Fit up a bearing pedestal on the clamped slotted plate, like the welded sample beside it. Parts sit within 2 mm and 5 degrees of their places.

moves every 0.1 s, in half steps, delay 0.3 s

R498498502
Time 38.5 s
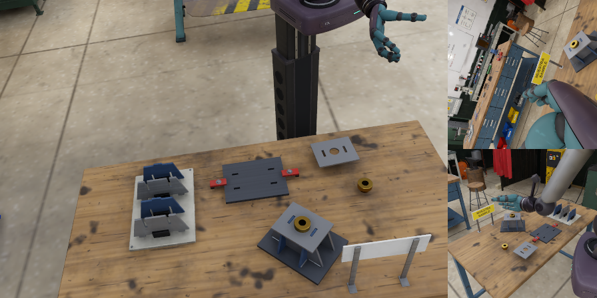C545 R597659487569498428433537435096t515488623i521606624m504606625r487607622l472604602e560574576

hold
Ri501500500r500489501l500498501
Ri502500500m501500500r500458494l502476507
R498500500m502500500r502437467l506446496
Rm502500500r503451448l507440468
Ri501500500l505464455
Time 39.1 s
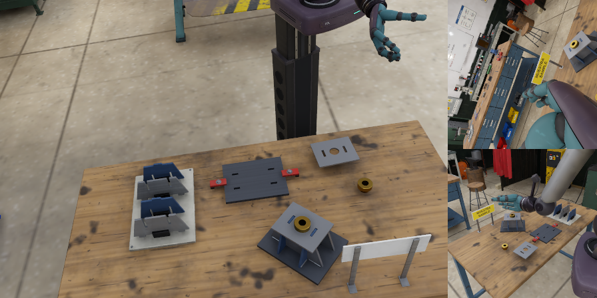C545 R598659487569498428433537435096t515488623i522605624m504606625r487588622l472596606e560574576

Rl501490466
Rl500501485
Rr500500498l501500496
Rr500501496l500501497 B499496499
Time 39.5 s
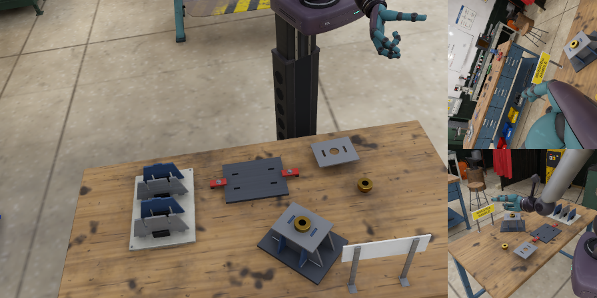C545 R598659487569498428433537435096t515488623i524605624m506606625r490539571l479538566e560574576

Rr500500498l500500499 B497485495
Rr500500498l500501499 B494470490
Rr500501499 B491456486
Rr500501499 B489446483
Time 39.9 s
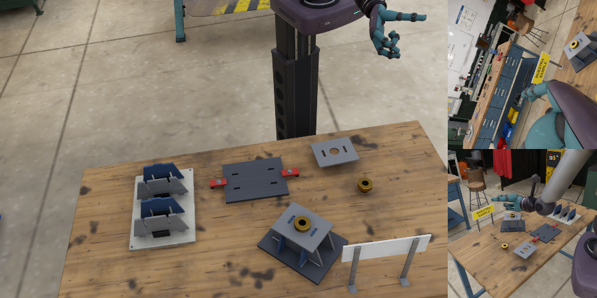C545 R596659487569498427433536436096t515488623i524605624m506606625r490540568l479539560e558574575

B488441481
B488441481
B489445483
B490454485
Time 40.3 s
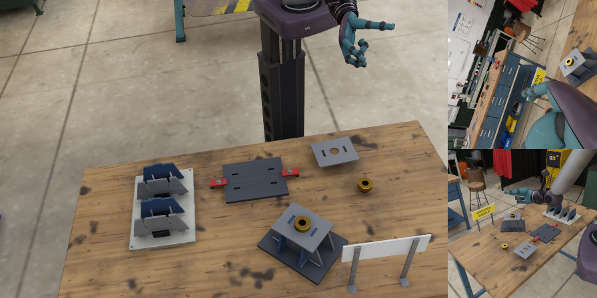C545 R567659479565498424430537439096t515488623i524605624m506606625r490540567l479539560e535574570

B493465488
B496480493
hold
hold
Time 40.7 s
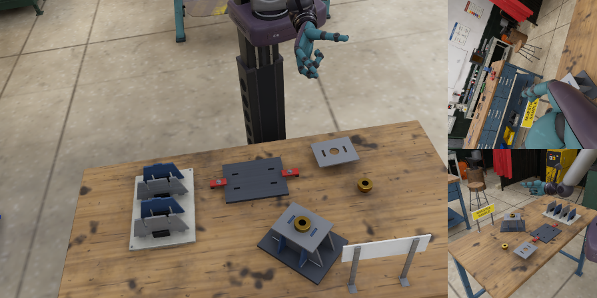C545 R541659474562498421427537442096t515488623i524605624m506606625r490540567l479539560e513574566

hold
hold
hold
hold
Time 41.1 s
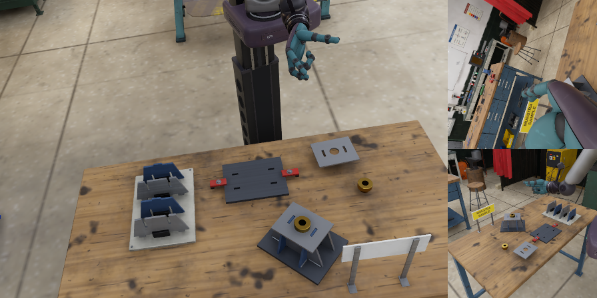C545 R541659474562498421427537442096t515488623i524605624m506606625r490540567l479539560e512574566

hold
hold
R479498493501498508500t500503501i500496501m500496500
R453500482504494516500t500512501i500485501m500488500
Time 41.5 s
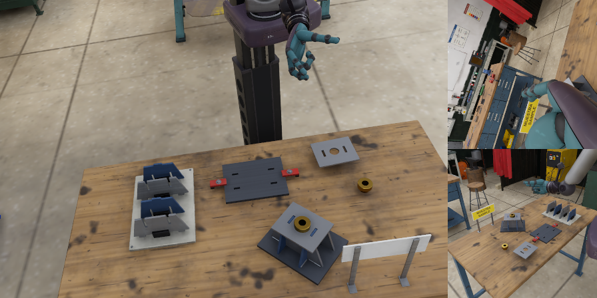C545 R540659473561498421427537442096t515488623i524605624m506606625r490540567l479539560e512574566

R417512466508488529500m500488500
R393530455511484543500t500512500i500489500m500488500
R376546447515480555500t500511500i500489500m500488500
R370556444518478562500t500513500i500489500m500488500
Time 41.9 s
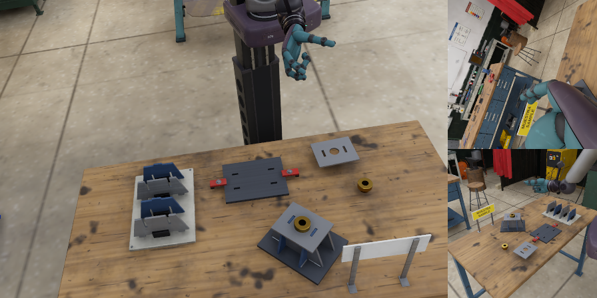C545 R534659471564504423426532441081t515498625i524592626m506596625r490540567l479539560e510574567

R372558446521478568500t500513500i500489500m500488500
R376558447521476570500t500511500i500488500m500488500
R383556450519476572500t500510500i500488500m500488500
R389554452519476570500t500509500i500494500m500488500
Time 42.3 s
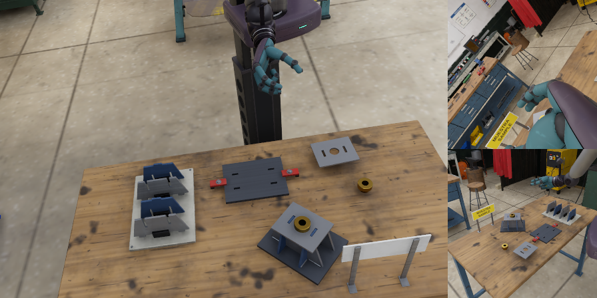C545 R513669462566534433426514434052t515513624i524579626m506581625r490540567l479539560e504576561

R395554453519476570500t500510500i500494500m500495500
R399552454519474570500t500503500m500496500
R401554454519474572500t500504500
R403554454519476572500t500504499i500497499m500496499r500500499
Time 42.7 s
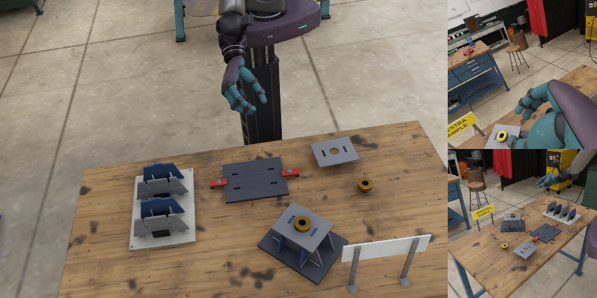C545 R494680454554566448435494424028t515525625i524568626m506567626r490540567l479539560e498580554

R408556455519476570500t501514497i499493498m500493498r500500497l500500498
R408556455519476570500t500501500i500501500m501500500r500500499l500499500
R408558455519476570500i500503501m500502501r500500501
R408560455519476570500l500500501
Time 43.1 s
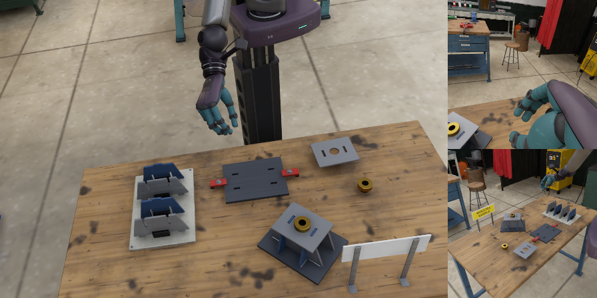C545 R476690447528589464453481414015t515532623i523562625m506562625r490540565l479539559e495585544

R405564454519476570500
R403568454519474570500m500501500
R401572452519474570500
R397576453519474570500
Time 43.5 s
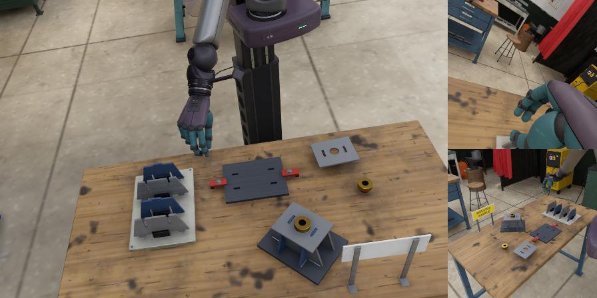C545 R459701440494597478475477406020t515530624i523565626m506564625r490540566l479539560e496594531

R397580451517476568500
R399580452514478563500
R412576457513480553500
R425568465510484543500e527638442
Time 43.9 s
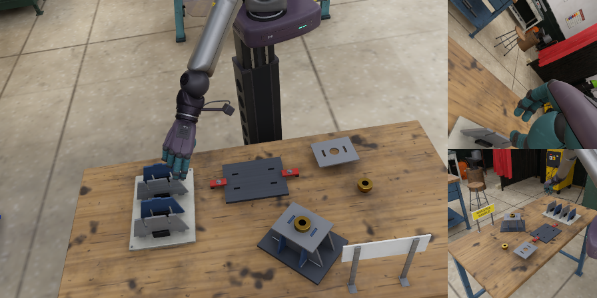C545 R439714433459590487498484401021t515529624i523565626m506565625r490540566l479539560e503611514

R444560475506488531500
R462550485503492524500
R479532493502496514500
hold
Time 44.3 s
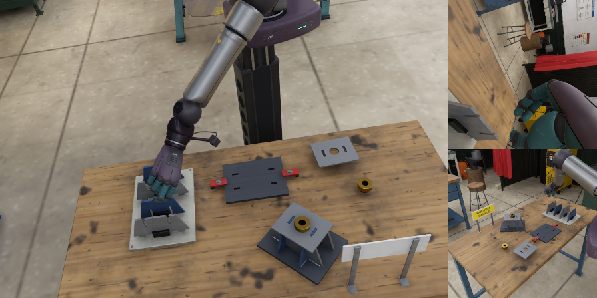C545 R425726426437577488511493401021t515529624i523565626m506565625r490540566l479539560e507634504

hold
hold
hold
hold
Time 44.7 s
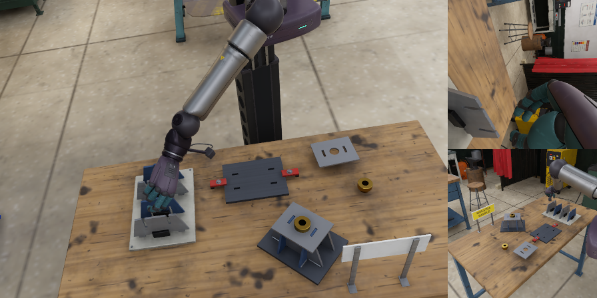C545 R422730425433573487513495401021t515529624i523565626m506565625r490540566l479539560e508641502

hold
R501498504
R501496506
hold
R501496504
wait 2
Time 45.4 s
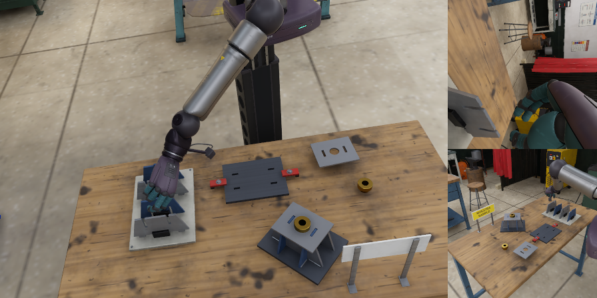C545 R422730425433573487513495401021t515529624i523565626m506565625r490540566l479539560e509641502

R498522500
R494546499
R494572499
R494580499
R498576500
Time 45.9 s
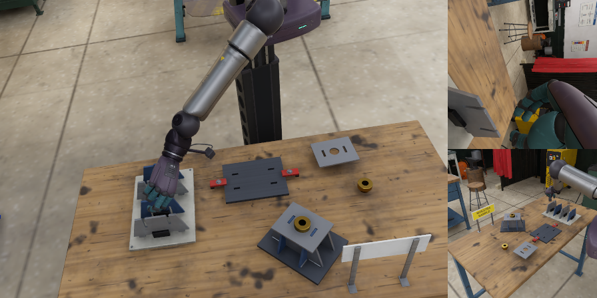C545 R421733425433573488513495401021t515529624i523565626m506565625r490540566l479539560e508644501

R500564502t500505500i500494500m500495500
R502542502
Rt500505500i500493500m500495500
R502506502t500504500i500494500m500495500
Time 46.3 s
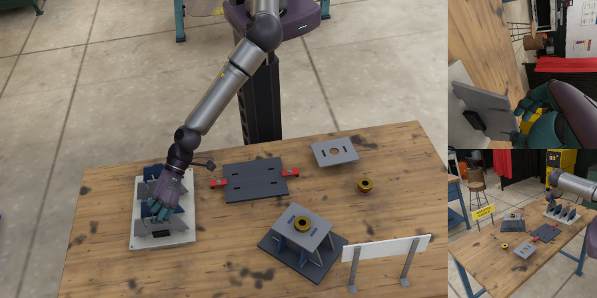C545 R420746424433573488513495401018t515530624i523563626m506564626r490540566l479539560e507656500

R500502502t500504500i500493500m500495500
Rt500504500i500493499m500494500
Rt500501500i500498499m500494500
R501500504t501509497i499493497m500496498r500500499
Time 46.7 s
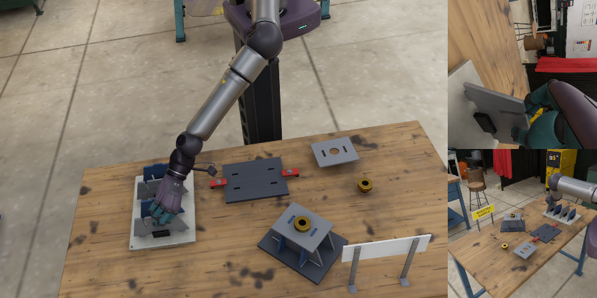C545 R421749424433573487513495401005t515536624i524556626m506557626r490540566l479539560e507659500

Rt503527488i496484494m499489493r500500497l500500498
Rt506542476i494477489m498482488l501500497
Rt507545471i492474486m498479486r500500497
Ri492473486r500500497l501501497
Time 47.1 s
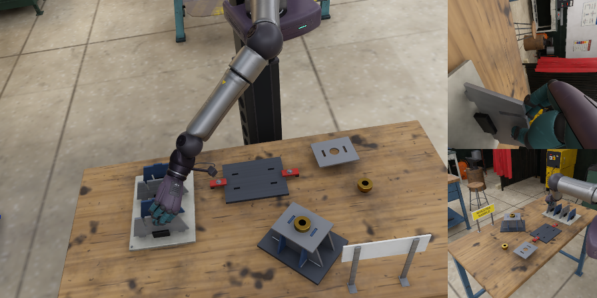C545 R421749424433573487513495401001t515538624i525554626m506553625r490540565l479539559e507659500

Rm498479486r500500497
R501488504r500500497l500500498
R501466504i492473485r500500497l500500498
R501438504
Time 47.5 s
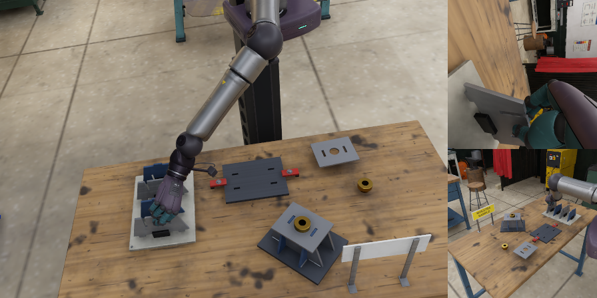C545 R421749424433573487513495401000t515539624i524553626m506553625r490540561l479540555e507659500

R502404504r500501498l500501498
R522392515e529412506
R552394530e566408514
R585414548r499501499l500501499e599418520
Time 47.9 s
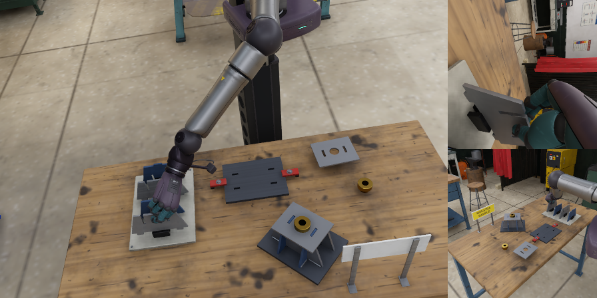C545 R420742425433573487513495401000t515539624i524553626m506553625r491540558l479540553e507652500

R609436561e616432526
R618458570502500502500
R622472573r500501499
R624482573
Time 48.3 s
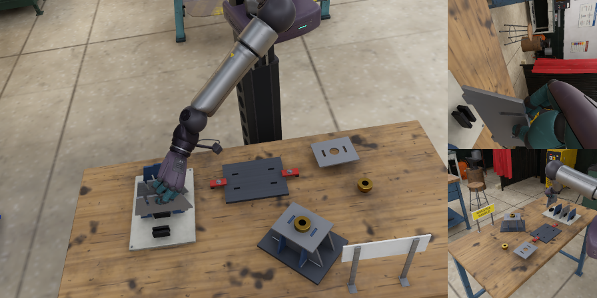C545 R432727430433573487513495401000t515539624i524553626m506553625r490541557l478541552e521638503

R624492575502500500500
R624500575
R624508575504502499500e623510565
R622518571e624522571
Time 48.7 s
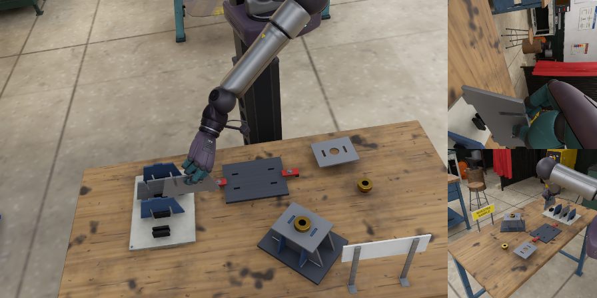C545 R453724442433573487514496401000t515539624i524553626m506553625r490542556l478542551e543633509

R620526571e616532576
R614540568502500502500e607544577
R607556565e599562578
R589572553
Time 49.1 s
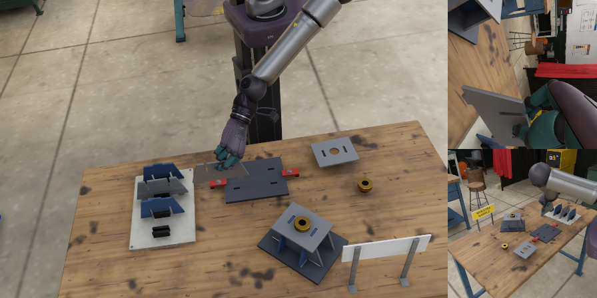C545 R474727453433574489513497401000t515539624i524553626m506553625r490542556l478542551e564636520

R566582540
R539580525
R520570514
R507550507
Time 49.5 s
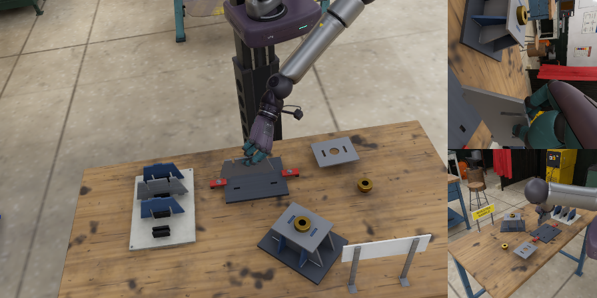C545 R490738462433573489514498401000t515539624i524553626m506553625r490542556l478542551e580648532

hold
R498510502
hold
hold
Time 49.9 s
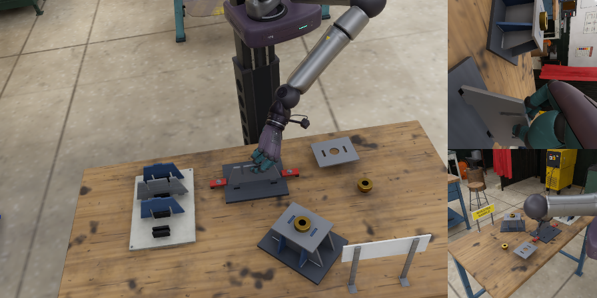C545 R493748464433573489513498401000t515539624i524553626m506553625r490542556l478542551e583658534

hold
hold
hold
R498496500
hold
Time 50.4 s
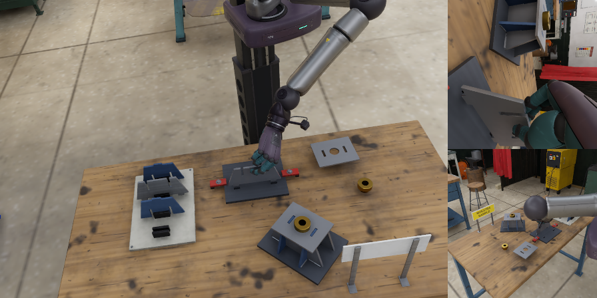C545 R493749464433573489513498401000t515539624i524553626m506553625r490542556l478542551e582659534

R498496498
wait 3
R500494500494500497500
R500494500487502496500
R498498500487502496500
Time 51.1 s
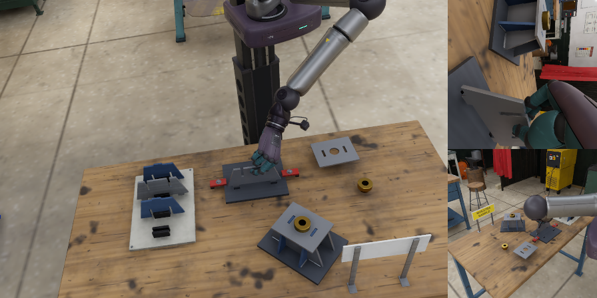C545 R493749463433573489513498401000t515539624i524553626m506553625r490542556l478542551e582659534

R498504502
R496506502496500499500
R498506502
R499504504
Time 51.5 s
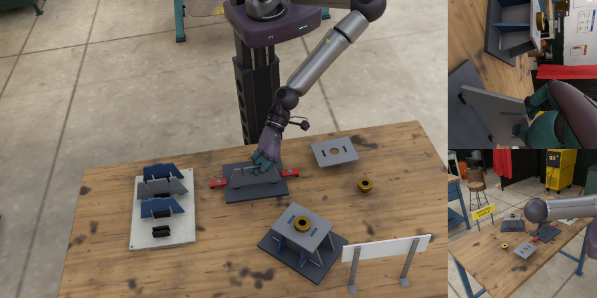C545 R493749463434574486512492401000t515539624i524553626m506553625r490542556l478542551e583662535

hold
R499500506
R499502506
R499504506
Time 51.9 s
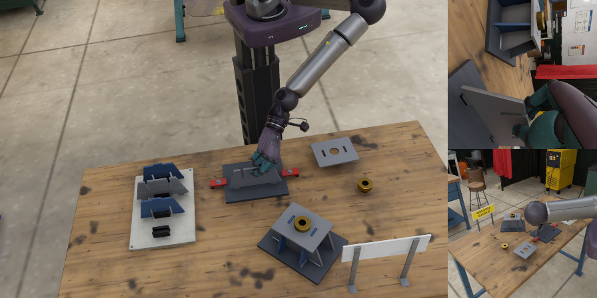C545 R493750463434574485513491401000t514539624i524553626m506553625r490542556l478542551e583664536

R498504502t509544472i492473485r500501499l500500499
R498506500
R498508500
R498506500
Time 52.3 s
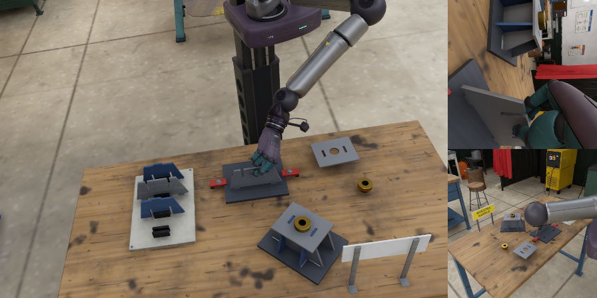C545 R493751464434574485513491401000t515539624i524553626m506553625r490542556l478542551e584665536

hold
hold
R500498500
R498500500t506535481i494479489m499483490
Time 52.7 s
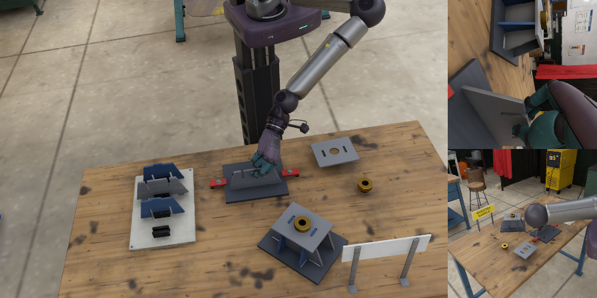C545 R493752464434574485513491401000t515539624i524552626m506553625r490543556l478542551e584666536

Rt502513495i498492497m500494497
Rt500499500i500501500m500501500
Rt500497500i500503500m500503500
R498500500t500496500i500505500m500505500
Rt501490500i500514499m500511500r500498504l500499504
Ri499511499m500508500r500499503l500499503
Rt500496500i499506499r500498506l501498505
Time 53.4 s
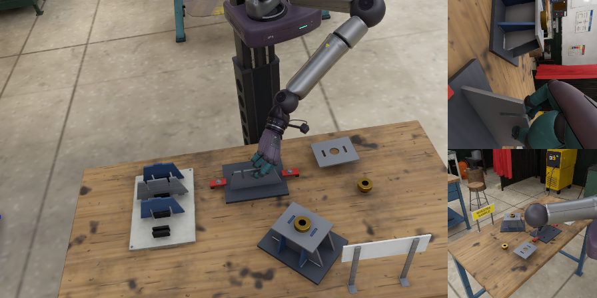C545 R493752463434574485513491401005t514536624i524555626m506556625r490543556l478542551e583666536

R498494500i499500500r500499504l500500503
R498474502i500499500l500500503
R492448501t500501500r500500502l500500502
R464428499r500500502
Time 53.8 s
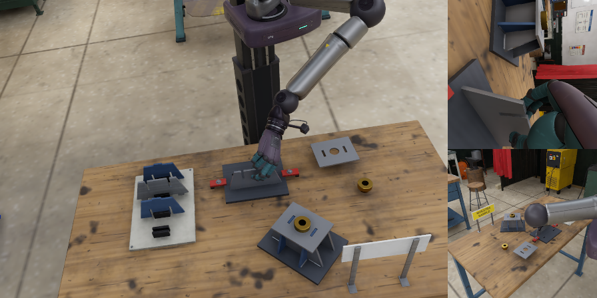C545 R493752463434574485513491401023t515528624i523566625m506565625r490541561l478540555e583666536

R427420497502500500500r500500502l501500502
R386432494r500500502
R362448491502500498500r500500502e403444403
R348464491502500498500l500499501e384466400
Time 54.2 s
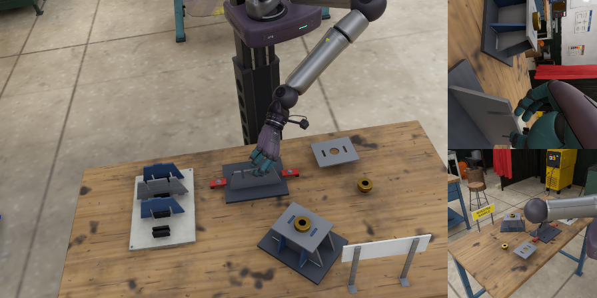C545 R490744463434574485513491401022t515529624i523565625m506565625r490540564l478540558e581656532

R344470492502500498500e373478405
R342476492502500498500e368486414
R342482492502500498500e365490424
R346486491502500498500e361500435
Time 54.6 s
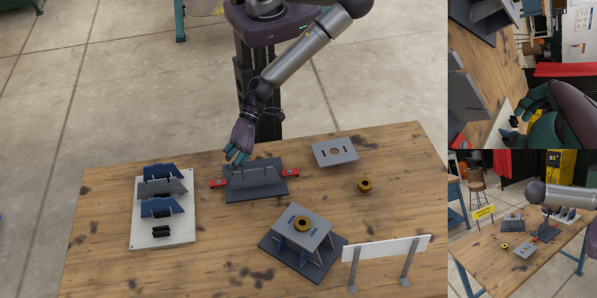C545 R468735462435574486513492401021t515529624i523565625m506565625r490540566l479539560e562648516

R352492493502500498500e368504448
R368498495
R387506496
R413516497500500500500
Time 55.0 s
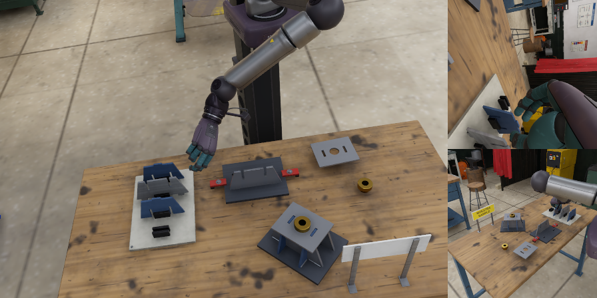C545 R442732461436575487513493401021t515529624i523565625m506565625r490540566l478539560e539647505

R439522498
R468518500
hold
R498502502500500500500
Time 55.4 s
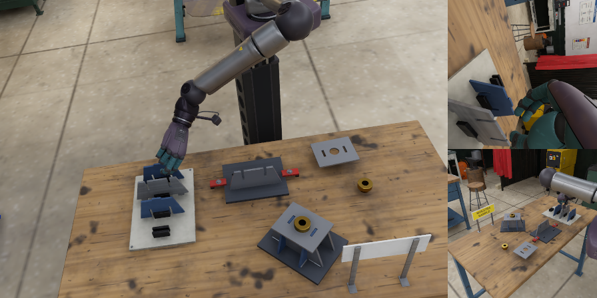C545 R423734460436576487512494401021t515529624i523565625m506565625r490540566l478539560e523650501

hold
hold
R500498502
R496506501
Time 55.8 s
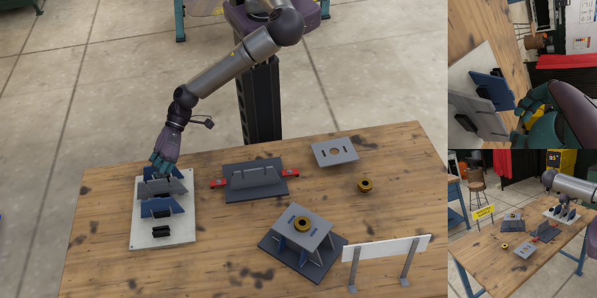C545 R420736460436576488512494401021t515529624i523565625m506565625r490540566l478539560e522651501

R488520498
R484536498
R486550498
R492554501e487548496
R498550502
R500538502t500504500i500496500m500495500
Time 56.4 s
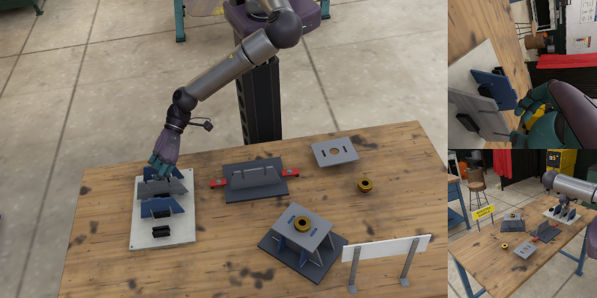C545 R418740459436576488512494401021t515529624i523565625m506565625r490540566l478539560e519655500

R502522502
R501510504t500504500i500496500m500495500
R501504504t500503500i500496500m500495500
Rt500503500i500496500m500495500
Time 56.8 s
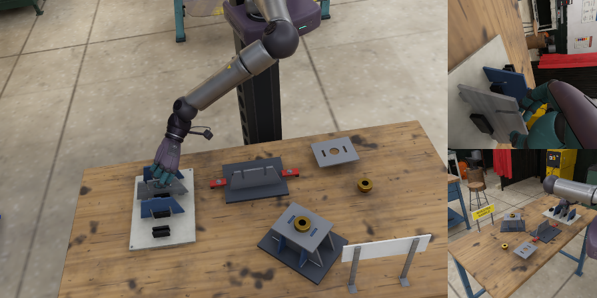C545 R418748459436576488512494401017t515531624i524563625m506562625r490540566l478539560e518661500

R500500502t500503500i500495500m500495500
R500500502t500503500i500495500m500495500
Rt500504500i500495500m500499499
Rt500499500i500495500
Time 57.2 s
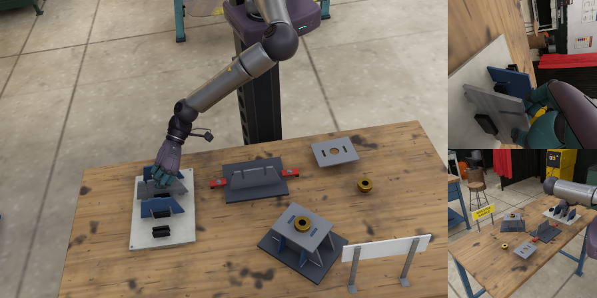C545 R418749459436576488512494401007t515535624i524558625m506556626r490540566l478539560e518662500

Rt501509497i499496498m500494497
Rt503527488i497488494m499485493r500500497l501500498
Rt506541476i495480489m498479488
Rt507544472i495478488m497478486r500500497l501500497
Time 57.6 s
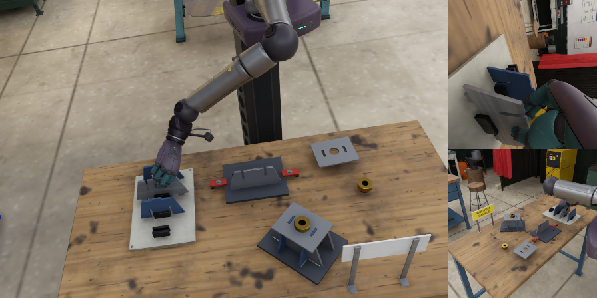C545 R418749459436576488512494401004t515535624i524554626m506555625r490540566l478539560e518662500

Ri495478488m497478486r500500497
R502498502t507542473l501500497
R502498504r500500497
Rr500500497l500500498
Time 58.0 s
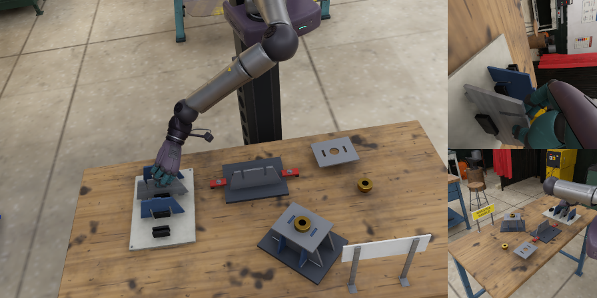C545 R418750459436576488512494401000t515539623i523553625m507553625r490540563l479539557e518662500

Rl500500498
Rr500501497l500501498
hold
hold
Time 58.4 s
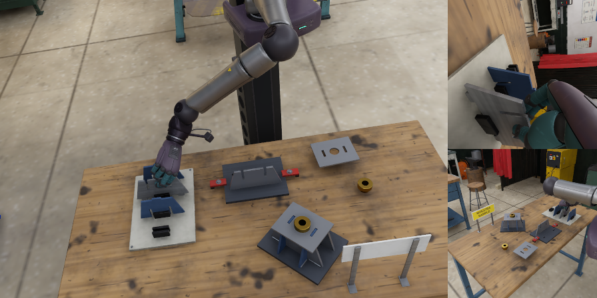C545 R418750459436576487513494401000t515539623i523553625m507553625r491540559l479539554e518662500

R501478504r499501499l500501499
R501454504
R502424504e514442502
R513410506500500500500m497477485r500502499l500501499e525432505
R548416516e556438511
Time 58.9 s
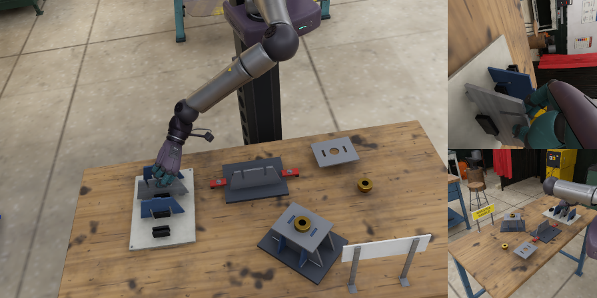C545 R418749460436576488513494401000t516539623i523553625m507553625r490541557l479541552e518660500

R588440525502498500500
R617470534
R630488538
R632500540504500501500e622486543
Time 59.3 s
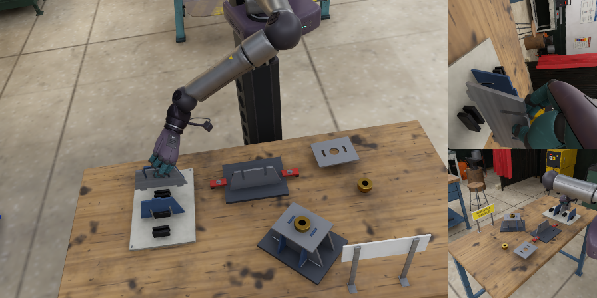C545 R422736461437576487513494401000t516539623i523554625m507552625r490543556l478542551e526650501

R630506540
R630510540
R630514540504500499500
R630516540504498499500
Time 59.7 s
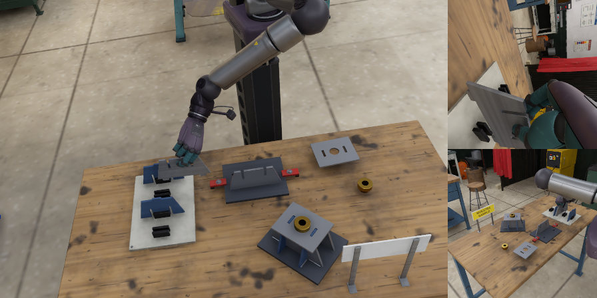C545 R443734466436576488513496401000t516539623i523554625m507552625r490543556l478542551e546646507

R630520538e607506579
R628524538
R622528537502500500500
R609532533
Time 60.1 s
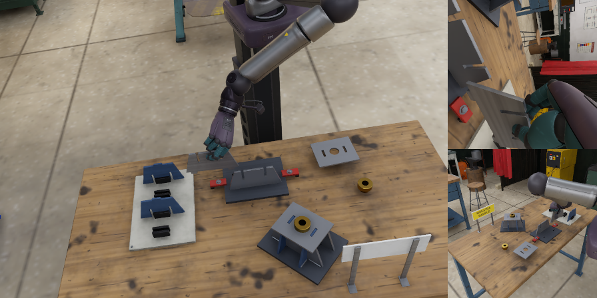C545 R466737472437577489514498401000t516539623i523554625m507552625r490543556l478542551e565646518

R590536529
R561540518
R534540512t505541474m497477484
R513528504
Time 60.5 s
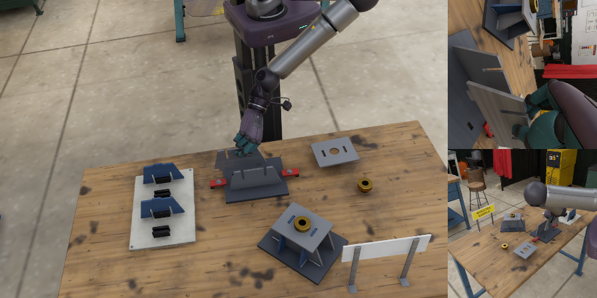C545 R486742477437577490514499401000t516539623i523554625m507552625r490543556l478542551e580649532

hold
hold
hold
hold
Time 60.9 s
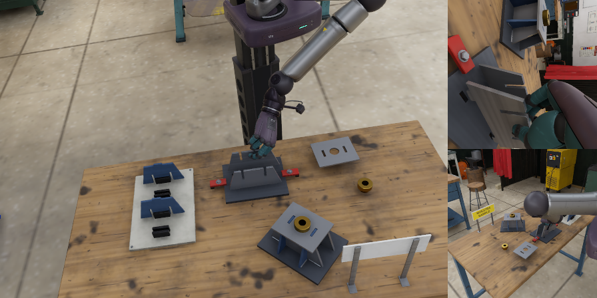C545 R492748479437577490514499401000t516539623i523553625m507552625r490543556l478542551e584654536

hold
hold
R496496499
hold
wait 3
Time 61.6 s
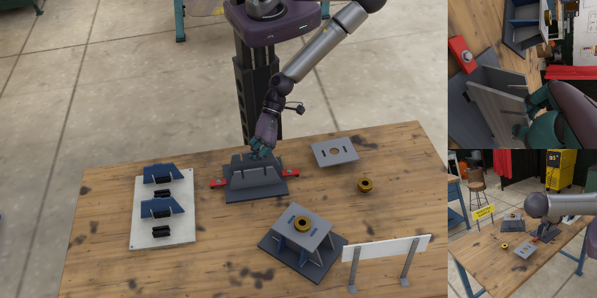C545 R492749479437577490514499401000t516539623i523553625m507552625r490543556l478542551e583654536

R496498501501494504500
R496498501499490506500
R496502501499490506500
R498506500
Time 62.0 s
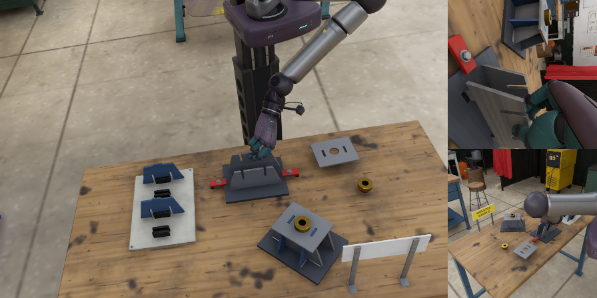C545 R492749478436577490515499401000t516539623i523553625m507552625r490543556l478542551e583655536

R498508500
R498508502
hold
R499502506
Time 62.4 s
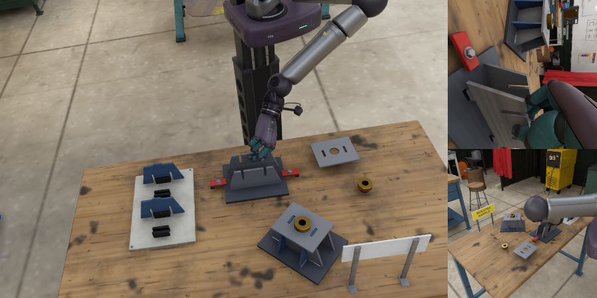C545 R491750478435575486519499402000t516539623i523553625m507552625r490543556l478542551e584659536

hold
R497504506
R497504504
R496502502
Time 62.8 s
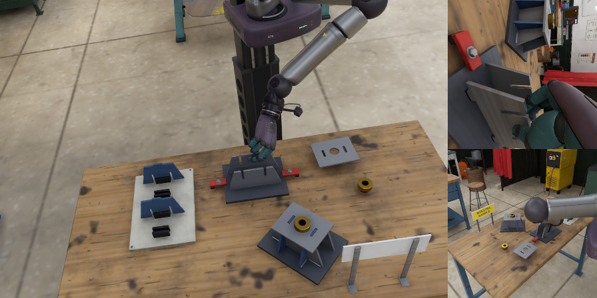C545 R491750478435575486519499402000t515539623i523553625m506552625r490543556l478542551e584659537

R498504502
R498508500
R498506500
R498502500
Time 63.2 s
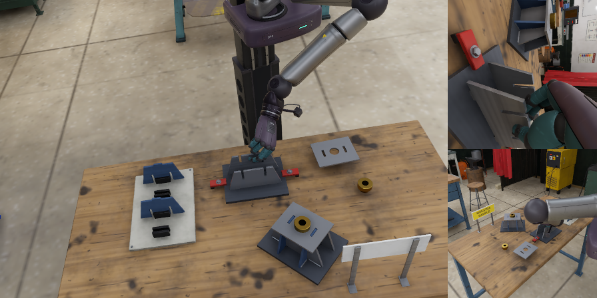C545 R491752479435575486519499402000t515539623i523554625m506552625r490543556l478542551e584661537

Rt505541475m497476483
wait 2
R498502500t502523490i498489495m499487493
Rt501500500i500499500m500499500
Rt500498500i500502500m501502500
R496502502t500497500i500504500m501504500
Rt500492500i500510500m500511500r500499502l500499501
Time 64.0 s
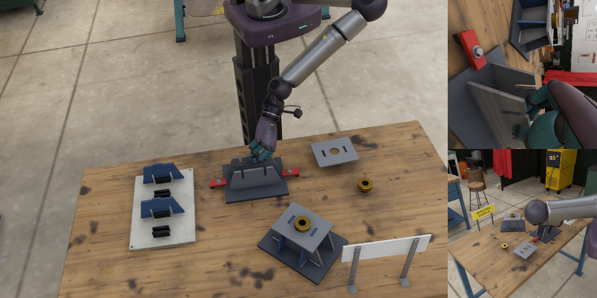C545 R491752478435575486519499402000t515538623i523554625m505553625r490543556l478542551e584662537

Rt500491500i500510500m500511500r500496504l501497503
Rt500495500i500506500m500507500r500499505l501498505
Rr500499503
R498486500t500501501r500501504l500500502
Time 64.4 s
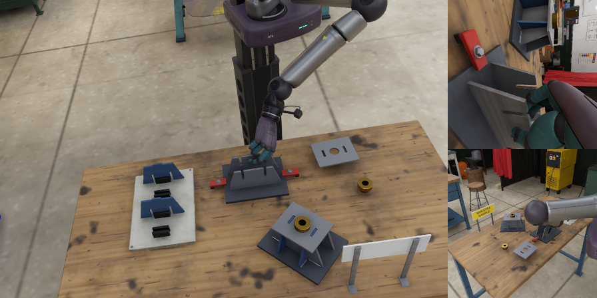C545 R491753479435575487519499402015t515531624i523561625m506561625r490542557l478541551e584662537

R498464500i501500500l500500502
R483440494498500496500r500500503e488444483
R457426481493500491500l500500502e466434456
R425428467488500483500r500500502
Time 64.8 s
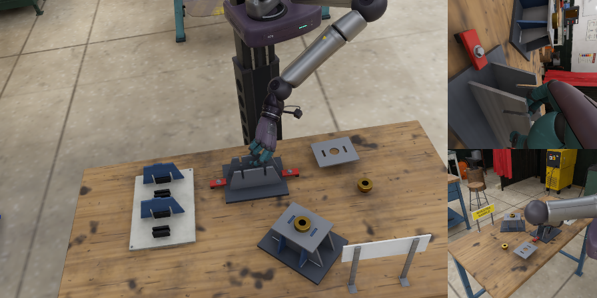C545 R491752479435575487519499402022t515528624i523565625m506565625r490541562l479539556e584660537

R395440451483502478500r500500502l500500502
R374454443479500474500r500499501
R365466440476500473500e352488384
R361472441472498473500e346508397
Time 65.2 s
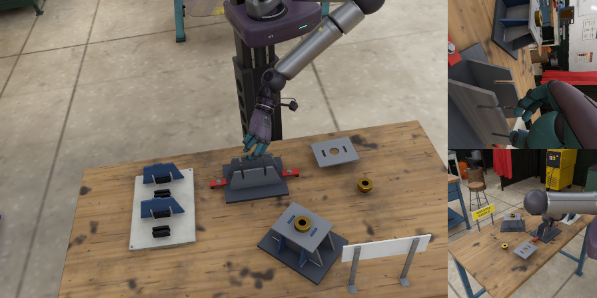C545 R484741475439577483519494402021t515529625i524565625m506565625r490541565l478539558e575650526

R363478441469496476500
R361482439471494475500
R361484439479492474500e327516441
R363488439490492471500e333510459
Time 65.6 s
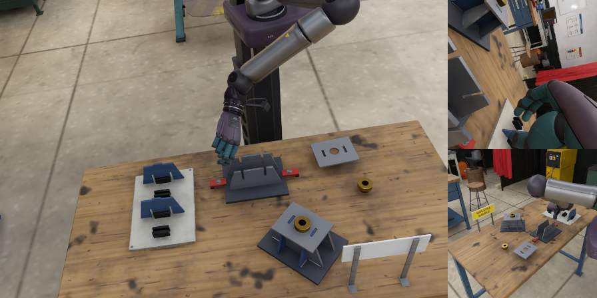C545 R463735464451583472517477404021t515529625i524565625m506565625r490540566l478539559e549649508

R369492440500494470500
R380496445506494471500
R395500451507496477500
R417508462504498483500
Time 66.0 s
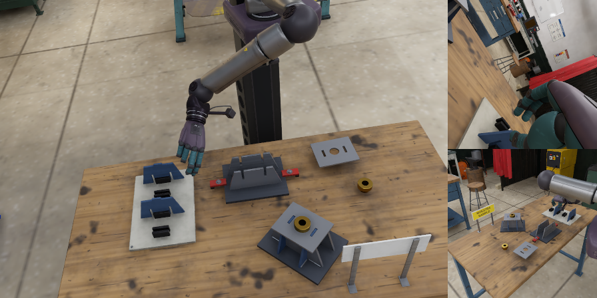C545 R440733454465585461516464408021t515529625i524565625m506565625r490540566l478539559e520651500

R440518473501498490500
R464518484
R483512494
R494504499498500498500
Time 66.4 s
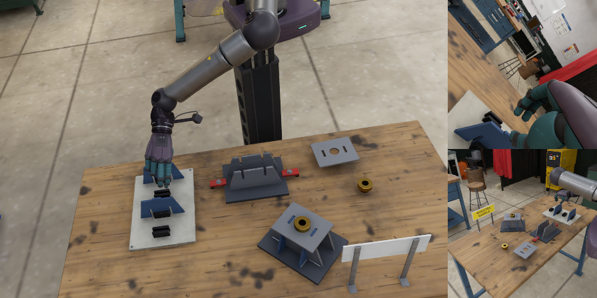C545 R423734446478590463513465407021t515529625i524565625m506565625r490540566l478539559e501653501

hold
hold
hold
hold
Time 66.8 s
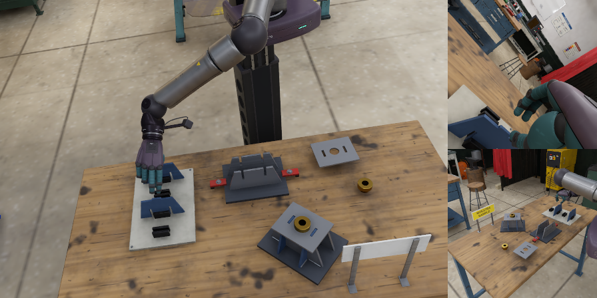C545 R419737444480591463513465407021t515529625i524565625m506565625r490540566l478539559e497655501

hold
R504496503
R506496503
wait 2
R501498504
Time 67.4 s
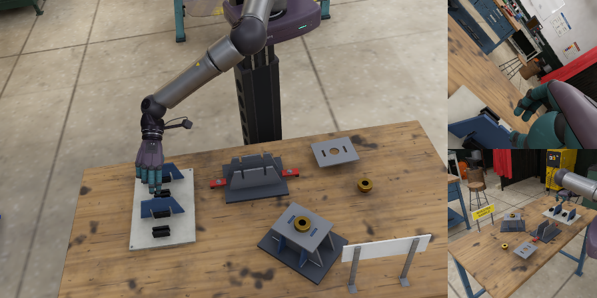C545 R419737444480591462513464408021t515529625i524565625m506565625r490540566l478539559e497655501

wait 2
R498500498508500497500e498504500
R493504495515500492500e490506501
R491510489524500485500
R488514487530500480500
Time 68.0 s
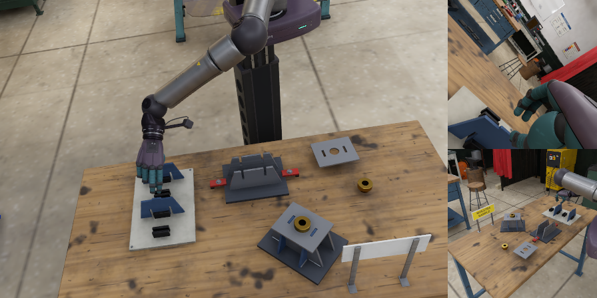C545 R420736444481591462513464408021t515529625i524565625m506565625r490540566l478539559e497655501

R488518485533500478500
R489520489535500477500
R493530493530502482500
R496540499523502487500
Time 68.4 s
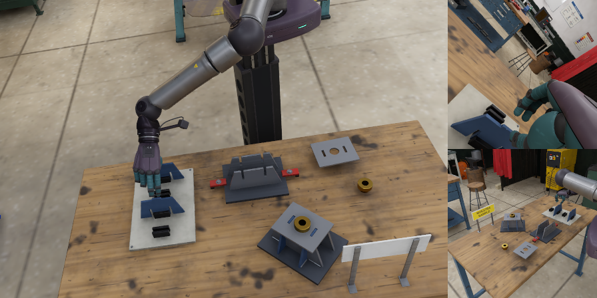C545 R418739443489596475510476403021t515529625i524565625m506565625r490540566l478539559e492657502

R500546500
R500548502t500506500i500495500m500495500
R502534502
R502520504500500500500t500506500i500495500m500495500
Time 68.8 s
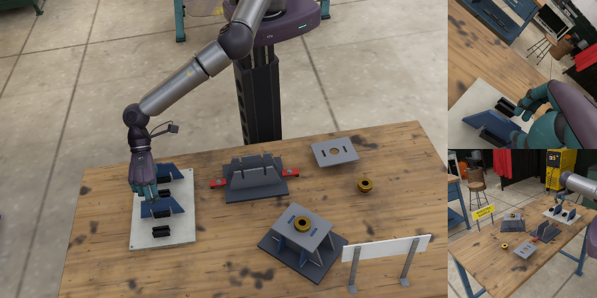C545 R417745442500600492508492401021t515529625i524565625m506565625r490540566l478539559e486662504

Rt500505500i500495500m500495500
R500502502t500505500i500495500m500495500
Rt500505500i500495500m500495500
Rt500501500i499494500m500499500
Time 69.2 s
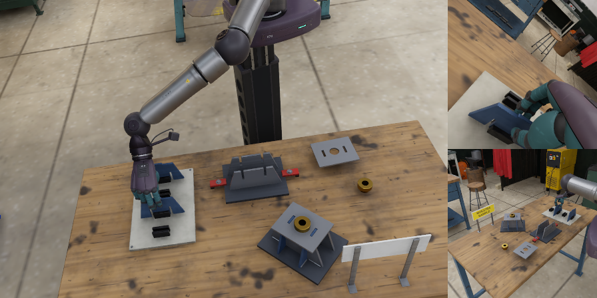C545 R418750442500600493508493401009t515535625i524560625m506559625r490540566l478539559e485665505

R501500504t502518493i498492497m499492496r500500499l501500499
Rt505535481i496484492m499484491r500500497l501500497
Rt507546469i494478487m498478486
Rt507544470i494477487r500500497l501500497
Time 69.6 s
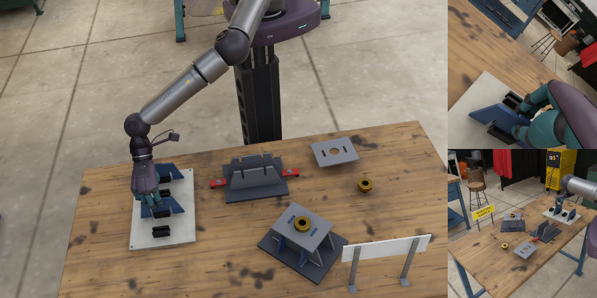C545 R418751441500600493508493401003t515537625i524555626m506556626r490540566l478539559e485665505

Rt506543471r500500497
Rr500500497l500500498
R500486502t507542472r500500497l500500498
R500466502
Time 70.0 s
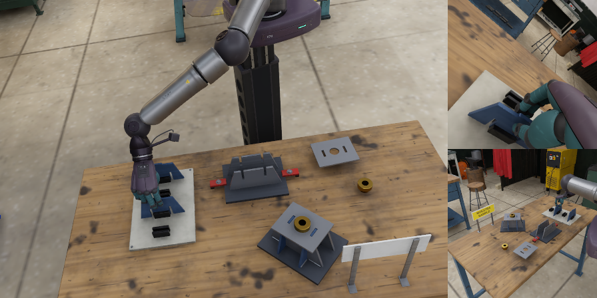C545 R417751442500600493508493401000t515541624i525555625m507555625r490540562l479539556e485665505

R502438504500498500500r500501497l500501498
R504412503500496500500e519458492
R524406511500486500500e527448493
R551418522500474500500r499501499l500501499e537454489
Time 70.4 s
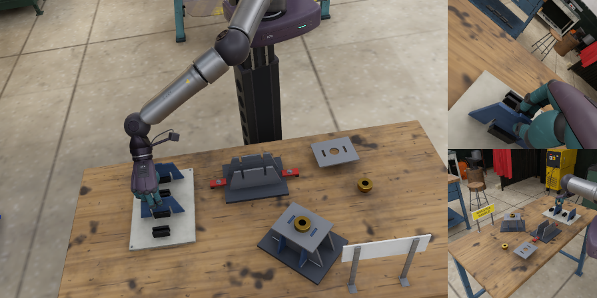C545 R417749442500600493508493401000t515541624i524555625m507555625r491540559l479539554e486662504

R574438531500462500500e543454490
R585458536500454500500
R583470536500452500500r500502499l500501499
R579476534500452500500
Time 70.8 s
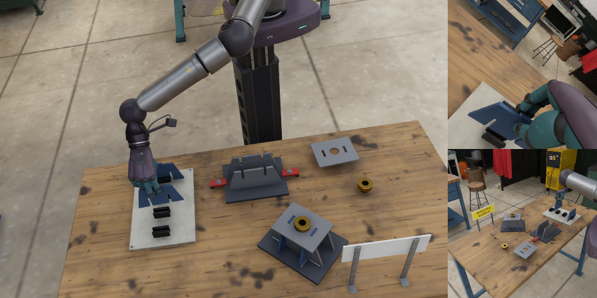C545 R422735443501600493517493402000t515541624i524555625m507555625r490541557l478541552e492654502

R576480531500452500500
R572480531500452500500
R570482529502452500500
R568484530502450498500
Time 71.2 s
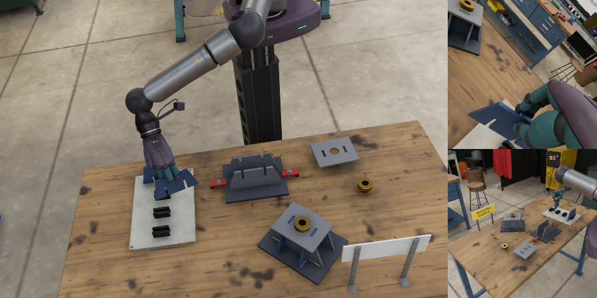C545 R436730449502600493543493410000t515541624i524555625m507556625r490543556l478542551e498650501

R568486530502450498500
R568486530500452500500
R568486530500452500500e538502497
R568486528500452500500
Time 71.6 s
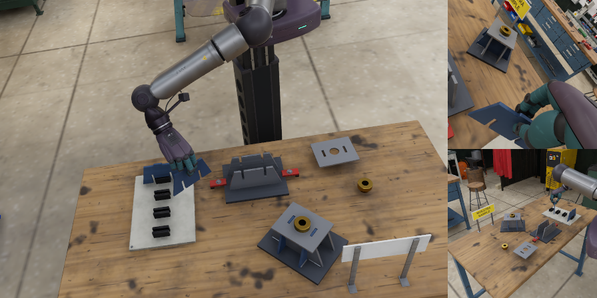C545 R448728453504600495566493425000t515541624i524555625m507556625r490543556l478542551e502648501

R568488528500452500500
R568488530500452500500
R570488529500454500500e537476503
R574488531500454500500e531458506
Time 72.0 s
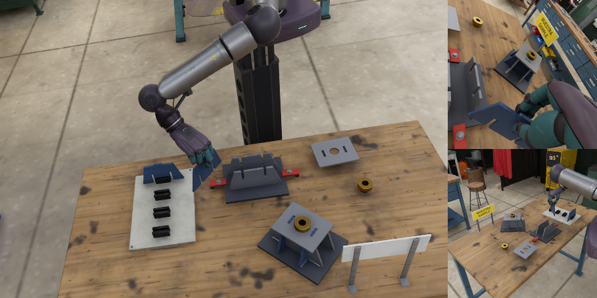C545 R459726457505600496584493447000t515541624i524555625m507556625r490543556l478542551e509648501

R577490533502452500500e534452510
R581490534502452500500e536452512
R587492535502452500500e548458514
R596494538500454500500e560466515
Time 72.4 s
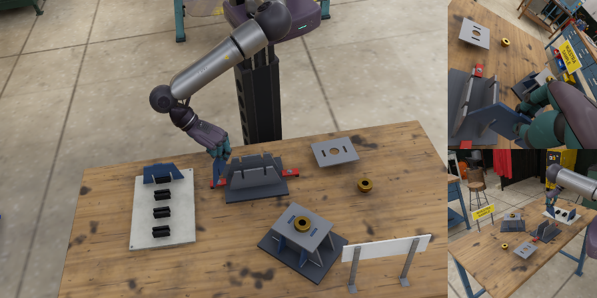C545 R471725461506600497596494472000t515541624i524555625m507556625r490543556l478542551e515642501

R598498540500460500500
R596506540500474500500t507542473m498477485
R577514533
R551526524
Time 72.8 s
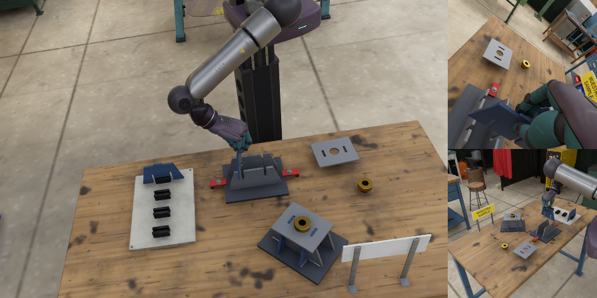C545 R486725467506600499600494499000t515541624i524555625m507556625r490543556l478542551e525636504

R526526513
R509518507
hold
hold
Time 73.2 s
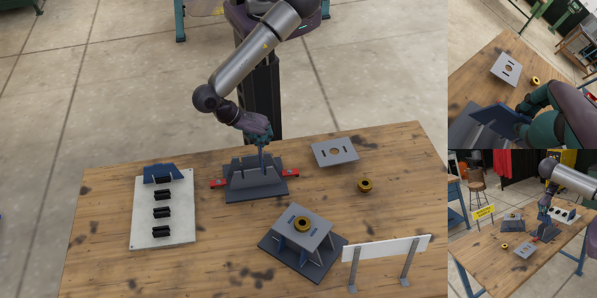C545 R499728472506600500600494507000t515541624i524555625m506555625r490543556l478542551e533636505

hold
R500496502500498500500
hold
R498498502500498498500
R496502502499496494500
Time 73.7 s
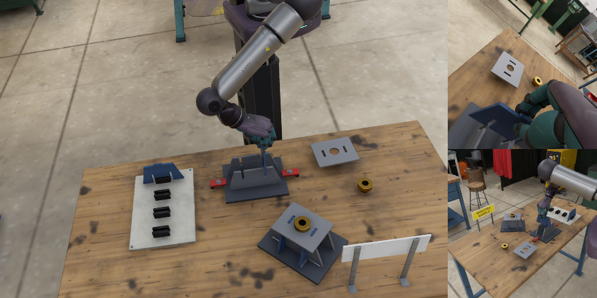C545 R499730472506600500600494507000t515541624i524555625m506555625r490543556l478542551e534636505

R496508502499494492500
R496512502
R498518502
R500526502
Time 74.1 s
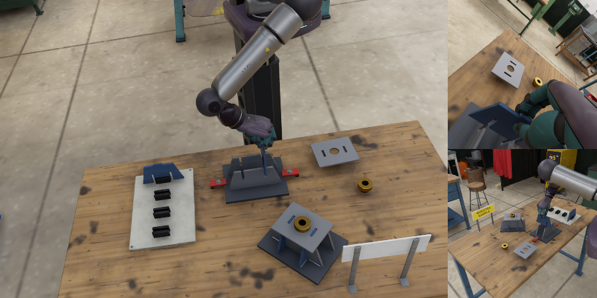C545 R499730472508600500599492509000t515541624i524555625m506555625r490543556l478542551e532637505

R500534502
R500538502
R500536502t506541473i494476487
R498532502
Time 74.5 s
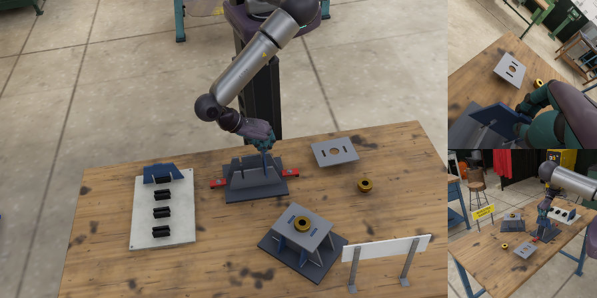C545 R499734472510600500599490511000t515541624i524555625m506555625r490543556l478542551e530640503

R500530502
R500534502
R500538502
R500542502
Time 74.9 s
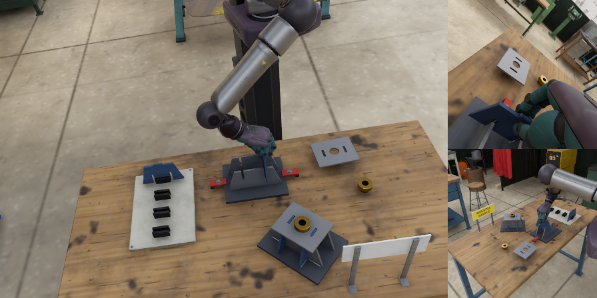C545 R499741472510600500599490511000t515541624i524555625m505555625r490543556l478542551e529644502

R500538502
R501532504
R501520504
R500510502
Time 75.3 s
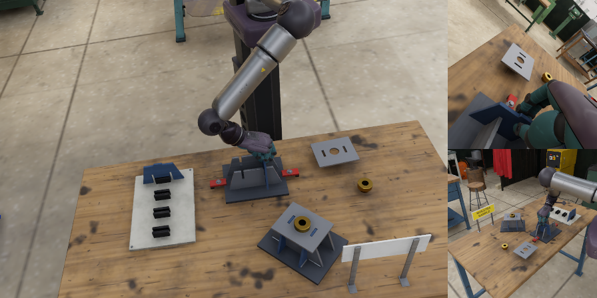C545 R499748472510600500599490511000t515541624i524555625m505555625r490543556l478542551e528649502

hold
hold
hold
R500502502t503523490i497487495m500488494
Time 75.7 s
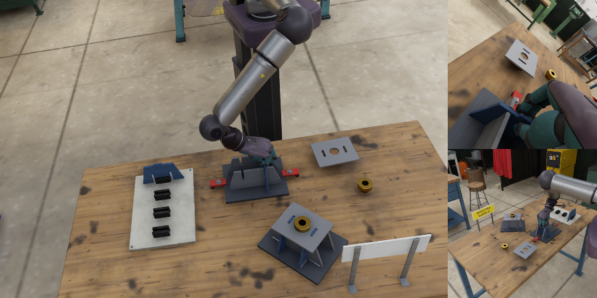C545 R499752472510600500599490511000t515541624i524555625m505555625r490543556l478542551e527651501

Rt501500500i500499500m500499500
Rt500498500i500502500m500502500
Rt500497500i500504500m499504500
Rt500491500i500509500m499509500r500499502l500499501
Rt500490500i500508500m500508500r500497503l501497503
Rt500493500i500504500m501504500r500499505l500499504
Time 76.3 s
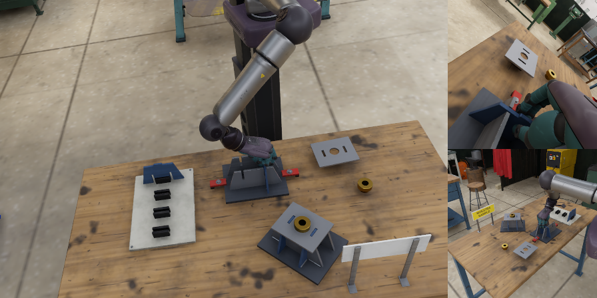C545 R499752472510600500599490511004t515538624i524557626m506557625r490543556l478542551e527651501

Rr500499504l500499503
R500486502l500501504
R500462502r500500502l501499504
R486436504494508501500r500500502l501499504
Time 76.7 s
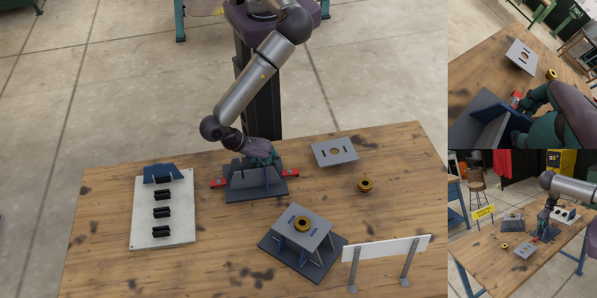C545 R499752472510600500599490511021t515529624i523565626m506565625r490541560l478540554e527651501

R459422507486520502500r500500502e499444508
R433428511472532504500r500500502
R415446513458540505500r500500502
R411466515446544505500r500500502
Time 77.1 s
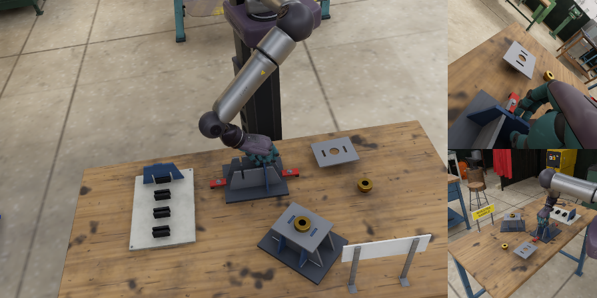C545 R498746472509600498599491509021t515529624i523565626m506564625r490541563l479539559e528645502

R413480517440546506500
R415488517440546506500
R415490515442548505500
R407492514450554500500e423498498
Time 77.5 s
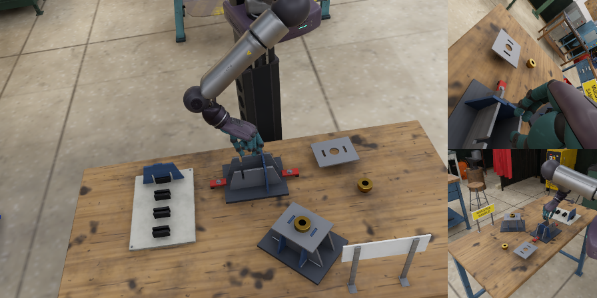C545 R484737473503596472599493488021t515528624i523565626m506564625r490541566l479539560e522636503

R397490513459560493500e411504499
R386492510472564485500e405506502
R380490509481568478500e406500508
R380492507492568471500
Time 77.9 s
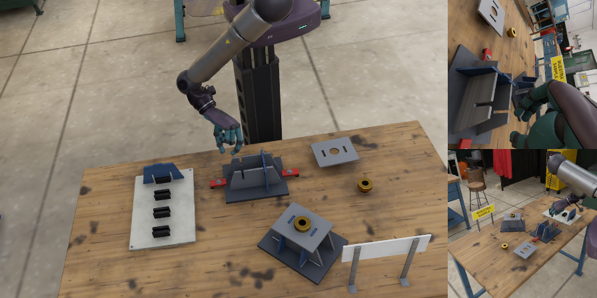C545 R469735474489582444592487462021t515528624i523565626m506564625r490541566l479539560e509634503

R380492505500568468500
R379492503508564465500
R381494503514562464500
R386498504516556468500
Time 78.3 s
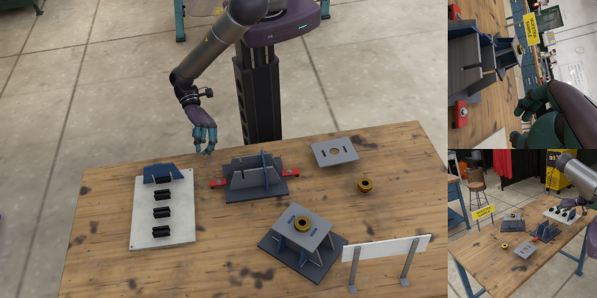C545 R449733476476579443568472432021t515528624i523565626m506564625r490541566l479539560e494634506

R394504505515550472500
R410512505511540478500
R432520505506530485500
R456522504503520494500
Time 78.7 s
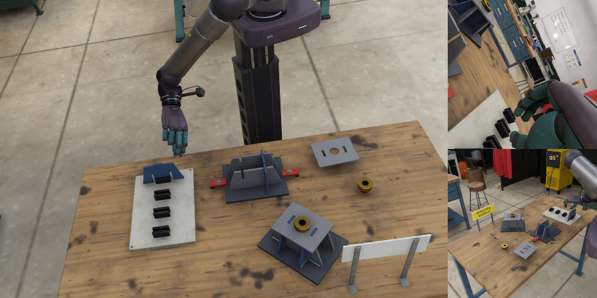C545 R429733477476587458534467412021t515528624i523565626m506564625r490541566l479539560e484632509

hold
hold
hold
hold
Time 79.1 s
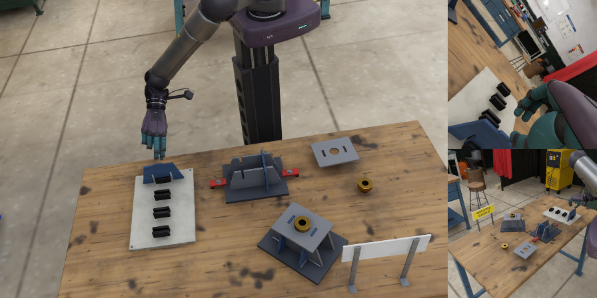C545 R417737478477591465515468406021t515528624i523565626m506564625r490541566l479539560e480634510

R496500501505502495500
R494504497513502488500
R489508493520502481500
R489514491527500476500e494512499
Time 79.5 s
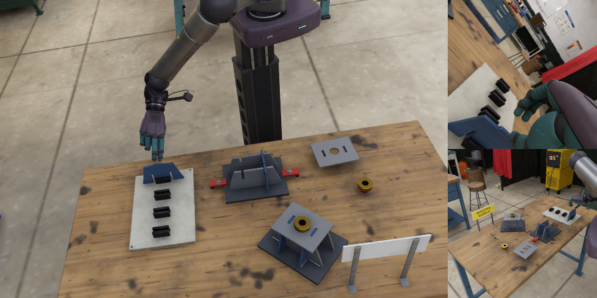C545 R417737478477591466514468406021t515528624i523565626m506564625r490541566l479539560e480634510

R489516493531502474500e492520497
R489518495531502474500
R492528497526502479500
R496540499520502483500
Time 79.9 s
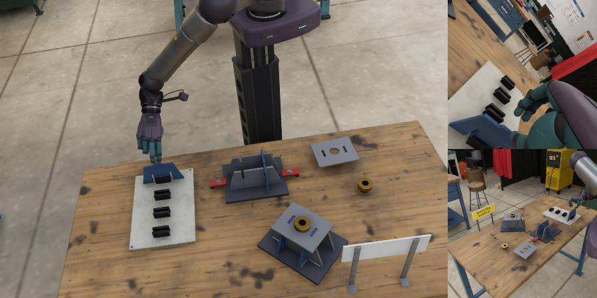C545 R415739476487596477511478403021t515528624i523565626m506564625r490541566l479539560e479636510

R498546500
R500548502t500504500i500495500m500495500
R502534502
R502520502t500504500i500494500m500495500
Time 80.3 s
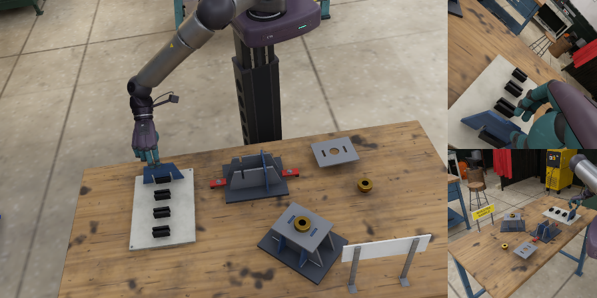C545 R414745476500600491508491401021t515528624i523565626m506564625r490541566l479539560e476641510

Rt500504500i500494500m500495500
R501502504t500504500i500494500m500495500
R501500504t500504500i500494500m500495500
Rt500504500i500494499m500495500
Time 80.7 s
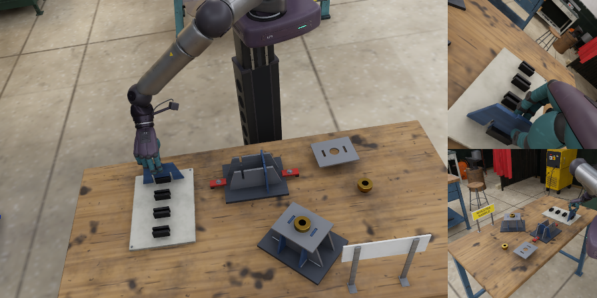C545 R414751476501600492507492401011t515533624i523559626m506559625r490541566l479539560e475644510

Rt501507498i499495498m500497498
Rt503525489i497487494m499489493r500500498l500501498
Rt506540476i495480489m498482488r500500497l501500497
Rt507543472i494477487m498480487l501500497
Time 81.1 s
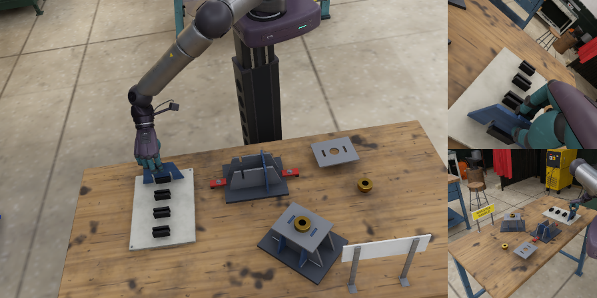C545 R414751476501600492507492401003t515535625i524553626m506554626r490541566l479539560e475645510

Rt507543473i493475487m498478487r500500497l501500497
Rm498478486r500500497
R500486502r500500497l500500498
R501468504t507542473i493475486r500500497l500500498
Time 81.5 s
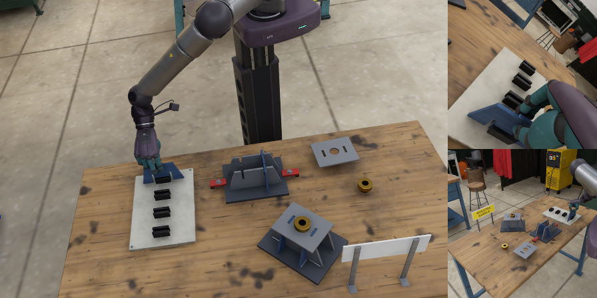C545 R414751476501600492507492401000t515539623i523553625m506554625r490540563l479539557e475645510

R502442504500498500500
R502416504500496500500r500501497l500501498
R516408502500488500500
R538420499500474500500
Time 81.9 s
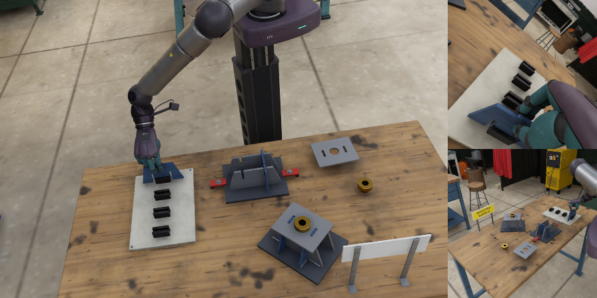C545 R414749476501600492507492401000t515539623i524553626m506553625r491540559l479539554e476642510

R558440497500462500500r499501499l500501499
R568458497500456500500
R568468497500454500500
R566474498500452500500r500501499l500501499
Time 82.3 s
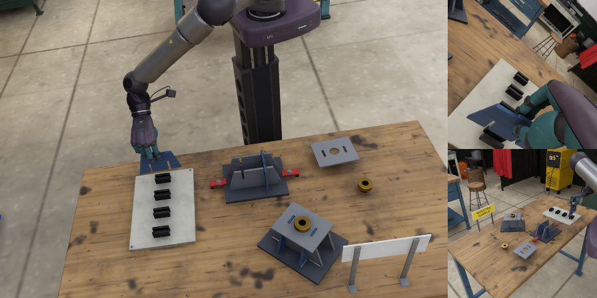C545 R418736476501600492516492402000t515538623i524552626m506553625r491541557l479540552e480633510

R562478498500452500500
R560480498500452500500
R558482499502454500500
R558482499500454500500
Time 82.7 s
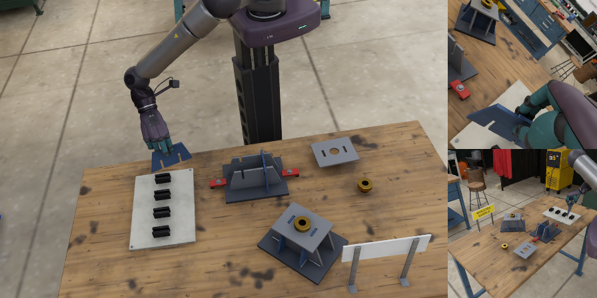C545 R429731475503600493542492410000t515538623i524552626m506553625r490542556l478542551e484630510

R558484497500454500500
R556486499500452500500
R556486499500452502500
R556486499500452502500e531506490
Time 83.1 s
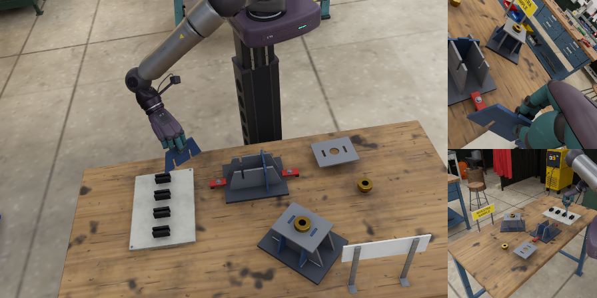C545 R439728474504600494565493424000t515538623i524552626m506553625r490543556l478542551e488629509

R558486497500454500500
R560488498500454500500
R560488498500454500500
R560488498500454500500
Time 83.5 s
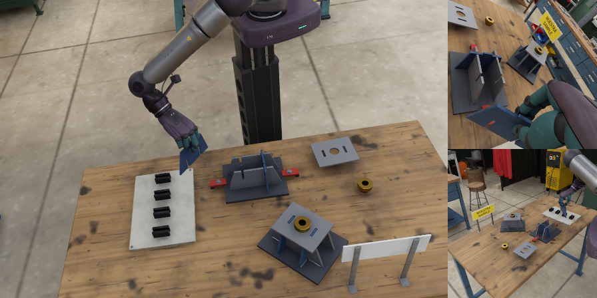C545 R448727473504600495583494445000t515538623i524552626m506553625r490543556l478542551e493630507

R564488498500452500500
R568490497502452502500
R572492497500452502500
R578492496500454502500
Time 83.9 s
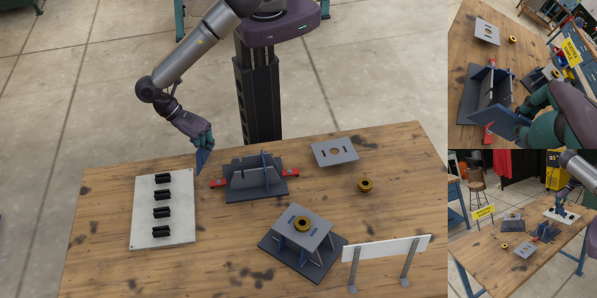C545 R458725472505600497595494469000t515538623i524552626m506553625r490543556l478542551e498630506

R580498496500462500500
R584504495500472500500
R572516499502484500500
R550526500500492500500
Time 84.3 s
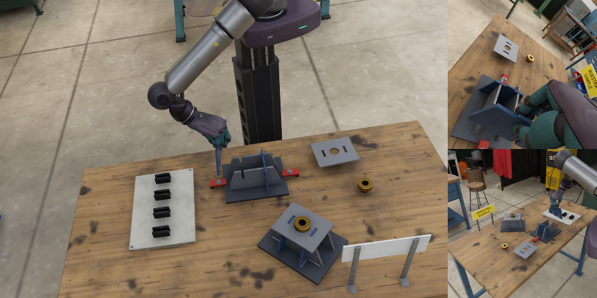C545 R470725471505600499600495497000t515538623i524552626m506553625r490543556l478542551e507630505

R526528501
hold
hold
hold
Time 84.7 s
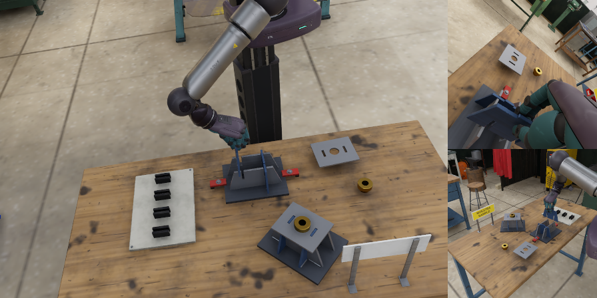C545 R482728470505600500600495507000t515538623i524552626m506553625r490543556l478542551e513631504

hold
R501502504501502496500
R499508504505502491500
R499512504
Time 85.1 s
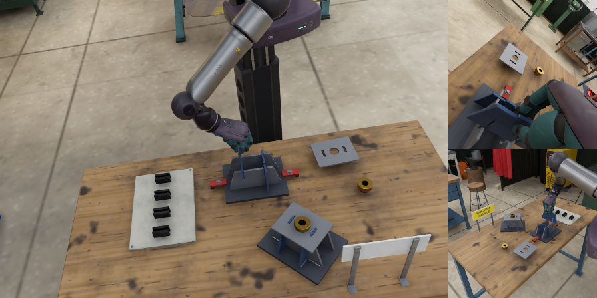C545 R482730470505600499600495507000t515538623i524552626m506553625r490543556l478542551e513631504

R501514504
R501522504
R502530504
R500538502
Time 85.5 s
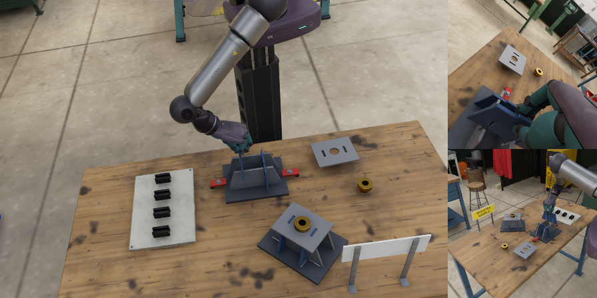C545 R482732470509600502599491506000t515538623i524552626m506553625r490543556l478542551e511634503

R500540502
R500534502
R500530502
R500530502
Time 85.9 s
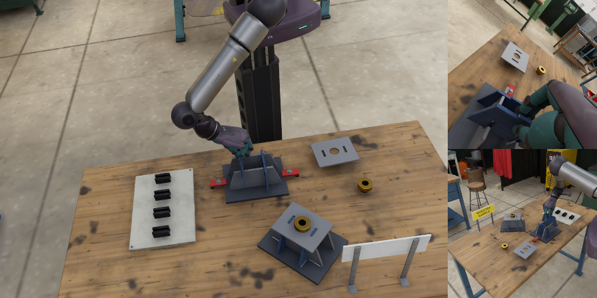C545 R482739470509600502599491506000t515538623i524552626m506553625r490543556l478542551e510638502

R500536502
R501540504
R501540504
R500534502t508542473i493475485
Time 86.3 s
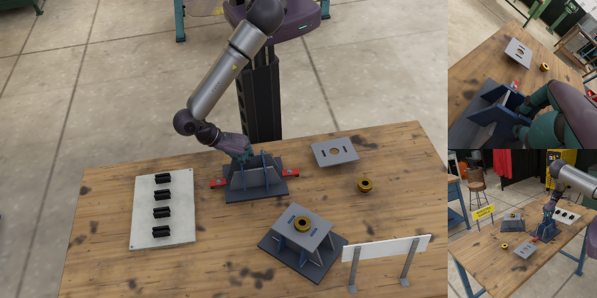C545 R482745470509600502599491506000t515538623i524552626m506553625r490543556l478542551e508642501

R500526502
R500514502
R501506504
hold
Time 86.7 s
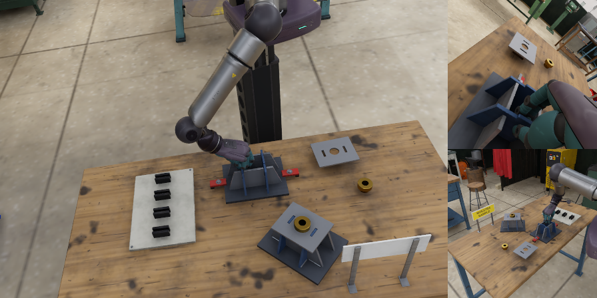C545 R482751470509600502599491506000t515538623i524552625m506553625r490543556l478542551e507647501

hold
Rt503524490i496486494m499489494
R500504502t500499500i500499500m500499500
Rt500498500i501502500m500502500
Rt501496500i501504500m501504500
Rt500492500i501514501m500510500r500499502l500499501
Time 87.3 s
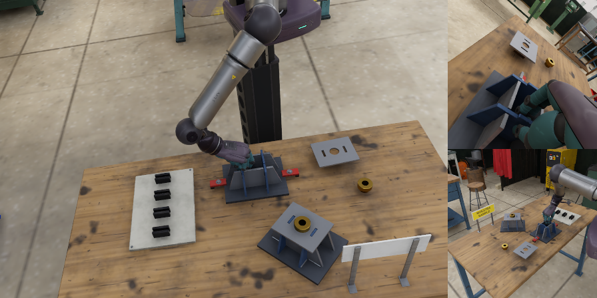C545 R482752470509600501599491506000t514538624i522553626m505553625r490543556l478542551e507648501

R501500504t501491500i500511499m500510500r500498506l501497503
Rt500495500i500506499m500506500r500499505l500499504
Rt500499500r500499503l500499503
R500484502r500500502l501499505
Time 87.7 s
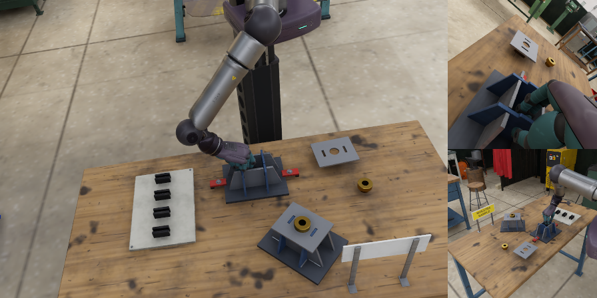C545 R482753470509600502599491506016t515531624i524562626m506561625r490542557l478541551e507648501

R500460502r500500502
R513432506494506501500t500488500i500513500m500513500r500500502l501500504
R538414515484518502500t500476500i500525500m500525500r500500502
R563418522470528502500t500467500i500533500m500533500r500500502l500500501
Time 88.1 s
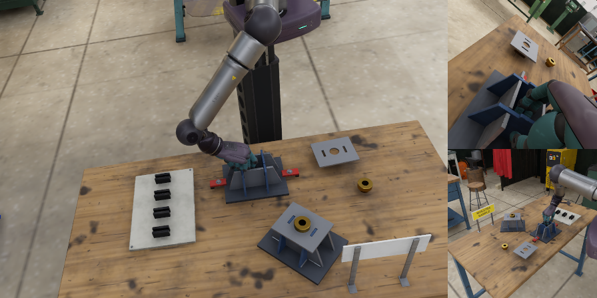C545 R482752470509600502599491506022t515528624i524565625m506565625r490541562l479539557e507647501

R583440532454536502500t500472499i499525500m500529500r500500502
R591464537443540497500t500483498
R592482539439540494500i500506499e535424536
R588490539440540485500e513458521
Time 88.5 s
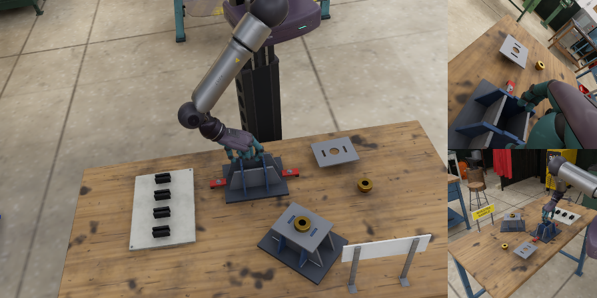C545 R489739471507599490600492496081t515500625i524596626m506595626r490541565l479539560e516629505

R586496540443540479500
R589500537448542470500
R595502536459544461500
R601504536474548453500
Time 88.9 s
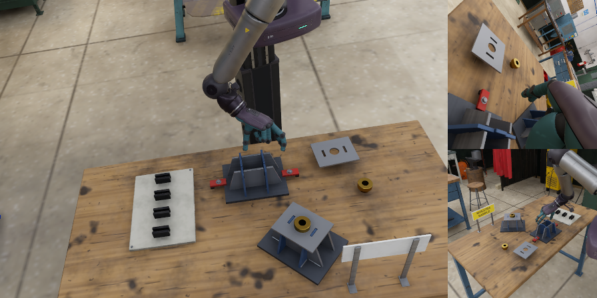C545 R504735475505589455596483477096t515488623i524604625m506606625r490541566l479539560e520619510

R607506535489550447500
R611508532506550451500
R609510531525550457500
R604512525540548469500
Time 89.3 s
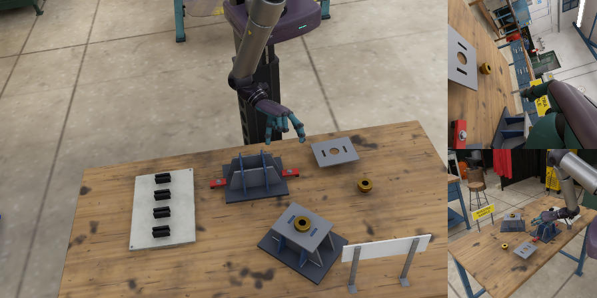C545 R521735480508575434580456460096t515488623i524604625m506607625r490541566l479539560e516626506

R598518522552546479500
R591524519557544491500
R587532517559542501500
R579540516553538507500
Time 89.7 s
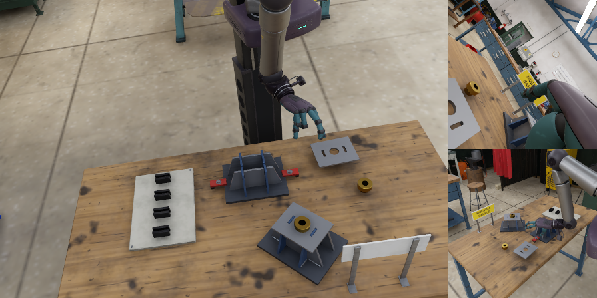C545 R540737484508582443553448433096t515488623i524604625m506607625r490541566l479539560e519624507

R568550515546536510500
R552558514535532510500
R534558510523526507500
R517546506513518504500
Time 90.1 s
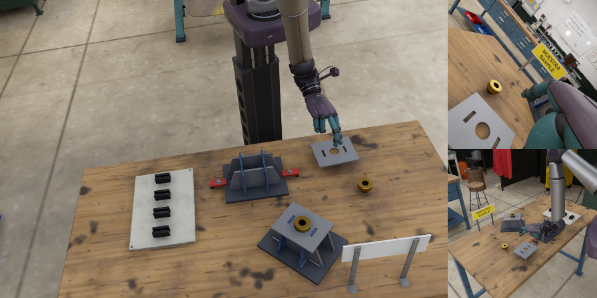C545 R554744488498596471534473410096t515488623i524604625m506607625r490541566l479539560e529617512

R504528503
hold
hold
hold
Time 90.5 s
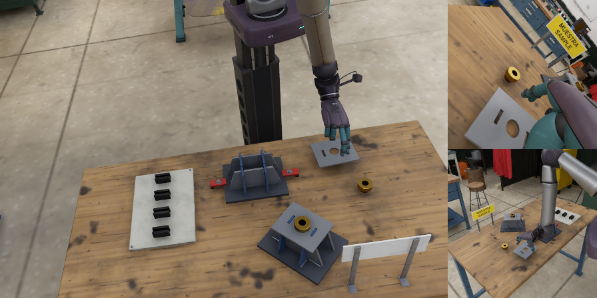C545 R560753489492598485521487403096t515488623i524604625m506607625r490541566l479539560e537621512

hold
R498498500
hold
R496498499
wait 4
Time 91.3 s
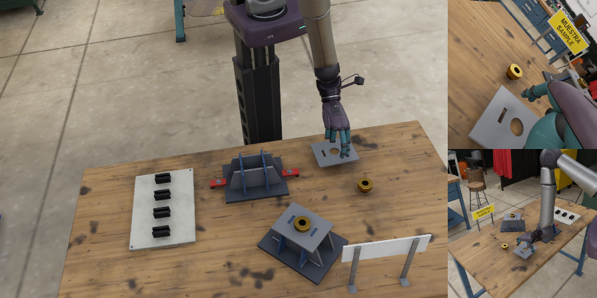C545 R559754489491598485520487403096t515488623i524604625m506607625r490541566l479539560e537621512

Rt500499500i500503499
Rt501494498i499508496m500503498r500500504
Rt499487494i499517491m499511494r499505524l501498509
Rt499482489i498519487m499516489r496534546l498514536
Rt498483487i498519485m498516488r495576537l493554543
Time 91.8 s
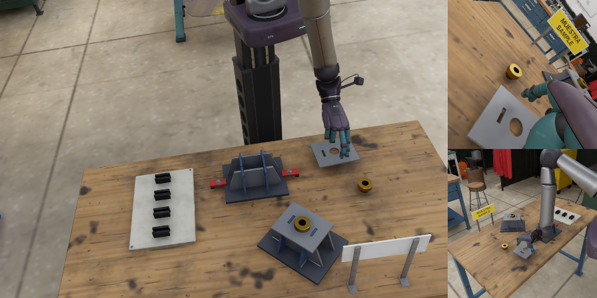C545 R559754489491598485520487403096t515486622i523607624m506607625r490540567l479539560e537621512

Rt498489490i499512489m499512490r495581512l490582514
Rt501495494i500506494m499508493r502548494l493565490
Rr503518492l498530482
Rt502499499r502508495l500509490
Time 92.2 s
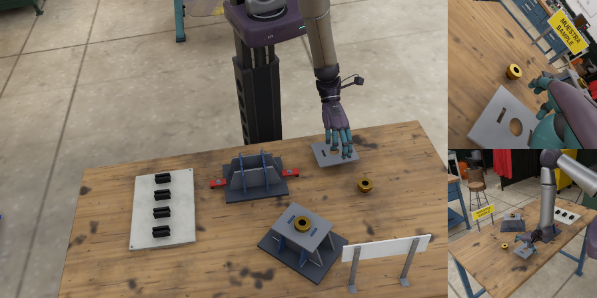C545 R559754489491598485520487403096t513466609i521628609m504626612r485610614l472591605e537621512

R496504501t501504504i500494505m500496504r501500502l501501499
R496520499
R496536499498500502500t500504504m500495504
R498546498t500506504i500496502m500498501
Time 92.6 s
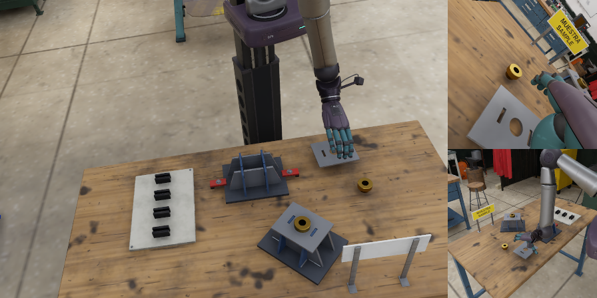C545 R559754489491598485520487403096t515465607i521629608m504629609r487629606l471620589e537622512

R498548500t500500501i500499500m500499501
R498542502t500504502i500497502m500499501
R496532502t500514507i499492504m500495502
Rt500499500i500502499m500501500
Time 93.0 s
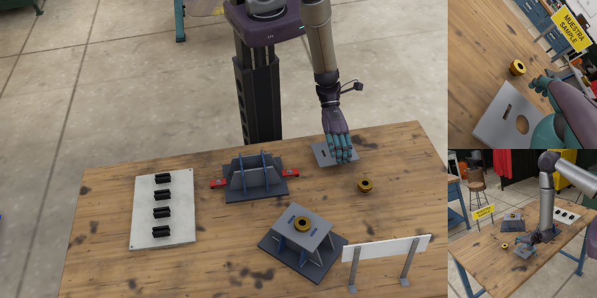C545 R559761489490598485520487403096t515470612i521622613m504625613r488625610l470621589e539628509

Ri500504498m500501500
R498502502
R498500502t500502501i500496503m500495504r500494504l501495505
hold
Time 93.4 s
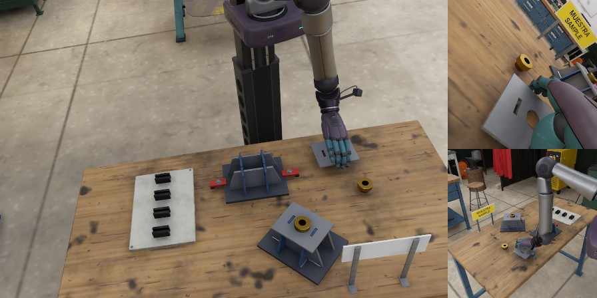C545 R559765489490598484520487403096t515472614i521622613m504624614r488625610l470621589e540633508

Ri500495504m500495504r500494504l501495505
Rt500502501i500496503m500495503r500495503l501495504
Rt500502501i500496503m500495503r500496503l500495504
Rt500502501i500501499m500495503r500496503l500495504
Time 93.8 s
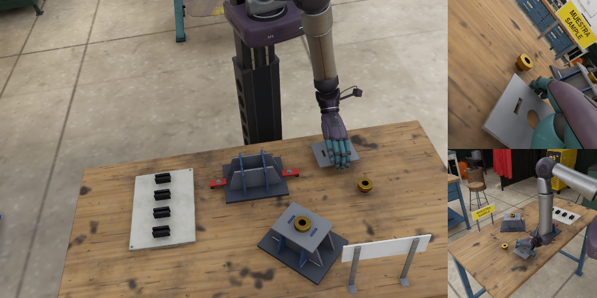C545 R559765489490598484520487403096t515474615i521619616m504619618r488619614l471616594e540633508

Rt500503502i500501499m500496503r500496503l500495504
Rt500504502m500496503r499495503l500495503
Rt500504503m500495503r499500500l500493505
Rt500504502m500500499
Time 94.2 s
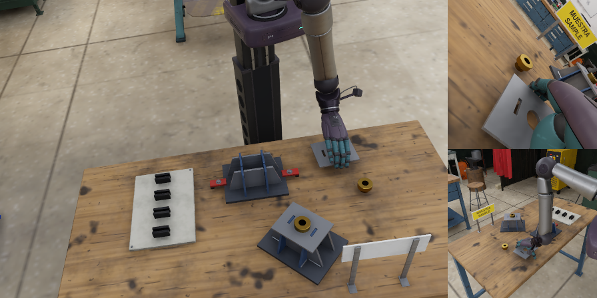C545 R559765489490598484520487403096t515477617i521619616m504613621r488614618l472609599e540633508

Rt500503502r500501499l500498501
Rt500505503l500499501
hold
Rt500505502
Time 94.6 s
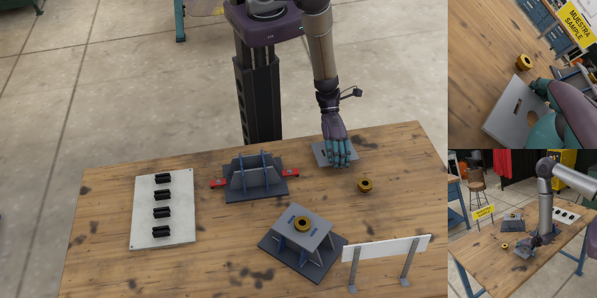C545 R559765489490598485520487403096t515482620i521619616m504612622r487614618l472602603e540633508

Rt500506502m500501500
Rl501498501
Ri500498501m500499500l500505497
Rt500523504i500488505m500493502r500497501l500507496
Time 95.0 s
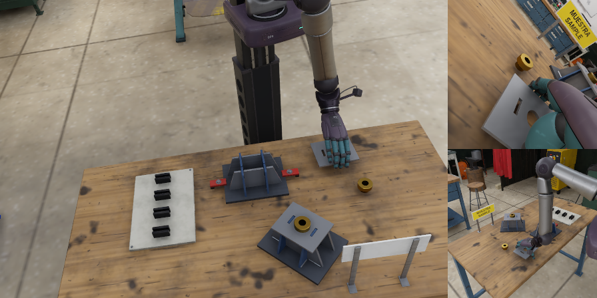C545 R559765489490598485520487403096t515488623i521619616m504613621r487614617l472602604e540633508

Rt501543502i499479507m500488502r501494502
Rt502551498i499475507m500485502r501492502
Rt501545497i500474507m500484502r501491503
hold
hold
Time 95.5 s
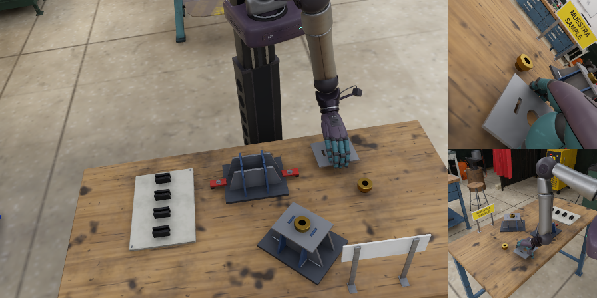C545 R559765489490598484520487403096t516499625i520617617m504612622r487614618l472607600e540633508

Rt499537498
hold
hold
Rt498539497m501483502r501490503
hold
R498500502
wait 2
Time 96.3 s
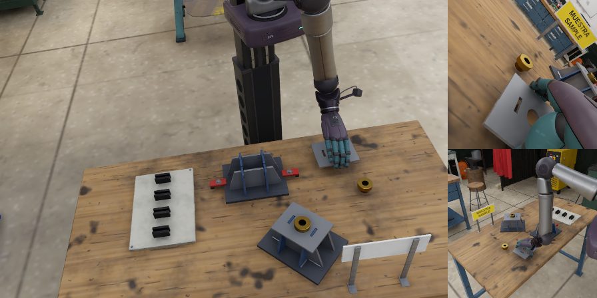C545 R559765489490598484520486403096t516502625i520617617m504612622r487614618l472607600e540633508

R498496502
R498492502
R498488502
R498484502
R498484500t497539497i501474507
hold
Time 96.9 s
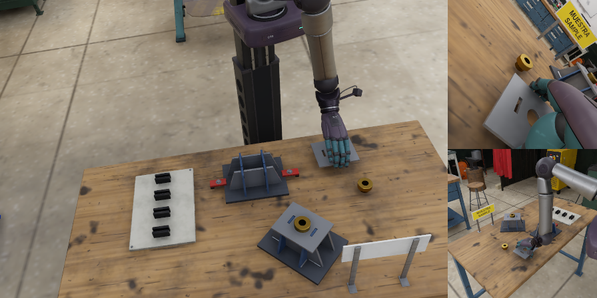C545 R559765489490598485520487403096t516502625i521617617m504612622r487613618l472607600e540633508

hold
R498492500
hold
hold
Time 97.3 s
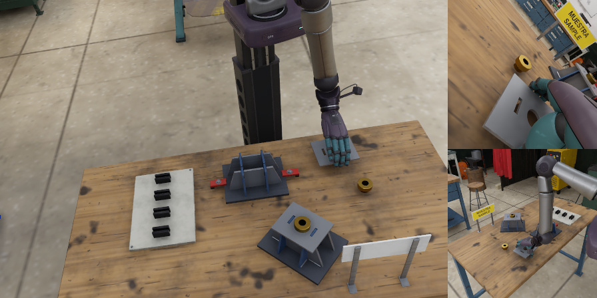C545 R559764489490598485520487403096t514502625i521616617m504612622r488613618l472607600e539631509

R498476502
R494458501t500539497i500475507r500489503
R471440496500502500500
R442434487e443436513
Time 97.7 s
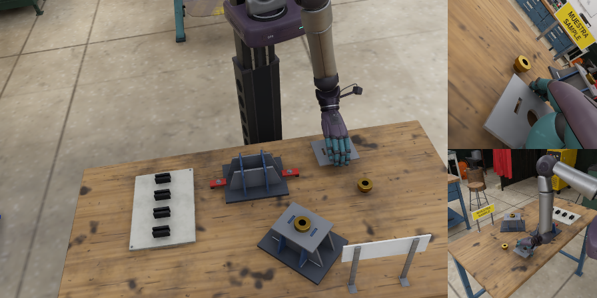C545 R559763489490598485520487403096t514502625i521616617m504612622r488613618l472607600e539630509

R411438479498504500500
R392446473498504498500
R381456471
R377462471500504498500
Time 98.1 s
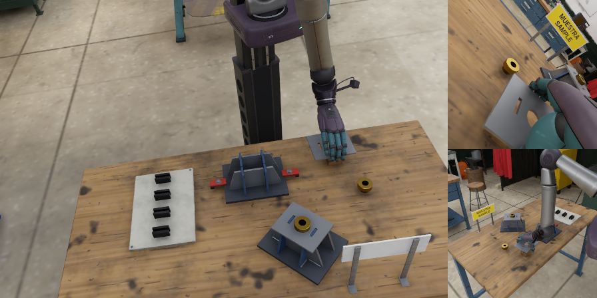C545 R552753487490598485519487403096t514502625i521616617m504612622r488613618l472607600e532620511

R375466471498504500500t501539498
R375470471498506500500
R375474469
R375478469498506500500
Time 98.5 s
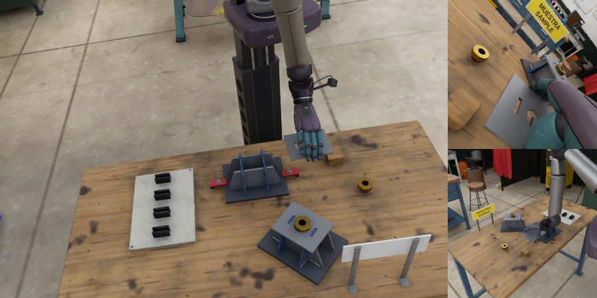C545 R531747482491598484517486402096t515501625i521616617m504612622r487613618l472607600e516613513

R375482469e400488523
R380486473498504498500e402494523
R392496475e412502519
R409506481500502500500e431512513
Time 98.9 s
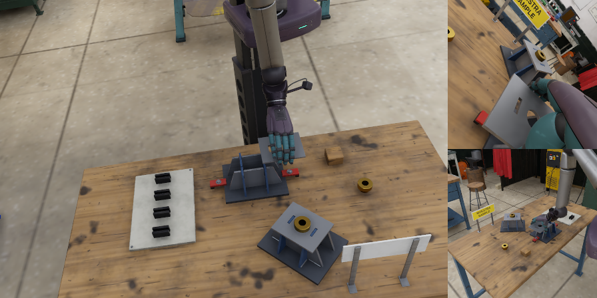C545 R510744477490598484514485402096t515501625i521616617m504611622r487613618l472607600e500610516

R440520485e452524500
R467526492e471530492
R488522500e488526487
Re497514492
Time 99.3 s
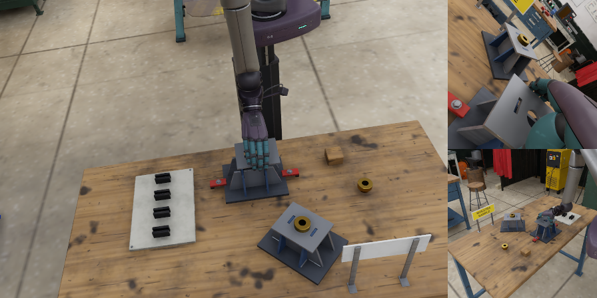C545 R494745474491598484513485402096t515501625i521616617m504611622r487613618l472607600e487611519

hold
R500494502
hold
hold
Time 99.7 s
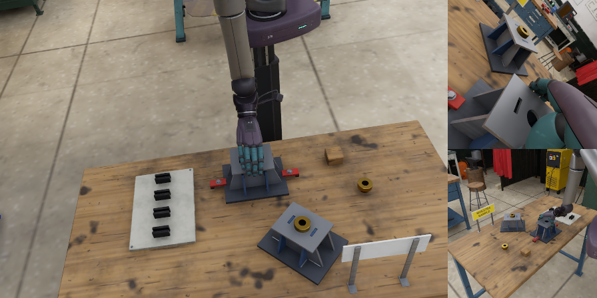C545 R492748473490598484513485402096t515501625i521616617m504611622r487613618l472607600e485614517

R504500501498498500500
R506504501
R506508501
R502506502500498500500
hold
R496498502
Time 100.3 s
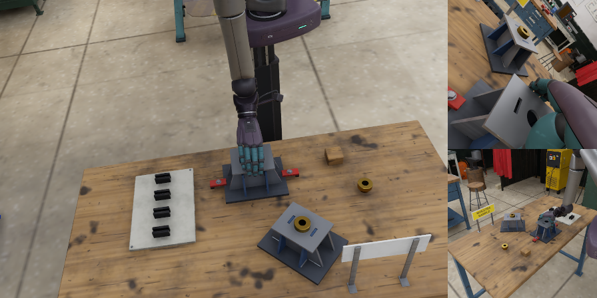C545 R493749473491598483514485402096t515501625i521616617m504611622r487613618l472607600e485615516

R496498502
R494498503
R498502502i500476506m500483502r500489504
R501504504
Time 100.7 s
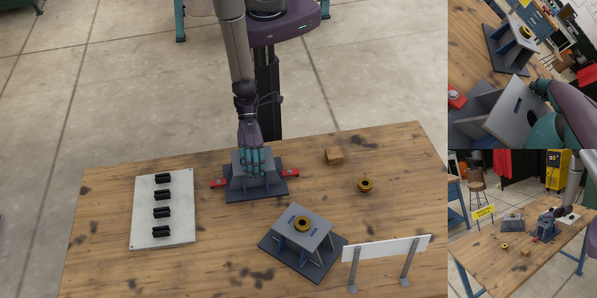C545 R493750473491598483514485402096t515501625i521616617m504611622r487613618l472607600e484616516

R502504504
Rr500487504
hold
hold
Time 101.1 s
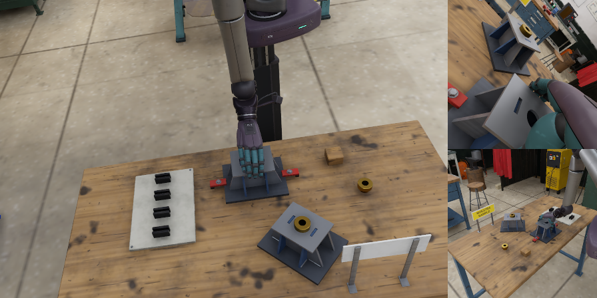C545 R492751473491598484514485402096t515501625i521615617m504611622r487612618l472607600e484617516

hold
R500500502t500530500i500483506m500487502r500490503
Rt500510501i500494502m500496501r500497501l500501500
Rt500499500i500501499m500501499r500501499l500501499
Rt500498500i500503498m500503498r500503498l500503498
Rt500497500i500505496m500505496r500505497l500505496
Rt499485495i500509493m500508494r500506495
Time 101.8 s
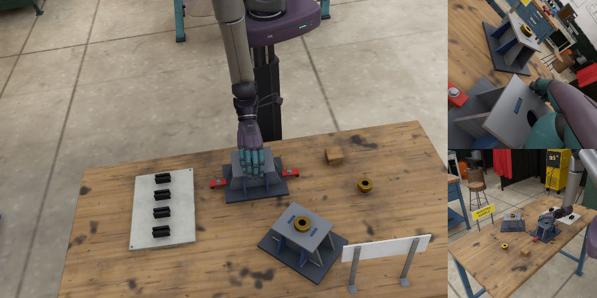C545 R493752473491598483514485402096t516498624i521616617m504612622r487613618l472608600e484618515

Rt499481492m500507495r501503498l500501499
Rt499486494i500501500m500501500r501498501l499502498
Rt500496498i500495504m500495504r500495504
Rt500502501i500492507m500493505r500496503
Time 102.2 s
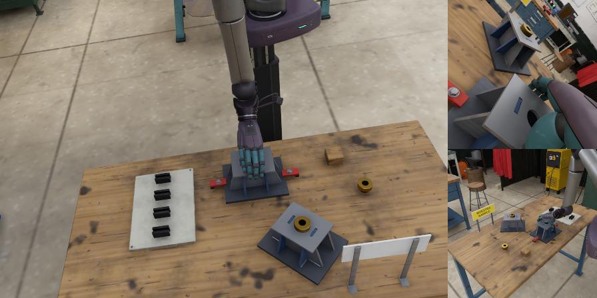C545 R493752473491598483514485402096t515487622i521624611m504619617r487619614l472610598e484618515

Rt502502501i500492506
Rt500502501i500492506
hold
Rt501500500i500494503
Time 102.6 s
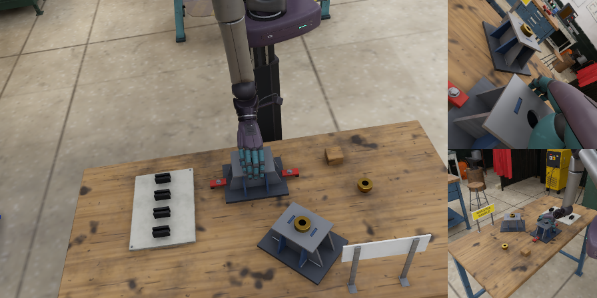C545 R493752473491598483514485402096t515479618i521620615m504615620r487615617l472609599e484618515

Rt500499500i500493503
Rt499500500i501493503
R501496504t499497498i501501499m500507496r500506496l500506495
R501476506t502489494i500506495m500511493r500508494l499511490
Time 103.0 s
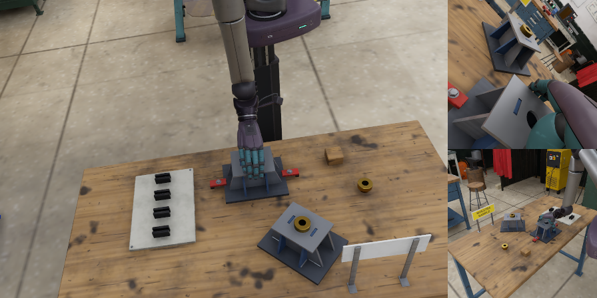C545 R493751473491598483514485402096t516481619i521616618m504614621r487614617l472609599e484617516

R505452505498500500500t500495499i500498501m500497502r500496503l500496503
R526424499488496500500t499506502i500499500m500488507r500489507l500492506
R554412495474494501500t499512506i500501500m500487508l500495504
R586422491456490500500t500511505i500503498m500495503l500497502
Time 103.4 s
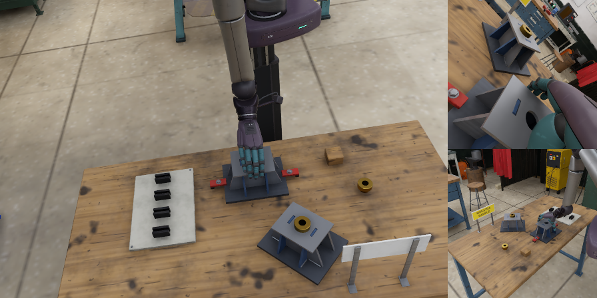C545 R493748473491598483514485402096t516473616i521619616m504620617r487619614l472614595e485615517

R608440490441490497500t500503501i500497501m500500499r500499500l500499500
R620462489433488494500t500517502i499480509m500493501r500499500l500498501
R627476488432486488500t500501501i500490507m500499501
R633488485448484484500t500512503i500501499m500498500r500501500l500501500
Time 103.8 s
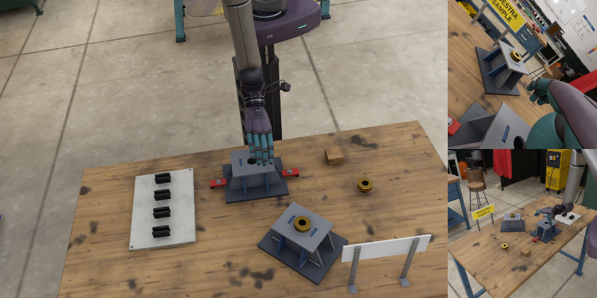C545 R505735471492592463519465408096t515485622i521618616m504609624r487609621l472606601e491610518

R641494480465480482500t501528503i500493500m500493501r500500501l500500501
R644498478488478485500t500494499i500499501m500501500
R646504475504478487500i500500502m500504500r500499500
R646512471521478491500e552490499
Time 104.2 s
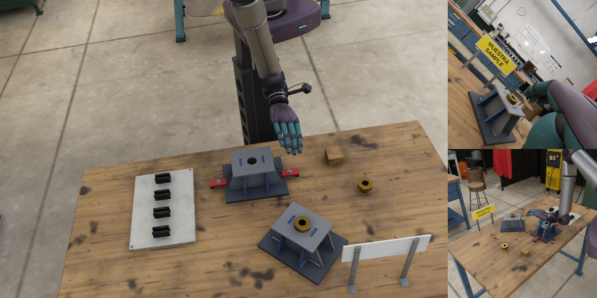C545 R527732466502576435523437426088t515502626i521607622m504604625r487609621l472606601e497625508

R643522470532480496500e551482504
R635534471538480501500
R624546474539482505500
R600558481535486506500
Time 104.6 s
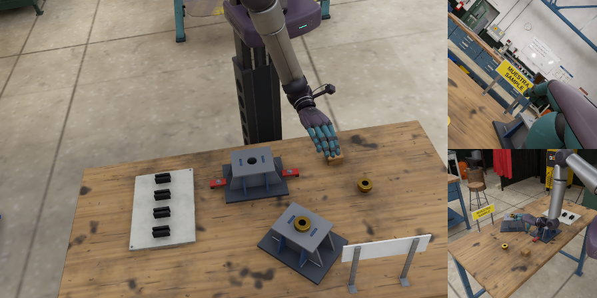C545 R552734461514581442528441424096t515487623i521607624m504607625r488608621l472605602e507625507

R573566487527490505500
R543564492517492504500
R522556495508494503500
R508536499
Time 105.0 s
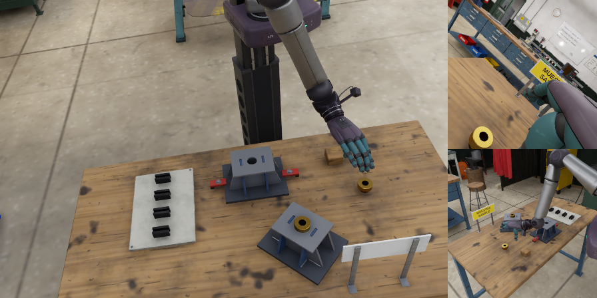C545 R570744457516591462537459417096t515487623i521607624m504607625r488608621l472605602e516627506

hold
hold
hold
hold
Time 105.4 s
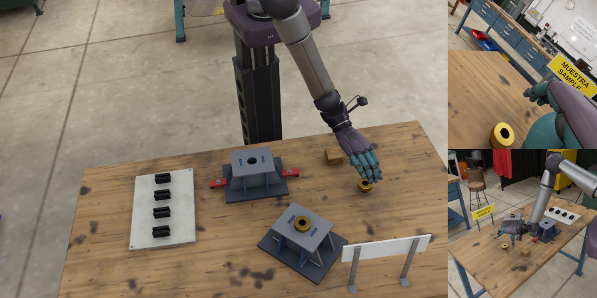C545 R573751456516593466539462416096t515487623i521607624m504607625r488608621l472605602e518633504

Ri501500500r500498500
Rt500501500m501500500r500478501l500492504
Ri502499500m502499500r501446487l503463506
Rr502440461l507439486
Ri502499500r502461449l506448460
Rr502487462l506475457
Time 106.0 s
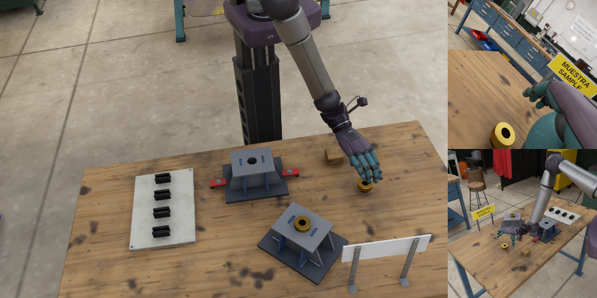C545 R573751456516593466539462416096t515488623i522606624m505607625r488579620l473590607e518633504

Rl501496473
Rr500500495
Rl500501497
Rl500500499
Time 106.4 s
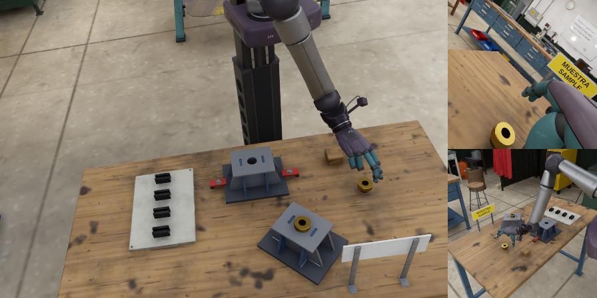C545 R573751457516593466539462416096t515488623i524605624m506607625r490540568l479538564e518633504

Rl500500499
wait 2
R499502496506500503500t500511502i500492502m501492501
R501506492515500506500t500518502i500483502m501486501
R504512485526502511500t500516501i500485501m500487500
R504514485532502514500t500512500i500490500m500488500
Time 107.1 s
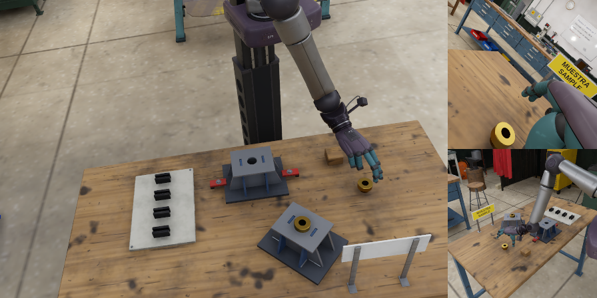C545 R573752456516593466539463416096t515490623i524603625m506605625r490540566l479539560e519633504

R506516483535500518500i500492500m500488500
R506518487537500518500t500505500i500496500m500495500
R505518489532500516500i500497500m500496500
R503520494528500513500t500507500r500500499
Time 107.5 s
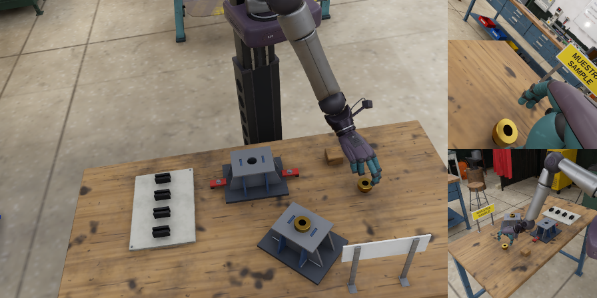C545 R574755454509598482541480411063t515508624i524586626m506587625r490540566l479539560e523629506

R502528498517500508500t499500500i500501500m500499500
R498536500t500508499i499496499m500496499l500501499
R496528502t500498500i500499500m500499500l500501500
R498514502t500497500
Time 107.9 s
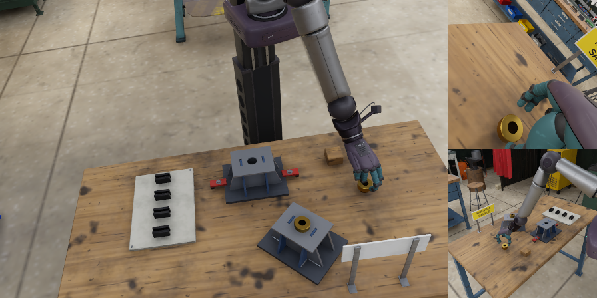C545 R575758453501600499542499409055t515514624i524583626m506583625r490540566l479539560e533628508

Rl500500501
Rt500505500i500495500m500495500
R498500500t500505500i500495500
Rt500505500i500495500m500495500
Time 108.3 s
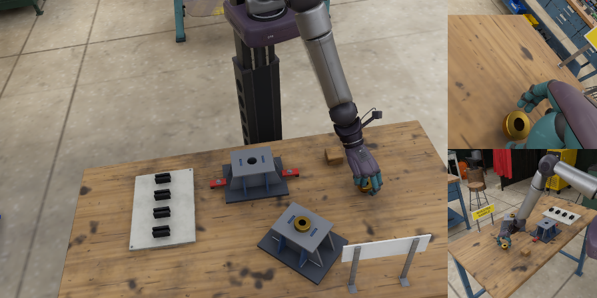C545 R574762453501600500542500409055t515512624i524582626m506582625r490540566l478540560e534632507

R498500500t500504500i500494500m500495500
Rt500504500i500494500m500495500
Rt500504500i500494500m500495500
Rt500499500i500498500m500495500
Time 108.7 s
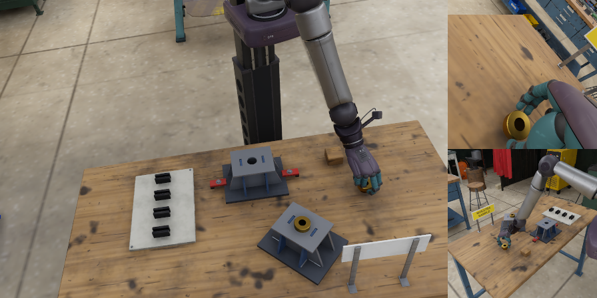C545 R574762453501600500542500409043t515518624i524576626m506576625r490540566l478539560e533632507

Rt501507499i499495499m500497499l501500499
Rt501516497i499492498m500494498r500500497l501500497
Rt502524494i499490497m500492496
Rt502522495r500500497l501500497
Rt502523495i499488498m499490497r500500497l501500498
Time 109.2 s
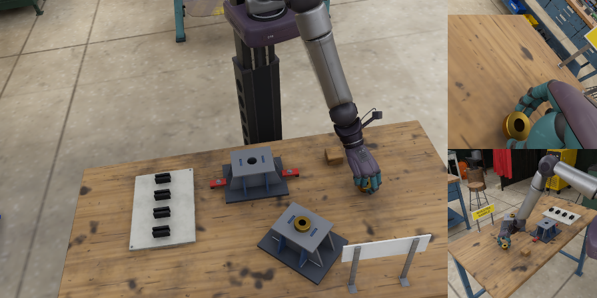C545 R574762453501600500542500409038t515518624i524571626m506572625r490540565l479539559e534632507

Rt501515497i499491498m499492498l501500498
R498500502r500500497l500500498
Rl500500498
Rr500501497l500500498
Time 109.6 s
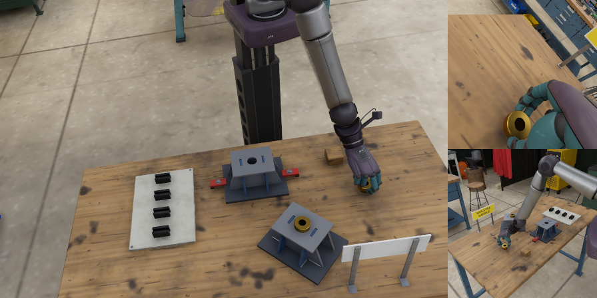C545 R574763453501600500542500409036t515520624i524571626m506572625r490540561l479540556e534632507

hold
Rl500501498
hold
Rr500501499
hold
R498498502r499501499l500501499
R498494500
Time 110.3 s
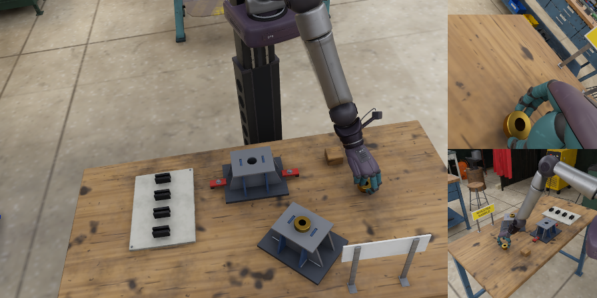C545 R574763453501600500542500409037t515520624i524571625m506572625r490541557l478541551e534632507

R498490500
R498486500r500502499
R498484500t502517497m500492498
Rt502516497
hold
R498496502t501517497
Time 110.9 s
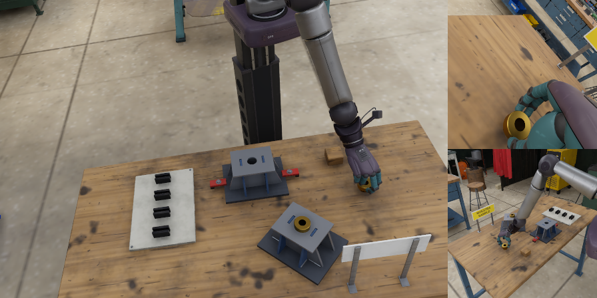C545 R574761453501600500542500409037t515520624i524571625m506572625r490543556l478542551e534631507

Rt501519496i498490498m500491498
Rt502522495i498489498m500490497
R498492500i498488498
R498476500
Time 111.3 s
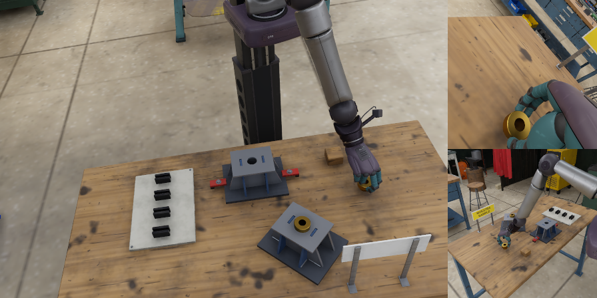C545 R574761453501600500542500409037t515520624i524571625m506572625r490543555l478542551e534630507

R492456503500502500500
R465440509500508500500
R431432515500514500500
R398436519500522500500
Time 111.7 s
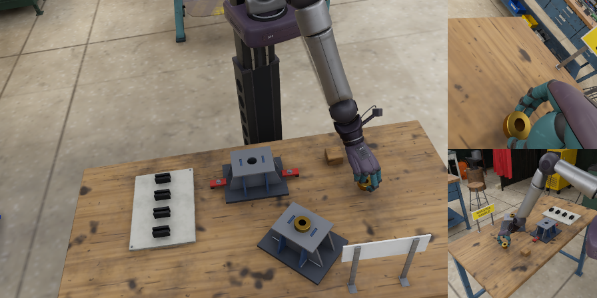C545 R574758453501600500542500409037t515520624i523571626m506572625r490543555l478542551e534628508

R380442523500526500500
R372450526500530502500e437442524
R370454527500532502500e439446526
R368458527500536502500
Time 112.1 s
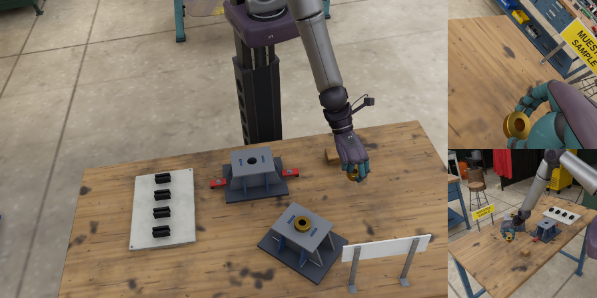C545 R560747456501600500532500405037t515520624i523571626m506572625r490543555l478542551e526616512

R368460527500536500500
R366464527500536500500
R366466527500534502500
R366468527500534502500
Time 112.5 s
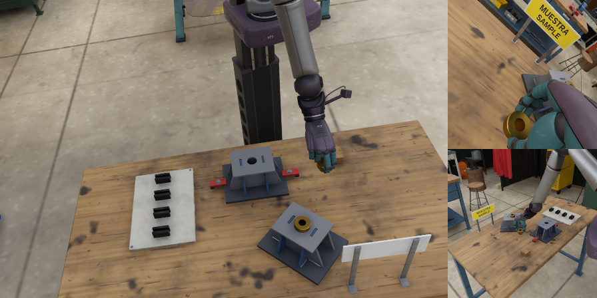C545 R539740461500600500512500401037t515520624i523571626m506572625r490543555l478542551e516607517

R366470527500532502500
R366474527500528500500
R368478527500524500500
R380488525500518500500
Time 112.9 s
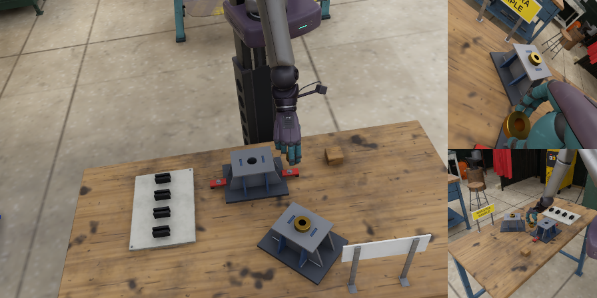C545 R516735466500600500492500400037t515520624i523571626m506572625r490543555l478542551e506601522

R398498521
R427514515
R457526510
R481522506
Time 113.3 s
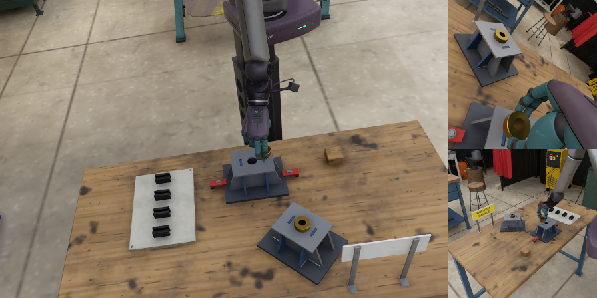C545 R496733470500600500481500402037t515520624i523571626m506572625r490543555l478542551e494598527

R494512503
R499502504
hold
hold
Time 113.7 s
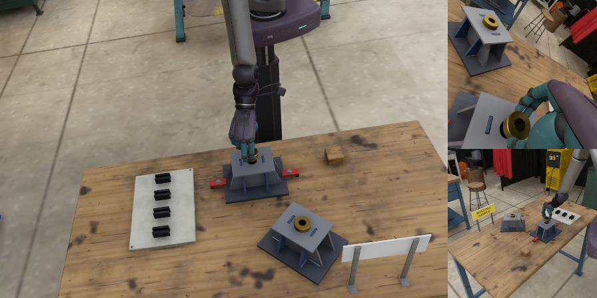C545 R490737471499600500480500402037t515520624i523571626m506572625r490543555l478542551e488601526

R500498502
hold
R502498502
hold
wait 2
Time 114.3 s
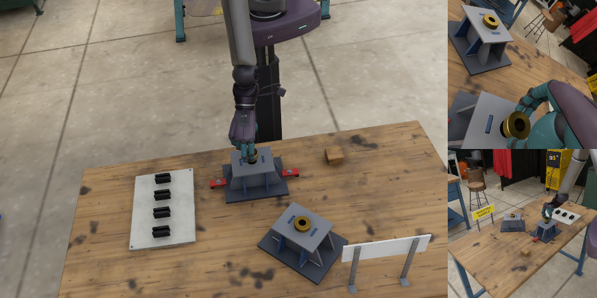C545 R490737471499600500480500402037t515520624i523571626m506572625r490543555l478542551e488602526

R500502502t502527492i499486496m499487495r500500501
R500506502498500498500t504542484i498478493m499480492l500500501
R500510502t505548479i497475491m499477490
R500510502500500498500t506549478i497474491m499475490
R500510502t507549477m499475489l501500500
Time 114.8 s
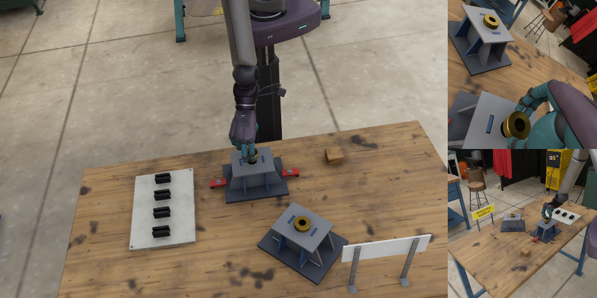C545 R491737471500600500480500402035t514521624i524570626m506571625r490543556l478542551e487602526

R502508502i496474491r500500499
R500508502
R500510502
R498510502
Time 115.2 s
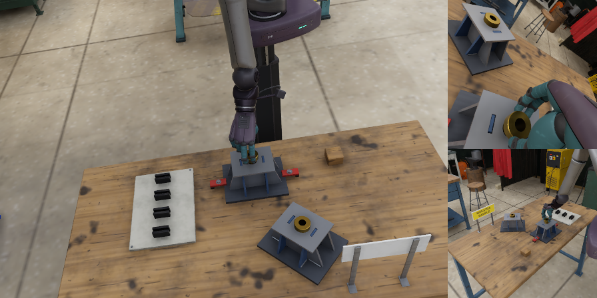C545 R491739471500600499480499402034t514521624i524570625m505571625r490543556l478542551e486604525

hold
hold
R500504502500500500500t507545480i498475492m501477491
R500500502t504535488i499482495m501483494
R500498502t501512498i500494499m500494499
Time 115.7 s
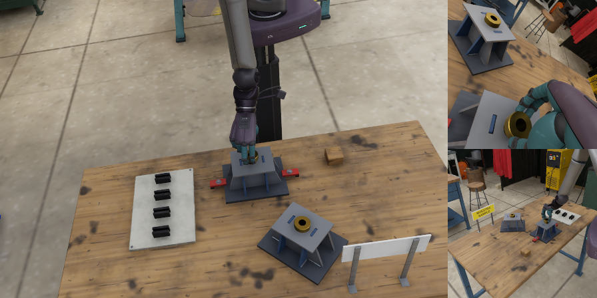C545 R491739471500600499481499402035t514521624i523570625m504571625r490543556l478542551e486604524

Rt500499500i499501500m499501500
Rt500497500i499503500m499503500
Rt500496500i499505500m499505500
Rt501493500i500509500m501510500r500498504l500499501
Rt501495500i501506500m502505500r500499503l500498505
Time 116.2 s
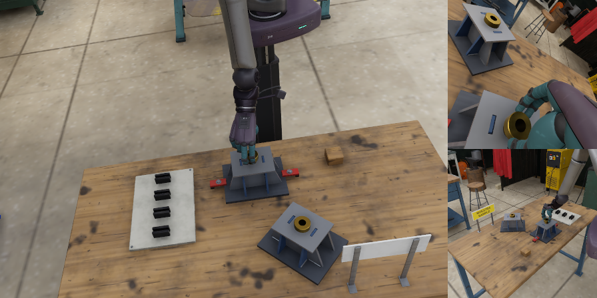C545 R491739471500600499481499402040t514518624i522572626m504573625r490543556l478542551e486604525

Rt501499500i501502500m502501500r500498507l500499504
R500496502l500499502
R500488502t500502500r500500504l500500502
R499480504r500500502
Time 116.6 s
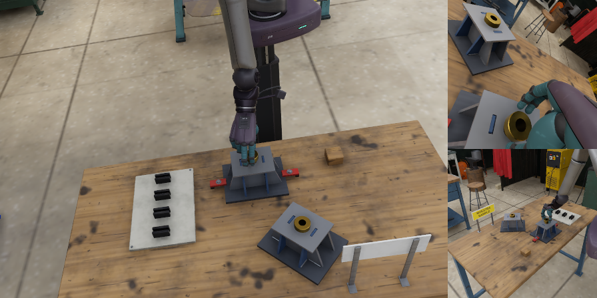C545 R491739471500600499481499402052t515513624i523580626m505580625r490541560l478540555e486604525

R499476504r500500502l501500502
R497478504l501500502
R498484502r500500501
Rl500500502
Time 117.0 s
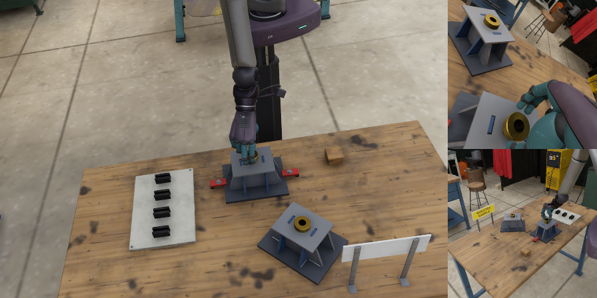C545 R491737471500600499481499402050t515514624i523579626m506579625r490540565l478540557e487602526

hold
R500498502500500502500t500506500i501494500m501494500
Rt500512500i501488500m501488500
Rt500512500i500488500m500489500
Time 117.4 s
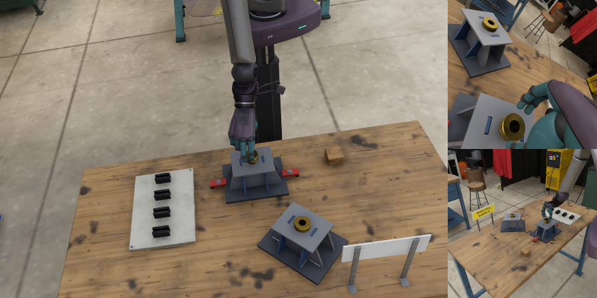C545 R490735471500600499481499402050t515514624i523579626m506579625r490540566l479540559e487600527

Rt500505499i499497499m500498499
Rt501515496i499492497m499493497r500500498l501500498
Rt500503499i500496499m500497499r500499500l500499500
Rt501513496i499491498m500492498r500500498l500500498
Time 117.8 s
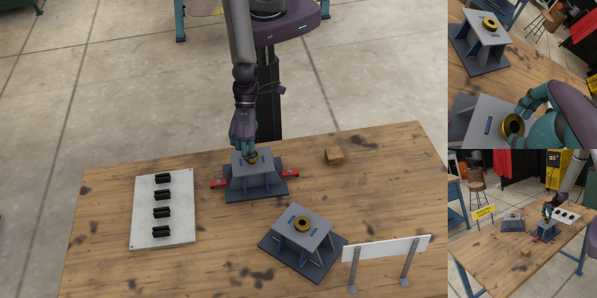C545 R491735471500600500481500402027t515526624i524567626m506568625r490540566l478540560e488600527

Rt502521492i498488497m500489496r500500497l500500497
R500500502t500498501i500502501m500501501r500500501l500500501
R500506502t500501501i500500501m500499501r500501500l501500500
R500512502t499490505i502502502m500501503r500500503l500500502
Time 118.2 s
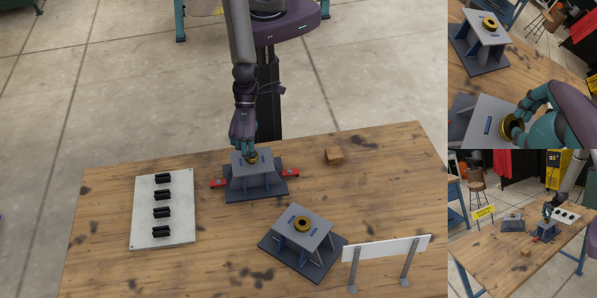C545 R490735471500600500481499402001t516542619i522557623m506559622r490540563l478539557e488600527

R500522502t499496503m500499502
R500530502t499498502i501499501m500498501e482528482
R499540506t499502501i500498501m500497501e477534479
R499550510t499504500i500498501m500498501e477542475
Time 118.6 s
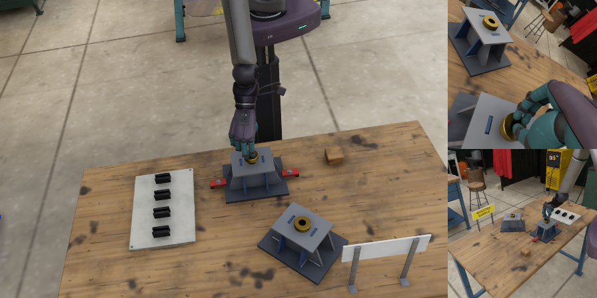C545 R491736471500600499481499402007t516536623i524558624m506558624r490540566l479539559e488602526

R499544510t499505500i500496500m500497501e483534478
Rt499505500i500495500m500501501e490524485
R501522506i500495500m500502500
R500514502t499493500i500504500m500506500
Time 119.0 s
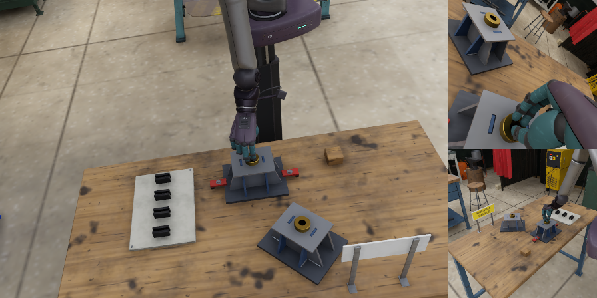C545 R491740471499600498481498402002t516538624i524556626m506555625r490540566l478539559e485605524

R500504500t499478499i500521499m500517500
R498496500502500500500t499466498i500531498m500523500
R498492502t500465498i500530497m500521500
Rt500482499i499517498m500513500
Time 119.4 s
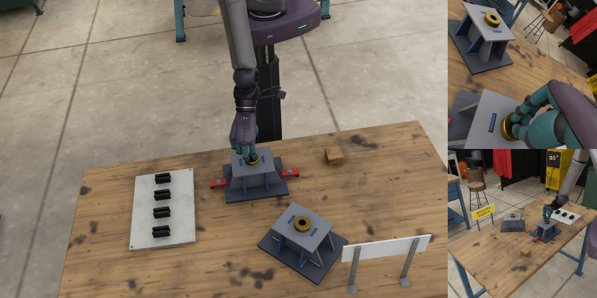C545 R491740471500600499481499402009t515536623i524557625m506562625r490540566l478539559e485605525

Rt500501501i500501501m500503500
Rt500508502i500495502m500498500
Rt500508501i500494502
hold
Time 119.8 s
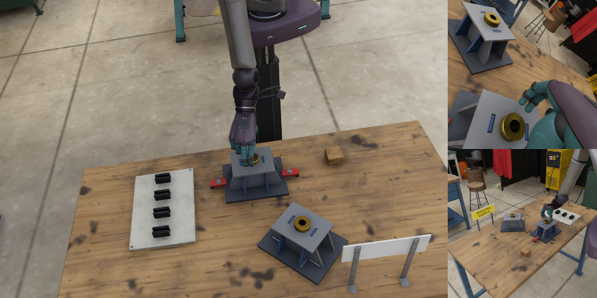C545 R490739471500600500481500402065t515505623i523586624m506583625r490540566l478539559e486604525

R500500502
R500506502
R500512502
R500516502
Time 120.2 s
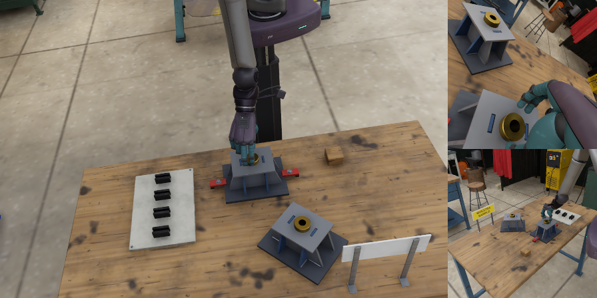C545 R490739471500600500481500402053t515513624i523581626m506580625r490540566l478539559e486604525

R500516502t500504500i500495500m500495500
R500512502
R500508502t500504500i500495500m500495500
Rt500504500i500495500m500495500
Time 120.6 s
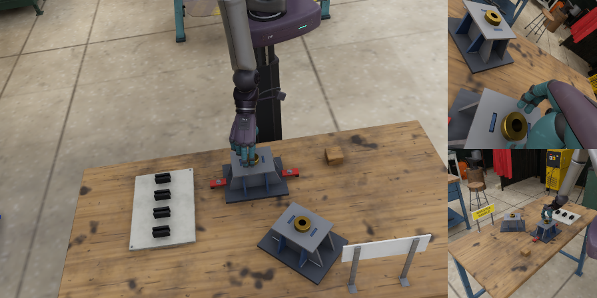C545 R490741471500600500481500402050t515514624i523579626m506579625r490540566l478539559e485606524

R500502502i500495500m500495500
Rt500504500i500494500m500495500
R500498502t500503500i500498500m500499500
Rt500511498i500495498m500496498r500501498l501500499
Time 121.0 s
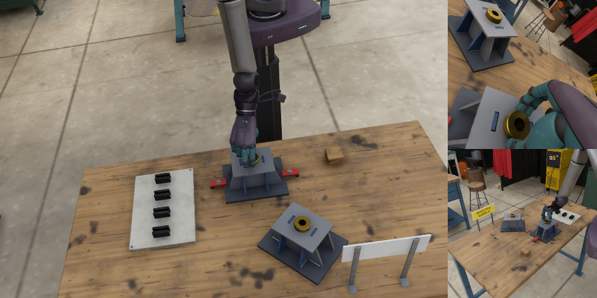C545 R490742471500600500481500402040t515518624i523572626m506573625r490540566l478539559e485607523

Rt501519496i499492498m500492497r500500497l501500497
Rt501521495i499490498m500490497r500500497
Rt501522495i499489498m500489497r500500497l501500497
Ri499488497r500500497
Rr500500497l500500498
Rt501512498i499494499m500494498r500500499l500500499
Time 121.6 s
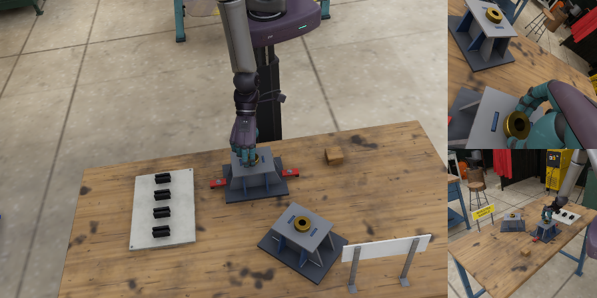C545 R490742471500600500480500402037t515520624i524571625m506572625r490540563l479539556e485607523

Rt500501500i499500500m500499500r500500501l500500501
Rt500498500i500502500m500502500
Rt500497500i500504500m500504500r500500502
Rt500494500i500508500m500508500l500500501
Rt500494500r500500502l500500502
Rt500497500m500504500
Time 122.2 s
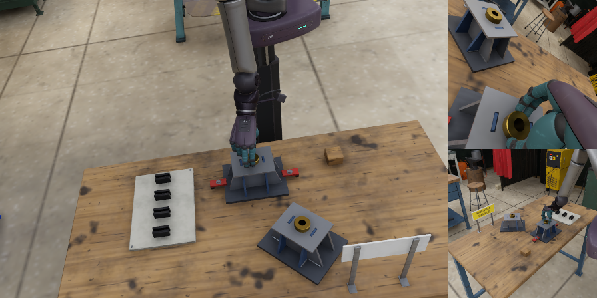C545 R490742471500600500480500402041t516518624i524573625m506573625r491540562l479539555e485607523

Rr499500502l500500502
R500486502t500499500i500502500m500502500l500500502
R501464504r500500502
R502434512494500501500
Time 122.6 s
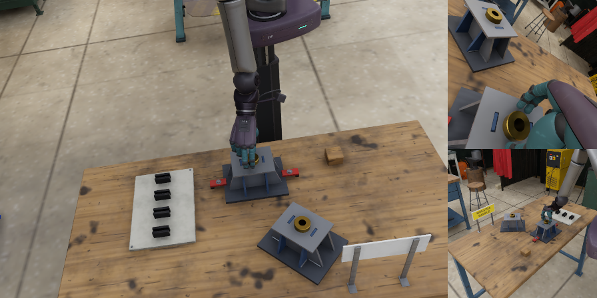C545 R490742471500600500481500402053t515513624i524580625m506580625r491540564l479539557e485607523

R504406530484500502500
R509392551476500503500
R512394575472500504500
R515410589474500503500
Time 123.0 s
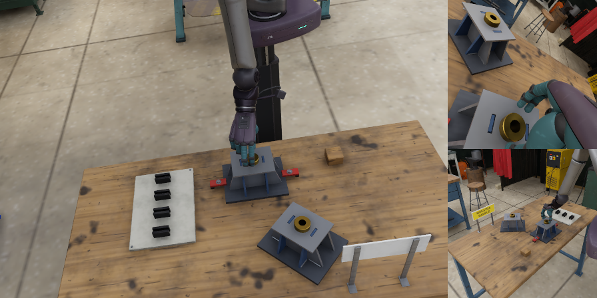C545 R491736472500600498481498402055t515512624i524582625m506582625r490540566l479539559e486599529

R515430589478500503500
R514448579484500502500
R510462565490500501500
R508476547494500501500
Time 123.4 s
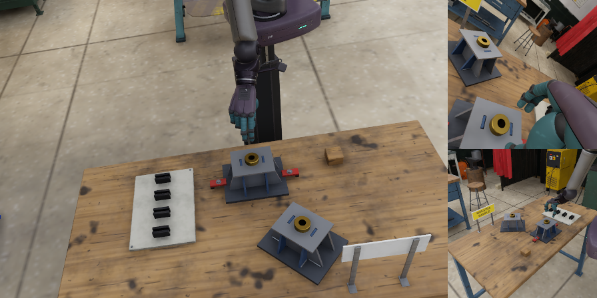C545 R493719483497599483481483403055t515512624i524582625m506582625r490540566l479539559e488588544

hold
R502496512
hold
hold
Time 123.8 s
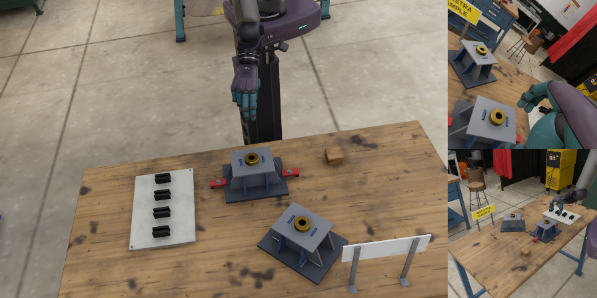C545 R495712493496597477481477405055t515512624i524582625m506582625r490540566l479539559e489583550

hold
hold
hold
hold
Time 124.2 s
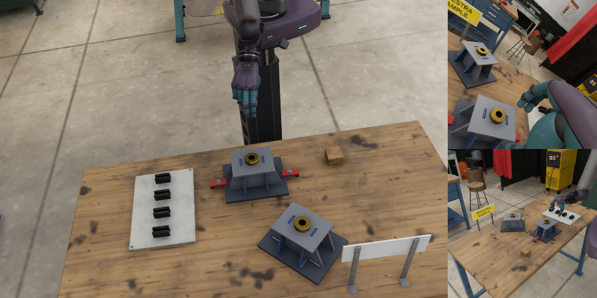C545 R495712493496597477481476405055t515512624i524582625m506582625r490540566l479539559e489583550

hold
hold
hold
hold
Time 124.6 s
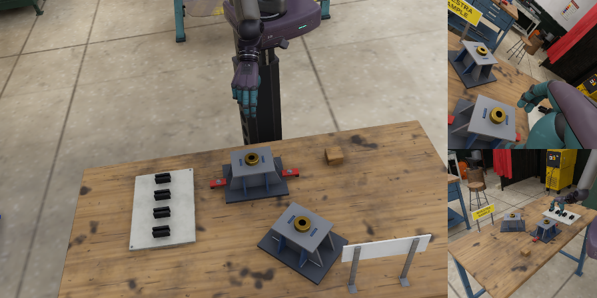C545 R495712493496597477481476405055t515512624i524582625m506582625r490540566l479539559e489583550

hold
hold
hold
hold
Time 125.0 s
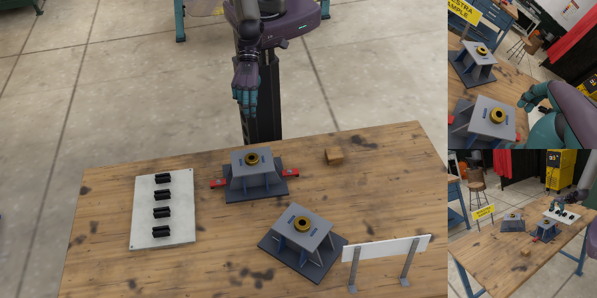C545 R495712493496597477481476405055t515512624i524582625m506582625r490540566l479539559e489583550

done
